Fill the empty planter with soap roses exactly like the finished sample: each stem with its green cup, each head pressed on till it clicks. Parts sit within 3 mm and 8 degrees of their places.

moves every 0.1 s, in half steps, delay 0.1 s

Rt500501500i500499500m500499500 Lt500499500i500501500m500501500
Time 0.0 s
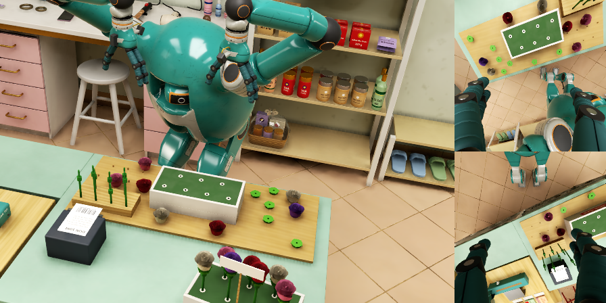C534 R437682615500600500584500445126t500425646i512574647m488574647e379638661 L515674585499600500417499555126t500575645i512426647m488426647e580639613

R500494500t500509500i500491500m500491500 L500494500t500491500i500509500m500509500
R500484500t500512500i500488500m500488500 L500484500500500498500t500488500i500512500m500512500
R500484500t500511499i500489499m500489499 L500484500t500489500i500511500m500511500
R500494500502500500500t500508499i500490499m500490499 Lt500492500i500511500m500511500
R500500500t500506500i500489500m500489500 Lt500494500i500511500m500511500
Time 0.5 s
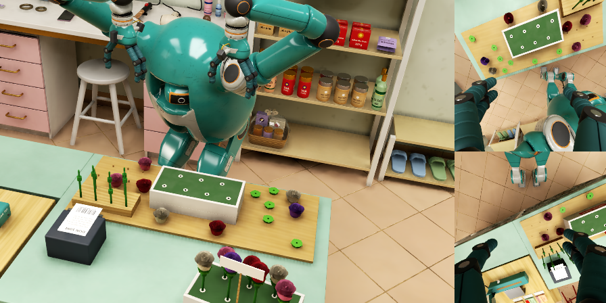C534 R437679615500600500584500445102t500439645i512559647m488559647e380637661 L515671585500600500417500555103t500561646i512441647m488441647e579638613

Rt500506500i500488500m500488500 Lt500494500i500511500m500511500
R500500500t500506500i500488500m500488500 Lt500494500i500511500m500511500
Rt500507500i500488500m500488500 Lt500493500i500511500m500511500
Rt500508500i500488500m500488500 Lt500492500i500511500m500511500
Rt500509500i500488500m500488500 Lt500492500i500512500m500512500
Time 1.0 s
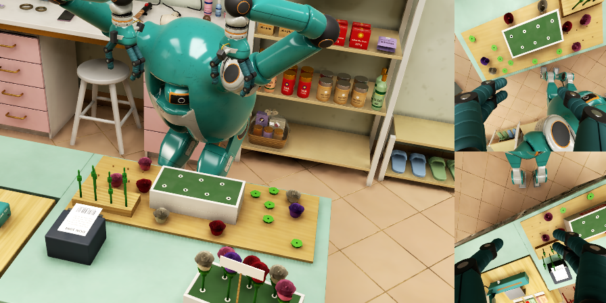C534 R437679615500600500584500445074t500449646i512541647m488541647e380637661 L515671585500600500417500555076t500551646i512458647m488458647e579638613

R500496500t500509500i500490500m500490500e499504496 L500496500t500491500i500512500m500512500e501500492
R502482502498500502500t500509500i500495500m500495500e494512481 L500482502t500491500i500505500m500505500e505500478
R502466502t500509500i500497500m500497500e495510475 L502468502498500500500t500491500i500504500m500504500e505490472
R502454500t500507500i500499500m500499500e501498478 L502456502t500489500e505476478
R502444502t500503499i500495499m500495499e506488483 L502444502t500499499i500504499m500504499e501462490
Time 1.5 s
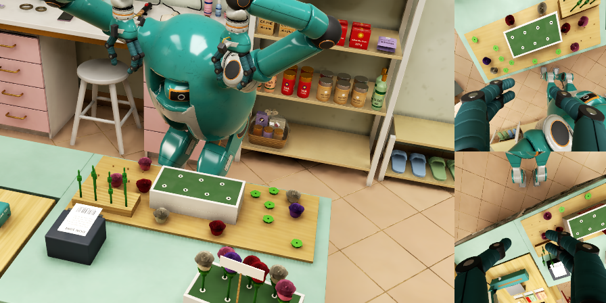C534 R438672615499600499584500445052t500463646i512532647m488532647e379638656 L515664585500600499417500555052t500537646i512468647m488468647e580635609

R500450502500500502500t500503500i500499500m500499500e505480489 L502450502500500502500t500494498i500507498m500507498e502456500
R500456502t500503500i500498500m500498500e506474497 L502456502t500496500i500501500m500501500e505454505
R502456502t500509499i500495499m500495499e506472501 L502456502498500500500t500494499i500502500m500502500e503448508
R502458500498500500500t500503500i500501500m500501500e508472503 L500456502t500498501i500497501m500497501e502444514
R500460500t500503500i500499500m500499500e509472505 L500458500e502442518
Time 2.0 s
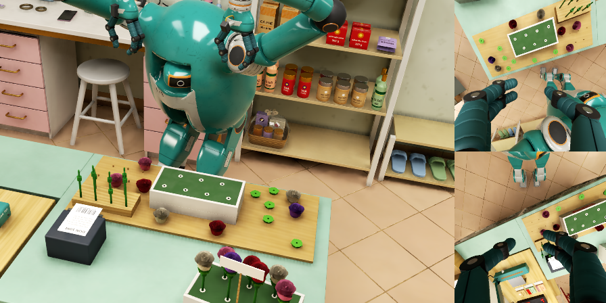C534 R438658615499600498584500445040t500470645i512527646m488527646e382631655 L516650586499600498417500555042t500531645i512472646m488472646e581621611

R500462500t500499501i500503501m500503501e512476503 L498462500e500440520
R498470498502500500500e511482505 L498470498502500500500e499438522
R497486496504500499500t500499500e509490507 L497484494e497440522
R497502494e504508499 L495498491502500498500e495466509
R497508496502500498500e501516494 L497506496
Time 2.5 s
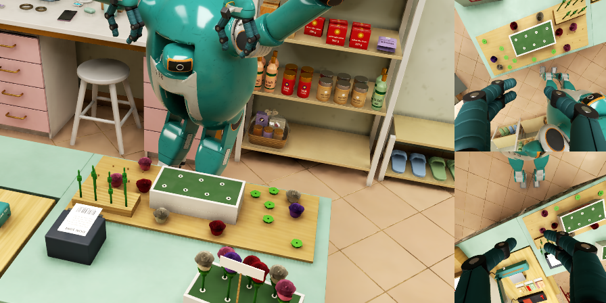C534 R437653615500600500584500445044t500469645i512530647m488530647e384627656 L515645585501600500417501555044t500531646i512470647m488470647e580606616

hold
hold
hold
hold
B501503505
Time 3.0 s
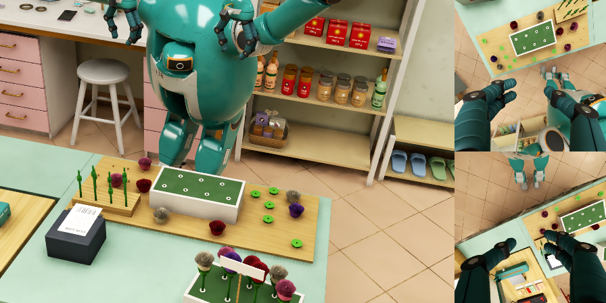C534 R437653615500600500584500445044t500469645i512530647m488530647e384629656 L515645585500600500417500555044t500531646i512470647m488470647e580606616

B502509513
B502516522
B503522530
B504527537
B504530543
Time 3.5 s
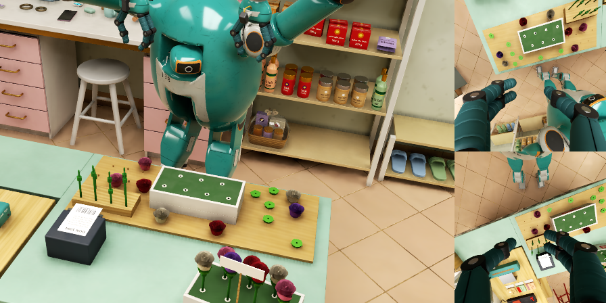C534 R452653604500600500588500453044t500469645i512530647m488530647e395629640 L532644581500600500412500547044t500531646i512470647m488470647e594606618

B504532546
B504534548
B504534548
B504533547
B504530543
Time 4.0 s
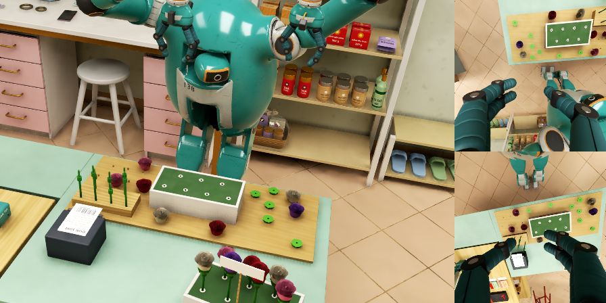C534 R483653587500600501595500470044t500469645i512530647m488530647e421629612 L566645579500600500405500530044t500531646i512470647m488470647e620606627

R497500501 B504526537
B503522531
B502517524
B502510515
hold
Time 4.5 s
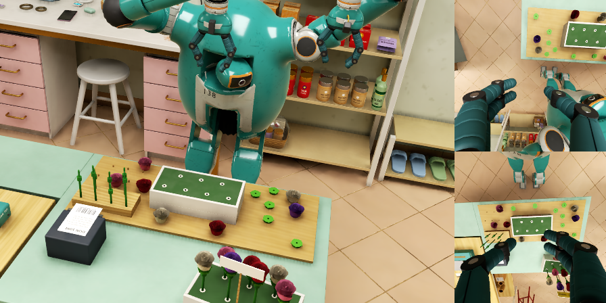C534 R504653580500600500598500481044t500469645i512530647m488530647e438629598 L587645581500600500402500520044t500531646i512470647m488470647e635606635

hold
hold
hold
hold
hold
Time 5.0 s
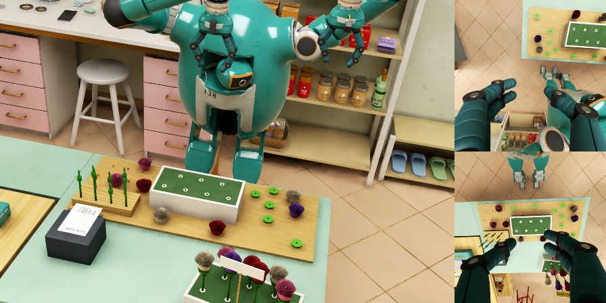C534 R503653580500600500598500481044t500469645i512530647m488530647e438629598 L586645582500600500402500520044t500531646i512470647m488470647e634606635

hold
hold
hold
hold
E492504
E468514
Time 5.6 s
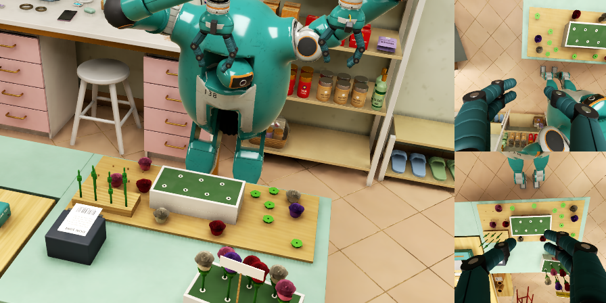C534 R503653580500600500598500481044t500469645i512530647m488530647e438629598 L586645581500600500402500520044t500531646i512470647m488470647e634606635

E435527
E404540
E386548
E386548
E404541
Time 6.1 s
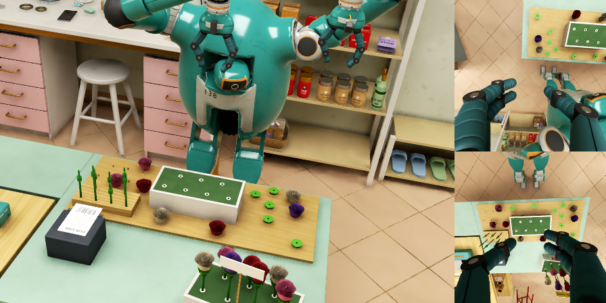C534 R503653580500600500598500481044t500469645i512530647m488530647e438629598 L586644581500600500402500520044t500531646i512470647m488470647e634606635

E437527
hold
hold
hold
hold
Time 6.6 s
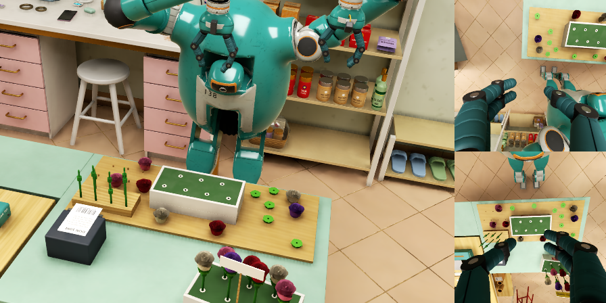C534 R503653580500600500598500481044t500469645i512530647m488530647e438629598 L586644581500600500402500520044t500531646i512470647m488470647e634606635

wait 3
L502500498
L507502494498498502500
L514502489497496505500
L523504483498492509500e516518501
L530508476498490511500e522524500
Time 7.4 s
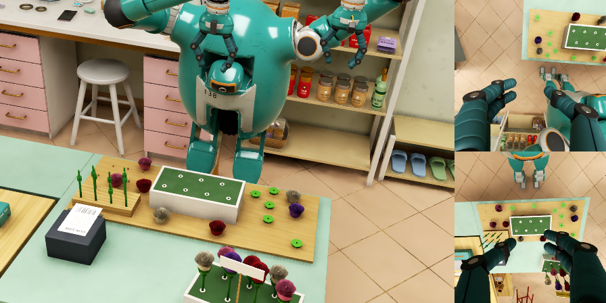C534 R503653580500600500598500481044t500469645i512530647m488530647e438629598 L588645580498600498402498518044t500531646i512470647m488470647e637609635

R500500500 L535512470497490513500e527532494
L539518463495488515500e531540494
L542524457495486517500e532548487
L541534453497488517500e532554479
L538542447499488516500e529558472
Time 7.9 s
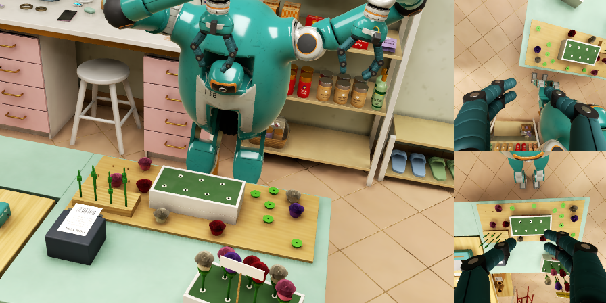C534 R503653580500600500598500481044t500469645i512530647m488530647e438629598 L598650570483598494402484506044t500531646i512470647m488470647e646621631

L532552445501490516500e523562465
L521564441503492514500
L507568435504494511500e510564447
L495574434506496509500e502566438
L479576435505500505500e491558435
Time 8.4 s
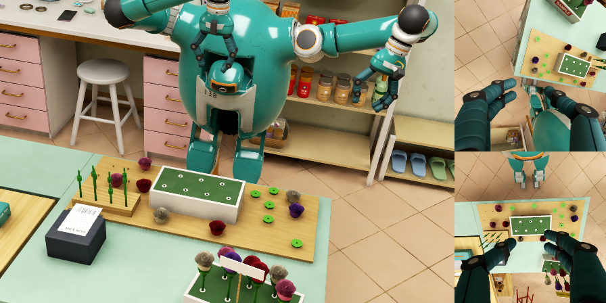C534 R503652580500600500598500481044t500469645i512530647m488530647e438628598 L604666553470595496405470498044t500531646i512470647m488470647e649639618

L464580436507502503500e482550430
L453574438506506499500e471542430
L444572444505508493500e460530424
L438564447502510489500e455522430
L435556452500512488500e450516433
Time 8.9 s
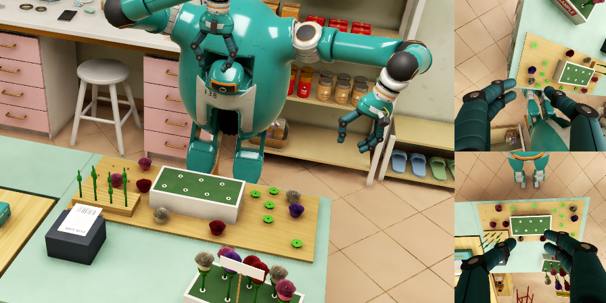C534 R503653580500600500598500481044t500469645i512530647m488530647e438629598 L590689535472596504404472502044t500531646i512470647m488470647e640650597

L436548458499512484500e447506439
L439540463498512482500e444498444
L443534469496512482500e445496450
L449522472494512483500e449490459
L458518476492512483500e454488466
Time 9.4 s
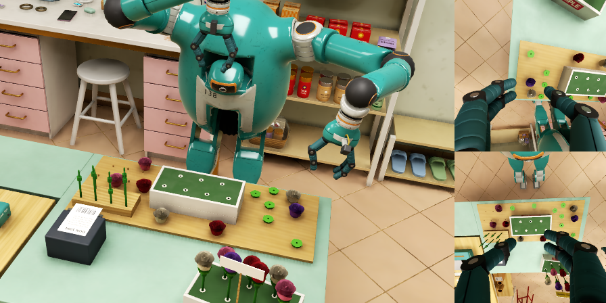C534 R503653580500600500598500481044t500469645i512530647m488530647e438629598 L574700525489599505402488514044t500531646i512470647m488470647e625650582

L465512479493510485500e460488474
L472508483493506487500e467490480
L481504488496504491500e475492487
L489502494497504495500e484494491
L495500497
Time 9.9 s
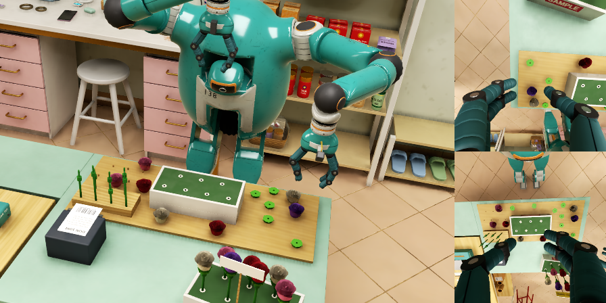C534 R503653580500600500598500481044t500469645i512530647m488530647e438628598 L567702521499600501402499520044t500531646i512470647m488470647e616647577

hold
L500500500500500500500
hold
hold
R476502493t500508500i500491500m500491500e476488513 L500520500t500497499i500502499m500502499
R450508486500498500500t500512500i500488500m500488500e451476528 L500544500t500492498i500506499m500506499
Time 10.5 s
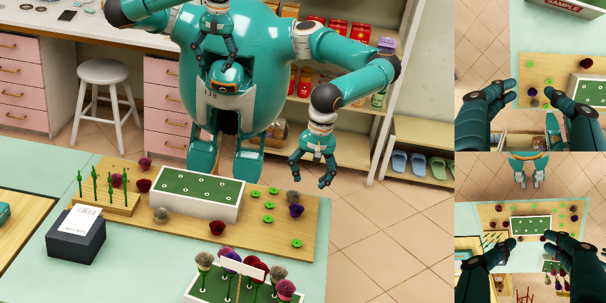C534 R501653579500600500598500481041t500470645i512528647m488528647e436628599 L567704521500600500402500521043t500531646i512470647m488470647e616648577

R424522477500490500500t500503500i500499500m500499500e431476541 L498572500t500497500i500502500m500502500
R404536471500480500500t500505499i500495499m500495499e417478554 L498590500t500493498i500506499m500506499
R394550469500472500500t500503500i500496500m500496500e417492554 L500600500t500503501i500499501m500499501
R392560469500466500500t500504499i500495499m500495499e423522542 L500598500
R396572468500462500500t500509497i500493498m500493498e431548531 L502584500t500504501
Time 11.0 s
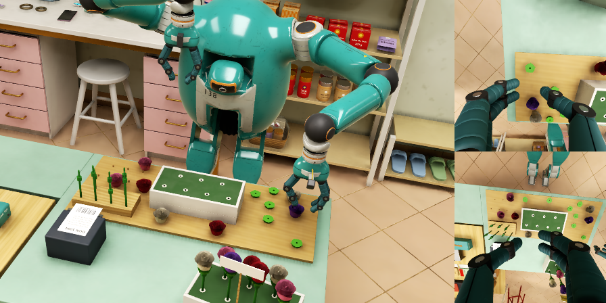C534 R475664571500600500600500501022t500479645i512519647m488519647e415626612 L567728521500600500402500521037t500527645i512473647m488473647e616658576

R400576469500458500500t500501500i500498500m500498500e439552529 L502564498i500499500m500499500
R402578471500454500500t500505499i500496499m500496499e445548532 L500542500
R405582473500454500500t500498501i500501500m500501500 L500526502
R407584472500454500500t500498502i500502501m500502501 L500510500
R407586472500454500500
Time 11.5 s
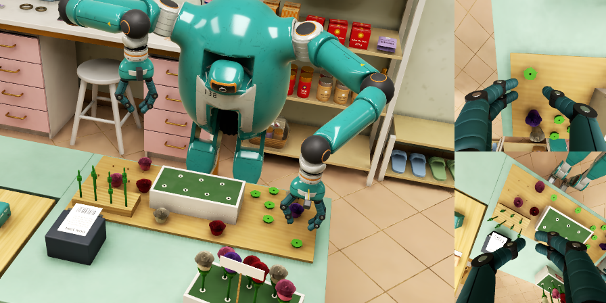C534 R448686563500600500591499542017t500483645i512516646m488516646e400640620 L567739521500600500402500521039t500528645i512473647m488473647e615663576

R407584472498458500500t500498501
R407584472498460500500
R409580474500466502500
R413574475500472502500
R426560476498480500500
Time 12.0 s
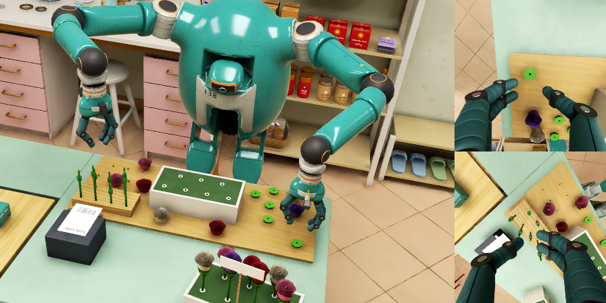C534 R423709555500600501571499570020t500481646i512518647m488518647e394652624 L567739521500600500402500521039t500528645i512473647m488473647e615663576

R439546482498488500500
R459530488
R476516493
R489506496
hold
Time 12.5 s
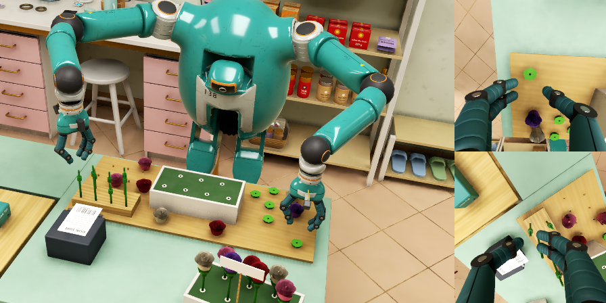C534 R412717551500600500567500574020t500481646i512518647m488518647e394656625 L567738521500600500402500521039t500528645i512473647m488473647e615663576

hold
R505524495
R508550488
R506564491
R501562496t500505500i500496500m500496500
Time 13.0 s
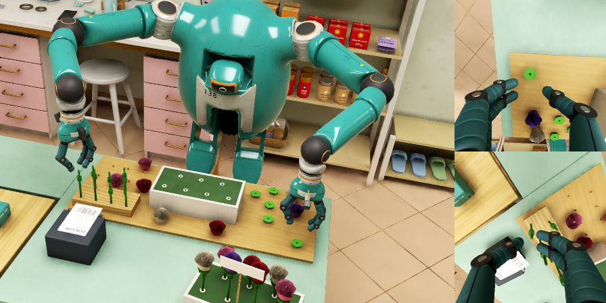C534 R413726550500600500567500574020t500481646i512518647m488518647e395660623 L567739521500600500402500521039t500528645i512473647m488473647e615663576

R500548500i500495500m500495500
R498528500t500505500i500495500m500495500
R500512500t500505500i500495500m500495500
Rt500505500i500495500m500495500
Rt500505500i500495500m500495500
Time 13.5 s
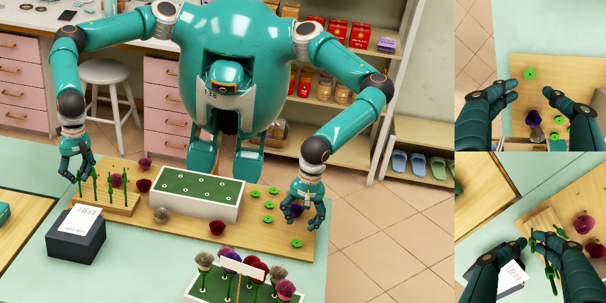C534 R413733550500600500567500574006t500488646i512511647m488511647e396664622 L567738521500600500402500521039t500528645i512473647m488473647e615663576

R500500500i500494500m500494500
Rt500502499i500498499m500498499
R500500500t500506497i500496498m500496498
R500498500
R500492500t500507497i500495498m500495498
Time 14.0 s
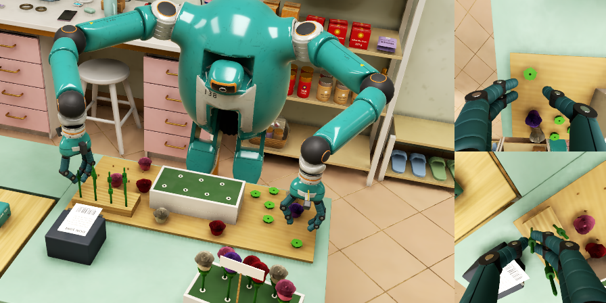C534 R413733550500600500567500574002t500490645i512509647m488509647e396664622 L567739521500600500402500521039t500528645i512473647m488473647e615663576

R500476500
R500456500
R500430500
R505410505e497454505
R524408520e494450511
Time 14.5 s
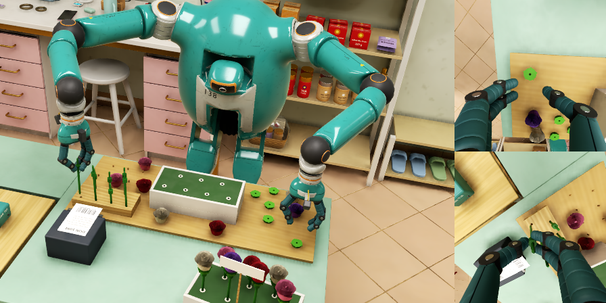C534 R414718550500600499567500574001t500490645i512509647m488508647e395657623 L567739521500600500402500521039t500528645i512473647m488473647e615663576

R546418537 L500500500
R574436550
R595454554
R610470549
R619482541e519488474
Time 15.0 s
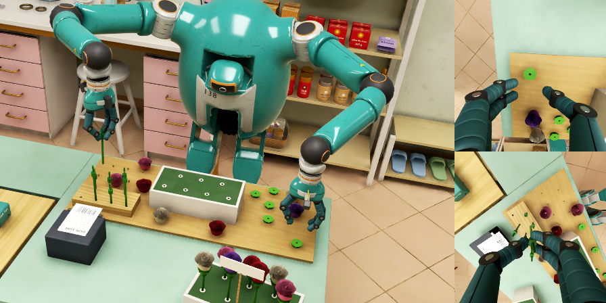C534 R435701563499600499567501574001t500490645i512509647m488508647e394649626 L567739521500600500402500521039t500528645i512473647m488473647e615663576

R624492528e534492454
R626500515e547500441
R627506501e561504430
R626508488
R624514477
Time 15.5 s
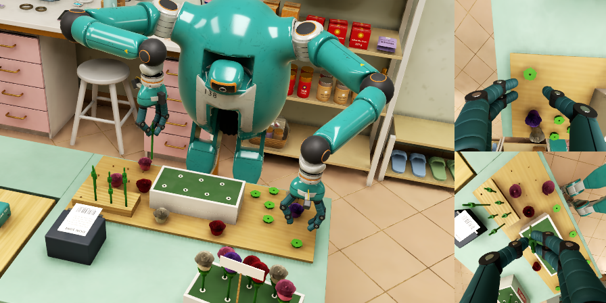C534 R470702567499600500567500574001t500490645i512509647m488508647e408649609 L567739521500600500402500521039t500528645i512473647m488473647e615664576

R622512467
R618516459
R615520452e608508447
R608522447e610506457
R600524449e606510468
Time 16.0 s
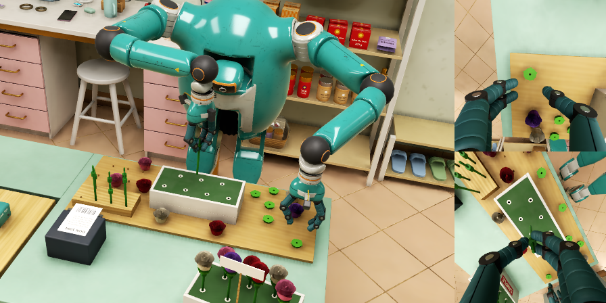C534 R505707554500600501567500574001t500490645i512509647m488508647e438651593 L567738521500600500402500521039t500528645i512473647m488473647e615663576

R583524458
R565520468
R543514481
R527510492
R512506498
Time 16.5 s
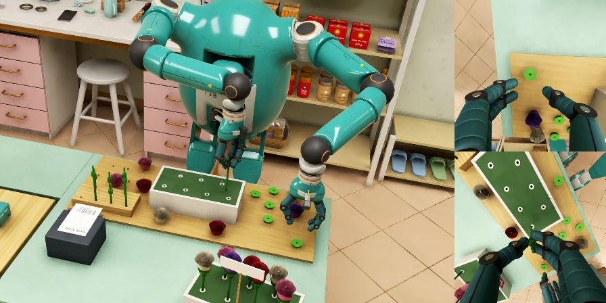C534 R519711548500600501567500574001t500490645i512509647m488508647e456654590 L567739521500600500402500521039t500528645i512473647m488473647e615663576

hold
R498500498498500500500
Ri500494498m500497499
R500502500
R502508500
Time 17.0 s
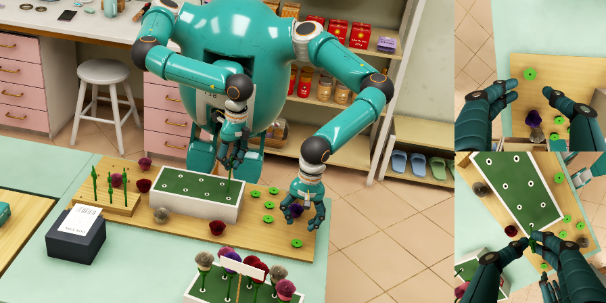C534 R519712548500600500567500574001t500490645i512509647m488508647e456655590 L567739521500600500402500521039t500528645i512473647m488473647e615663576

R504516499
R504520499
R504520499
R502516500
R500516500
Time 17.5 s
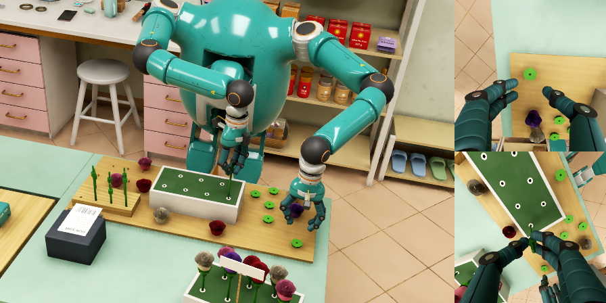C534 R520716548500600500567500574001t500490645i512509647m488508647e457657589 L567739521500600500402500521039t500528645i512473647m488473647e615663576

R500520498
R500524498
R500526498
R499528496
R499526496
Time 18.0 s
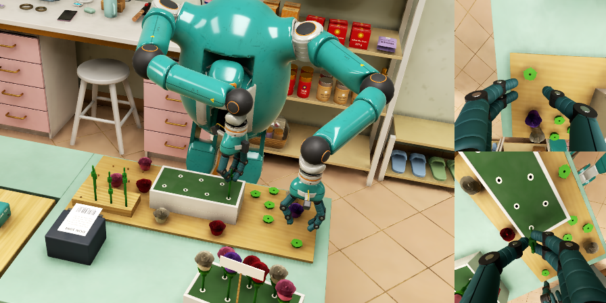C534 R520723547500600500567500574001t500490645i512509647m488508647e458661589 L567739521500600500402500521039t500528645i512473647m488473647e615663576

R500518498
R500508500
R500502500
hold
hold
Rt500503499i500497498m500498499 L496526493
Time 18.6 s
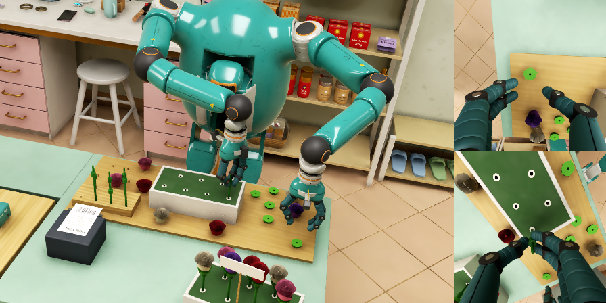C534 R520725547500600500567500574001t500490645i512509647m488508647e458663589 L567739521500600500402500521039t500528645i512473647m488473647e615663576

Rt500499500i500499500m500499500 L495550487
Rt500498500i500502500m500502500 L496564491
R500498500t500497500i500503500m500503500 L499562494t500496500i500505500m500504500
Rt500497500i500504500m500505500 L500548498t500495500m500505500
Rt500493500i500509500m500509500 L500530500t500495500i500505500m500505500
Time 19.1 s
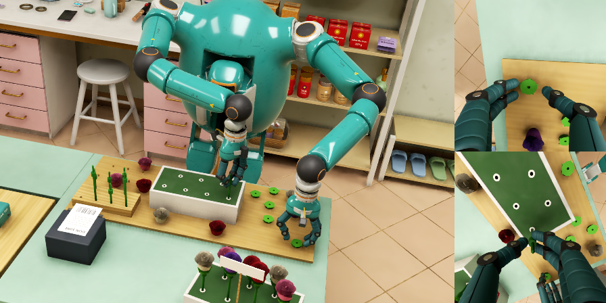C534 R520725547500600500567500574007t500487646i512512647m488511647e458663589 L566753519500600500402500521033t500525645i512476647m488475647e611672574

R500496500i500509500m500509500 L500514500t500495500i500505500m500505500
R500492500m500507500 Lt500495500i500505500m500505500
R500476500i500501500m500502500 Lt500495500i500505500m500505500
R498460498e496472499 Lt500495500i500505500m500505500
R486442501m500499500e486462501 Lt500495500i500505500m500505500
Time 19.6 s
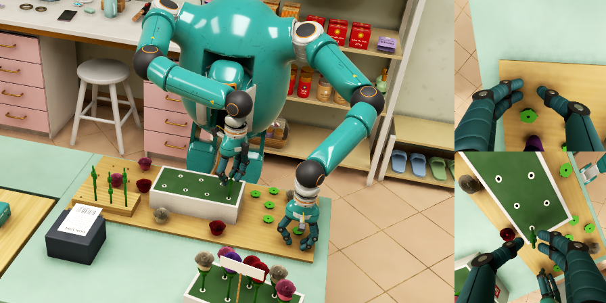C534 R520720547500600499567500574021t500481646i512519647m488519647e457659589 L566755519500600500402500521018t500518645i512483647m488482647e610673574

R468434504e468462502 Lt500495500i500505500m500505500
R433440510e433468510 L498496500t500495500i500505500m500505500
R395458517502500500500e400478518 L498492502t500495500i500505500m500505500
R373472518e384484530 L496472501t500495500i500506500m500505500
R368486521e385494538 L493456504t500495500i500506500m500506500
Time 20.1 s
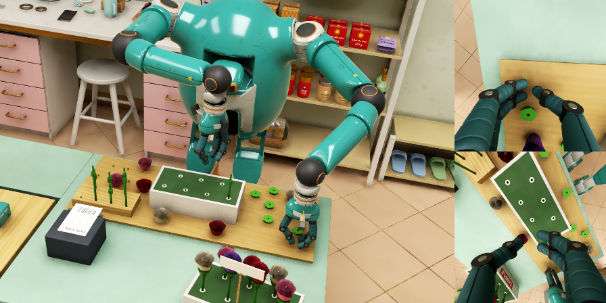C534 R498706550500600499567501574020t500481646i512518647m488518647e436651594 L566752519500600500402500521003t500510645i512490647m488490647e611671574

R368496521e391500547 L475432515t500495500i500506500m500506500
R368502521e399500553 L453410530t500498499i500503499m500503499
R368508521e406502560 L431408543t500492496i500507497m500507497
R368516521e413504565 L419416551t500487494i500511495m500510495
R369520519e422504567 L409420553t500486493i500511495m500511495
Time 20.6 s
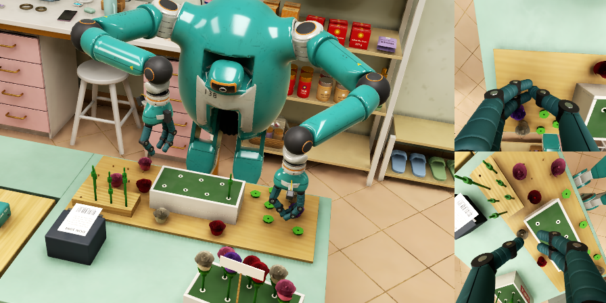C534 R457708556500600499567500574020t500481646i512518647m488518647e408652609 L549728529500600499402500521000t500503644i512497646m488497645e610660573

R369528521e432508567 L406428558t500493497i500506498m500505498
R375534519e442510565 L404436558t500500501i500501500m500500501
R385540517e453510561 L405442556i500501500m500500501
R405546515e466514546 L419458551m500501500
R429542511e478512533 L435468540
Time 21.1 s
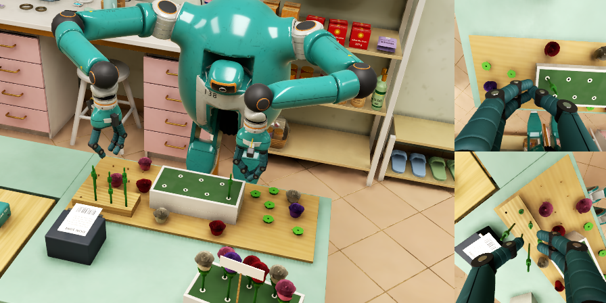C534 R428717560500600499567500574020t500481646i512518647m488518647e393654626 L526713543500600500402500521000t500504645i512496647m488495647e597653569

R456536507 L455486528
R476520503 L473492516500500500500
R490512502 L489500506
hold
L500500500
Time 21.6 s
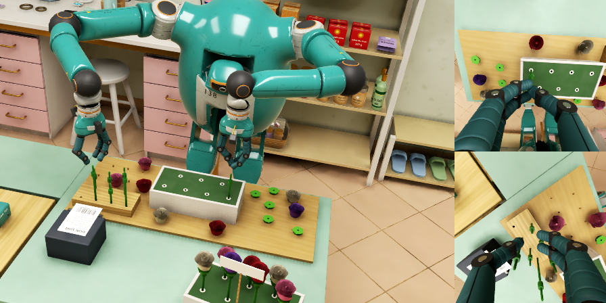C534 R422723561500600500567500574020t500481646i512518647m488518647e391656629 L519711548500600500402500521000t500504645i512496647m488496647e591652567

hold
hold
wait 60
R500526500502500500500 L523504493t500501500i500499500m500499500
R500550500 L550508484t500510501i500490501m500490501
R500562500 L578524474t500519500i500484500m500481500
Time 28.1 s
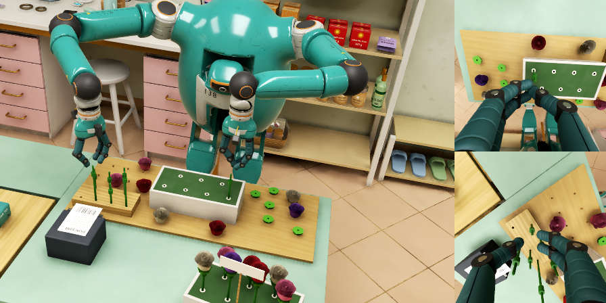C534 R422729561500600501567499574020t500481646i512518647m488518647e391659629 L524712546500600500402500521000t500507645i512494647m488493647e595652568

R500560500t500505500i500495500m500496500 L598538470t500522500i500479500m500479500
R500546502i500494500m500495500 L606554468
R500526500t500505500i500494500m500495500 L608562468e573516530
R500512500t500505500i500494500m500495500 L604566469
Rt500505500i500494500m500495500 L594566471
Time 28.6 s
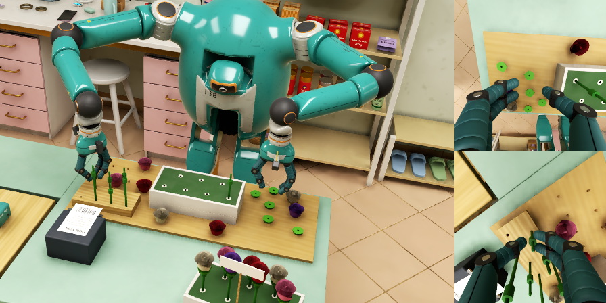C534 R422739561500600501567500574008t500487646i512512647m488513647e392664628 L552727537500600500402500521039t500529646i512473647m488473647e616657576

Rt500505500i500494500m500495500 L579560476500500500500
Rt500501500i500494500m500494500 L562550481
Rt500503498i500497498m500498498 L540534488
Rt500507496i500496497m500496497 L521520494
R500498500i500498498m500497498 L509510496
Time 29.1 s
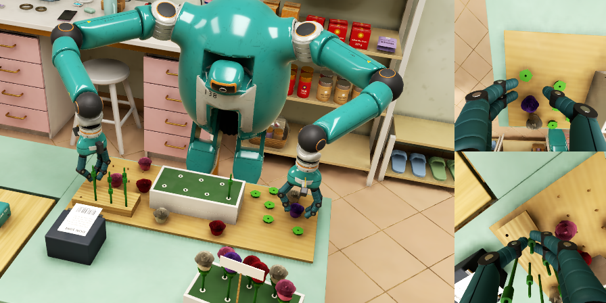C534 R422739561500600500567500574002t500490645i512507646m488510646e392664628 L567738533500600500402500521039t500529645i512473647m488472647e622662580

R500492500t500507498i500498499m500495499
R500474500t500506498
R500456500i500497499m500494498
R507432505e497462505
R523414512e497454505
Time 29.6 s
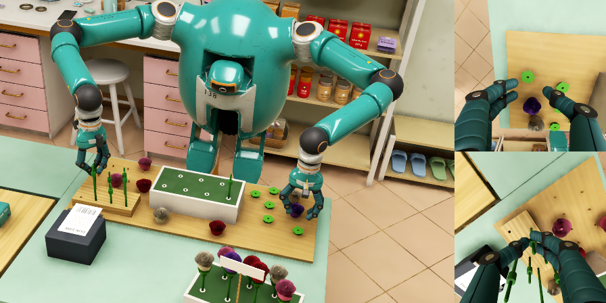C534 R423727562500600500567500574001t500491645i512507646m488510647e391659629 L568739532500600500402500521039t500529645i512473647m488472647e622662580

R554418524e500460502
R586434533
R607454533
R621476530
R627490521
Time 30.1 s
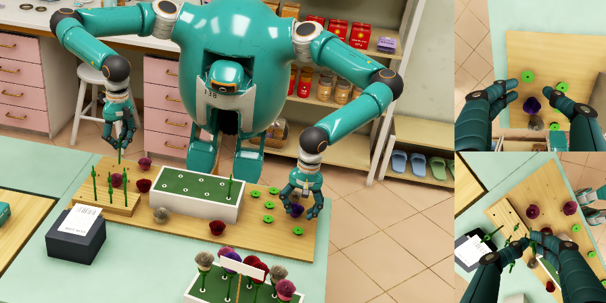C534 R450713570500600500567500574001t500491645i512507646m488510647e395653624 L568739533500600500402500521039t500529645i512473647m488472647e622662580

R629498510e555504432
R631504502e570506424
R630508496e580510424
R628512486e591514426
R626512478e599512433
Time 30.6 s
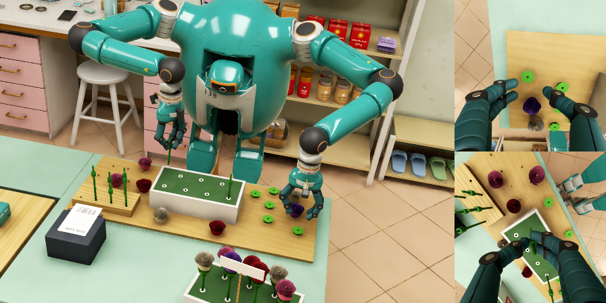C534 R482715570500600501567500574001t500491645i512507646m488510647e415655604 L568739532500600500402500521039t500529645i512473647m488472647e622662580

R621512475
R615512474
R596510478
R574506483
R551502490
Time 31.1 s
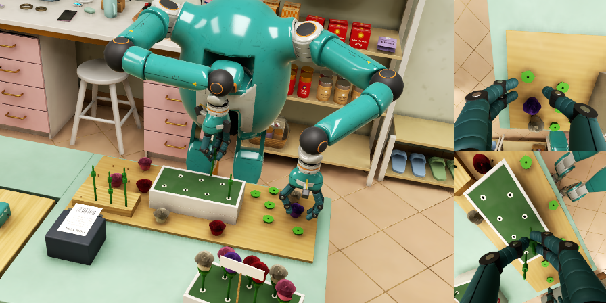C534 R512717564500600501567499574001t500491645i512507646m488510647e441658592 L568739532500600500402500521039t500529645i512473647m488472647e622662580

R532502496
R514500499
R502500500498500498500
hold
hold
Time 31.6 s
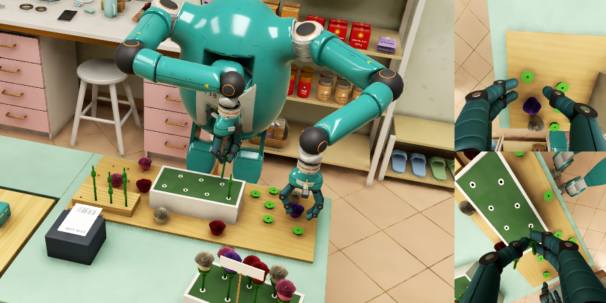C534 R515718563500600500567500574001t500491645i512507646m488510647e445659591 L567739532500600500402500521039t500529645i512473647m488472647e622662580

R502508502
R504516501
R504520501
R502520502
R500518500t500505498i500498500m500493497
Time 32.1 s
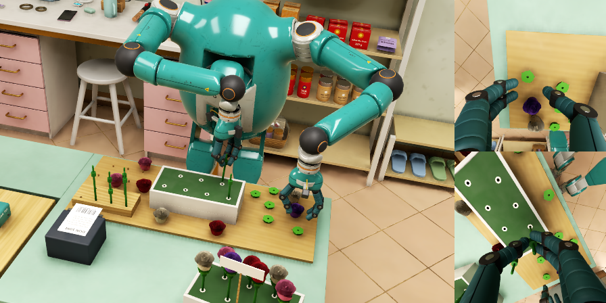C534 R516722564500600500567500574001t500491645i512507646m488510647e445661591 L568739532500600500402500521039t500529645i512473647m488472647e622662580

R500516500
R500520500t500504499i500499500m500494498
R498524500t500503499m500495498e502504500
R496526499e500506500
R496528499
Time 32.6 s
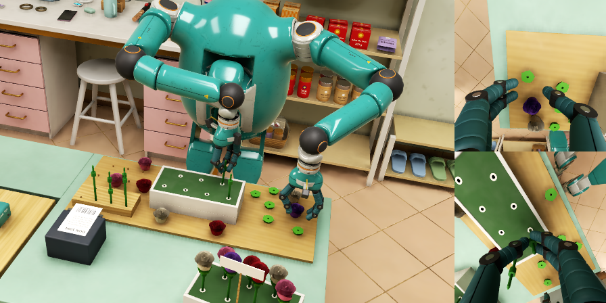C534 R515727564500600500567500574001t500490646i512507647m488510647e445663591 L568739532500600500402500521039t500529645i512473647m488472647e622662580

R496526499
R498518498
R498510500
hold
hold
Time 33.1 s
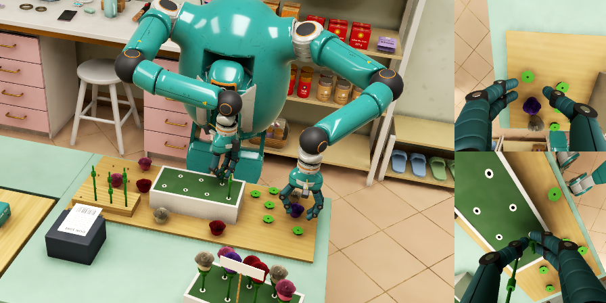C534 R515732564500600500567500574001t500490646i512507647m488510647e445666591 L568739532500600500402500521039t500529645i512473647m488472647e622662580

R500498500500500502500t500502499m500498499 L504526497
Rt500501500i500499500m500499500 L507552496
Rt500499500i500502500m500501500 L506564499
Rt500497500i500503500m500503500 L502560498t500496500i500505500m500505500
Rt500496500i500505500m500504500 L500546500t500495500i500506500m500506500
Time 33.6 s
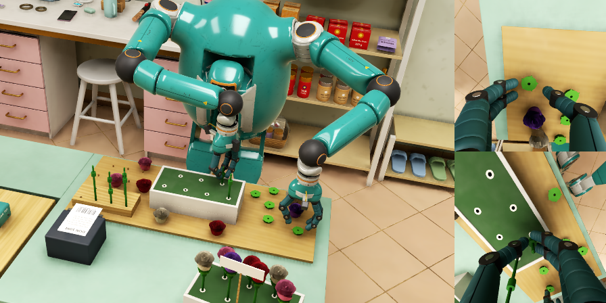C534 R515731564500600500567500574004t500489646i512509647m488512647e445665591 L569751532500600500402500521038t500528645i512474647m488473647e621668579

Rt500492500i500510500m500508500 L500528500t500495500m500506500
R500496500i500511500m500509500 L500514500t500495500i500506500m500506500
R500492500i500506500m500504500 Lt500495500i500506500m500506500
R500478500m500500499 Lt500495500i500506500m500506500
R500464498m500498500 Lt500500499i500503500m500503500
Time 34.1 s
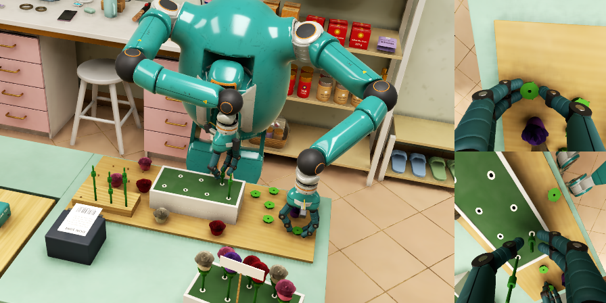C534 R515728564500600500567500574021t500481646i512519647m488519646e445664591 L569755532500600500402500521023t500521646i512482647m488481648e620670579

R491446498i500499500 Lt500494498i500505498m500505498
R479436496 Lt500488496i500508497m500510496
R447438490 L498498500t500484494i500511495m500513495
R413450483 L500490500i500510496
R390466482e414478530 L498472500i500511497
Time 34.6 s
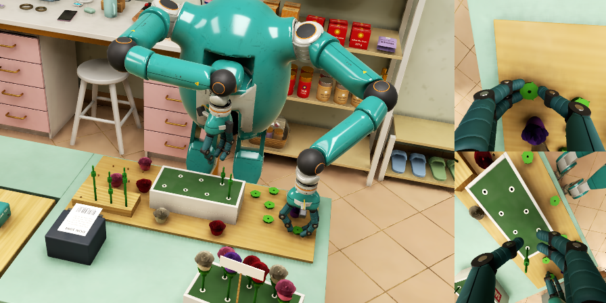C534 R503714561500600500567500574020t500481646i512518647m488518647e435656594 L569754532500600500402500521019t500519645i512484646m488482647e620670579

R382480481e413484536 L492454502i500510497
R378488480e417490542 L475428507m500513496
R377492478e423494544 L456406513
R378496480e432496547 L433400522e476454484
R376498481e440498545 L416404527e463456479
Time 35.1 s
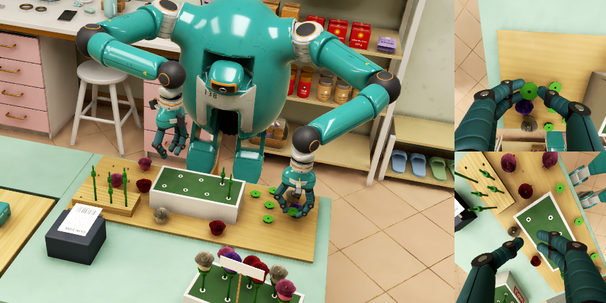C534 R470710555500600500567500574020t500481646i512518647m488518647e413654605 L559734535500600500402500521019t500519645i512483646m488482647e619660578

R377498478500500500500e448496543 L406410529
R378504480 L402420532
R382502481 L398428531
R390500482 L398438531
R409500484 L408460529
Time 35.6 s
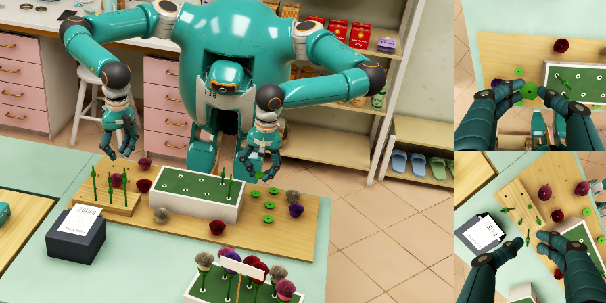C534 R437710549500600500567500574020t500481646i512518647m488518647e401654616 L531712544500600500402500521019t500519645i512483646m488482647e602652570

R430502488 L425482523
R453500491 L450500516
R473500495 L471508510
R487500498 L487508505
hold
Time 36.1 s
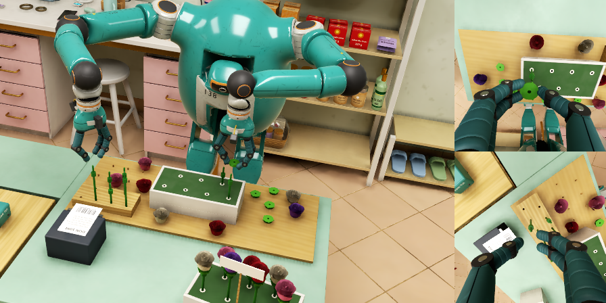C534 R425710547500600500567500574020t500481646i512518647m488518647e399654618 L519711548500600500402500521019t500519645i512483646m488482647e591652567

hold
hold
L499506496
L497514495
L497518495
L497516496
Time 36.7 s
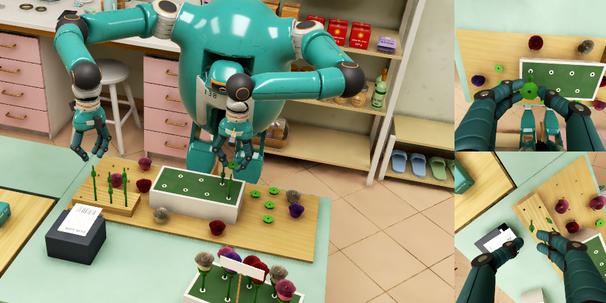C534 R425710547500600500567500574020t500481646i512518647m488518647e399654618 L518713547500600501402500521019t500519645i512483646m488482647e590653567

L498516498
L500516500
L500516500
L500514500
L500518500
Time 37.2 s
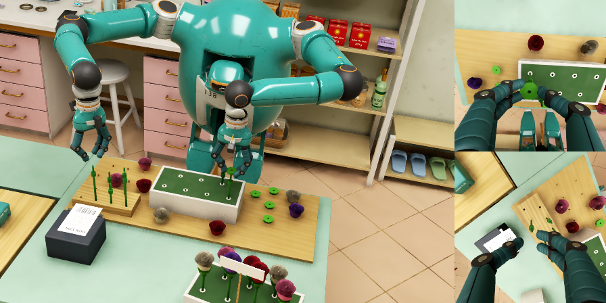C534 R425710547500600500567500574020t500481646i512518647m488518647e399654618 L518718547500600500402500521019t500519645i512483646m488482647e590656567

L500522500
L500520500
L500516500
L500514500
L500510500
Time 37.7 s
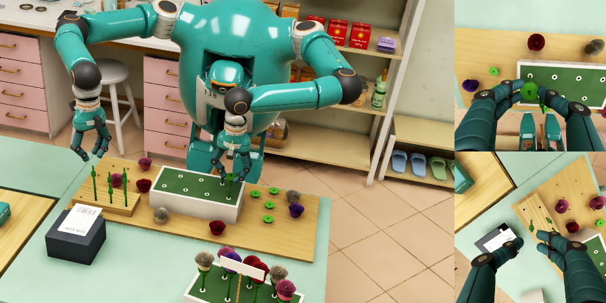C534 R425710547500600500567500574020t500481646i512518647m488518647e399654618 L518723547500600500402500521019t500519645i512483646m488482647e590658567

hold
L500502500
hold
hold
R498526500 L500500500t500493498i500505498m500507498
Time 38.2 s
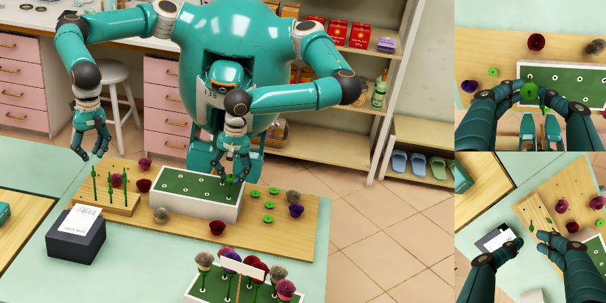C534 R425710547500600500567500574020t500481646i512518647m488518647e399654618 L518723547500600500402500521019t500519645i512483646m488482647e590658567

R496552501e498516500 Lt500501500i500501500m500501500
R496564501 Lt500501500i500499500m500499500
R498560500t500505500i500495500m500495500 Lt500502500i500497500m500497500
R500548502t500506500i500494500m500494500 Lt500503500i500496500m500496500
R502528502t500506500i500494500m500494500 L500498500t500505500i500492500m500493500
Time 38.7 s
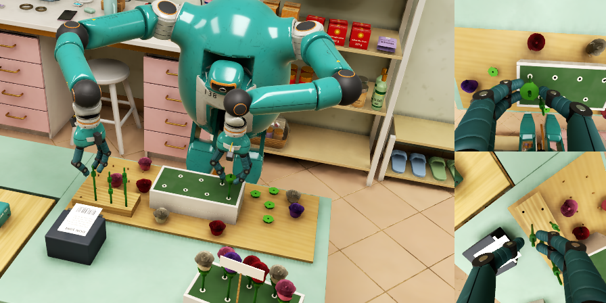C534 R424725548500600500567500574013t500484646i512514647m488515647e399660618 L518723547500600501402500521026t500523645i512481647m488479647e590659567

R500512500500500500500t500506500i500494500m500494500 L500496500m500495500
Rt500506500i500494500m500494500 L500490500t500502500i500496500
Rt500506500i500494500m500494500 L502476500
Rt500503499i500498499m500498499 L506460499
Rt500505497i500496498m500496498 L522454498
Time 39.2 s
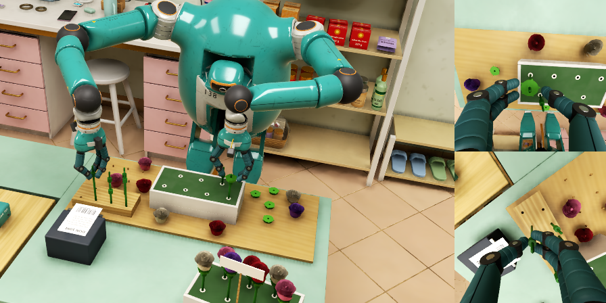C534 R424727548500600500567500574003t500490647i512509648m488509648e399661618 L519718547500600500402500521035t500526645i512475647m488474647e591656567

Rt500506496i500495497m500495497 L546462495t500502501i500498500m500498500e541472510
R502498500t500507497i500494498m500494498 L578498490e567488519
R502490500i500494498 L600536488t500502500e585510526
R500476500 L602566489e581524528
R500460498 L588580490
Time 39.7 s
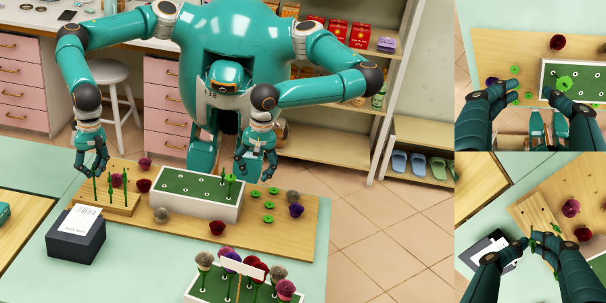C534 R424723548500600500567500574001t500490646i512509647m488508647e399660618 L542723544500600500402500521039t500528645i512473647m488473647e609655572

R506434491 L556578493
R515420483 L526576499
R539420461 L508556498
R564432442e563468440 L500536498
R589452437e580476433 L500518498
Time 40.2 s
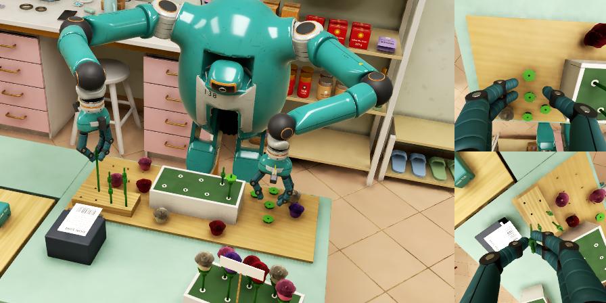C534 R435704538500600500567500574001t500490646i512509647m488508647e407652610 L548739543500600500402500521039t500529645i512473647m488472647e614663575

R603470444e587486437
R614486458e583494446
R620496476e573498459
R622506498e558502472
R620504516
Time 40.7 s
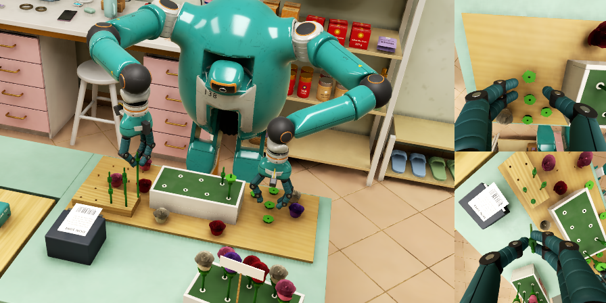C534 R464701531500600501567500574001t500490646i512509647m488508647e428650597 L548739543500600500402500521039t500529645i512473647m488472647e613663575

R616512538
R612514551
R603512556
R594510558
R578508551e523498493
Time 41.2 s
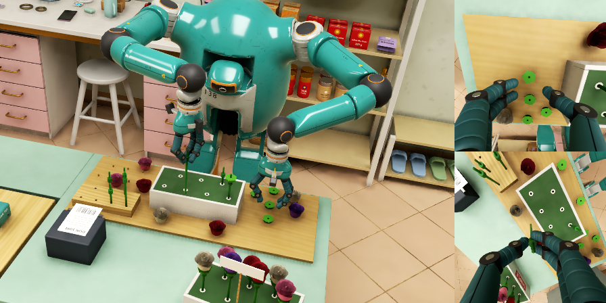C534 R494704545500600500567500574001t500490646i512509647m488508647e437652593 L548739543500600500402500521039t500529645i512473647m488472647e613663575

R561506539
R543502522
R526502509
R513500503
hold
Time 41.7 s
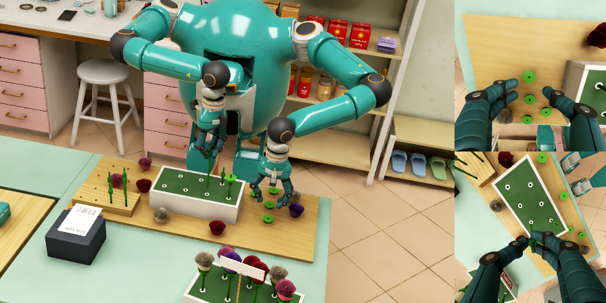C534 R505705551500600501567500574001t500490646i512509647m488508647e442652592 L548739543500600500402500521039t500529645i512473647m488472647e613663575

hold
hold
R496510501
R496518501
R496522501
R498520500
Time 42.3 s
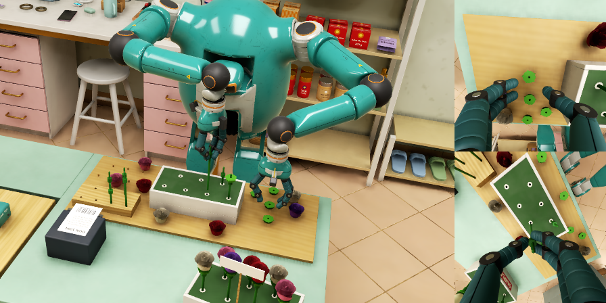C534 R504708551500600501567500574001t500490646i512509647m488508647e441653592 L548739543500600500402500521039t500529645i512473647m488472647e613663575

R500518500
R500518500
R500520500
R500522500
R500526498
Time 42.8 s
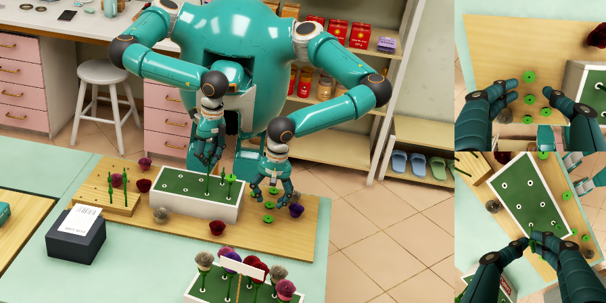C534 R504713551500600501567500574001t500490646i512509647m488508647e441656592 L548739543500600500402500521039t500529645i512473647m488472647e613663575

R501530496
R501526496
R502518498
R500510500498500500500
hold
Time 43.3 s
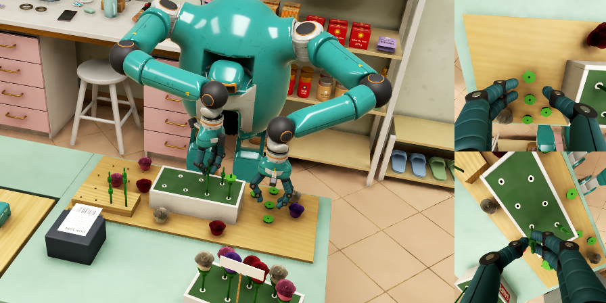C534 R504719550500600501567500574001t500490646i512509647m488508647e441660592 L548739543500600500402500521039t500529645i512473647m488472647e613663575

hold
hold
R500500498t500505498i500495498m500497499 L502526500
R500498498t500502499i500498499m500499499 L502552498
Rt500499500i500501500m500501500 L502562498
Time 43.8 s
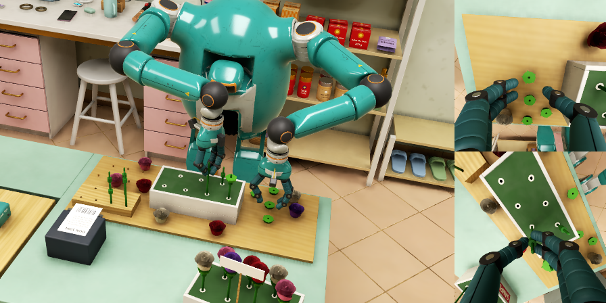C534 R504719550500600500567500574001t500490646i512509647m488508647e441660592 L548743543500600500402500521039t500529645i512473647m488472647e613666575

Rt500498500i500502500m500502500 L502558498t500496500i500505500m500505500
Rt500497500i500503500m500503500 L500546500t500495500m500506500
Rt500496500i500505500m500505500 L500528500t500495500i500505500m500506500
R500496500t500493500i500509500m500510500 L500512500t500495500i500505500m500506500
R500492500i500509499m500510499 Lt500495500i500505500m500506500
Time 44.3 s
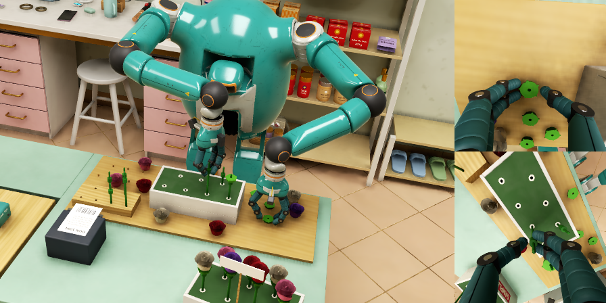C534 R504719550500600500567500574010t500486646i512513647m488513647e441659592 L548755543500600500402500521028t500524645i512478647m488478647e611672575

R500480500 Lt500495500i500505500m500506499
R500466500i500501500m500501500e500474500 Lt500501500i500505500m500501499
R494448501 Lt500501500i500506500
R482438502i500498500m500498500 Lt500495499i500502499m500505499
R452450506 L500496500t500487496i500505498m500509498
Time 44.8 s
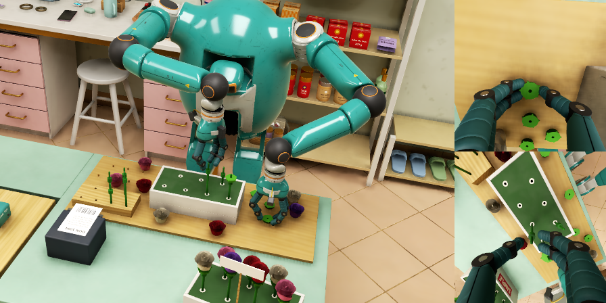C534 R503710550500600500567500574021t500481646i512519647m488519647e440653592 L548755543500600500402500521024t500523646i512484647m488481647e611672575

R422472510502500500500m500499500 L500492500t500486495i500506497m500510497
R397496513 L498478500
R384512513e409502543 L498460500i500508497m500511497
R381524516 L495432503
R381530516 L486412509t500488496m500511496
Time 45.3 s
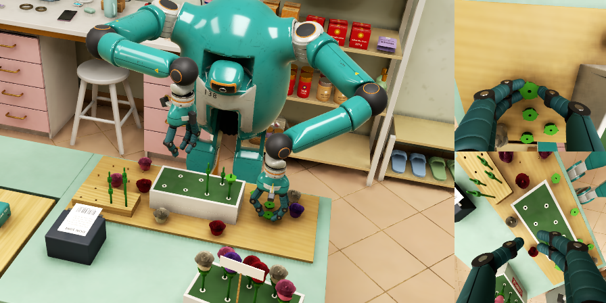C534 R478706553500600500567500574020t500481646i512519647m488518647e417652602 L548748543500600500402500521020t500520645i512483647m488481647e613667575

R383536516 L466406521m500512496e488450492
R385538515 L445406532t500486495i500510496
R391540514 L429414541t500485494i500511496m500514495
R398542513 L420428547
R417536511 L416440548
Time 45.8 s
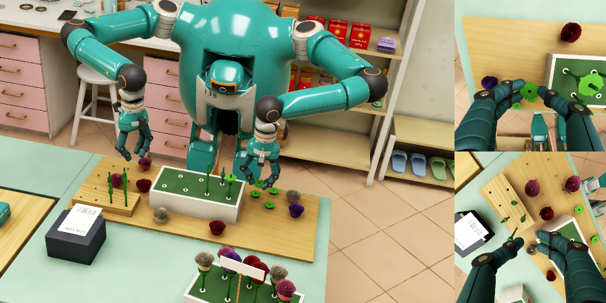C534 R446717557500600500567500574020t500481646i512519646m488518647e399657618 L534723551500600500402500521020t500520645i512484646m488482647e604656571

R438530509 L418456547
R458522506e486500519 L429478541500500500500
R476514503 L443496532
R490506500 L464508522
L482512512
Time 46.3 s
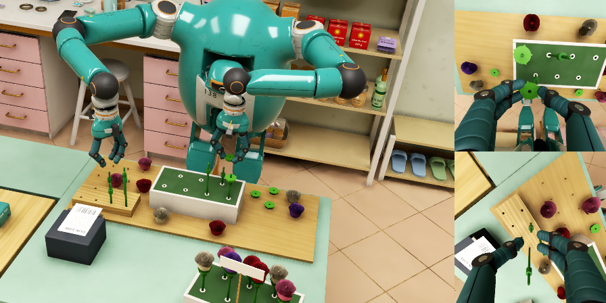C534 R433723558500600500567500574020t500481646i512519646m488518647e395658623 L514716563500600500402500521020t500520645i512484646m488482647e589654567

L493508506
hold
hold
hold
L500510500
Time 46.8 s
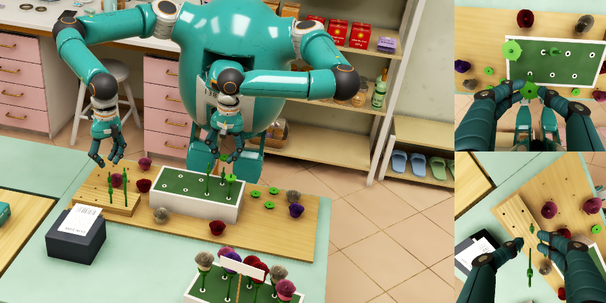C534 R433723558500600500567500574020t500481646i512519646m488518647e395658623 L513717564500600500402500521020t500520645i512484646m488482647e588655567

L500520500
R500500500 L500524502
L500524500
L500520500
L500516500
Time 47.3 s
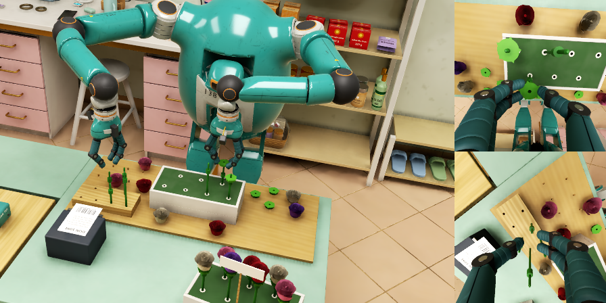C534 R433723558500600500567500574020t500481646i512519646m488518647e395658623 L513723564500600500402500521020t500520645i512484646m488482647e588658567

L500518500
L500522500
L500520500
L500516500
L500514500
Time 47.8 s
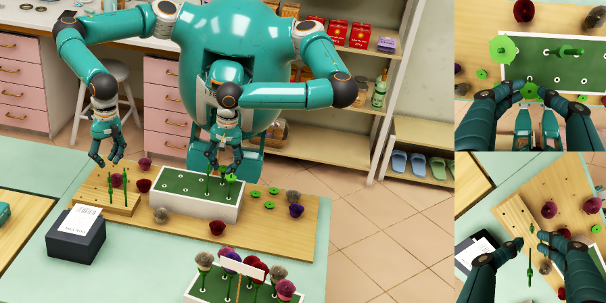C534 R433723558500600500567500574020t500481646i512519646m488518647e395658623 L513728564500600500402500521020t500520645i512484646m488482647e588661567

L500510500
hold
L502502500
hold
hold
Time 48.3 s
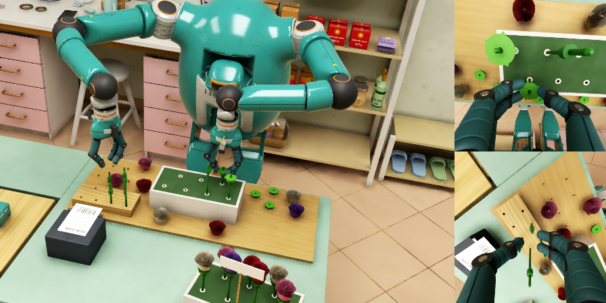C534 R433723558500600500567500574020t500481646i512519646m488518647e395658623 L513729564500600500402500521020t500519645i512484646m488482647e588662567

R500526500 L500500500t500489496i500508497m500510497
R500552500 Lt500496499i500503499m500504499
R498562500 Lt500501500i500499500m500499500
R498560500t500505499i500496500m500496500 Lt500502500i500498500m500498500
R500546502t500506499i500495500m500495500 L500500500t500503500i500497500m500497500
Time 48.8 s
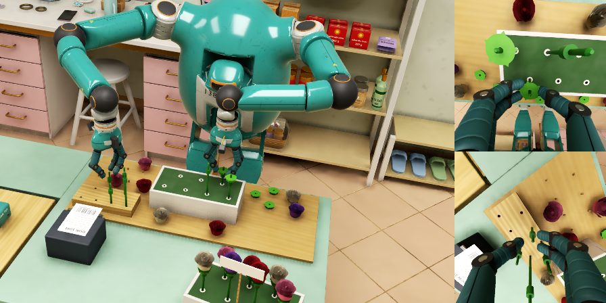C534 R433735558500600500567500574018t500482646i512518646m488517647e396664623 L513729564500600500402500521023t500522645i512482646m488480647e588662567

R502526500t500506500i500495500m500495500 L500498500t500504500i500496500m500496500
R500512500t500505500i500495500m500495500 L500496500t500505500i500493500m500495500
Rt500504500i500495500m500495500 L500492500t500503500
Rt500505500i500495500m500495500 L500478500
Rt500501500i500495500m500495500 L504464499
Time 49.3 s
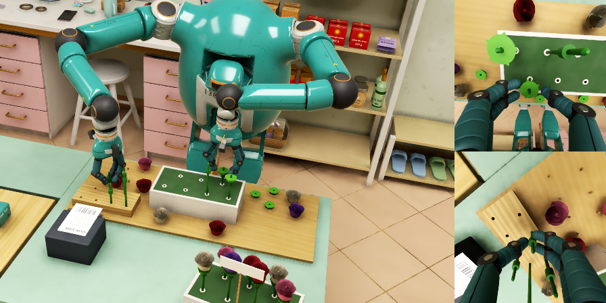C534 R433739558500600500567500574004t500489646i512511647m488511647e396666622 L513727564500600500402500521035t500526645i512475646m488475647e588660567

Rt500502499i500499499m500498499 L520458500e521468502
Rt500505497i500497498m500497498 L544462503t500504500i500496500m500496499
R500496500t500507497i500497498m500497498 L577486505t500509500i500491500m500491499
R500490498i500496499 L601512504m500492500
R502474500 L613534505
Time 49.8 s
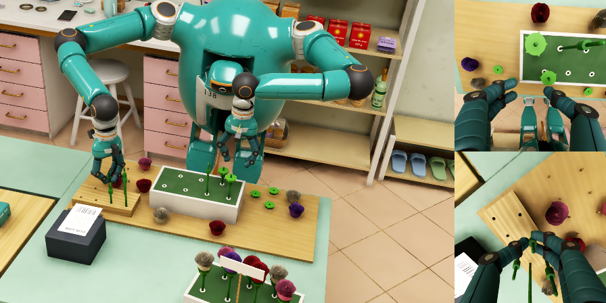C534 R433738558500600500567500574002t500491645i512510646m488509646e396666622 L529721564500600500402500521049t500533645i512468647m488468646e604655571

R502456502i500495498e498472502 L616544507
R508438511m500496499 L614546507
R519426525 L606544507
R548434547t500503499i500497499m500498499 L589538506
R580450563 L570524504
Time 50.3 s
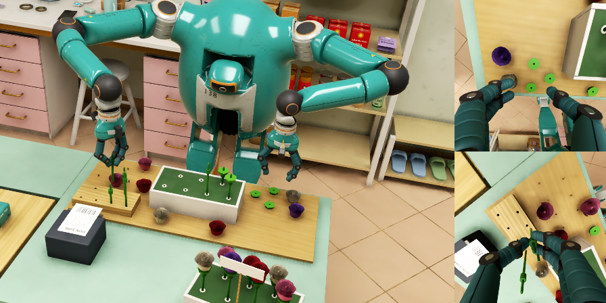C534 R438722564500600500567500574001t500491645i512510646m488509646e394657625 L559733566500600500402500521052t500535645i512466646m488466647e629656585

R605468554t500504499i500496499m500498499 L549514502
R620484537t500505498m500497499e539496449 L529506502
R627494513i500495498e559502429 L514502499
R621500494e572510424
R603502485e570510435 L500500500
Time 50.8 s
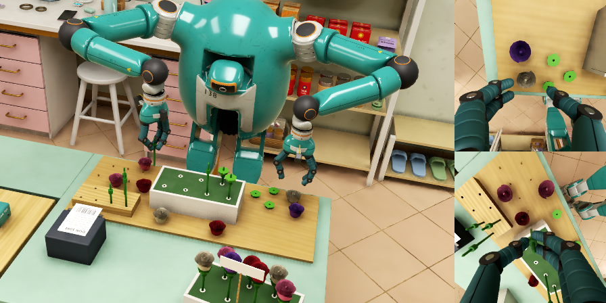C534 R470717572499600500567500574001t500491645i512510647m488509646e406657611 L567735566500600500402500521052t500535645i512466646m488466647e635655590

R580502484t500504498
R553502489t500503499i500496499
R532500496m500498500
R514500499
Rm500498499
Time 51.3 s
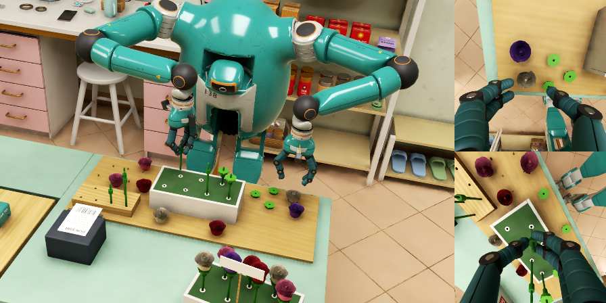C534 R484718570500600501567500574002t500490645i512510647m488509647e416658603 L566735566500600500402500521052t500535645i512466646m488466647e634655590

R500500500
hold
R500502500
R500510500
R498518500
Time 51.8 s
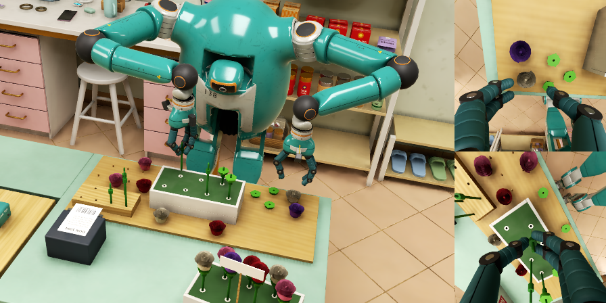C534 R484719570500600500567500574002t500490645i512510647m488509646e416658603 L566735566500600500402500521052t500535645i512466646m488466647e634655590

R498520500
R500520500
R500518500
R500518500
R500520500
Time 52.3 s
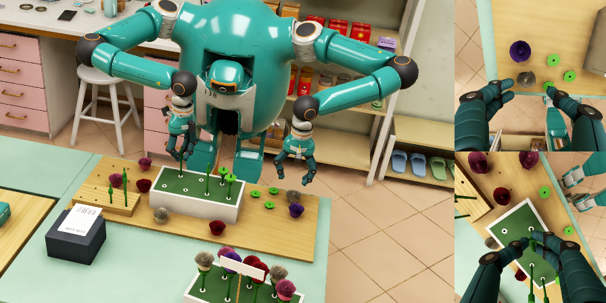C534 R484724570500600500567500574002t500490645i512510647m488509646e416661603 L566735566500600500402500521052t500535645i512466646m488466647e634655590

R500522500
R500526498
R500530498
R500524498
R500518498
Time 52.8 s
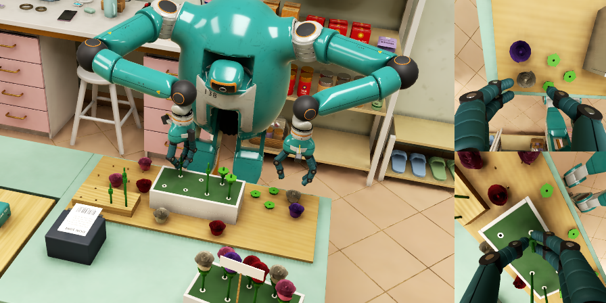C534 R484731570500600500567500574002t500490646i512510647m488509646e416665603 L566735566500600500402500521052t500535645i512466646m488466647e634655590

hold
hold
hold
Rt500503499i500497499m500499500 L509524502
R500498500t500501500i500499500 L518548507
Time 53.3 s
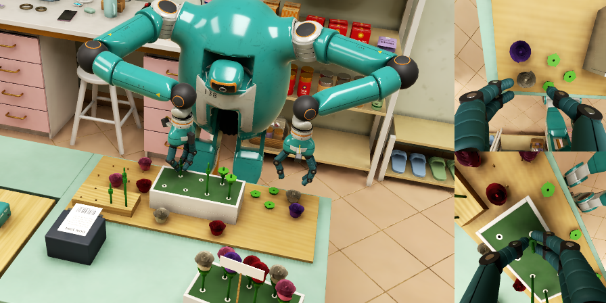C534 R484732570500600500567500574002t500490646i512510647m488509646e417666603 L567736566500600500402500521052t500535645i512466646m488466647e635656591

Rt500499500i500501500m500501500 L513560505e502520500
Rt500498500i500502500m500502500 L504560501t500496500i500504500m500505500
Rt500497500i500504500m500504500 L500546500t500495500i500505500
Rt500495500i500505500m500505500 L500528500t500495500i500505500m500505500
R500498500t500493500i500508500m500509500 L500514500t500495500i500505500m500506500
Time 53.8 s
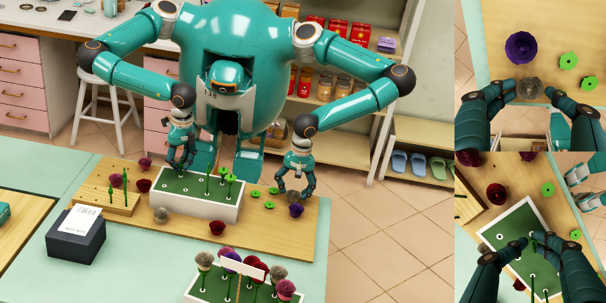C534 R484732570500600500567500574009t500487646i512514647m488513647e416666603 L569750567500600500402500521044t500531645i512470647m488470647e634662590

R500492500i500506500m500506500 Lt500495500i500505500m500506500
R500474500i500503500 Lt500495500i500505500m500501500
R500456498 Lt500501500i500505500
R490432490i500499500e494456501 Lt500489497i500508498m500510497
R473418479 Lt500478492i500516495m500519494
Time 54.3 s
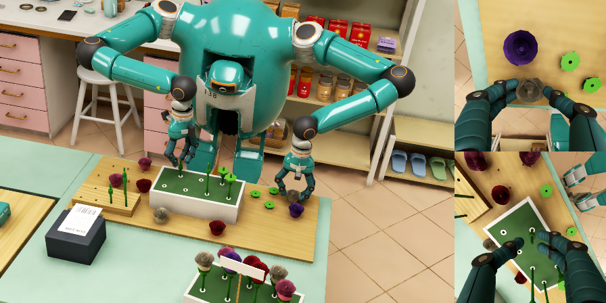C534 R483722569500600500567500574020t500481646i512519647m488519647e416660603 L569751567500600500402500521038t500529646i512474647m488473647e634662590

R442430457 L500496500t500475491i500516495m500519494
R411454436 L500490500t500479492i500514495m500517495
R395476426 L498476500t500479493i500515496m500518495
R393490424 L492456500i500515495
R407498433 L469434498
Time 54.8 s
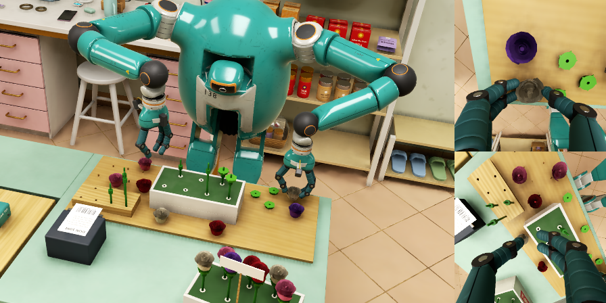C534 R460710552500600501567499574020t500481646i512518647m488519647e409655608 L568745567500600500402500521036t500527645i512475646m488473646e635660590

R426502448 L444418495
R450504463 L417416494e446476454
R469502478 L400422492t500478492i500516495m500519494
R486500491 L390430492t500476491i500517494m500521494
L386440493
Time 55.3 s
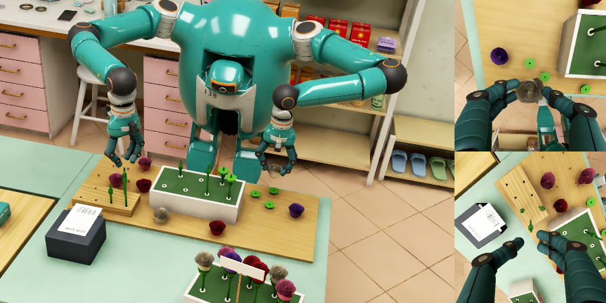C534 R447710543500600501567499574020t500481646i512518647m488519647e410655608 L545723566500600500402500521035t500527645i512475646m488473646e618655578

L386446491
L390452492e396482460
L405464495
L423476495
R502500500 L448488496
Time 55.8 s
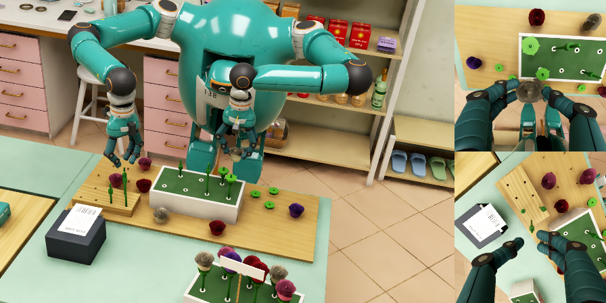C534 R447710543500600500567500574020t500481646i512518647m488519647e409655608 L516711564500600500402500521035t500527645i512475646m488474647e592651568

L469496498
L485498499
hold
hold
hold
L502514498
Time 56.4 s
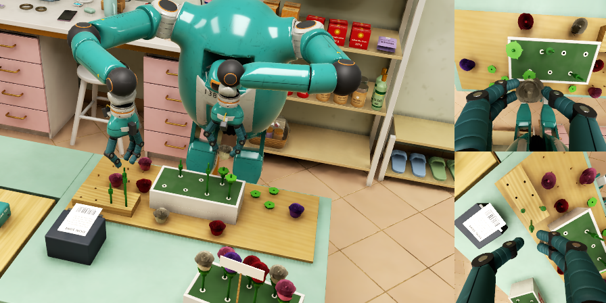C534 R447710543500600500567500574020t500481646i512518647m488519647e410655608 L513711564500600500402500521035t500527645i512475646m488474647e588651567

L501526496
L502532498
L502530500
L500522500
L500514500
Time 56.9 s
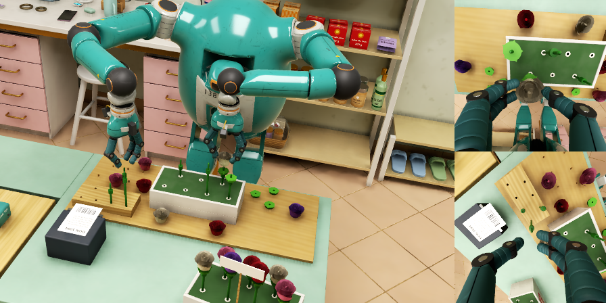C534 R447710543500600500567500574020t500481646i512518647m488519647e409655608 L513718563500600500402500521035t500527645i512475646m488474647e588655567

L500512500
L500512500
L500514500
L500516500t500474490i500519494m500523493
L500516500t500471488i500522493m500525492
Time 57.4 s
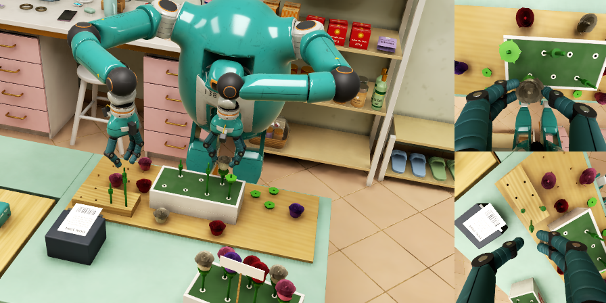C534 R447710543500600500567500574020t500481646i512518647m488519647e410655608 L513721563500600500402500521035t500527645i512475646m488474646e588657567

L502518502
L502518502
L502516500
L502506500
L502500500
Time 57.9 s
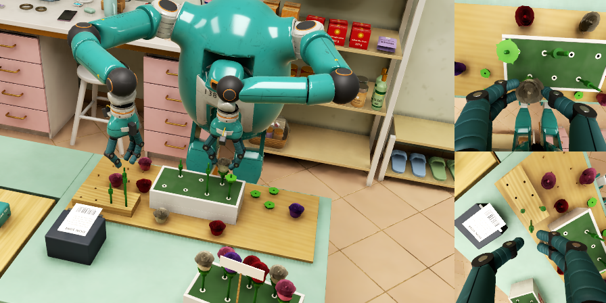C534 R447711543500600500567500574020t500481646i512518647m488519647e410655608 L513722563500600500402500521035t500526645i512475646m488473646e588657567

L500494500
L500490500
hold
L500496500
hold
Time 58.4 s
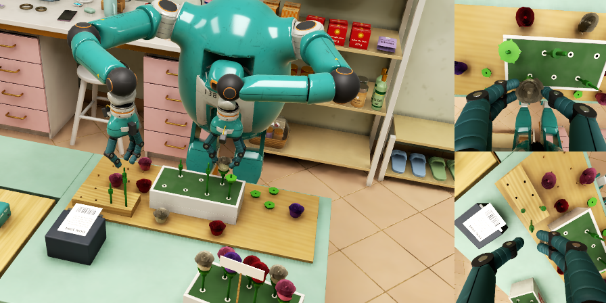C534 R447710543500600500567500574020t500481646i512518647m488519647e409655608 L513720563500600500402500521035t500526645i512475646m488473647e588657567

hold
R498526500 L500506500t500474490i500520493m500523493
R496552503e496518501 L500512502t500482495i500514496m500516496
R498566502 L500512502t500494499i500505499m500505499
R498562500t500505500i500495500m500496500 Lt500501500i500499500m500499500
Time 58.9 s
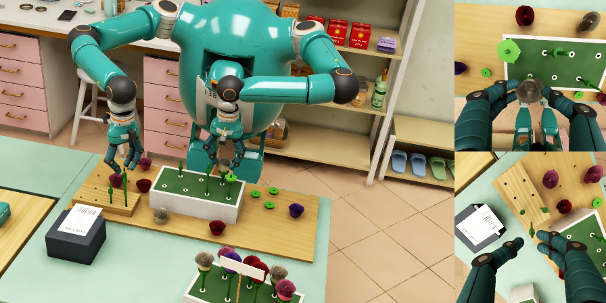C534 R447719543500600500567500574020t500481646i512518647m488519647e409659608 L513722563500600500402500521036t500527645i512475646m488473647e588658566

R500546500t500506500i500494500m500495500 L500502500t500501500i500498500m500498500
R500528500t500506500i500494500m500495500 Lt500502500i500497500m500497500
R500512500t500506500i500494500m500495500 L500500500t500503500i500496500m500497500
Rt500506500i500494500m500495500 L500498500i500497500m500497500
R500500500t500506500i500493500m500495500 L500496500i500497500
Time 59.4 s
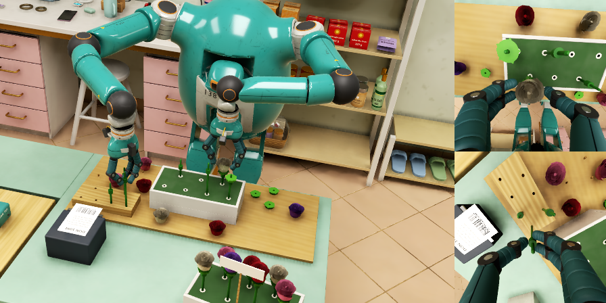C534 R447727543500600500567500574004t500490646i512510647m488512647e409662608 L513722563500600500402500521044t500531645i512470646m488469647e588658566

Rt500502499i500498499m500498499 L500492500t500502500
Rt500505497i500496498m500496498 L500478500
Rt500506496i500496497m500495497 L504462499
R500498500t500507497m500494498 L516452497500494500500
R500490500 L534452497500488500500t500496500i500504500m500505499
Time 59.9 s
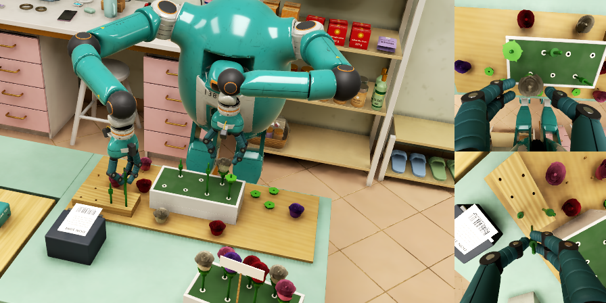C534 R447727543500600500567500574001t500491645i512507646m488511646e409662608 L514714563500600500402500519047t500532645i512468646m488468647e590653567

R500472500i500497499 L564478493500476500500t500498500i500502500m500503499e562478516
R502452502 L592512489500464500500t500495499i500504499m500504499e587492525
R515426503 L608542490500456500500t500499500i500501500m500500501
R534410507 L608562490500452500500t500496500i500503500m500502500
R571418516 L596572491502458500500t500500501i500500501m500500501
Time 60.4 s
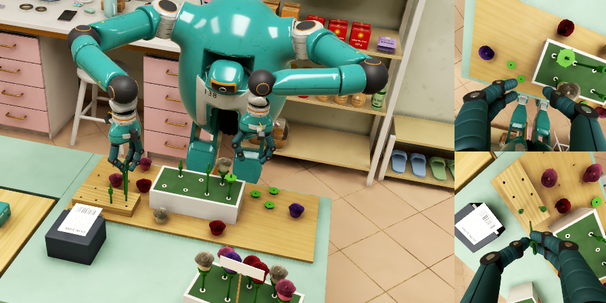C534 R450711544500600500567500574001t500492645i512507646m488512647e410655608 L539719560500600500401499485039t500528645i512472646m488471646e612653575

R603436526e538464474 L576572493500468500500t500496500i500503500m500504500
R621462530e549474468 L544570495500482500500t500501500i500500501m500501500
R623482530e556488466 L518564496
R605502525e553500469 L504548499i500499500m500499500
R584514520 L500530500
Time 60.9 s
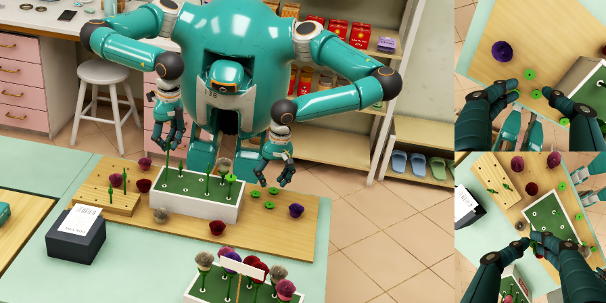C534 R483702552499600500567500574000t500492645i512507646m488511647e423649600 L550738559500600501405500470038t500528645i512473647m488473647e621660579

R554522515 L500516500
R530516508
R513512503
hold
hold
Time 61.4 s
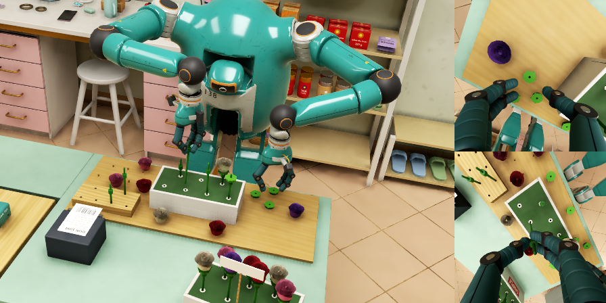C534 R489705554500600500567500574000t500492645i512507646m488511647e427652597 L550739559500600500405500470038t500528645i512473647m488473647e620662579

Rt500505498i500498499m500493497
hold
R500508498
R502518498
R502522500t500504498i500499500m500495498
R502520500
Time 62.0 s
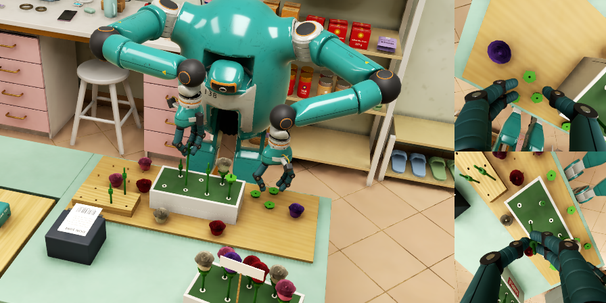C534 R489708554500600500567500574001t500492645i512507646m488511647e427653597 L550739559500600500405500470038t500528645i512472647m488473647e620662579

R502518502
R500516500t500504499
R498518500
R498526498
R496534499t500505498
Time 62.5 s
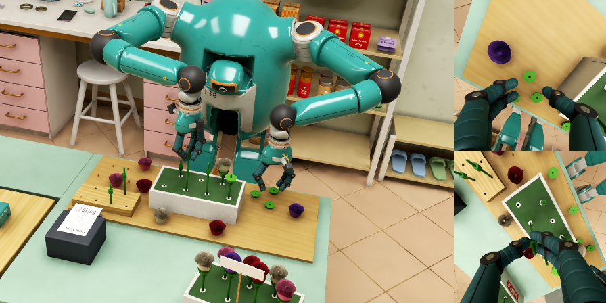C534 R489712554500600500567500574000t500492646i512507647m488511646e427656597 L550739559500600500405500470038t500528645i512472647m488473647e620662579

R493534497t500505498i500496498
R493524497
R496516499t500502499i500496499m500499500
R498510500i500497499
hold
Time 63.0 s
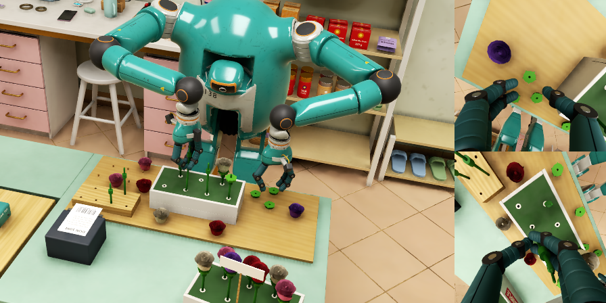C534 R488719553500600500567500574000t500496644i512505646m488507645e427660597 L550739559500600500405500470038t500528645i512472647m488473647e620662579

Rt500502499m500499500
hold
Rt500500501i500499500m500500501
Rt500500501
Rt500501500
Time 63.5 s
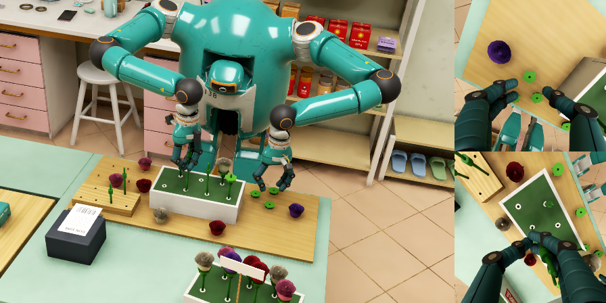C534 R488719553500600500567500574000t500495645i512505646m488507646e427660597 L550739559500600500405500470038t500528645i512472647m488473647e620662579

Rt500503498i500496499m500498499
R500498500t500504498m500497499
R500492500t500501499i500498499m500499499
R500486500t500501500m500499500
R500482500
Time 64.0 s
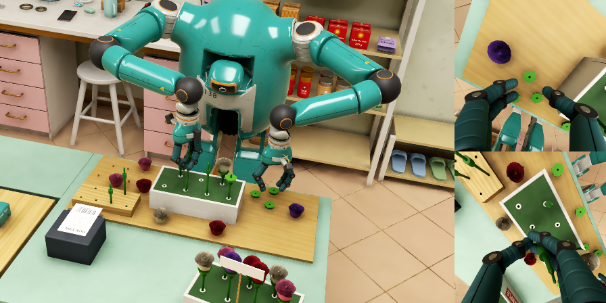C534 R488717553500600500567500574000t500495645i512505646m488506646e427659597 L550739559500600500405500470038t500528645i512472647m488473647e620662579

R500480500
R500478500
R500478500
R500480500t500503499i500497499
R500484500t500504498i500496499m500498499
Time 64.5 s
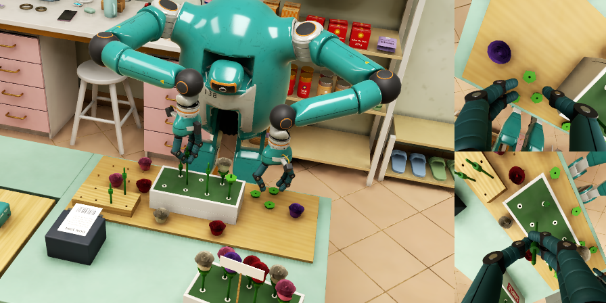C534 R488712553500600500567500574000t500496645i512505646m488506646e427656597 L550739559500600500405500470038t500528645i512472647m488473647e620662579

R500486500
R500490500
Rm500498499
hold
hold
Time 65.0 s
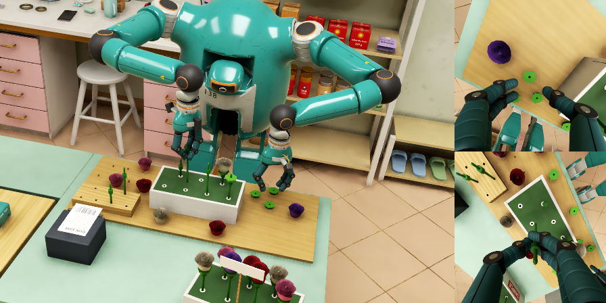C534 R488710553500600500567500574000t500496644i512504646m488506646e427655597 L550739559500600500405500470038t500528645i512472647m488473647e620662579

R499506494
R496512489
R496516489
R498514490
R499508494
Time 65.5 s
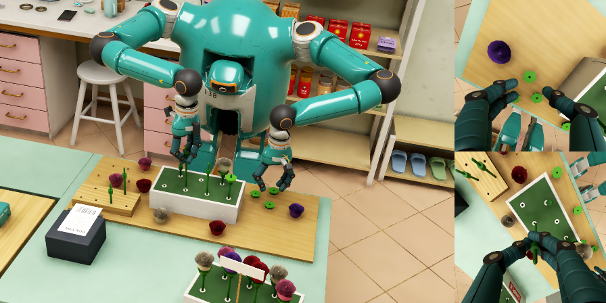C534 R487713551500600501567500574000t500496644i512504646m488506646e427657597 L550739559500600500405500470038t500528645i512472647m488473647e620662579

hold
hold
R498504498
R498508498
R498508500
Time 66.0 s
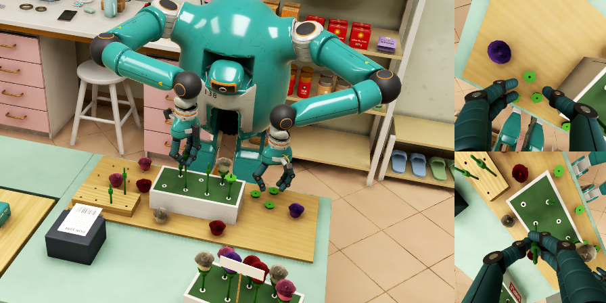C534 R487714551500600501567500574000t500496644i512504646m488506646e427657597 L550739559500600500405500470038t500528645i512472647m488473647e620662579

R500508502
R500510502
R502514502
R503516504
R504518507
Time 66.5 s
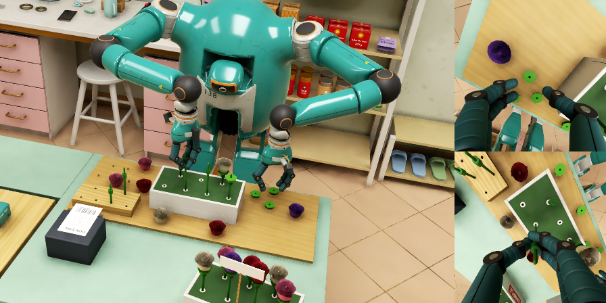C534 R487717551500600500567500574000t500496644i512504646m488506646e427659597 L550739559500600500405500470038t500528645i512472647m488473647e620662579

R504520507
R504522507
R503524505
R501522504
R500512502
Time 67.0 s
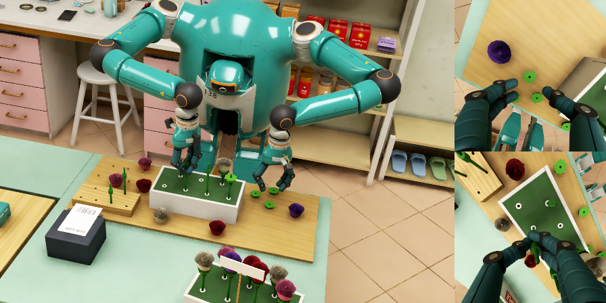C534 R488724553500600501567500574000t500496644i512504646m488506646e427663597 L550739559500600500405500470038t500528645i512472647m488473647e620662579

Rt500502499i500497499m500499500
Rt500501500i500498499
hold
Rm500499500 L500504500
Rt500498500i500502500m500503500 L500526498
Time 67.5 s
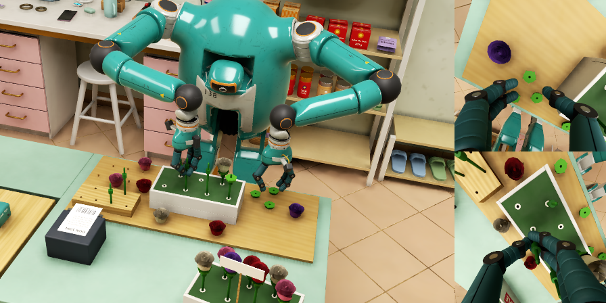C534 R488724553500600500567500574000t500496645i512504646m488506646e427663597 L550739559500600500405500470038t500528645i512472647m488473647e620662579

R500498500t500491500i500508500m500508500 L500550498
Rt500486500i500512500m500511500 L500560498
Ri500511500 L502560500t500497500i500504500m500504500
L500546500t500496500i500505500m500505500
L500528500t500496500i500505500m500505500
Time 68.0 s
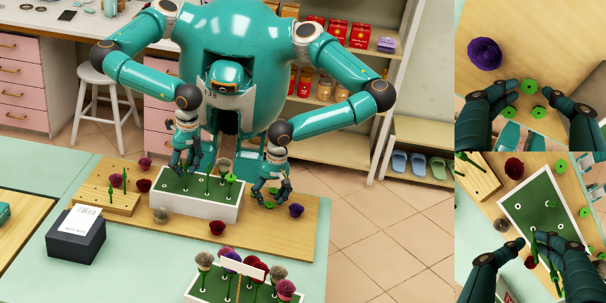C534 R488723553500600500567500574017t500482645i512516646m488517646e427663597 L550753559500600500405500470034t500526645i512475647m488476647e618670578

R500496500 L500512500t500496500i500505500m500505500
R500492498 Lt500496500i500505500m500505500
R500478498 Lt500496500i500505500m500505500
R498460500e498472500 Lt500496500i500505500m500505500
R494432501 Lt500498499i500502499m500502499
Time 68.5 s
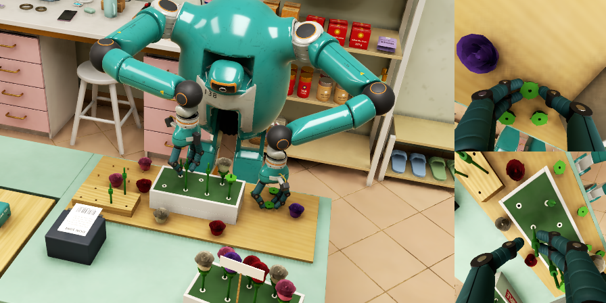C534 R487716553500600500567500574019t500481645i512518646m488517646e427659597 L550755559500600500405500470023t500522646i512481647m488482647e618671578

R488414500500502500500 Lt500493498i500505498m500505498
R468426502500504500500 L500498500t500487495i500509496m500509496
R442452504500506500500 L500492500t500485494i500510496m500510496
R412492508500508500500 L498474500i500510497m500511497
R392526512500510500500e426508548 L496452499t500486495m500511497
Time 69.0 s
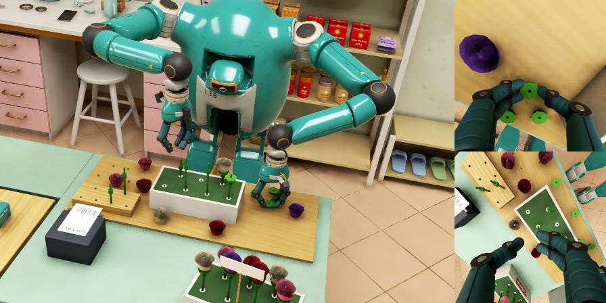C534 R475703554500600500570500571019t500481645i512518646m488517646e417652602 L550752559499600500405500470020t500520645i512483646m488482646e619669578

R388546511500512500500e427514552 L485422497
R394552509500510500500 L468398494
R408548511502508500500 L447392490e461450477
R428534507 L426394487e439450470
R450520504 L409404482
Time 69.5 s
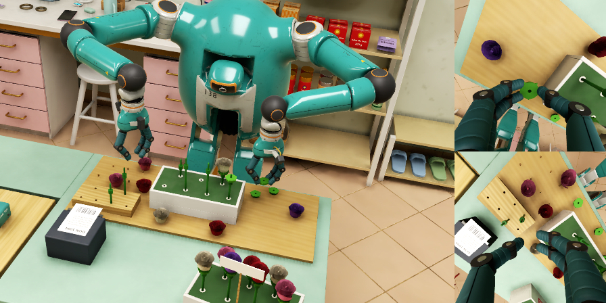C534 R447716556501600500576499565019t500481645i512518646m488517646e402656615 L536723556499600500405499470020t500520645i512483646m488482646e611657574

R468512504 L398416482
R486502501 L392424479
L394438479
L407454482
L424468487
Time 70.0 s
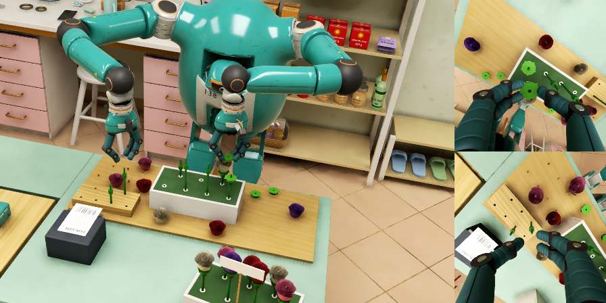C534 R444717556500600500576499565019t500481645i512518646m488517646e400657617 L508706551500600501405500470020t500520645i512483646m488482646e584650567

L447482490
L468492494498500500500
L485498497
hold
hold
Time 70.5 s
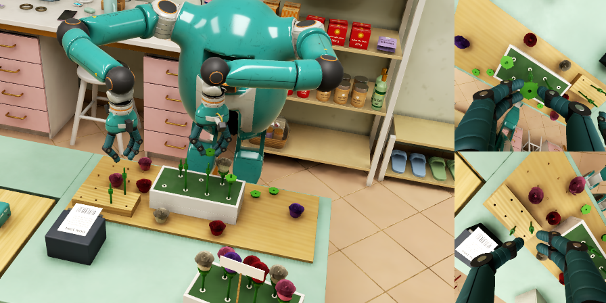C534 R444716556500600500576500565019t500481645i512518646m488517646e400657617 L502704550500600500405500470020t500520645i512483646m488482646e575649566

hold
L500510498
L497520496
L497524496
L498522498
L500520500
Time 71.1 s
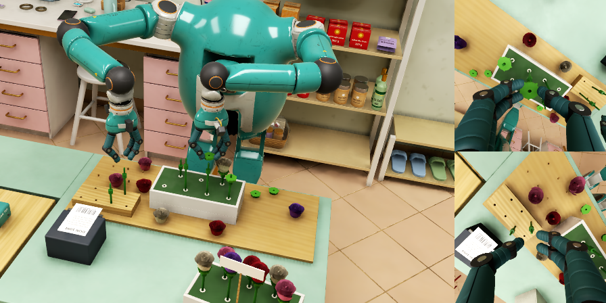C534 R444717556500600500576499565019t500481645i512518646m488517646e400657617 L502708550500600500405500470020t500520645i512483646m488482646e575651566

L500518500
L500518502
L503520504
L503520504
L502518502
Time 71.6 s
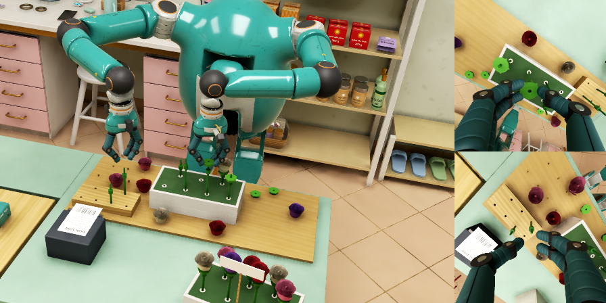C534 R444716556500600500576499565019t500481645i512518646m488517646e400657617 L502714550500600500405500470020t500520645i512483646m488482646e575654566

L502514502
L500510500
L500504500
hold
hold
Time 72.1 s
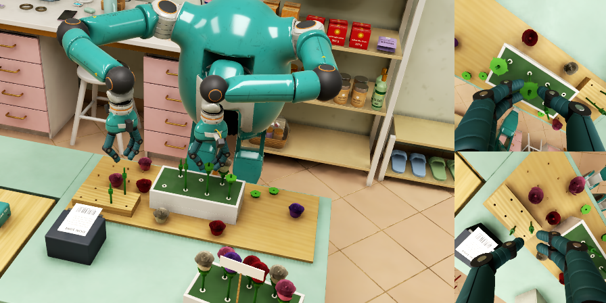C534 R444716556500600500576500565019t500481645i512518646m488517646e400657617 L502716550500600500405500470020t500520645i512483646m488482646e576655566

hold
hold
R500526500 Lt500493498i500505499m500506498
R500552498 L500498500t500501500i500501500m500501500
R500562498 Lt500501500i500499500m500498500
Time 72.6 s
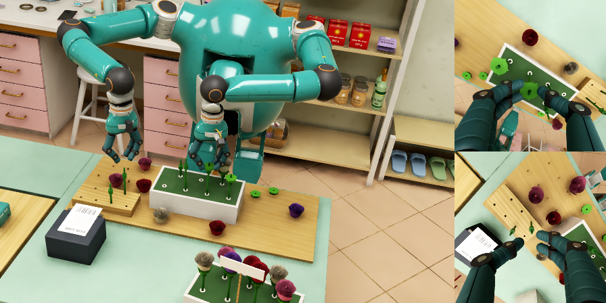C534 R444721556501600500576499565019t500481645i512518646m488517646e400659617 L502716551500600500405500470021t500520645i512483646m488482646e576655566

R500560500t500503500i500496500m500497500 Lt500502500i500497500m500497500
R500546502t500504500m500496500 Lt500503500i500496500m500496500
R500528500i500496500 Lt500505500i500494500m500494500
R500512500t500504500i500495500m500496500 L500496500i500495500
R500504500t500504500m500496500 L500492500t500502500
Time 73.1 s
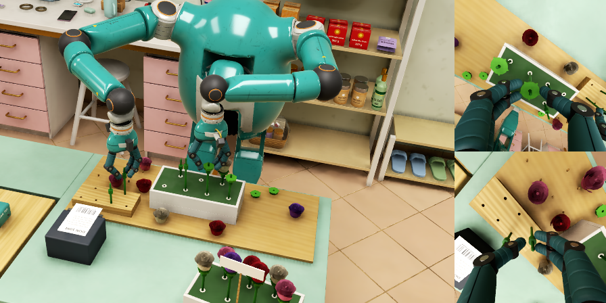C534 R444733556501600500576499565011t500485645i512514646m488514646e400665617 L502716551500600500405500470031t500525645i512477646m488477647e576655566

Rt500504500i500495500m500496500 L500480500i500498500
Rt500504500i500495500m500496500 L502468502
Rt500499500i500495500m500496500 L515460511500506500500
Ri500495500m500501500 L530460527500516500500t500502500i500498500m500498500
R500496500t500504499i500498499m500499499 L554482546500528500500
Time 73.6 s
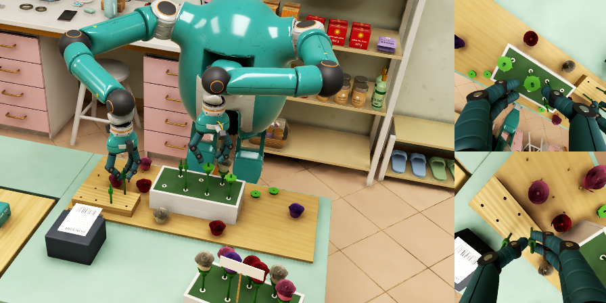C534 R444733556501600500576499565004t500487646i512508647m488510647e400665617 L504708552500600500404500473035t500527645i512475646m488474647e580651566

R500490500t500508497i500498498m500498498 L574508562502542500500i500498500
R502472500t500505498m500497499 L584532571502554500500
R504450501t500503499i500497498 L584546573502560500500e585514517
R513426502i500497499 L582556571502560498500
R529414500e512454487 L575560568502554498500
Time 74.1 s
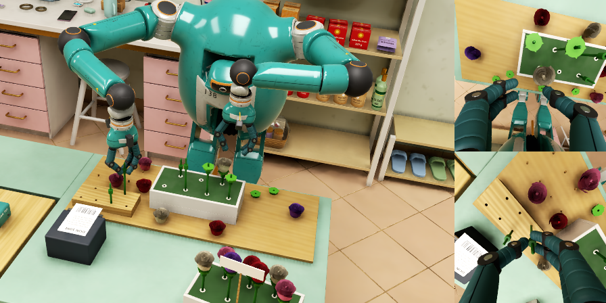C534 R445722556501600500576500565002t500489645i512507646m488510646e400660617 L527716572500600500403500525039t500528645i512473647m488473647e602654570

R566430501 L562562555502542500500
R600456500 L547562539502526500500
R602482502 L527560523502512500500
R588496500 L510554508
R561502500500502500500 L500542502
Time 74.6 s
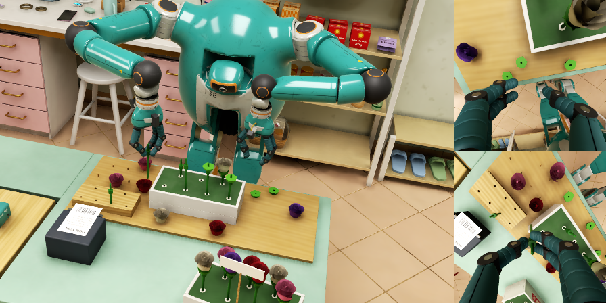C534 R466711557500600500576500565002t500489645i512507646m488510646e411656606 L538731582500600500411500546039t500528645i512473647m488473647e612662574

R537500501 L498528500500500500500
R516500501
L500504500
hold
hold
R500510498
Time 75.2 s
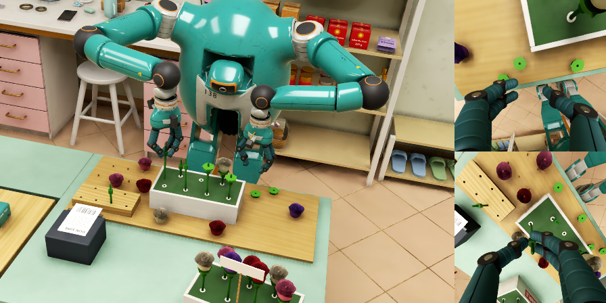C534 R473711557500600500576500564002t500489645i512507646m488510646e414656604 L538736582500600500411500546039t500528645i512473647m488473647e612665574

R501518496
R501520496
R502518498
R500518500
R500518500
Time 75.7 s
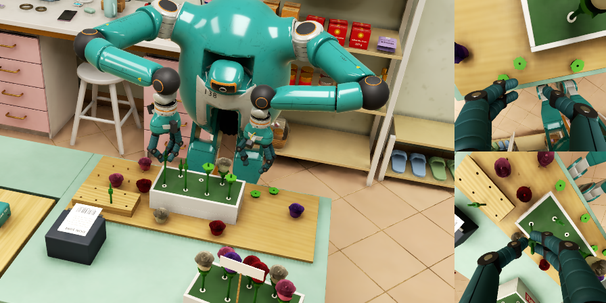C534 R473716556500600500576499564002t500489645i512507646m488510646e415659604 L538736582500600500411500546039t500528645i512473647m488473647e612665574

R500520502
R498522502e498504500
R498526502
R498528502i500499500m500496499
R498526502
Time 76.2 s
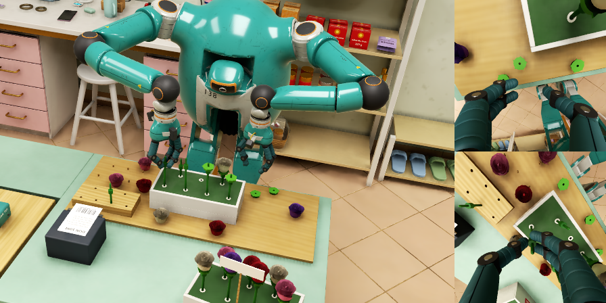C534 R473723557500600500576499564002t500489645i512508646m488510646e414661604 L538736582500600500411500546039t500528645i512473647m488473647e612665574

R496518501
R498510500t500504499i500497499m500497499
hold
hold
R500500500t500503499i500499499m500498499 L476502505
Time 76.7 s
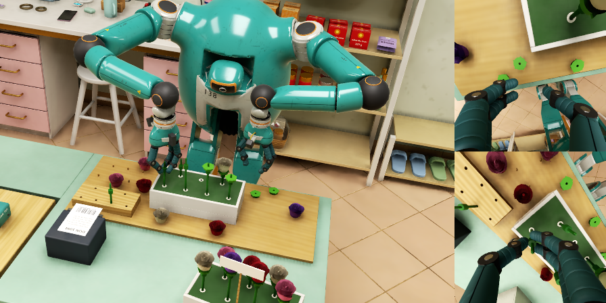C534 R473725557500600500576500564002t500490645i512507647m488510647e414663604 L538736582500600500411500546039t500528645i512473647m488473647e612665574

R500498500t500498500i500503500m500502500 L447502511
Rt500493500i500509500m500507500 L419506514
Rt500492500i500510500m500507500 L404508520e394518473
Ri500509500m500507500 L406510521
Ri500505500m500504500 L422508516
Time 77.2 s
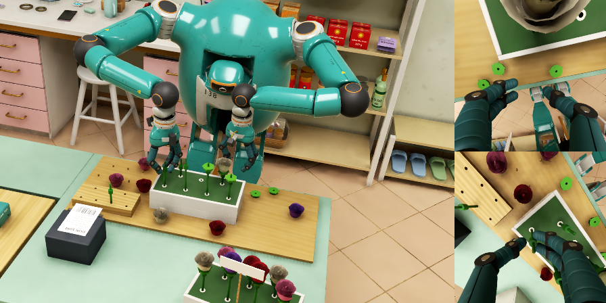C534 R473725557500600500576500564016t500483645i512516647m488516647e414662604 L519738586500600501411500546039t500528645i512472647m488473647e589670567

R500498500i500501500m500501500 L447506511
R500492500 L471502506
R502474500 L486500503
R500456500500498500500
R489440496500494500500
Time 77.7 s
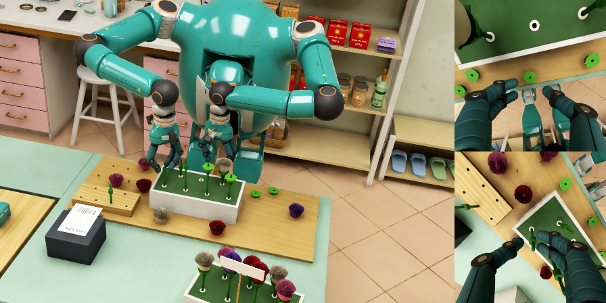C534 R473721557500600500576500565020t500481645i512518646m488518646e414660604 L509739588500600501411500546039t500528645i512472647m488473647e580671567

R476436491500490500500
R447464482500478500500
R419500474500464500500
R397532468500454500500
R391548467500448500500e469514527
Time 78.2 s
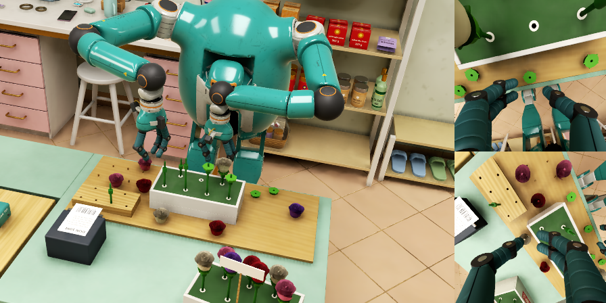C534 R455714551500600500556500583020t500481645i512518646m488518646e407657609 L509739588500600501411499546039t500528645i512472647m488473647e580671567

R402548471500456500500
R421536475500468500500
R445522483500482502500
R467510490
R485502495
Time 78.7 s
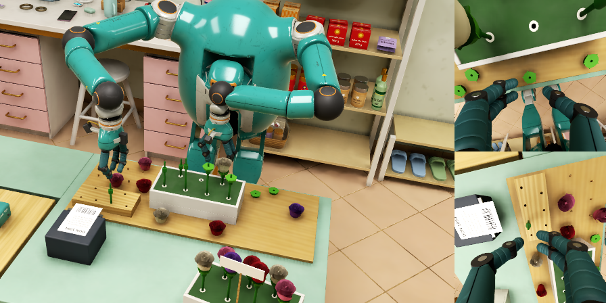C534 R437723545500600501534499594020t500481645i512518646m488518646e404661613 L509739588500600501411499546039t500528645i512472647m488473647e580671567

hold
hold
hold
L500526500
L500552502
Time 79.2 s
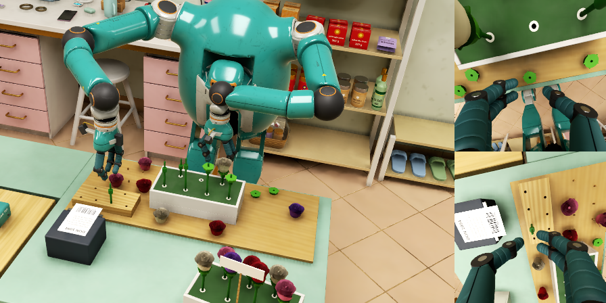C534 R436723545500600500534500594020t500481645i512518646m488518646e404660613 L509741588500600501411499546039t500528645i512472647m488473647e580673567

L500562502
L500558500t500496500i500504500m500504500
L500544500i500505500m500505500
L500528502t500496500i500505500m500505500
L500514500t500496500i500505500m500505500
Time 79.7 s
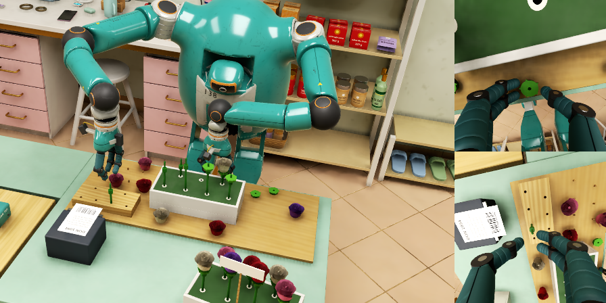C534 R436723545500600500534500594020t500481645i512518646m488518646e404660613 L509754588500600501411499546031t500525645i512477647m488477647e580681569

L500504500t500496500i500505500m500505500
Lt500496500i500505500m500505500
Lt500496500i500505500m500505500
Lt500501500i500505500m500500499
Lt500497499i500502499m500503499
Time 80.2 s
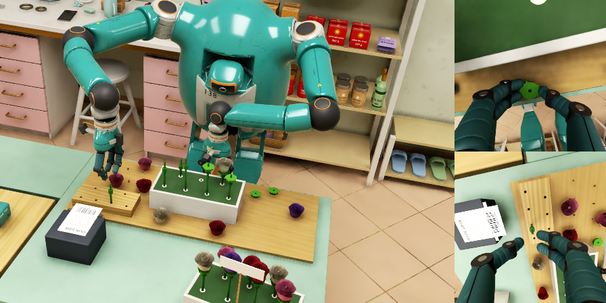C534 R436723545500600500534500594020t500481645i512518646m488518646e404660613 L509755588500600501411499546023t500522646i512482647m488481647e580681569

L500498500t500491497i500505498m500507498
L500492500t500487496i500506498m500509498
L500476500t500489496
L498456498i500507497m500508497
L491428494i500508497
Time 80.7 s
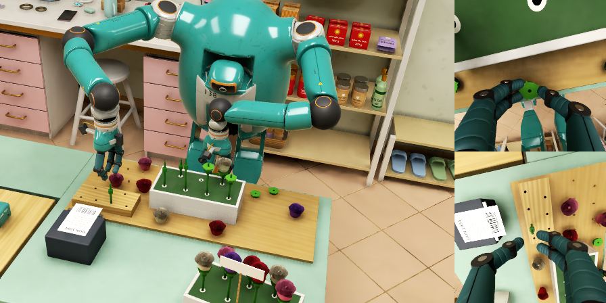C534 R436723545500600500534500594020t500481645i512518646m488518646e404661613 L508747588500600501411499546020t500520645i512483646m488482647e580678568

L481406488m500509497
L462398475i500507498
L444402465t500489496
R500502500 L430418455t500488496i500508497m500509497
L422438449
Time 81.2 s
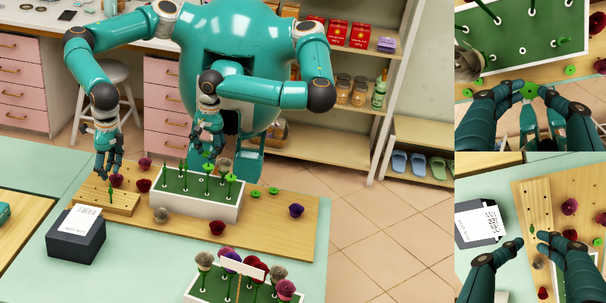C534 R436723545500600500534500594020t500481645i512518646m488518646e404661613 L496724580500600501411499546020t500520645i512483646m488482646e570663566

L427458454
L441472461
L459486472t500487495i500509497m500510497
L476494482
L488500492t500486495i500510497m500511497
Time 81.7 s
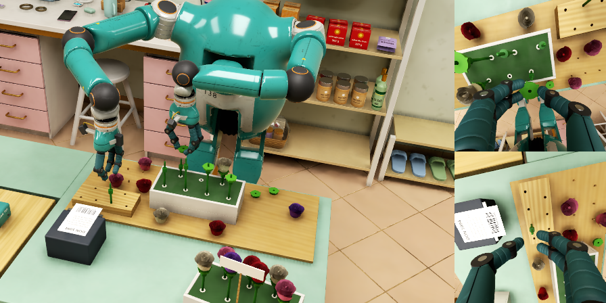C534 R436723545500600500534500594020t500481645i512518646m488518646e404661613 L482717571500600501411499546020t500520645i512483646m488482646e557659568

hold
L500500500498500500500m500511496
hold
L500502502
L500512502
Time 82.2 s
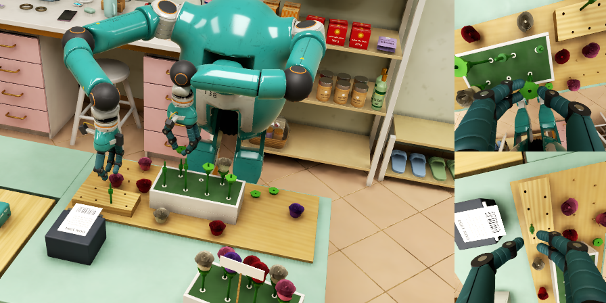C534 R436723545500600500534500594020t500481645i512518646m488518646e404661613 L482717571500600500411500546020t500520645i512483646m488482646e557659568

L502520502
L500524502
L500522502
L500520502
L500516500
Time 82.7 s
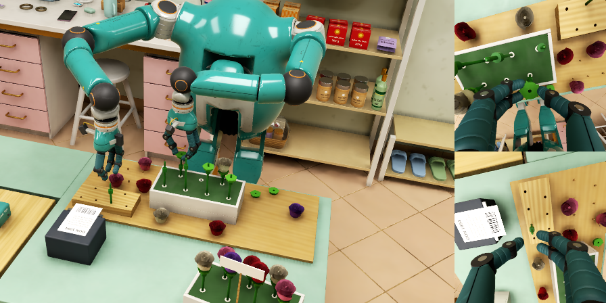C534 R436723545500600500534500594020t500481645i512518646m488518646e404661613 L482723571500600500411500546020t500520645i512483646m488482646e557662568

L500518500
L500522500
L500520500
L502516498
L502514498
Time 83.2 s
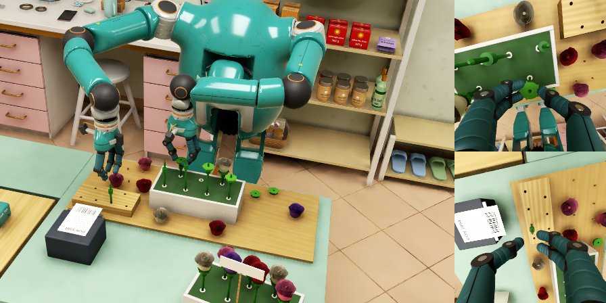C534 R436723545500600500534500594020t500481645i512518646m488518646e404661613 L482728571500600500411500546020t500520645i512483646m488482646e557665568

L500510500
hold
L500502500
hold
hold
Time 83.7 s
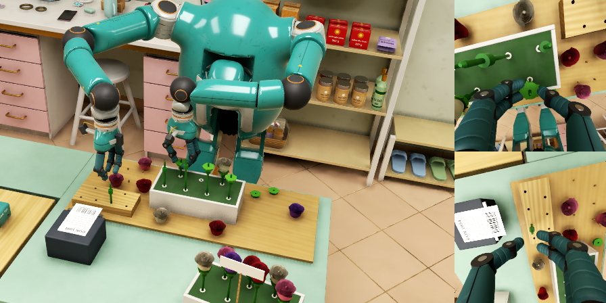C534 R436723545500600500534500594020t500481645i512518646m488518646e404661613 L482729571500600500411500546020t500520645i512483646m488482646e557666569

hold
R502526500 L500500500t500493497i500505498m500506498
R502552500 Lt500501500i500501500m500501500
R502564500 L500500500t500501500i500499500m500499500
R500560500t500504500i500496500m500496500 Lt500502500i500497500m500497500
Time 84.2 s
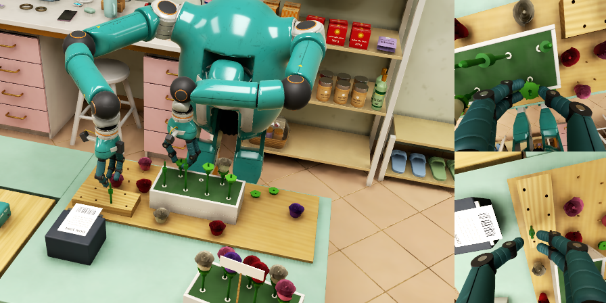C534 R436732545500600501534500594020t500481645i512518646m488518646e405665612 L482729571500600500411500546023t500522645i512483646m488482647e557666569

R500546502t500505500i500495500m500495500 Lt500503500i500496500m500496500
R500528500t500505500i500495500m500495500 Lt500505500i500493500m500493500
R500512500t500505500i500495500m500495500 L500496500m500495500
Rt500505500i500495500m500495500 L500492500t500502500
Rt500505500i500495500m500495500 L502480500
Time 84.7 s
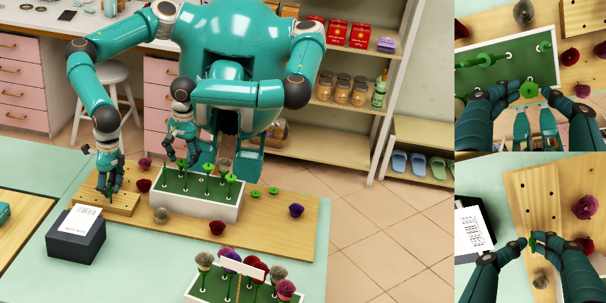C534 R436739545500600500534500594005t500489646i512511647m488511647e405669612 L482727571500600500411500546035t500527645i512475646m488475647e557665568

Rt500503500i500495500m500495500 L507470505500498500500
Rt500502499i500499499m500498499 L529466521500490500500
Rt500505497i500497498m500497498 L556472535500478500500t500502500i500498500m500498500
R500498500t500506497i500496498m500497498 L586482542500454500500
R502492500m500496498 L605492542500432500500i500498500
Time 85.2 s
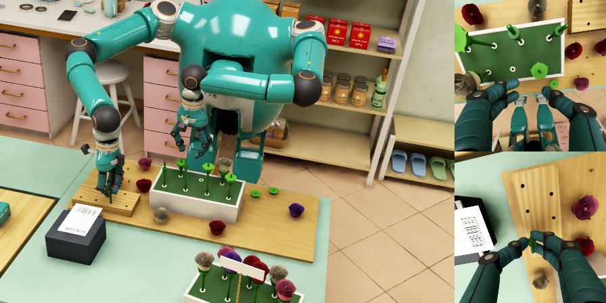C534 R436739545500600500534500594002t500490645i512510647m488509646e405669612 L494721577499600500404499528038t500528645i512474646m488473647e569661566

R502474500 L609500533500424500500
R500456502 L604506522502420500500e599496504
R506434509e489460506 L600510510502420500500
R517418521 L596514501502420500500
R539410541 L597520494502420500500
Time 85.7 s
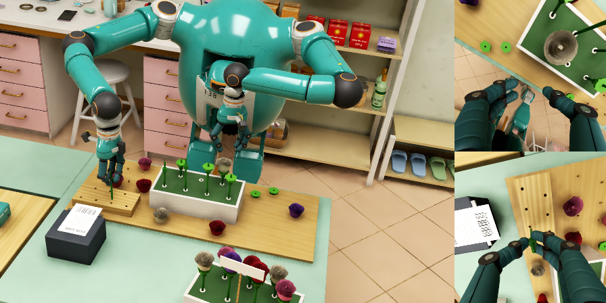C534 R438725547500600500534500594002t500490645i512510647m488509646e403661614 L522722582499600500411499455039t500529645i512473646m488473647e597661568

R563416559 L598526488500420498500
R580424561 L600534482500424498500
R593434556 L598542478500430500500
R605446546e529470474 L584548481500446500500
R615458536e547474460 L564548485500464500500
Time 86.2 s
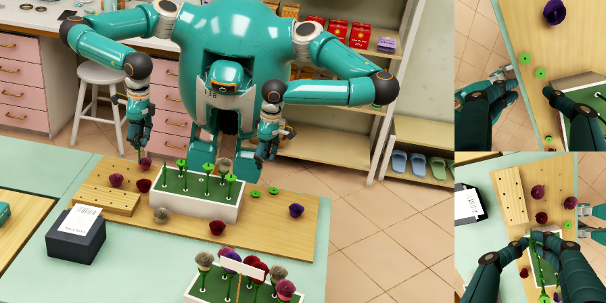C534 R461705563499600500534501594002t500490645i512510647m488509646e405652613 L549732578499600500459499409039t500529645i512473646m488473647e623663581

R621476522e563488446 L541538490500482500500
R625498511e576500442 L522526496
R615526503e579514445 L508512500
R600546498e573524457 L502500500
R571562500500500498500
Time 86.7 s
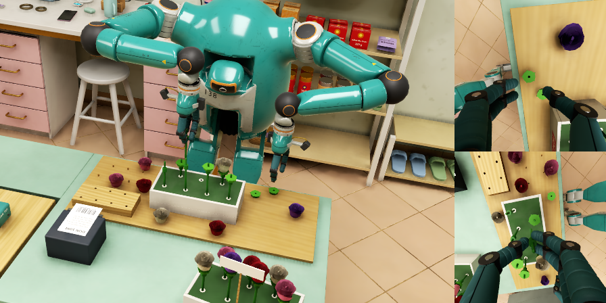C534 R492707566499600501534499594002t500490645i512510647m488509646e425653598 L555738576499600500466499406039t500529645i512473646m488473647e628665585

R545558501
R525544501
R513528502
R504514501 L500500500
hold
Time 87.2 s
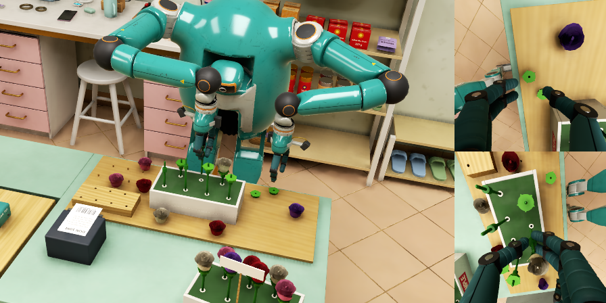C534 R499718566500600500534500594002t500490645i512510647m488509646e430659595 L555738576499600499466499406039t500529645i512473646m488473647e628665585

R500500500
Ri500495498m500497499
hold
R500508502
R499516504
R498520502m500498500
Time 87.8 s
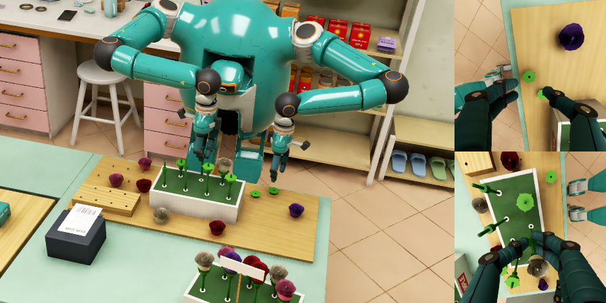C534 R499720567500600500534500594002t500490645i512509646m488509646e430660596 L555738576499600499466499406039t500529645i512473646m488473647e628665585

R498520500t500503499i500496499
R500518500
R500518502
R500520500t500504499
R502522500
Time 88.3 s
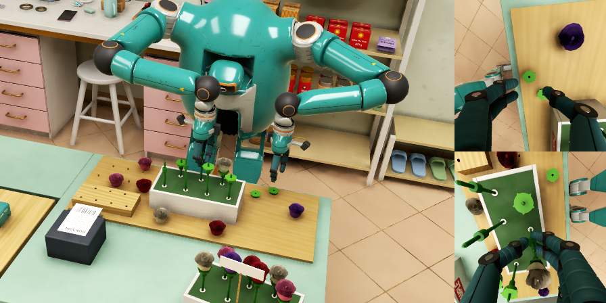C534 R499725567500600500534500594002t500490646i512509647m488509647e430663596 L555738576499600499466499406039t500529645i512473646m488473647e628665585

R502526498
R502530498
R502526498
R500518498
hold
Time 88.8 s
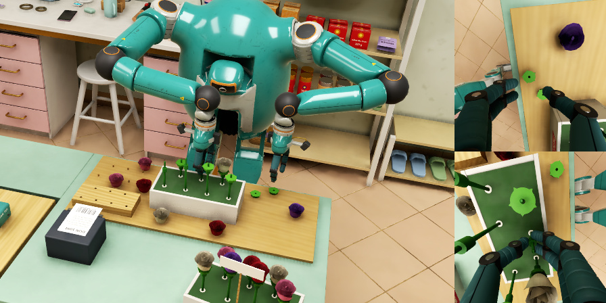C534 R500731566500600500534500594002t500490646i512509647m488509647e431667596 L555738576499600499466499406039t500529645i512473646m488473647e628665585

R500502500
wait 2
Rt500502499i500498499m500499499 L500526500
R500500500t500499500i500499500m500499500 L500552498
Rt500498500i500502500m500502500 L500564498
Rt500497500i500503500m500503500 L500562500t500496500i500504500m500505500e491530498
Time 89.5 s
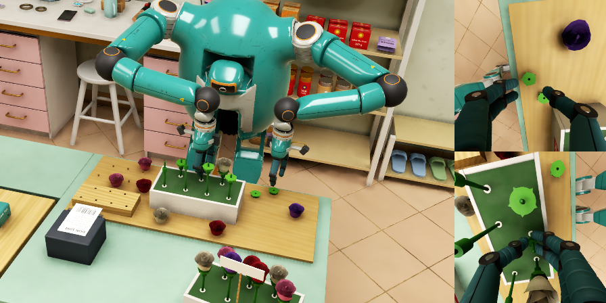C534 R500732566500600500534500594003t500489646i512510647m488509647e431667596 L555746576499600500466499406039t500529645i512473646m488473647e627670584

Rt500496500i500505500m500505500 L500546502i500505500
R500498500t500493500i500508500m500509500 L500526500500500500500t500496500m500505500
R500496500 L500512500t500496500i500505500m500505500
R500492500i500504500m500504500 L500504500t500496500i500505500m500505500
R500478500i500501500 Lt500496500i500505500m500505500
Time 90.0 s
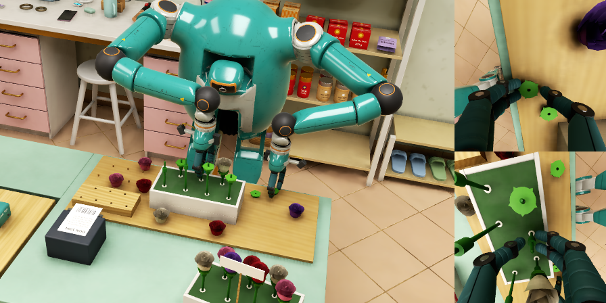C534 R500731566500600500534500594019t500481646i512518647m488518647e430667596 L555755576499600500466500406026t500523645i512479647m488480647e626674584

R498462500 Lt500496500i500505500m500505500
R496438503500498500500e494458501 Lt500499500i500501500m500501500
R492422510500494500500t500496500i500503500m500503500 Lt500494498i500504498m500504498
R477432525500488500500t500488500i500512500m500512500 L500498500t500489496i500508497m500509497
R455458540500482500500t500484500i500516500m500516500 L500492500t500485494i500512496m500512496
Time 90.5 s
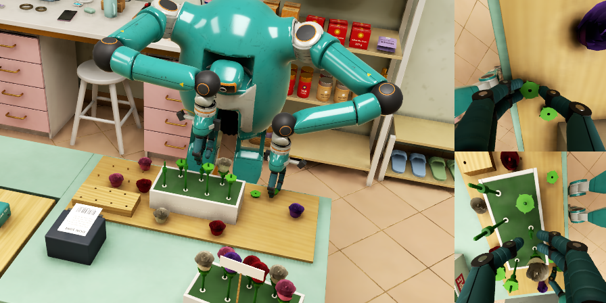C534 R498716568500600500531500595024t500479646i512520647m488520647e427657597 L555755576499600500466500406022t500521645i512481646m488482647e626673584

R430492545500476500500 L500474500m500511496
R409526545502470500500 L498456500t500485494m500511496
R398550529502464500500 L487430498
R396560509502462502500 L474406495t500486495
R400564492502466502500 L449400492
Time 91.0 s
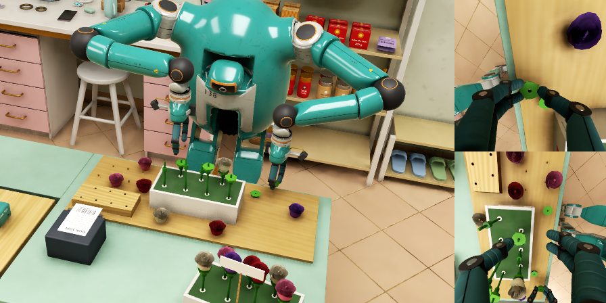C534 R475720578500600500503500600053t500464646i512534647m488534647e405660612 L553742576499600500466499406020t500520645i512482646m488483646e626666583

R406558478500470500500e453512548 L426404487e433464452
R419546476500478500500 L409414482e413466446
R437532480500488500500 L398422482
R456518486500494500500 L392432481
R472508493 L388442480
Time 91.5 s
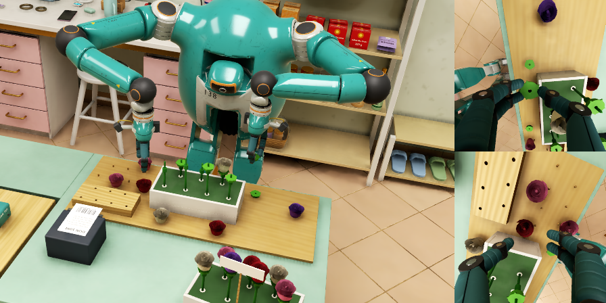C534 R453733572500600501482500598053t500464646i512535647m488534647e396663621 L527716571499600500466500406020t500520645i512482646m488483646e602658570

R487502498 L387462478
L390482480
L409510484498500500500
L434530489
L462532493
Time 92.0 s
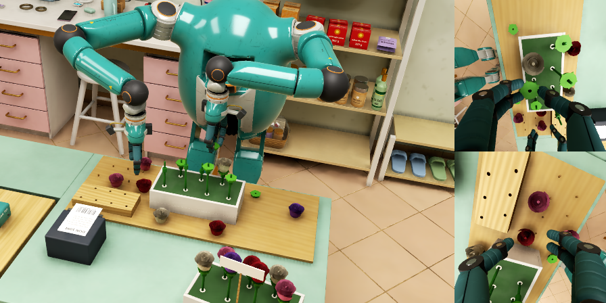C534 R451733572500600500482500598053t500464646i512535647m488534647e396663622 L500713567500600500466500406020t500520645i512482646m488483646e575658566

L481524496
L493512497
hold
L500500500
hold
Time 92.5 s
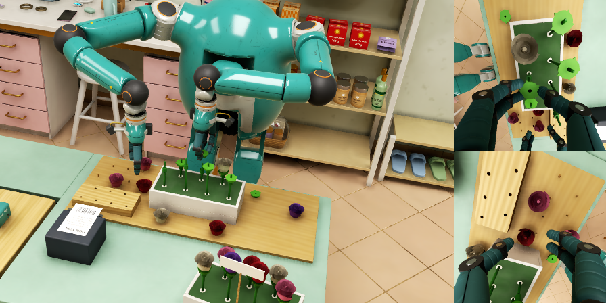C534 R451733572500600500482500598053t500464646i512535647m488534647e396663622 L498717566500600500466500406020t500520645i512482646m488483646e573659566

L500502500
L500510502
L502520502
L500526502
L500526502
L500520502
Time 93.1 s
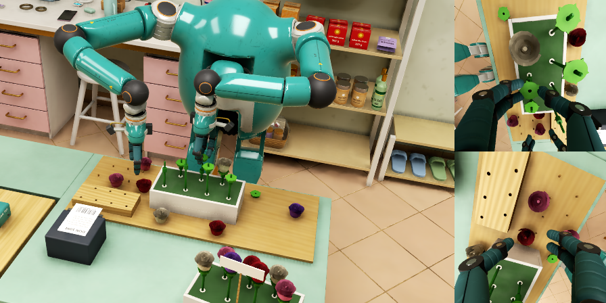C534 R451733572500600500482500598053t500464646i512535647m488534647e396663622 L498722567499600500466500406020t500520645i512482646m488483646e573662566

L500516500
L500518500
L500520502
L500520500
L500518500
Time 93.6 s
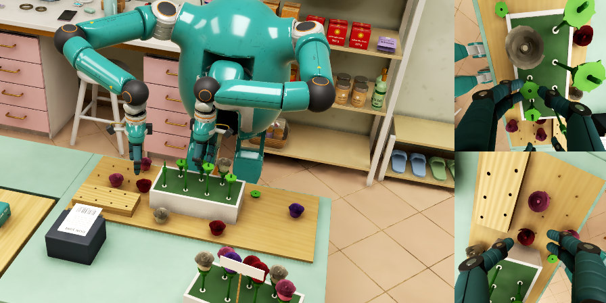C534 R451733572500600500482500598053t500464646i512535647m488534647e396663622 L498727567499600500466500406020t500520645i512482646m488483646e573665566

L500514500
L500510500
hold
hold
hold
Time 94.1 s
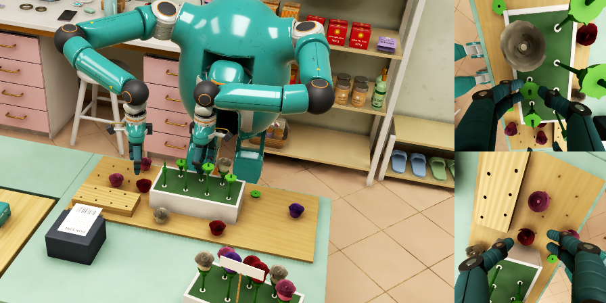C534 R451733572500600500482500598053t500464646i512535647m488534647e396663622 L498729567499600500466499406020t500520645i512482646m488483646e573666566

R512500498 Lt500489496i500508497m500508497
R523500493 L500500500t500496499i500503499m500503499
R523500493 Lt500501500i500499500m500499500
R518500496 Lt500502500i500498500m500498500
L500500500t500503500i500497500m500497500
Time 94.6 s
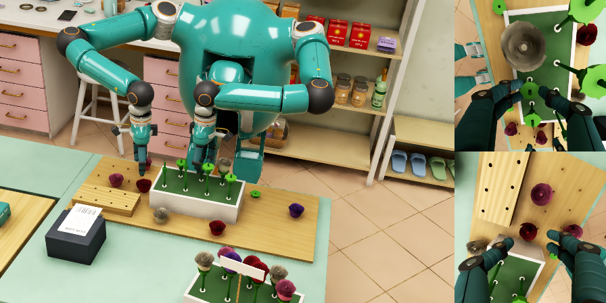C534 R456733571500600500482500598053t500464646i512535647m488534647e398664619 L498729567499600500466500406025t500522645i512480646m488481646e573666566

Lt500504500i500496500m500496500
L500496500t500504500i500495500m500494500
R500500500 L500490500t500502500m500495500
L500476500
L504458499
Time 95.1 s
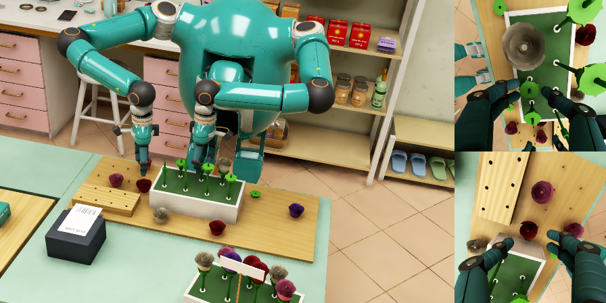C534 R456733571500600500482500598053t500464646i512535647m488534647e399664618 L498726567499600500466500406034t500526645i512475646m488475647e573665566

L514434499500498500500
L531420502500496500500t500502500i500498500m500497500
L562436502500494500500
L591466504502494500500m500498500
L611506504502492500500
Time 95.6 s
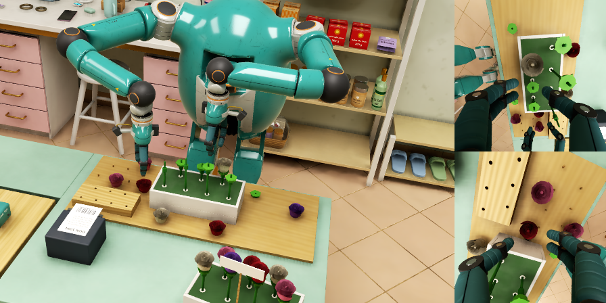C534 R456733571500600500482500598053t500464646i512535647m488534647e399664619 L511710567499600500469499405038t500528645i512473646m488473647e586656566

L619538504500490498500e616508527
L611560504500490498500e609516533
L597572505502492500500
L575576505502494500500
L551562502500496500500
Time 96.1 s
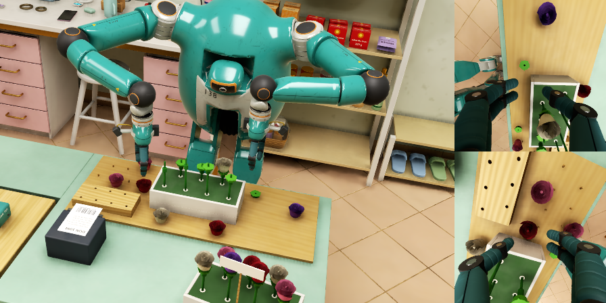C534 R456733571500600500482500598053t500464646i512535647m488534647e399664619 L539726568499600500477499403038t500528645i512473646m488472647e614662575

L531546500
L514530499
L506514501
hold
L500500500
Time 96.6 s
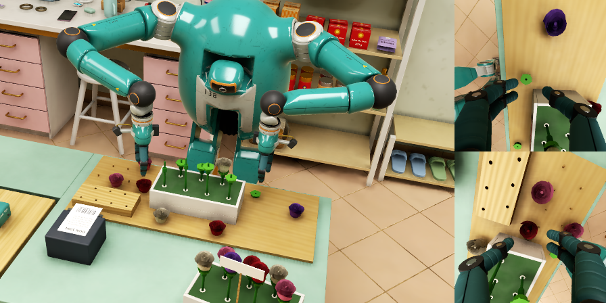C534 R456733571500600500482500598053t500464646i512535647m488534647e399664619 L544734569499600500478500402038t500528645i512473646m488472647e618665577

hold
R500504500
R505526495
R509548492
R505560495
R502560498t500505500i500495500m500496500
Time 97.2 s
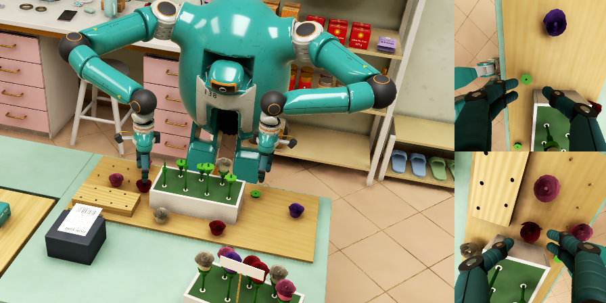C534 R457742570500600501482499598053t500464646i512535647m488534647e400669617 L544734568499600500478500402038t500528645i512473646m488472647e618665577

R500546500498500500500m500495500
R500528500t500506500i500494500m500495500
R500514500t500506500i500494500m500495500
Rt500506500i500494500m500495500
Rt500503500i500494500m500495500
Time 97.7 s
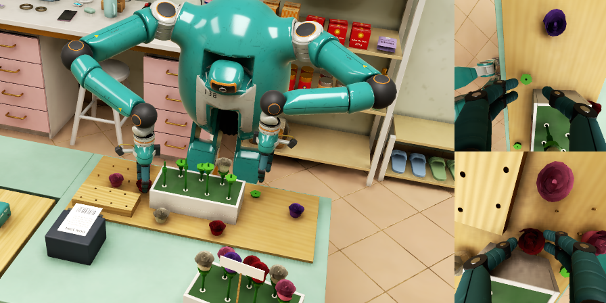C534 R457750570500600500482500598039t500472646i512527647m488528647e401673617 L543733568499600500478500402038t500528645i512473646m488472647e618665577

Rt500506498i500495499m500496499
Rt500518494i500487496m500488497
Rt500528488i500479492m500480493
R500496500t500531486i500476491m500477492
R500490500t500530487m500476492
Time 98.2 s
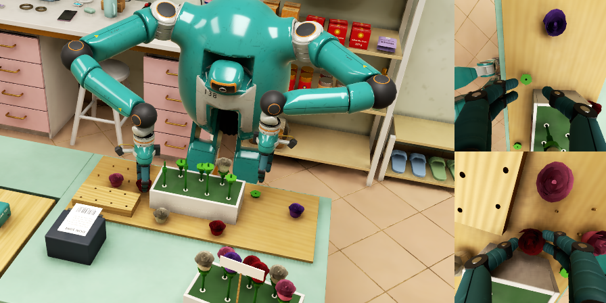C534 R457749570500600500482500598035t500474645i512526647m488527646e401673617 L543734568499600500478500402038t500528645i512473646m488472647e618665577

R502476500
R504458501500502500500
R512432510500508500500
R525412521500518500500e497452496
R547406531500526500500e509450486
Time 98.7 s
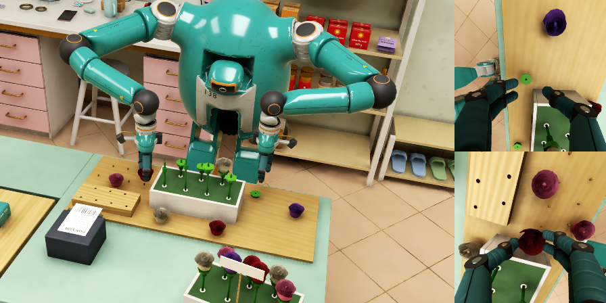C534 R461732573500600499492501600035t500474645i512526647m488526646e400665617 L543734569499600500478500402038t500528645i512473646m488472647e618665577

R570410533502534500500
R590420520502538500500
R600434502500538500500
R602450479500534500500
R596462460502530500500
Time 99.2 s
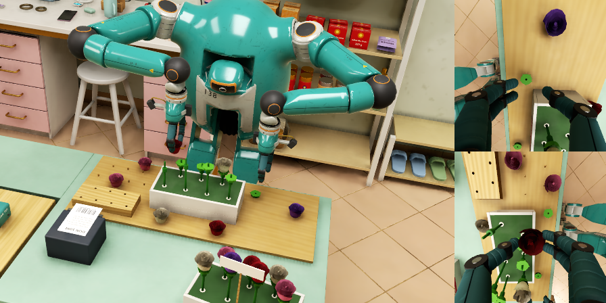C534 R484714575500600500522500598035t500474645i512526647m488526646e414657604 L544734569499600500478500402038t500528645i512473646m488472647e618665577

R579474455500522500500
R559484461500514500500e563486467
R540492474
R526496487
R513498495
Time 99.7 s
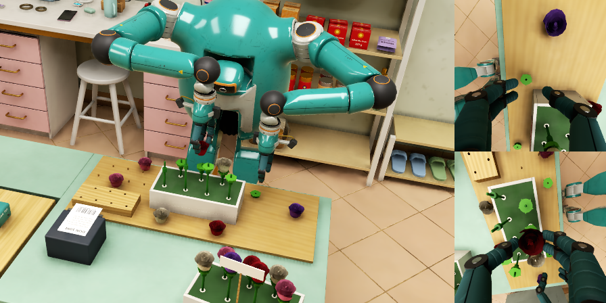C534 R499710567500600501534499594035t500474645i512526647m488526646e430655596 L544734568499600500478500402038t500528645i512473646m488472647e618665577

hold
hold
hold
R498514500
R498528502
R498534502
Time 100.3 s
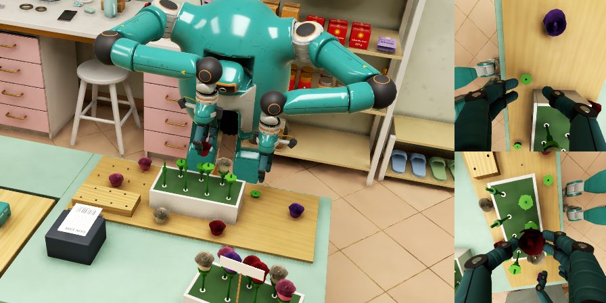C534 R500712567500600501533499594035t500474645i512526647m488526646e430656595 L544734569499600500478500402038t500528645i512473646m488472647e618665577

R498530500498500500500
R500524500
R500516500
R500510500
R500510500
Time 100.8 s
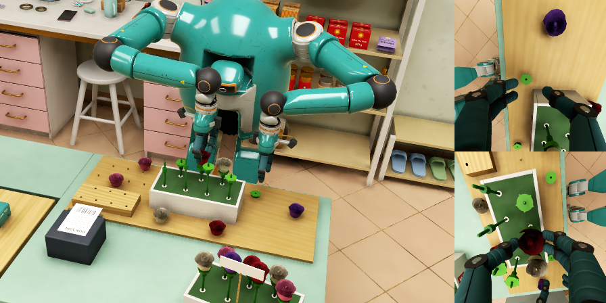C534 R499718567500600500533500594035t500474645i512526647m488526646e430660596 L544734569499600500478500402038t500528645i512473646m488472647e618665577

R500514498
R500518498
R500518500
R498518500
R498518500
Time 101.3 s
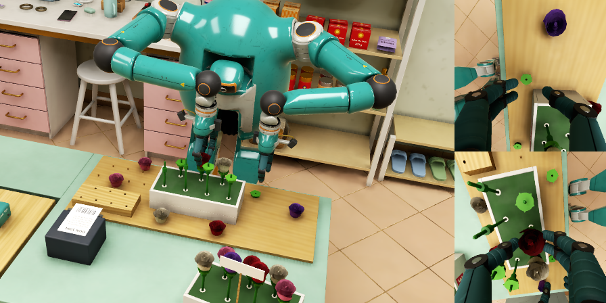C534 R500720567500600499533500594034t500475645i512526646m488527646e430661596 L544734569499600500478500402038t500528645i512473646m488472647e618665577

hold
R498508500
R498502500
R500496500
R500492500
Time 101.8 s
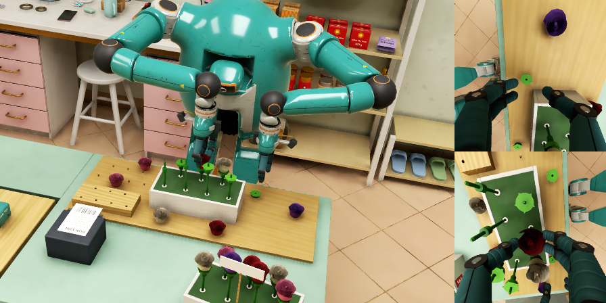C534 R500721567500600500533500594034t500474645i512526646m488527646e430661595 L544734569499600500478500402038t500528645i512473646m488472647e618665577

R500492500
hold
R500498500
hold
R500500500 L498504500
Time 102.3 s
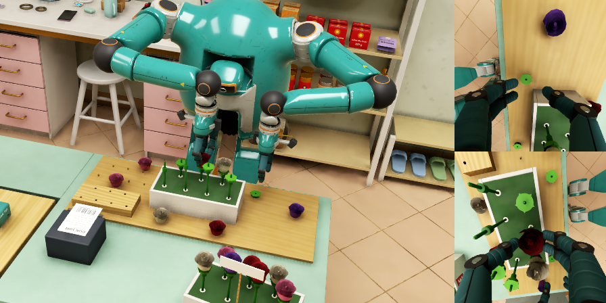C534 R500720567500600500534500594034t500474645i512526646m488527646e430660595 L544733568499600500478499402038t500528645i512473646m488472647e618665577

R500506500 L488514502
R500512500t500522492i500481494m500481494 L476524505
Rt500508498i500493498m500493498 L476524505
Rt500499500i500501500m500501500 L482516504
Rt500498500i500502500m500502500 L492508502
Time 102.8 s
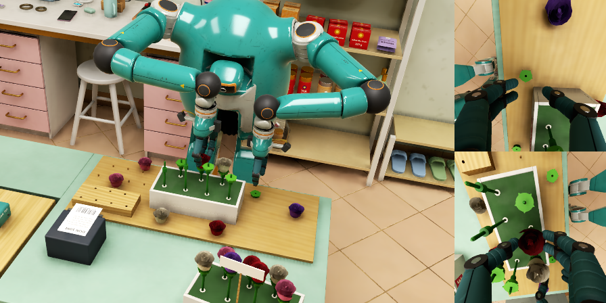C534 R500721567500600500534500594037t500473645i512527647m488528647e430661595 L539738570500600500478500402038t500528645i512473646m488472647e613669575

R500500500t500497500i500503500m500503500
Rt500497500i500504500m500504500
Rt500497500
R500496500
R500492500t500498500
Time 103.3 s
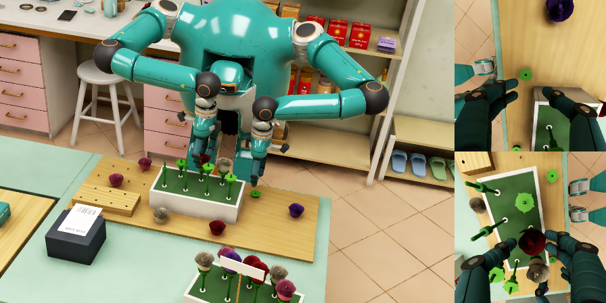C534 R500720567500600500533500594046t500469645i512531647m488532647e430661595 L539739569499600500478500402038t500528645i512473646m488472647e613669575

R500476500
R498460500
R486456509
R468462523t500497501i500503500m500502500
R439492541e437488533 L498500500
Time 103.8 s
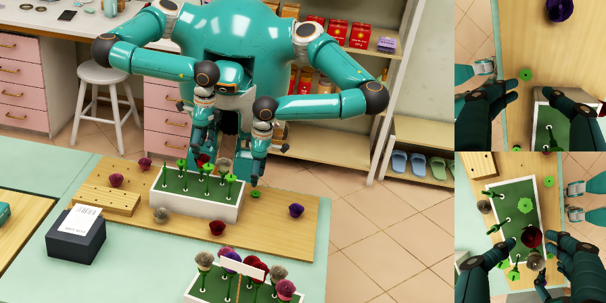C534 R494711570500600499533501594049t500466645i512533647m488533647e426656597 L539739569499600500478500402038t500528645i512473646m488472647e613669575

R417526556t500497500e416504550
R405550564e407520562
R402562569502500500500e407526572
R404566569e414524579
R409562564e425516585
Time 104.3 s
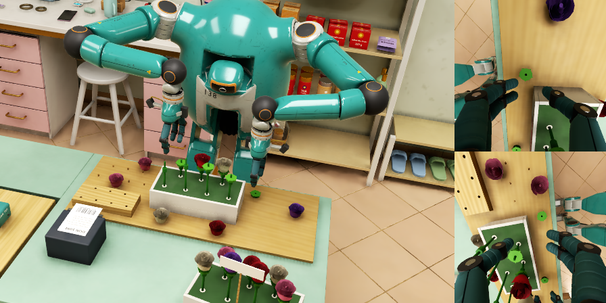C534 R471724586500600500534500594053t500464645i512534647m488534647e401660615 L539739569499600500478500402038t500528645i512473646m488472647e613669575

R421550555
R436536546
R455524532
R473510518
R487502509
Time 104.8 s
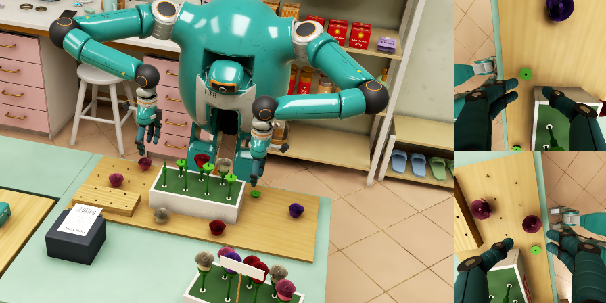C534 R455733597500600500534500594053t500464645i512534647m488534647e390661632 L538739570499600500478500402038t500528645i512473646m488472647e613669575

R496500503
hold
hold
L507524507
L513548512
L510562510
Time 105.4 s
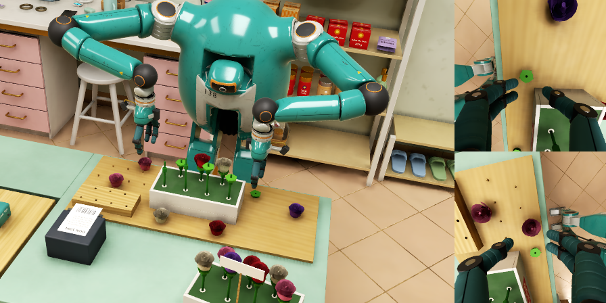C534 R455733597500600500534500594053t500464645i512534647m488534647e389661632 L540745571499600500478500402038t500528645i512473646m488472647e614672576

L505562503t500497500i500504500m500504500
L502548500t500496500i500505500m500505500
L500530500t500496500m500505500e496510499
L500514500t500496500i500505500m500505500
Lt500496500i500505500m500505500
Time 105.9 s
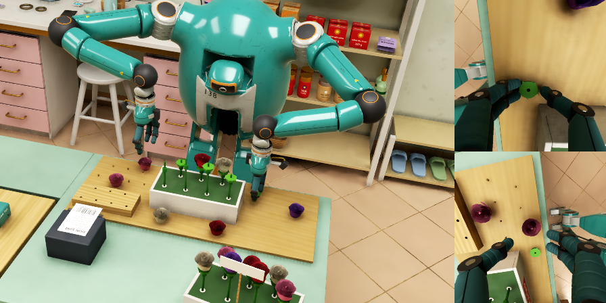C534 R455733597500600500534500594053t500464645i512534647m488534647e389661632 L541755571500600500478500402029t500523645i512478646m488478647e613677577

Lt500496500i500505500m500505500
Lt500496500i500505500m500505500
Lt500498499i500501499m500502499
Lt500492497i500505498m500506498
L500498500t500487495i500509497m500510496
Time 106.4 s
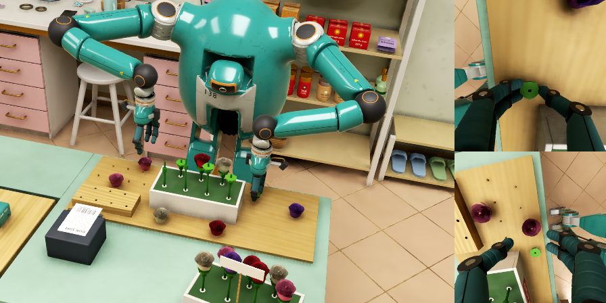C534 R455733597500600500534500594053t500464645i512534647m488534647e389661632 L541755571499600500478500402023t500521645i512481646m488481647e613677577

L500492500t500485495i500510497m500511496
L500474500i500510497m500512496
L500452500t500486495i500510497
L498420500
L494394499
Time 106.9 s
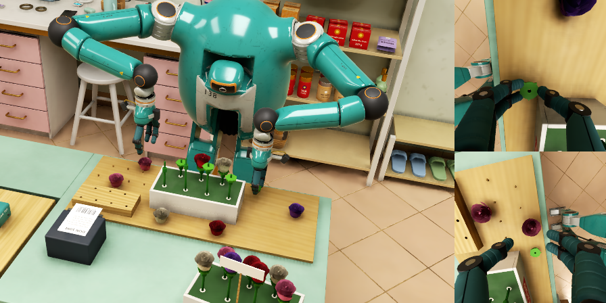C534 R455733597500600500534500594053t500464645i512534647m488534647e389661632 L540740571499600499478499402021t500520645i512483646m488482646e614671576

L472382493
L447384488
L421396483e421448465
L402410479t500488496i500508498m500510497
L389426478t500490497i500506498m500508498
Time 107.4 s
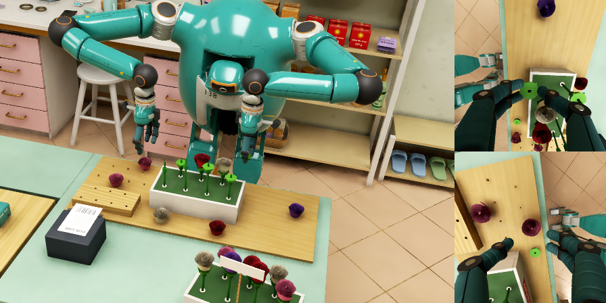C534 R455733597500600500534500594053t500464645i512534647m488534647e389661632 L524714568499600500478500402021t500520645i512483646m488482646e599657569

L381440475
L374454475
L372466473t500489496i500507498m500509497
L374486473t500488495i500508497m500510496
L378504474t500486495i500510497m500511496
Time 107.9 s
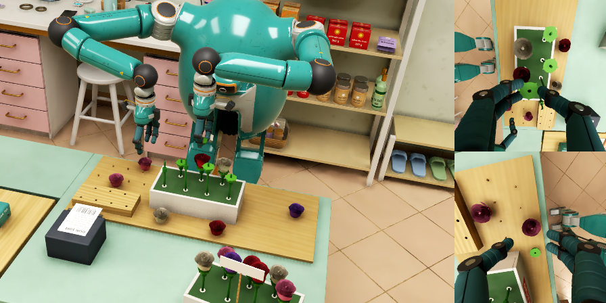C534 R455733597500600500534500594053t500464645i512534647m488534647e389661632 L489702561500600501478501402021t500520645i512482646m488482646e564651567

L399524478m500512496
L427536482
L457536488
L478526492
L491514496
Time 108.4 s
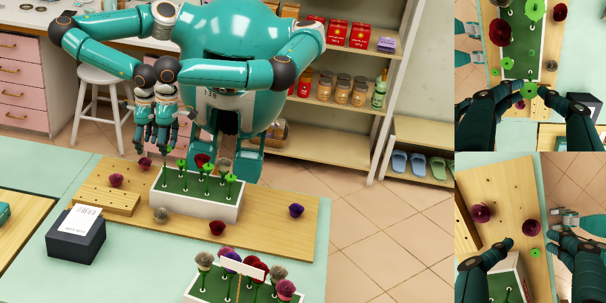C534 R455733597500600500534500594053t500464645i512534647m488534647e389661632 L471710557500600500478500402021t500520645i512483646m488482646e545655572

L498506498498500500500
hold
hold
L502510500
L502520502
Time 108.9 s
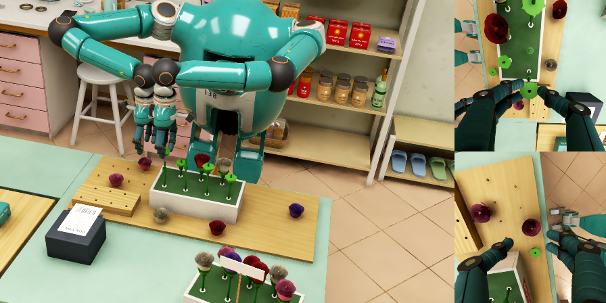C534 R455733597500600500534500594053t500464645i512534647m488534647e389661632 L471711557500600500478500402021t500520645i512483646m488482646e545655572

L500526502
L500524500
L500520500
L500516500
L500518500
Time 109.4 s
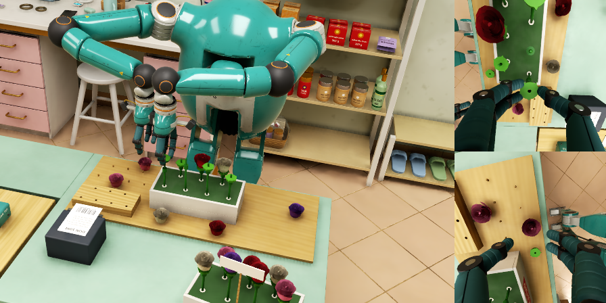C534 R455733597500600500534500594053t500464645i512534647m488534647e389661632 L471717557500600500478500402021t500520645i512483646m488482646e545658572

L500522500
L500522500
L500518500
L500512502
L500508502
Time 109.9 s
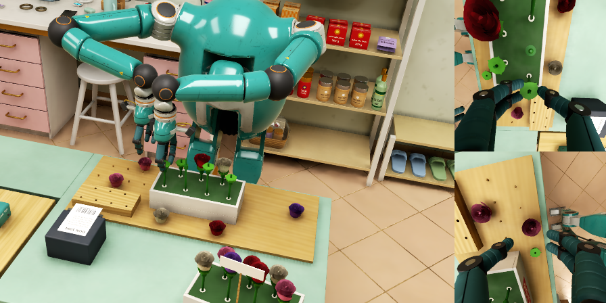C534 R455733597500600500534500594053t500464645i512534647m488534647e389661632 L471722557500600500478500402021t500520645i512483646m488482646e545661572

L500504500
hold
L500502500
hold
Lt500490497i500506498m500508498
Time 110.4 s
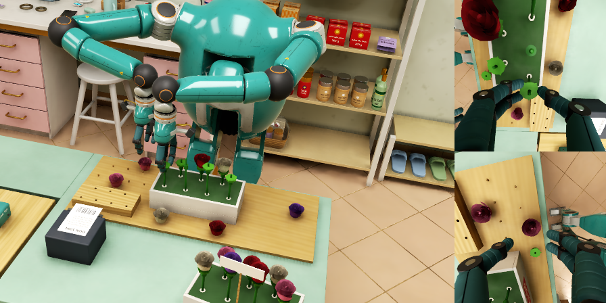C534 R455733597500600500534500594053t500464645i512534647m488534647e389661632 L471723557500600500478500402021t500520645i512483646m488482646e545661572

R500504500 Lt500492497i500505498m500506498
R498526502 L500500500t500497499i500502499m500502499
R497550507 Lt500501500i500499500m500499500
R497562505 Lt500502500i500498500m500498500
R498560502t500504500i500496500m500496500 Lt500503500i500497500m500497500
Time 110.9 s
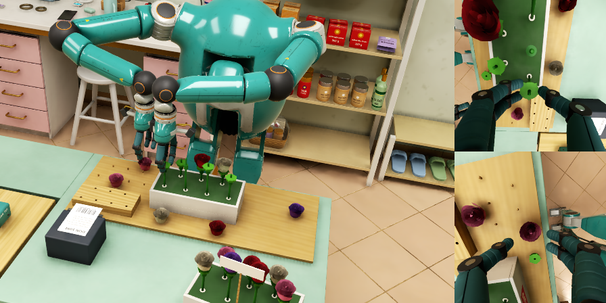C534 R454743598500600500534500594053t500464645i512534647m488534647e389666632 L471723557500600500478500402025t500522645i512481646m488480647e545661572

R500546500t500505500i500495500m500495500 Lt500504500i500496500m500496500
R500528500t500505500i500495500m500495500 L500498500i500495500m500496500
R500512500t500505500i500495500m500495500 L500496500
R500502500t500505500i500495500m500495500 L500490500t500501500i500497500m500498500
R500500500t500505500i500495500m500495500 L500476500
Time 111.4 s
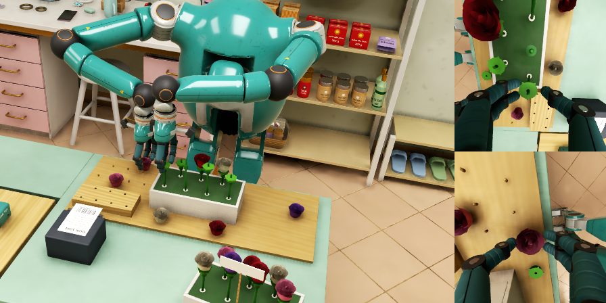C534 R454750598500600500534500594040t500471645i512528647m488528647e390671632 L471722557500600500478500402034t500526645i512475646m488475647e545661572

Rt500499500i500495500m500500499 L501458496500502500500
Rt500511497i500492498m500492498 L506436480500514500500
Rt500522492i500484495m500483495 L514426458500532500500t500505500i500496500m500496500
R500498500t500527490i500482494m500480494 L533444434500550500500t500510500i500491500m500491500
R500492500t500521493i500485495m500484496 L553476418502564500500
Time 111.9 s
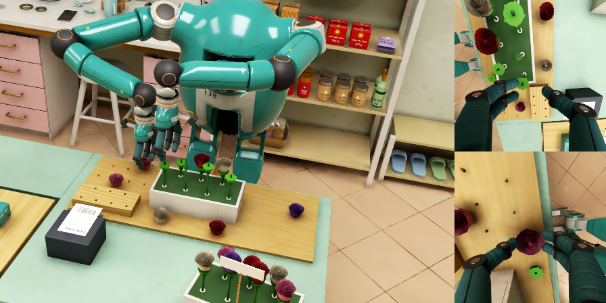C534 R454750598500600500534500594036t500473645i512525647m488526646e390670632 L475706548499600499456499410043t500531645i512471646m488471647e547653571

R502474498 L569508420502574500500t500505500
R507452494 L578532433500580500500
R521428481t500521493i500484495m500483495 L585546448500582500500
R536408464e524456458 L590554461500582500500
R554404446t500522492i500483494e540456437 L592566473500580500500
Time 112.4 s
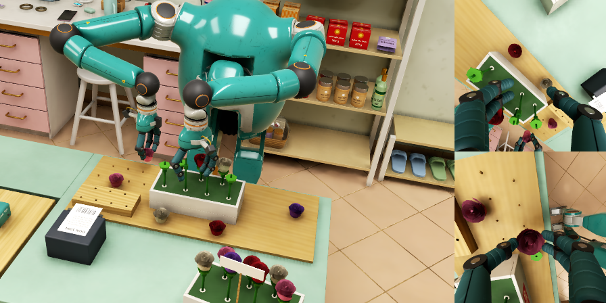C534 R460731592500600499534501594036t500473645i512525647m488526646e392663628 L500717531499600500404499471052t500535645i512466646m488466647e563658567

R568410433t500524491i500482494m500481494 L590574482500574500500
R575422428t500526490i500480493m500480493 L575574487500556500500
R575430428 L555562491500536500500
R567446437m500480494 L533546493500518500500
R555464448 L517530494
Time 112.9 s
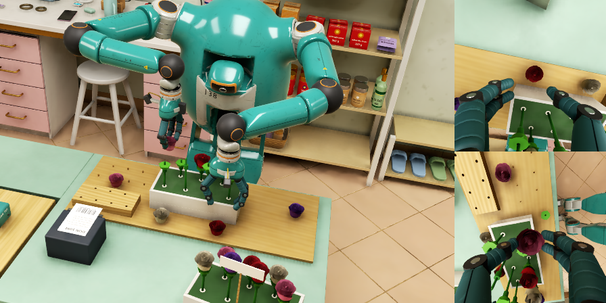C534 R478713576500600500534500594035t500473645i512525646m488526646e410656608 L515733528499600500400499509053t500535645i512466646m488466647e579666566

R537480462 L507514496
R522490477t500527489i500479493m500479493
R510496490
Rt500528489i500478492m500478493
hold
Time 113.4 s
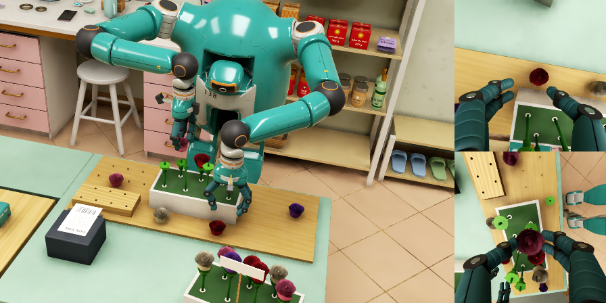C534 R484710570500600500533500594035t500473645i512525646m488526646e416655603 L516734527499600500400499509053t500535645i512466646m488466647e580667566

hold
R502514502
R502528502
R500532502
R500530502
R500524502
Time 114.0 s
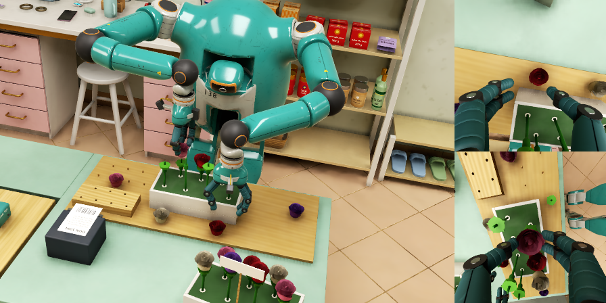C534 R484717570500600500534500594035t500473645i512525646m488526646e416658603 L516734527499600500400499508053t500535645i512466646m488466647e580667566

R500516500
R500510500
R500512500
R498514500
R498516500e500502500
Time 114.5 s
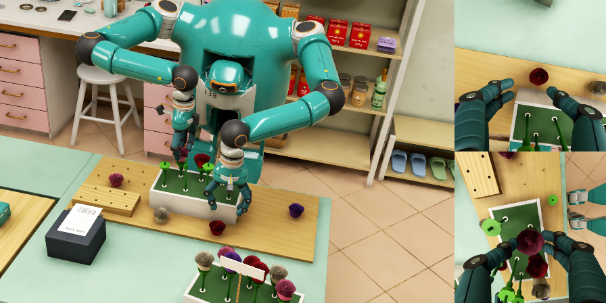C534 R484719570500600500534500594035t500473645i512525646m488526646e416660603 L516734527499600500400499508053t500535645i512466646m488466647e580667566

R498516500
R498518500
R498518500
R498514500
R498506500
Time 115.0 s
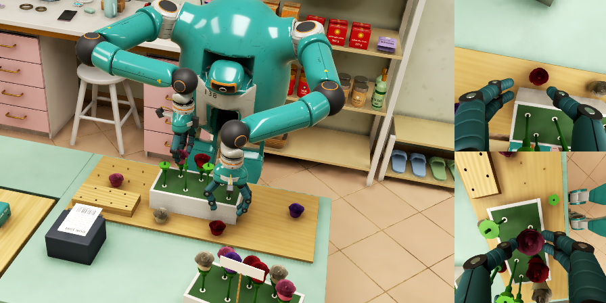C534 R484721570500600500534500594035t500473645i512525646m488526646e416660603 L516735527499600500400499508053t500535645i512466646m488466647e580667566

R498502500
R500496500
R500492500
R500492500
hold
R500498500
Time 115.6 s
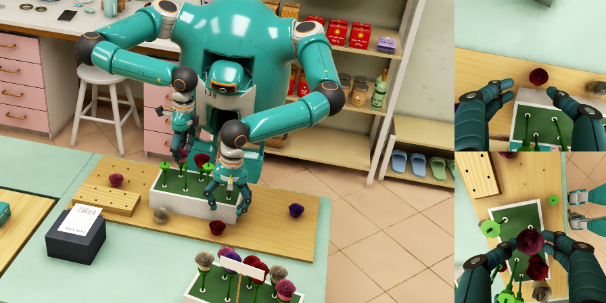C534 R484720570500600500534500594035t500473645i512525646m488526646e416660603 L516734527499600500400499508053t500535645i512466646m488466647e580667566

hold
R500500500
R500506500
R500510500t500522492i500483494m500483495
R500508500t500508498i500494499m500494499
Rt500499500i500501500m500501500
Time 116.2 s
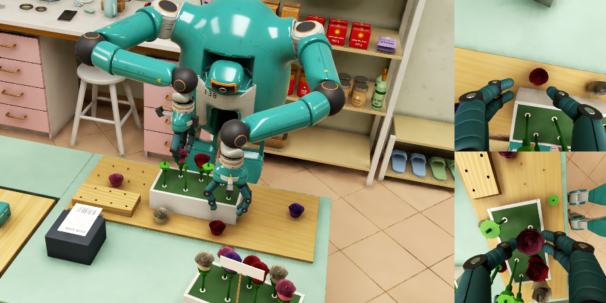C534 R484721570500600500534500594036t500473645i512525646m488526646e416660603 L516734527499600500400499508053t500535645i512466646m488466647e580667566

Rt500498500i500502500m500502500
Rt500497500i500503500m500503500
Rt500497500i500503500m500503500
hold
Ri500503500
Rm500501500
Rt500499500m500501500
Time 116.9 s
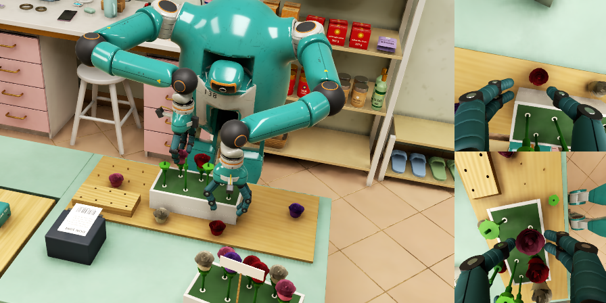C534 R484721570500600500534500594046t500468645i512531646m488531646e416660603 L516734527499600500400499508053t500535645i512466646m488466647e580667566

R500498500
Rt500499501
hold
R500496500
R500492500
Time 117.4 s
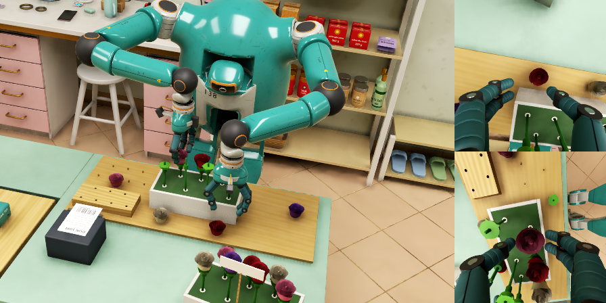C534 R484720570500600500534500594047t500467646i512532646m488531646e416660603 L516734527499600500400499508053t500535645i512466646m488466647e580667566

R500480500
R498466498500502500500
R482458491500512500500
R461456481500524500500t500497500i500503500m500503500
R448466468500546500500
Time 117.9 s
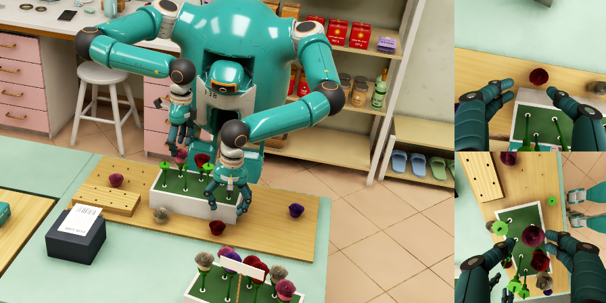C534 R480711568500600500542500591048t500467646i512532646m488532646e413655605 L516734527499600500400499508053t500535645i512466646m488466647e580667566

R446476454500566502500
R456490444500574500500e500488502
R471502437500576500500e513494491
R487514437498576502500e525504481
R500526441498576502500e534514475
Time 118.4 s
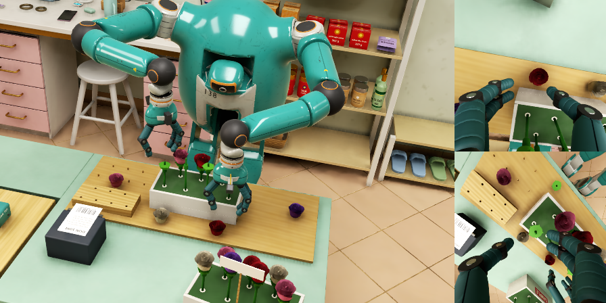C534 R470710553500600501590500543053t500464646i512534646m488534646e415654604 L516735527499600500400499508053t500535645i512466646m488466647e580668566

R509532445498576500500e536516476
R512544451498574500500
R512556457498572500500
R511560463498570500500
R508562470498558500500
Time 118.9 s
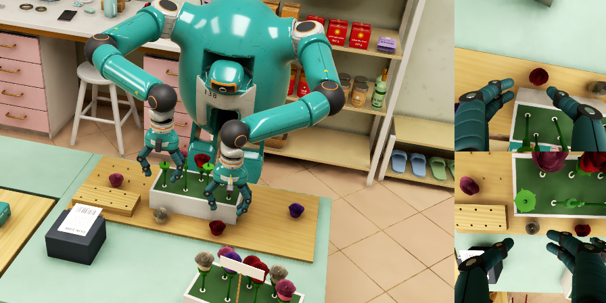C534 R473723540500600500596500474053t500464646i512534646m488534646e425661598 L516734527499600500400499508053t500535645i512466646m488466647e580667566

R506560478498544500500
R502546487498524500500
R501530494
R500514498
R500504500
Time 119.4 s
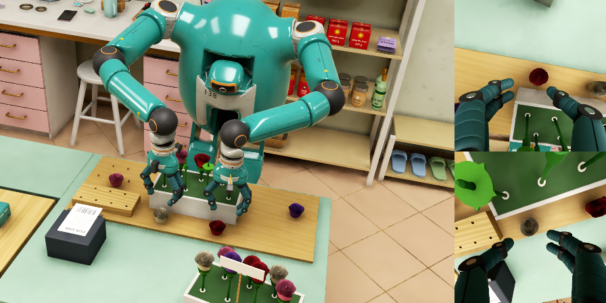C534 R474733536500600500589500454053t500464646i512534646m488534646e429667596 L516734527499600500400499508053t500535645i512466646m488466647e580667566

R500500500500500500500
hold
L498500500
L486500503
L475500505
L476500505
R500504500 L484500503
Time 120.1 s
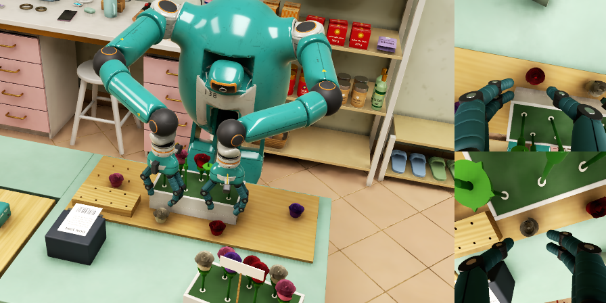C534 R474733536500600500589500454053t500464646i512534646m488534646e429667596 L513734528499600500400499508053t500535645i512466646m488466647e576667566

R497524507 L492500502
R496548511e497518505
R495562507e501524504
R498560502t500504500i500496500m500496500
R500548502t500505500i500495500m500495500
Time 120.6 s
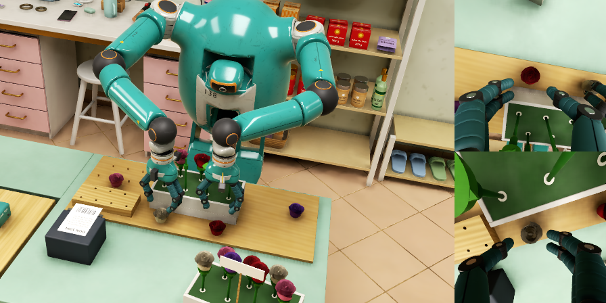C534 R473746538500600500589500454051t500465646i512534646m488533646e429673597 L511735528499600500400499508053t500535645i512466646m488466647e575667566

R500526500t500505500
R500512500t500506500i500495500m500495500
Rt500506500i500495500m500495500
R500500500t500506500i500495500m500495500
Rt500500499i500495500m500501500
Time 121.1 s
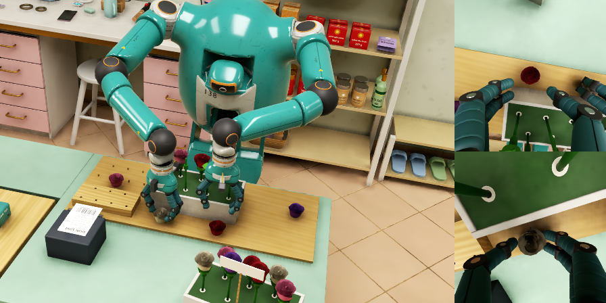C534 R473750538500600500589500454038t500472646i512527647m488528647e430675597 L511734528499600500400499508053t500535645i512466646m488466647e576667566

Rt500507498i500496499m500495499
Rt500519493i500488496m500486496
R500498500t500524492i500485495m500483495
R500492500t500522492i500485495m500483495
R500476500i500484495
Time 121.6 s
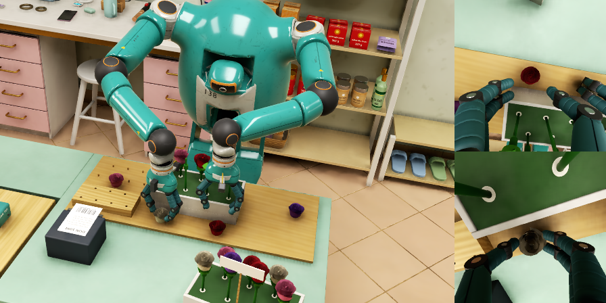C534 R473749538500600500589500454035t500474645i512526646m488527646e429674597 L511734528499600500400499508053t500535645i512466646m488466647e576667566

R500458500
R503432504500506500500
R502408508500514500500
R502394520500518500500e476440505
R503390534502522500500e471436510
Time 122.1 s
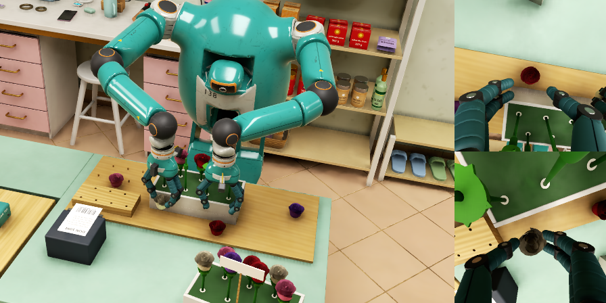C534 R473731539500600499586499448035t500474645i512526646m488527646e425664598 L511734528499600500400499508053t500535645i512466646m488466647e576667566

R503396546502524500500t500523491i500482494m500480494
R503408555502522500500t500526489i500480493m500478493
R503428553500516500500t500529488i500478492m500476492
R501450547500508500500
R501470536502504500500
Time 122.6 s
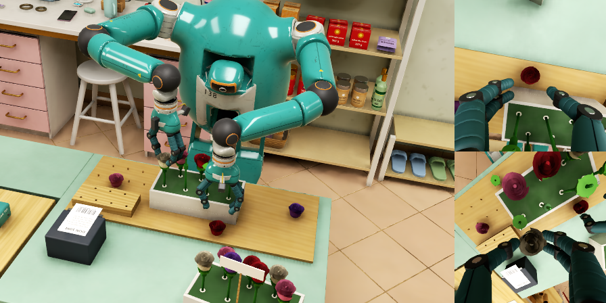C534 R474707553500600499575499434035t500475645i512526646m488527646e416652603 L511734528499600500400499508053t500535645i512466646m488466647e576667566

R502486522
R500496510
R501498504
hold
hold
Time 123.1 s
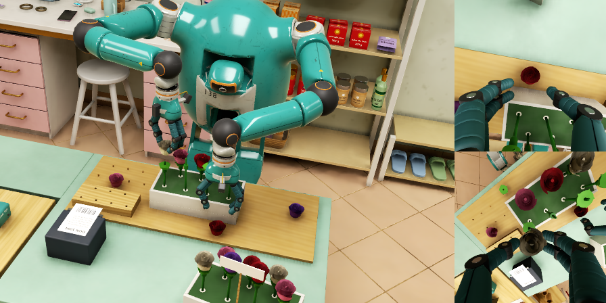C534 R474704557500600500574499433034t500475645i512526646m488527646e415651604 L511734528499600500400499508053t500535645i512466646m488466647e576667566

R498510502
R497518505
R495522505
R497520505
R498520502
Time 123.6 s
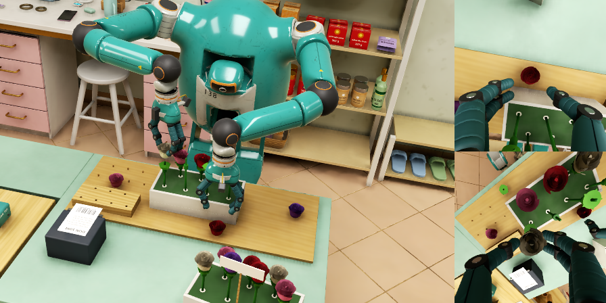C534 R473708558500600500574500433034t500475645i512526646m488527646e414653605 L511734528499600500400499508053t500535645i512466646m488466647e576667566

R500520500
R500518500
R500514500
R500512500e502498500
R500512500
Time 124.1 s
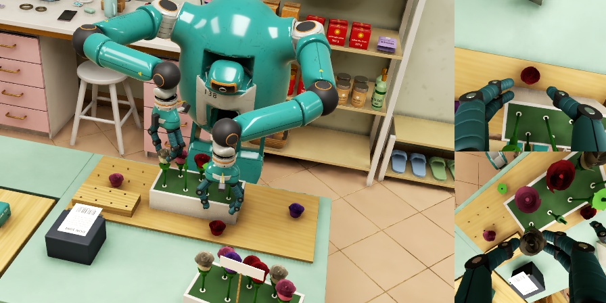C534 R473712558500600500574500433034t500475645i512526646m488527646e414655605 L511734528499600500400499508053t500535645i512466646m488466647e576667566

R500514500
R500518500
R500516500
R498518500
R498518500
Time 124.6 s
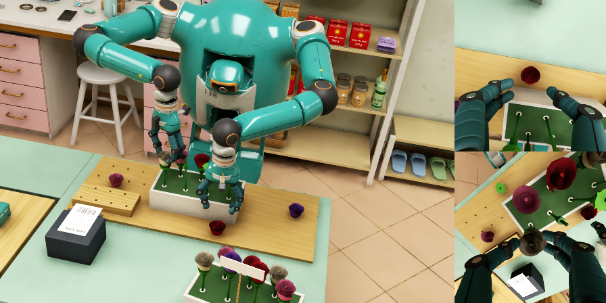C534 R474714558501600499574499433034t500475645i512525646m488527646e414655605 L511734528499600500400499508053t500535645i512466646m488466647e575667566

R498516500502500502500
R498506500
R498500502505500503500
R498494502
R498490502502500502500
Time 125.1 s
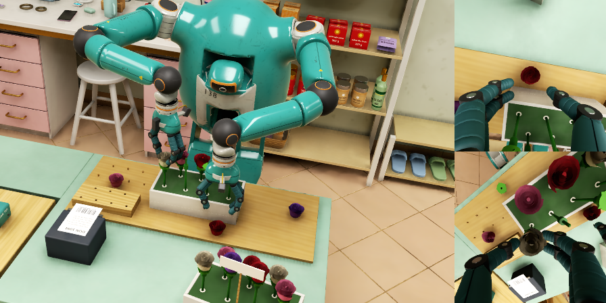C534 R473715558499600502574502433034t500475645i512525646m488527646e415655604 L511735528499600500400499508053t500535645i512466646m488466647e575668566

R498490500
hold
hold
hold
hold
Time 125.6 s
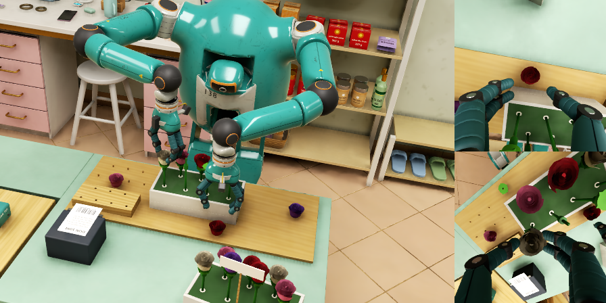C534 R473713558499600502574502433034t500475645i512525646m488527646e415655604 L511734528499600500400499508053t500535645i512466646m488466647e576667566

R502508500502500502500 L498526498
R502512500505500503500t500522492i500483495m500481494 L495552495
R500510500502500502500t500508498i500494499m500493499 L495566495
R500502500498500498500t500499500i500501500m500501500 L497562496t500496500i500504500m500504500
Rt500498500i500502500m500502500 L500548502t500495500i500505500m500505500
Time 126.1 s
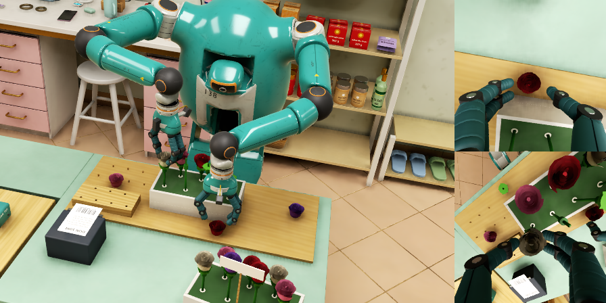C534 R473715558498600503574503433037t500473645i512526646m488528646e415656604 L510747528499600501400499508051t500535645i512466646m488466647e572674567

R500502500t500497500i500503500m500503500 L500528500t500495500m500505500
Rt500497500i500503500m500503500 Lt500495500i500505500m500505500
R500498500i500503500 L500504500t500495500i500505500m500505500
R500496500t500497500m500501500 Lt500495500i500505500m500505500
R500492500i500502500 Lt500499500i500500501m500501500
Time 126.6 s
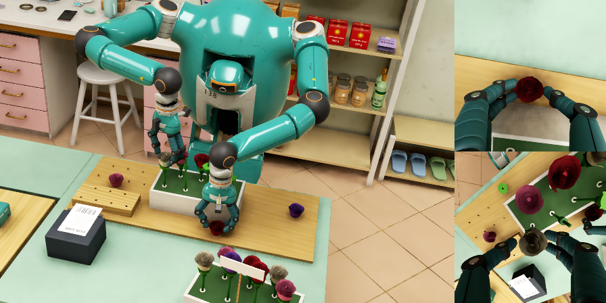C534 R473714558499600502574503433045t500469645i512530646m488532646e415655604 L510751528499600500400499509039t500529646i512473647m488472647e572676568

R500476500498500498500 Lt500488497i500508498m500509498
R498460502495498497500t500499500 Lt500477492i500517495m500517495
R497450515497488496500 L500498500t500470487i500523492m500524492
R494452532500474498500 L500492500i500523492
R488476551500456500500 L500472500t500471487i500525491m500525491
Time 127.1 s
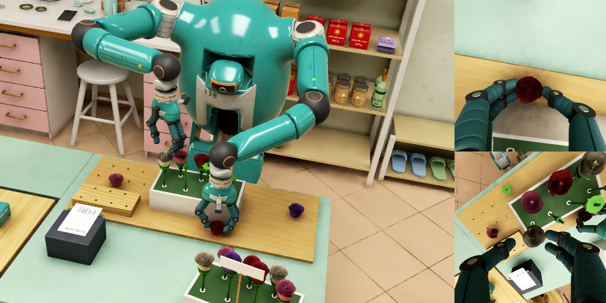C534 R472703563500600500583499444047t500468645i512532646m488532646e412651606 L510749528499600500400499508035t500525645i512473646m488473647e572676568

R485506568500440500500t500504500i500496500m500496500 L500452502t500472488
R484530573502430500500i500498500m500497500e460508533 L498422509
R485540568502424500500t500513497i500490498m500490498e466512532 L493396516
R489546564502420500500t500502500i500498500m500498500 L490382529
R488550560502420500500t500510498i500491499m500492499 L484376542
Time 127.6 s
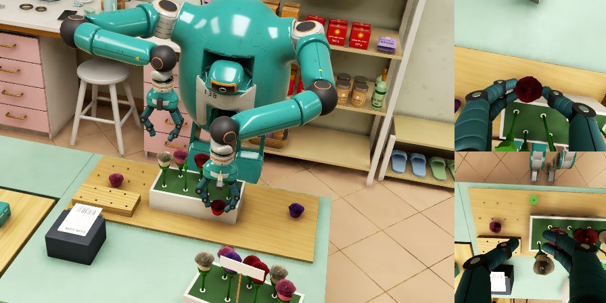C534 R469711580500600500600500504032t500476644i512525645m488525645e402653615 L509726531499600499400499509035t500525645i512473646m488473647e576663566

R487560556502422500500t500495502i500502501m500503501 L481388557502500498500
R488564551500428500500m500503501 L478396564
R491564545500440500500 L480416561
R493560536502454500500 L480440553
R495548524502474500500 L486466540
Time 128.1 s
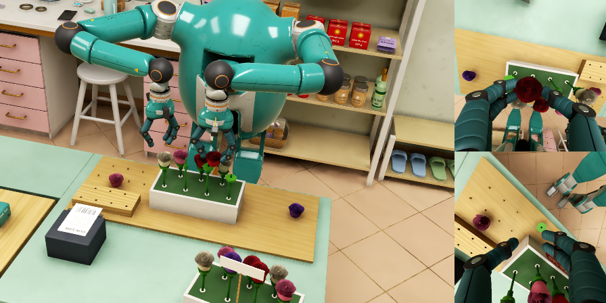C534 R466728593500600500579500561038t500472646i512527646m488527647e396662621 L503701547500600500400500509035t500525645i512473646m488473647e576650566

R497532513500490500500 L491482526
R499514506
L498498502
R500500500
hold
L498504500
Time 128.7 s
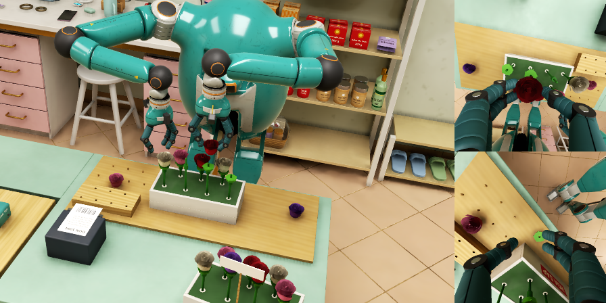C534 R465733595500600500576500565038t500472646i512527646m488527647e396665622 L502698550500600500400500509035t500525645i512473646m488473647e575649566

L498514500
L498526498
L495532497
L498530498
L500524500
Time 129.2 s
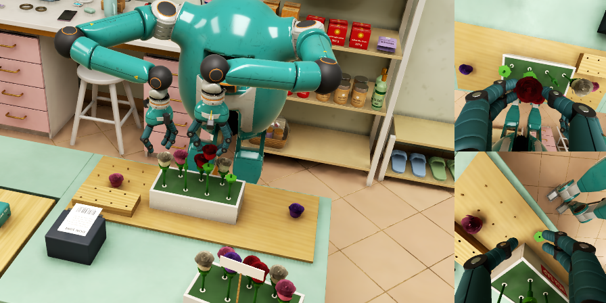C534 R465733595500600500576500565038t500472646i512527646m488527647e396665622 L501704550500600500400500509035t500525645i512473646m488473647e575652566

L500516500
L500512500
L502512502
L503514504
L503516504
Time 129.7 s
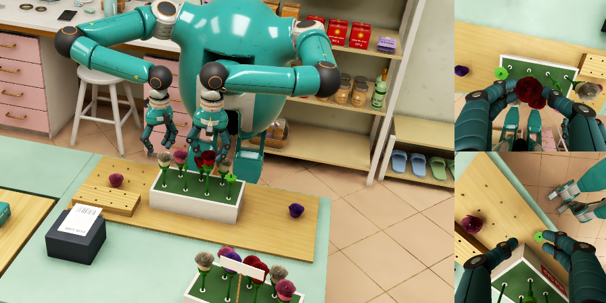C534 R465733595500600500576500565038t500472646i512527646m488527647e396665622 L502708551499600500400499509035t500525645i512473646m488474646e575654566

L502518502
L504518499
L504518499
L502516500
L500508500500500500500
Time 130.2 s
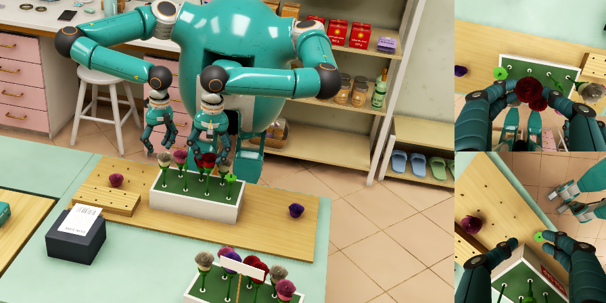C534 R465733595500600500576500565038t500472646i512527646m488527647e396665622 L502710551499600500400499509035t500526645i512474646m488474646e575655566

L500502500498500502500
L500496498
L500492498498500502500
L500490500
L500494500
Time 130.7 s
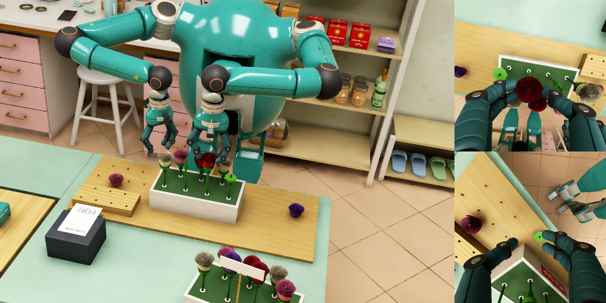C534 R465733595500600500576500565038t500472646i512527646m488527647e396665622 L502708551498600499400498509035t500526645i512474646m488474646e576654566

hold
hold
hold
hold
hold
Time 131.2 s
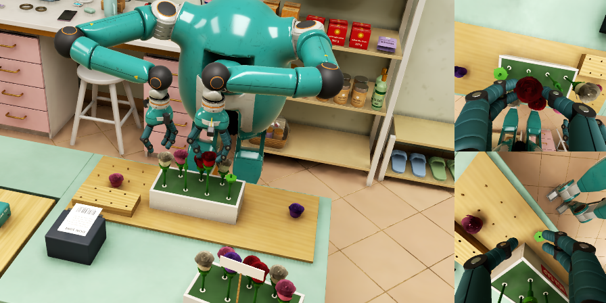C534 R465733595500600500576500565038t500472646i512527646m488527647e396665622 L502708551498600499400498509035t500526645i512474646m488474646e576654566

R525514495 L500508500499500504500
R547526490e536522458 L500514500t500478492i500519494m500519494
R547524488 L502510500500500500500t500492498i500507499m500507499
R533516491 L502504500502500498500t500501500i500499500m500499500
R516510497 L500502500t500502500i500498500m500498500
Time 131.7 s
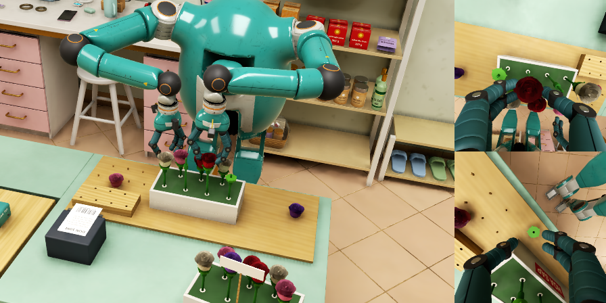C534 R474737593500600500576500565038t500472646i512527646m488527647e403669615 L502709551496600498400497509037t500527645i512473646m488473647e577655566

Lt500502500i500497500m500497500
Lt500503500i500496500m500496500
hold
L500496500t500503500i500498500m500498500
L500492500500500498500
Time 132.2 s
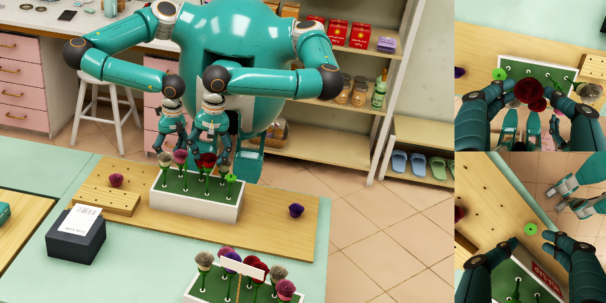C534 R475738593500600500576500565038t500472646i512527646m488527647e403669614 L502710551497600499400497509045t500531645i512469646m488469647e577655566

L500478500502500498500
L502466500503500495500
L514456499502498498500t500501500
L531456502502494500500t500503500i500497500m500497500
R502500500 L566474501500484500500
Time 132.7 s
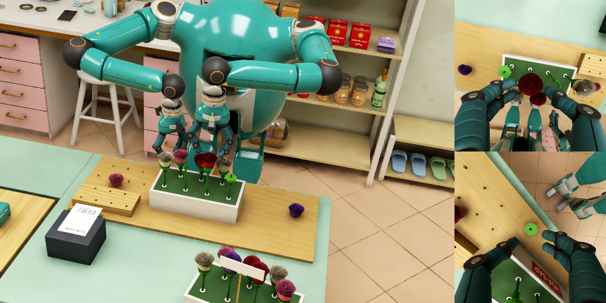C534 R475738593500600500576500565038t500472646i512527646m488527647e403669614 L504701551499600500400499507047t500533645i512468646m488468647e579650566

L592502502500472500500
L609524502502462500500
L613538501502454500500
L613550501500450498500
L611556502500448498500
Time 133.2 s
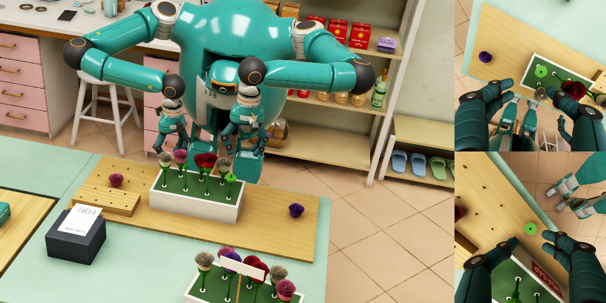C534 R475738593500600500576500565038t500472646i512527646m488527647e403669614 L534707551499600500405499469052t500535645i512466646m488466647e606653572

L607562503500446500500
L603566503500448500500
L595570503502456500500
L584570501502464500500
L566562501500476500500
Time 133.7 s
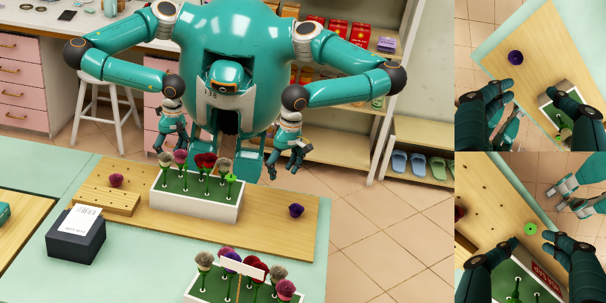C534 R475738593500600500576500565038t500472646i512527646m488527647e403669614 L559723552499600500426500433052t500535645i512466646m488466647e628658585

L547552501500486500500
L529538500e515502513
L516524501
hold
hold
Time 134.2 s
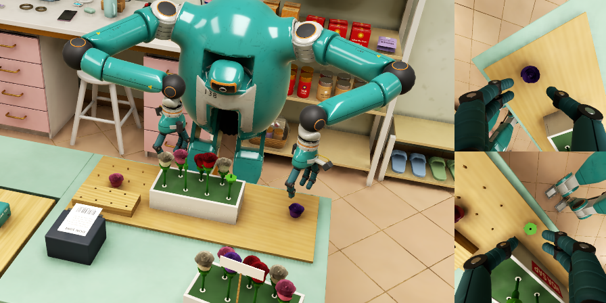C534 R475738593500600500576500565038t500472646i512527646m488527647e403669614 L569734552499600500432500426052t500535645i512466646m488466647e633659588

L500500500
hold
R500504500
R498526500
R498550500
R498562500
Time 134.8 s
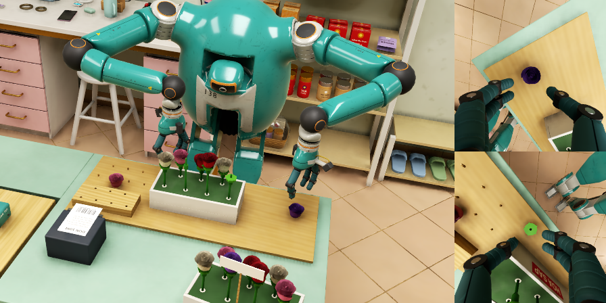C534 R475742593500600500576500565038t500472646i512527646m488527647e404673614 L569734552499600500432500427052t500535645i512466646m488466647e633659588

R498560500t500505500i500497500m500496500
R500546500i500496500m500495500
R500528500t500506500i500496500m500495500
R500512500t500506500i500496500m500495500
Rt500506500i500496500m500495500
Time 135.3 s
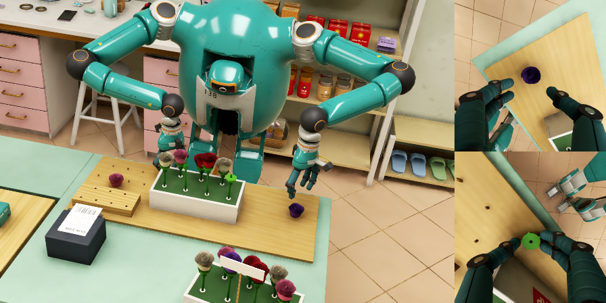C534 R475754593500600500576500565028t500477646i512523646m488522647e405679615 L569734552499600500432500427052t500535645i512466646m488466647e633659588

Rt500506500i500496501m500495500
Rt500500499i500496501m500500499
Rt500505498i500498499m500497499
Rt500511496i500494497m500492497
R500498500t500516494i500491496m500488496
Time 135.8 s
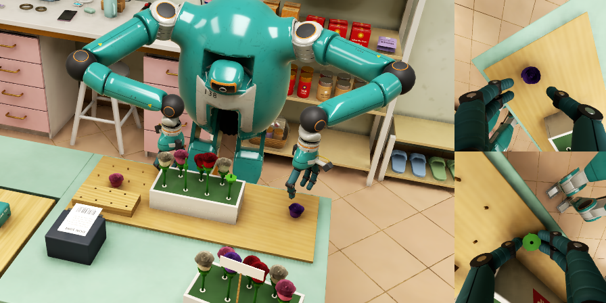C534 R475754593500600500576500565023t500480646i512520647m488521647e405679615 L569734552499600500432500427052t500535645i512466646m488466647e633659588

R500492500t500514495m500489497
R500474500m500489497
R500452498
R500420498t500510497i500493498m500491498
R503394495
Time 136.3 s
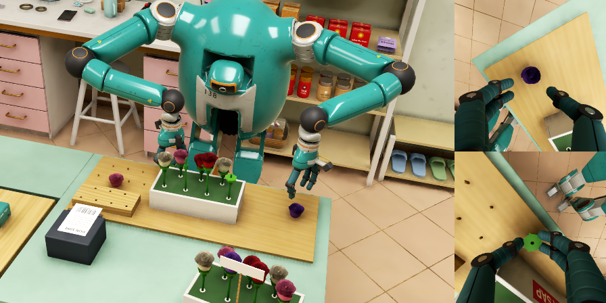C534 R475746593500600500576500565021t500482645i512520646m488520647e403673615 L569734552499600500432500427052t500535645i512466646m488466647e633659588

R508380480500496500500t500511496i500492497m500490497
R514380460500492500500t500513495i500491497m500489496
R523392432502490500500t500514494i500490497m500488496e534436467
R533410410502490500500t500515494m500487496
R538432396500490500500i500489497
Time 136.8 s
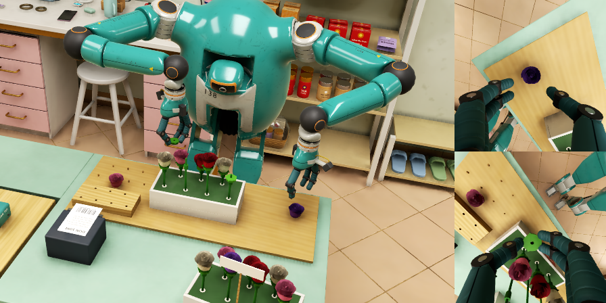C534 R479715581500600500572500569021t500482645i512520646m488520647e410656607 L569734552499600500432500427052t500535645i512466646m488466647e633659588

R537450392500490500500
R532466406500492500500
R525478423498496500500
R518490447
R512496467
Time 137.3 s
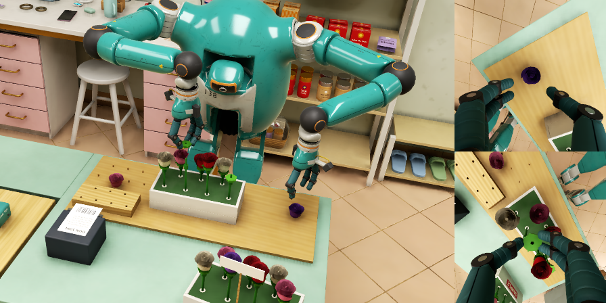C534 R488703557501600501567499574021t500482645i512520646m488520647e426652598 L569734552499600500432500427052t500535645i512466646m488466647e633659588

R505500485
hold
hold
hold
R496512499
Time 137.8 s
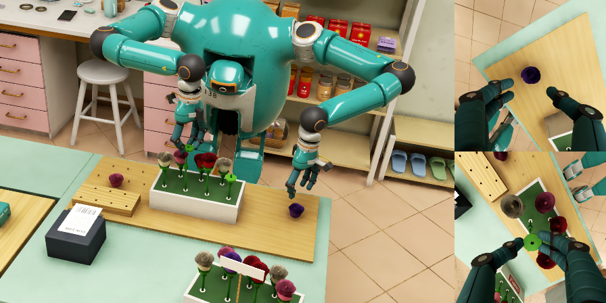C534 R489703554500600500567500574021t500482645i512520646m488520647e427652597 L569734552499600500432500427052t500535645i512466646m488466647e633659588

R494522499
R494526501
R496524501
R500520500
R502516500
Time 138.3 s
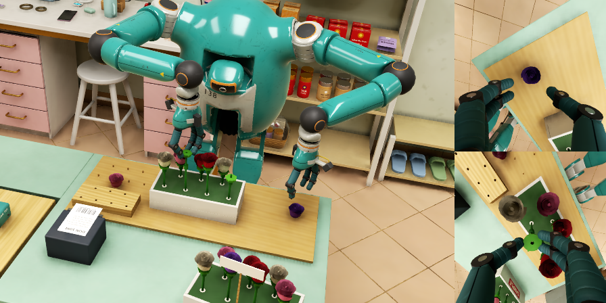C534 R488709554500600500568500574021t500482645i512520646m488520647e426656597 L569734552499600500432500427052t500535645i512466646m488466647e633659588

R502518500e502502500
R502520500
R502520500
R502520500
R502512500
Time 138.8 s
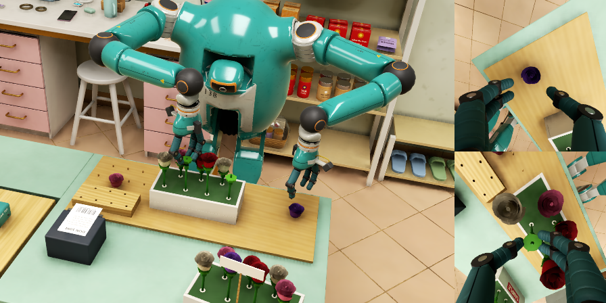C534 R488714554500600500567500574021t500482645i512520646m488520647e426658597 L569734552499600500432500427052t500535645i512466646m488466647e633659588

R500508500
hold
hold
hold
hold
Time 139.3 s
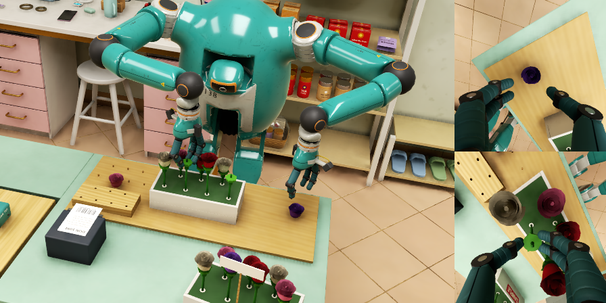C534 R488715554500600500567500574021t500482645i512520646m488520647e426658597 L569734552499600500432500427052t500535645i512466646m488466647e633659588

hold
hold
hold
hold
hold
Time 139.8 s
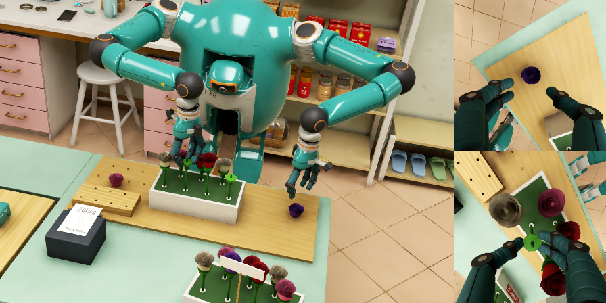C534 R488715554501600500567500574021t500482645i512520646m488520647e426658597 L569734552499600500432500427052t500535645i512466646m488466647e633659588

Rt500508497i500493498m500492498 L499524494
R500500500t500501500i500499500m500499500 L500550490
Rt500499500i500501500m500501500 L501564494
Rt500498500i500503500m500503500 L500562498t500496500i500504500m500504500
Rt500497500i500504500m500504500 L500546498i500505500m500505500
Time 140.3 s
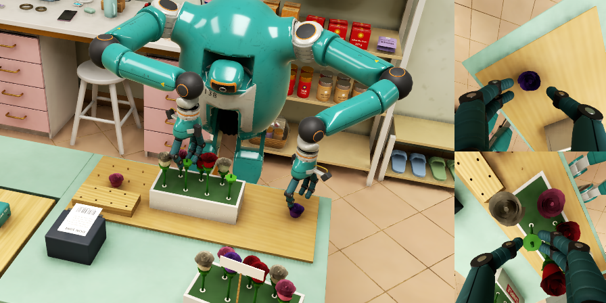C534 R488715554500600500568500574024t500480646i512521647m488521647e426658597 L569745551499600501432500427052t500535645i512466646m488466647e631666587

Rt500494500i500505500m500505500 L500526500t500496500i500505500m500505500
R500496500i500503500m500503500 L500512502t500496500i500505500m500505500
R500492500m500501500 L500504500t500496500i500505500m500505500
R500480500 Lt500496500i500505500m500505500
R496466501 Lt500500501i500501500m500501500
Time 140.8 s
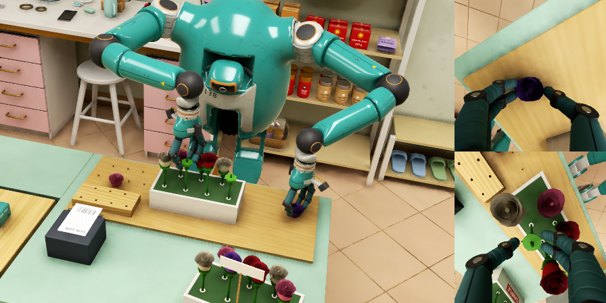C534 R488713554500600500567500574035t500474646i512526647m488526647e426657597 L569751551499600500432500426039t500529645i512473647m488473647e630668587

R481456508 Lt500489497i500508498m500508498
R462456516500502500500t500496500i500504500m500504500 Lt500478492i500516495m500517495
R432476528500508500500t500491500i500509500m500509500 L500498500t500470487i500522492m500523492
R408502539500512500500 L500492500t500472488i500522492
R395524544502514500500e413504563 L498476500t500472489i500524492m500524492
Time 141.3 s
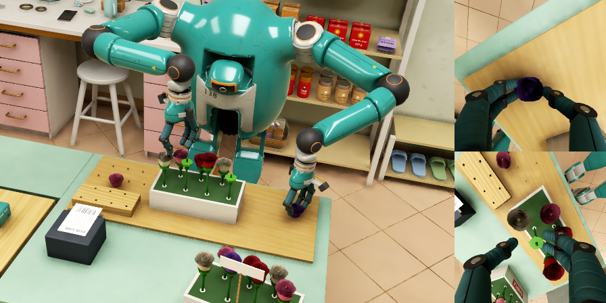C534 R474706560500600499571500570049t500467646i512532647m488532647e413654605 L569750550499600500432500427035t500526644i512474646m488474646e630667587

R393538544502516500500e416506570 L496456501
R397550546502518502500e425512574 L484432501
R403558542500518502500e436516574 L467410501
R410566537500514500500e445516570 L447400501
R421570534502512500500 L427402503
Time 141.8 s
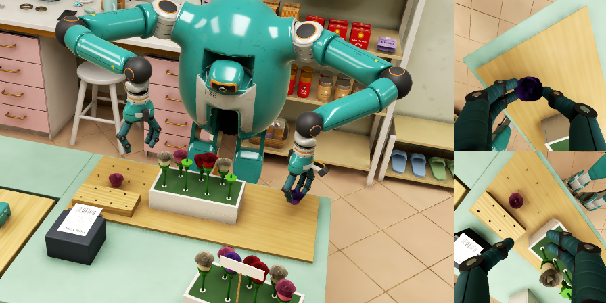C534 R449718570500600500581500559052t500465646i512534647m488534647e394657625 L564732551499600500432499426035t500526644i512474646m488474646e628659584

R440562525500510500500 L415408503
R457552517 L407414503
R474538511500502502500 L401422504500498498500e417470454
R487524507 L396428503e410468457
R495512503500500500500 L393434504500500500500e403472463
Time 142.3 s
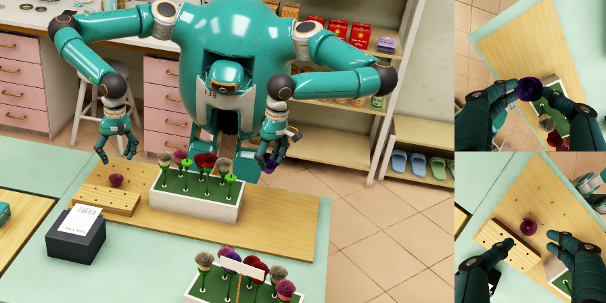C534 R436732575500600500584500554052t500465646i512534647m488534647e389661633 L538708552500600500433500426035t500526644i512474646m488474646e608652572

L389440504
L384448503
L382458504
L382474504
L389490504
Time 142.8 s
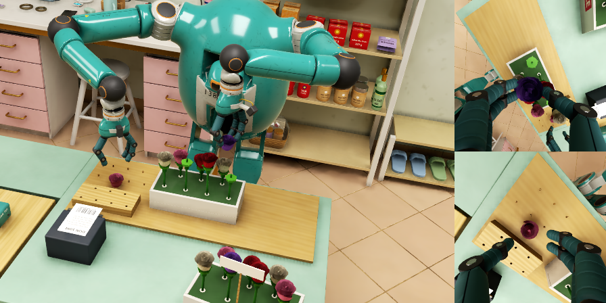C534 R435733576500600500584500554052t500465646i512534647m488534647e389661633 L507694553500600501433501426035t500526644i512474646m488474646e576646567

L409510502
L433524501
L459526500
L478520500
hold
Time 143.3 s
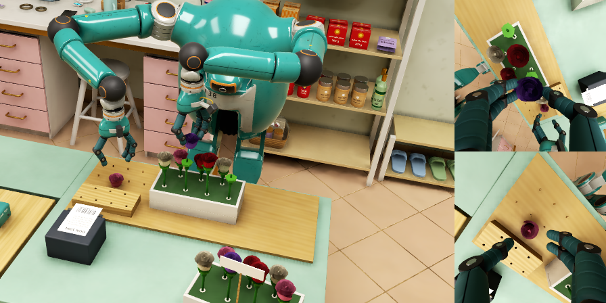C534 R435733576500600500584500554052t500465646i512534647m488534647e389661633 L487698554500600501433501426035t500526644i512474646m488474646e560648568

L498504500
hold
hold
L502512500
L502526500
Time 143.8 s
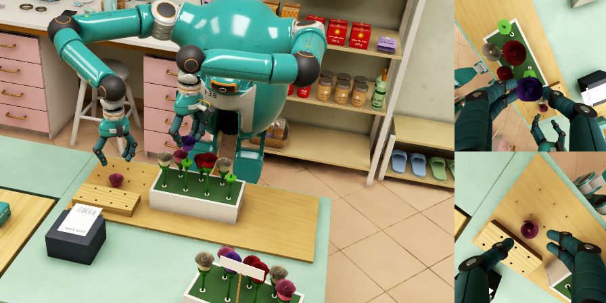C534 R435733576500600500584500554052t500465646i512534647m488534647e389661633 L487700554500600500433500426035t500526644i512474646m488474646e560648568

L502532500
L500528498
L500522498
L500516500
L500512502
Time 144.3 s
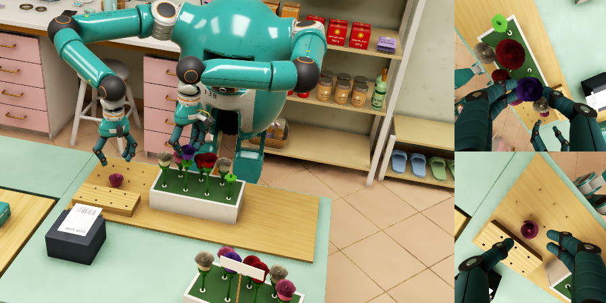C534 R435733576500600500584500554052t500465646i512534647m488534647e389661633 L487707553500600500433500426035t500526644i512474646m488474646e560652567

L500512502
L498514502
L498516502
L500516500
L502518500500500500500
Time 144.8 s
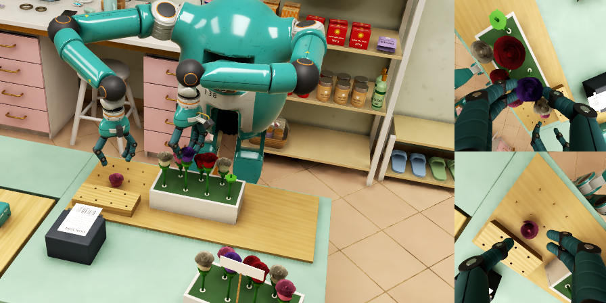C534 R435733576500600500584500554052t500465646i512534647m488534647e389661633 L486709554499600500433500426035t500526644i512474646m488474646e560653567

L502518500
L502518500
L500506500498500500500
L500502500498500502500
L500496498498500502500
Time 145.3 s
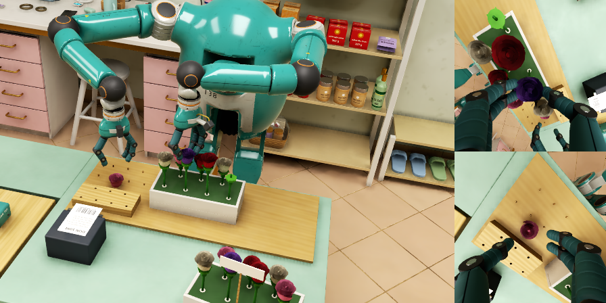C534 R435733576500600500584500554052t500465646i512534647m488534647e389661633 L486709554498600499433498426035t500526644i512474646m488474646e561654567

L500490498498500502500
hold
R500500500 L500496500
hold
hold
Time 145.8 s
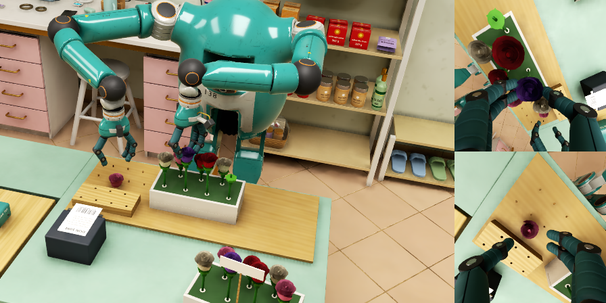C534 R435733575500600500584500554052t500465646i512534647m488534647e389661633 L486708554497600498433497426035t500526644i512474646m488474646e562653567

hold
hold
hold
hold
R497526496 L500506500498500502500
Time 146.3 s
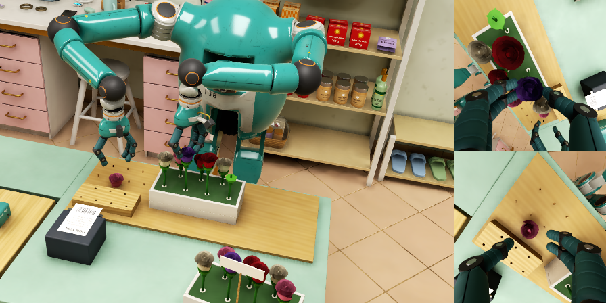C534 R435733575500600500584500554052t500465646i512534647m488534647e389661633 L486708554497600499433497426035t500526644i512474646m488474646e562653567

R494552493 L500512500497500505500t500479493i500518495m500518495
R495564495 L500510500500500500500t500493499i500506499m500506499
R498560500t500504500i500496500m500496500 Lt500501500i500499500m500499500
R500546502t500505500i500495500m500495500 L500502500502500498500t500502500i500498500m500498500
R500528500t500505500i500495500m500495500 L500502500t500502500i500497500m500497500
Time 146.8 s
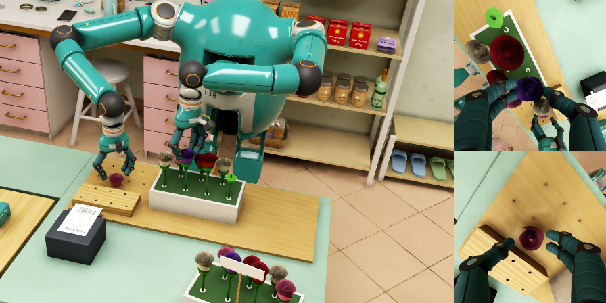C534 R435748575500600500584500554047t500468646i512532647m488532647e390669632 L486709554497600498433497426040t500529645i512472646m488472647e562654567

R500514500t500505500i500495500m500494500 L500500500t500502500i500497500m500497500
Rt500506500i500495500m500494500
Rt500506500i500495500m500494500 L500496500i500498500m500498500
Rt500500499i500495500m500500499 L500492500t500502500m500498500
Rt500507498i500496499m500494498 L500478498502500498500
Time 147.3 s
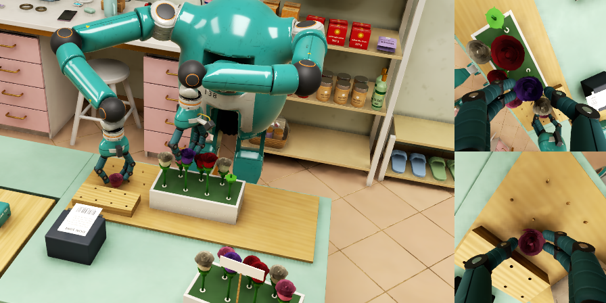C534 R435750575500600500584500554038t500471646i512526647m488528647e390670632 L486709554497600498433497426045t500531645i512469646m488469647e562653567

Rt500519494i500488497m500485496 L502466500503500495500i500499500
R500496500t500529488i500480493m500478493 L515452501
R500490500t500531487i500478492m500475492 L533446499t500502501i500498500m500499500
R504474499i500477492 L567460499
R513456502 L598480498m500499500
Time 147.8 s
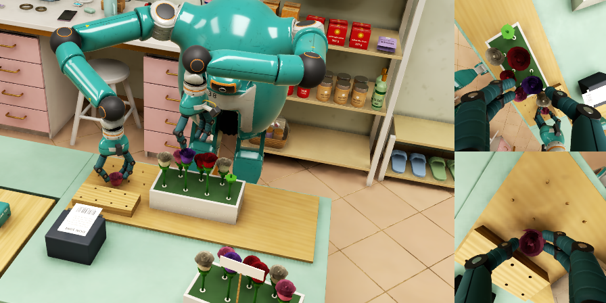C534 R435746575500600500584500554035t500474645i512525646m488527646e390668632 L497696554499600499433499426049t500534646i512467646m488468647e568647567

R536430505 L616498497
R560412506e512460477 L622510498
R580406504 L620516500
R594406499 L618520500
R600412492 L614524499
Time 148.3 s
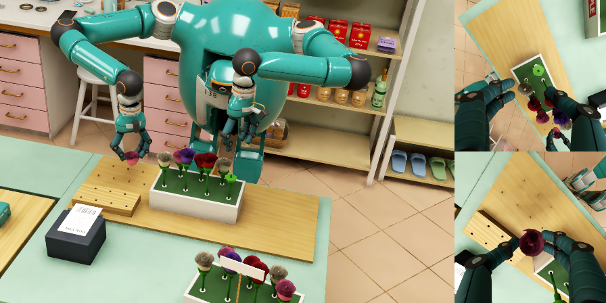C534 R452724576500600500584500554035t500474645i512525646m488527646e394659624 L527699553499600499433498426050t500534646i512467646m488467647e601649570

R603414483 L606520499
R605418476 L589516498
R606422470e581464428 L569510498
R607430462e590462431 L547506499502500498500
R609436453e601466436 L527502501
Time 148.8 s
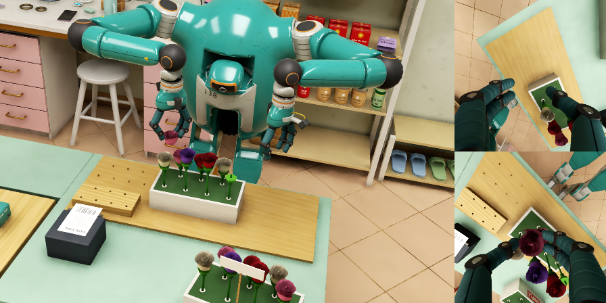C534 R481701569500600500584500554035t500474645i512525646m488527646e415650604 L549703553499600499432499426050t500534646i512467646m488467647e620650579

R609450445e611474443 L512502500
R612458436e617474452
R607490433e620492459
R599514435e614504470 L500500500
R577536448496500499500
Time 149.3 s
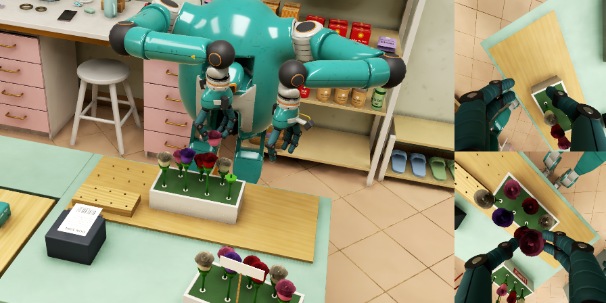C534 R511694553500600502584499554035t500474645i512525646m488527646e448646591 L551703553500600500432500426050t500534646i512467646m488467647e621650580

R554552464
R531544479
R514532491
R505516497
hold
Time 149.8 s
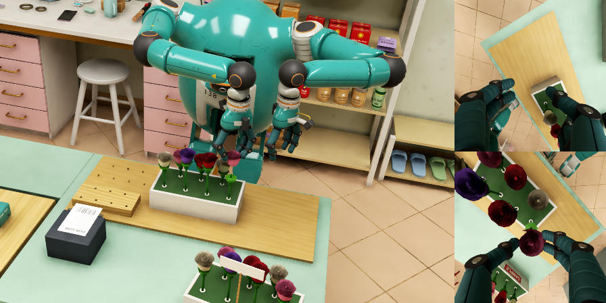C534 R520704547500600500584500554035t500474645i512525646m488527646e458651590 L551703553500600500432500426050t500534646i512467646m488467647e621650580

hold
hold
R498514502
R499528504
R498534502
R498530500
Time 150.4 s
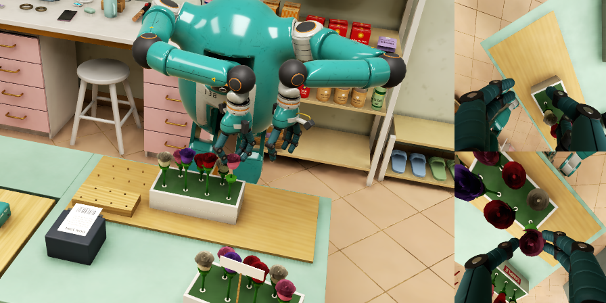C534 R520708548500600500584500554035t500474645i512525646m488527646e457654589 L551703553500600500432500426050t500534646i512467646m488467647e621650580

R498522500
R500516502
R500514500
R498512500
R498514500
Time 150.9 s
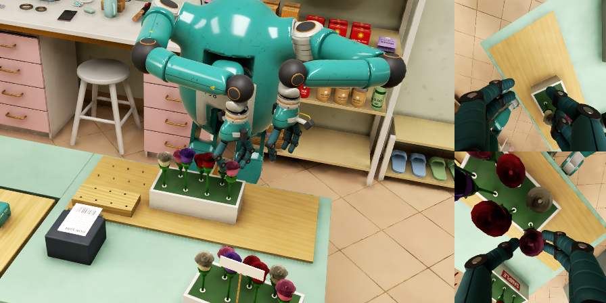C534 R520713548501600500584500554034t500475645i512525646m488527646e456656589 L551703553500600500432500426050t500534646i512467646m488467647e621650580

R498516500
R500516500
R498518500
R498518500
R498518500
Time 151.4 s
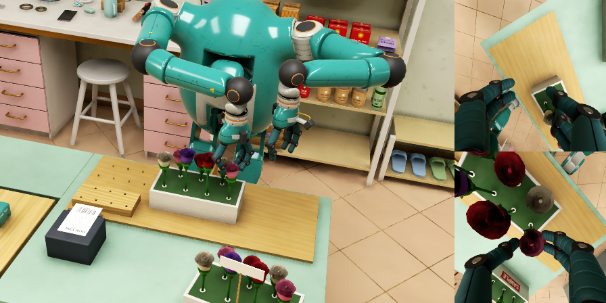C534 R520715548501600500584500554034t500475645i512525646m488527646e456658589 L551703553500600500432500426050t500534646i512467646m488467647e621650580

R500506500500500502500
R500502500499500504500
R498496498499500504500
R498490498
R500490500498500502500
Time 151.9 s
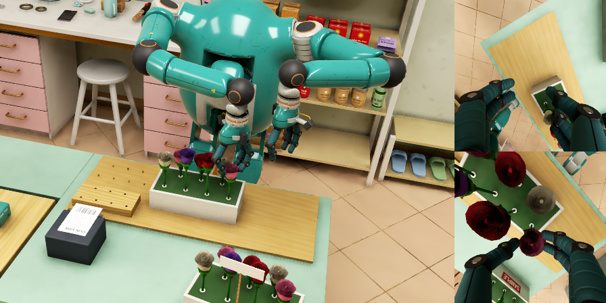C534 R519714548499600499584502554034t500475645i512525646m488527646e457657589 L551703553500600500432500426050t500534646i512467646m488467647e621650580

hold
R500500500
hold
hold
hold
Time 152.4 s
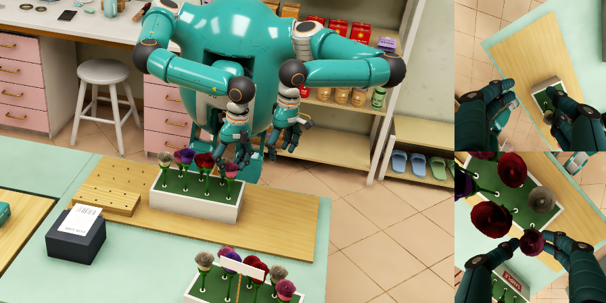C534 R519713548498600499584503554034t500475645i512525646m488527646e457656589 L551703553500600500432500426050t500534646i512467646m488467647e621650580

Rt500528488i500477491
hold
hold
R500504500498500502500
R502510502497500505500t500526490i500479493m500477493
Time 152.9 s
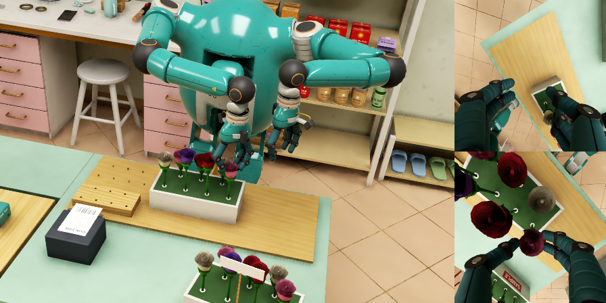C534 R519714548497600498584503554034t500475645i512525646m488527646e457656589 L551703553500600500432500426050t500534646i512467646m488467647e621650580

R502510502498500502500t500512497i500490498m500489498
R500504500502500498500t500499500i500501500m500501500
Rt500498500i500502500m500502500
Rt500498500i500503500m500503500
R500500500t500497500i500503500m500503500
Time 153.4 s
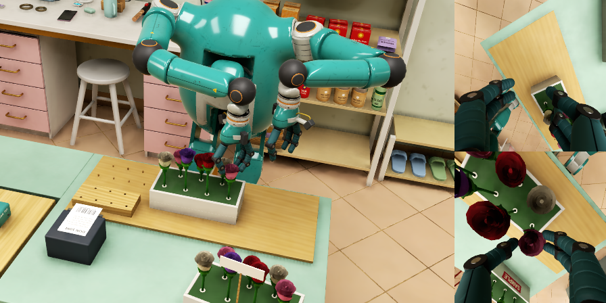C534 R520715548498600498584503554039t500472645i512527646m488529647e457657589 L551703553500600500432500426050t500534646i512467646m488467647e621650580

Ri500503500m500503500
R500496500t500497500i500503500m500501500
R500494500
R500482500502500498500t500498500e498486500
R500468498503500495500i500501500e496478501
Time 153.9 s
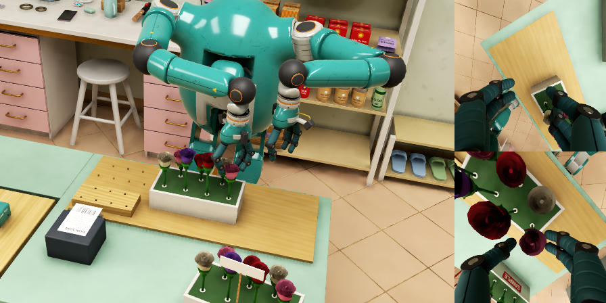C534 R520714548498600499584503554046t500468645i512531646m488532647e457656589 L551703553500600500432500426050t500534646i512467646m488467647e621650580

R486448503503500495500
R467430511t500498500i500502500m500501500
R437428519t500493500i500507500m500506500
R406440529
R387458535
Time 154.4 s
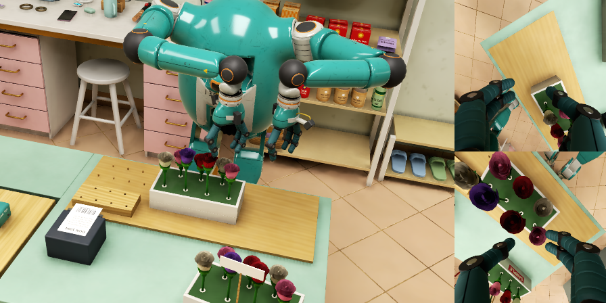C534 R509697551500600500584500554054t500464645i512535646m488535647e443648592 L551703553500600500432500426050t500534646i512467646m488467647e621650580

R381470537e390484541
R383480536e395486548
R387486535
R401494533
R420492527
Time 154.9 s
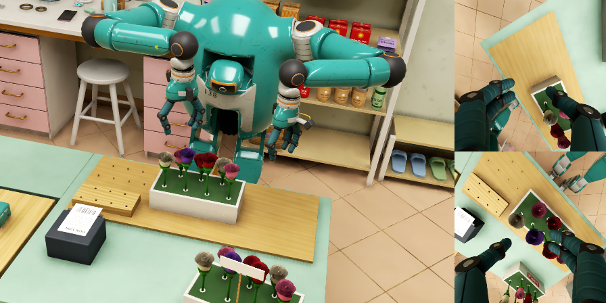C534 R475690562500600499584500554060t500461645i512538646m488537647e415645605 L551703553500600500432500426050t500534646i512467646m488467647e621650580

R444496517
R465498509
R483500506
hold
hold
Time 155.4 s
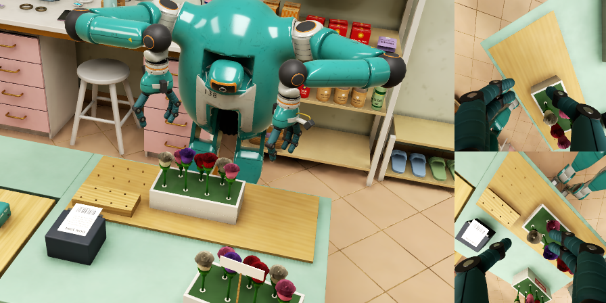C534 R466690564500600500584500554060t500461645i512538646m488537647e408646611 L551703553500600500432500426050t500534646i512467646m488467647e621649580

hold
hold
hold
hold
hold
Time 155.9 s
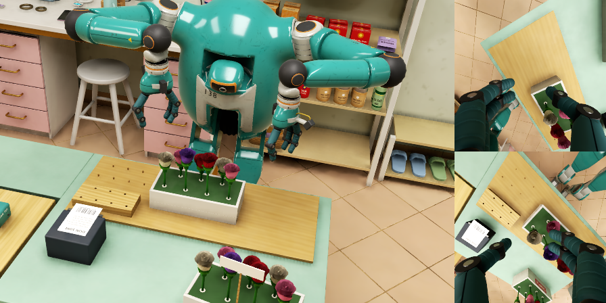C534 R466690564500600500584500554060t500461645i512538646m488537647e408646610 L551703553500600500432500426050t500534646i512467646m488467647e621649580

hold
hold
hold
hold
hold
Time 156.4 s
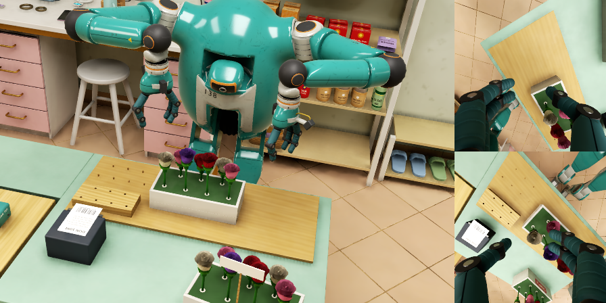C534 R466690564500600500584500554060t500461645i512538646m488537647e408646610 L551703553500600500432500426050t500534646i512467646m488467647e621649580

done
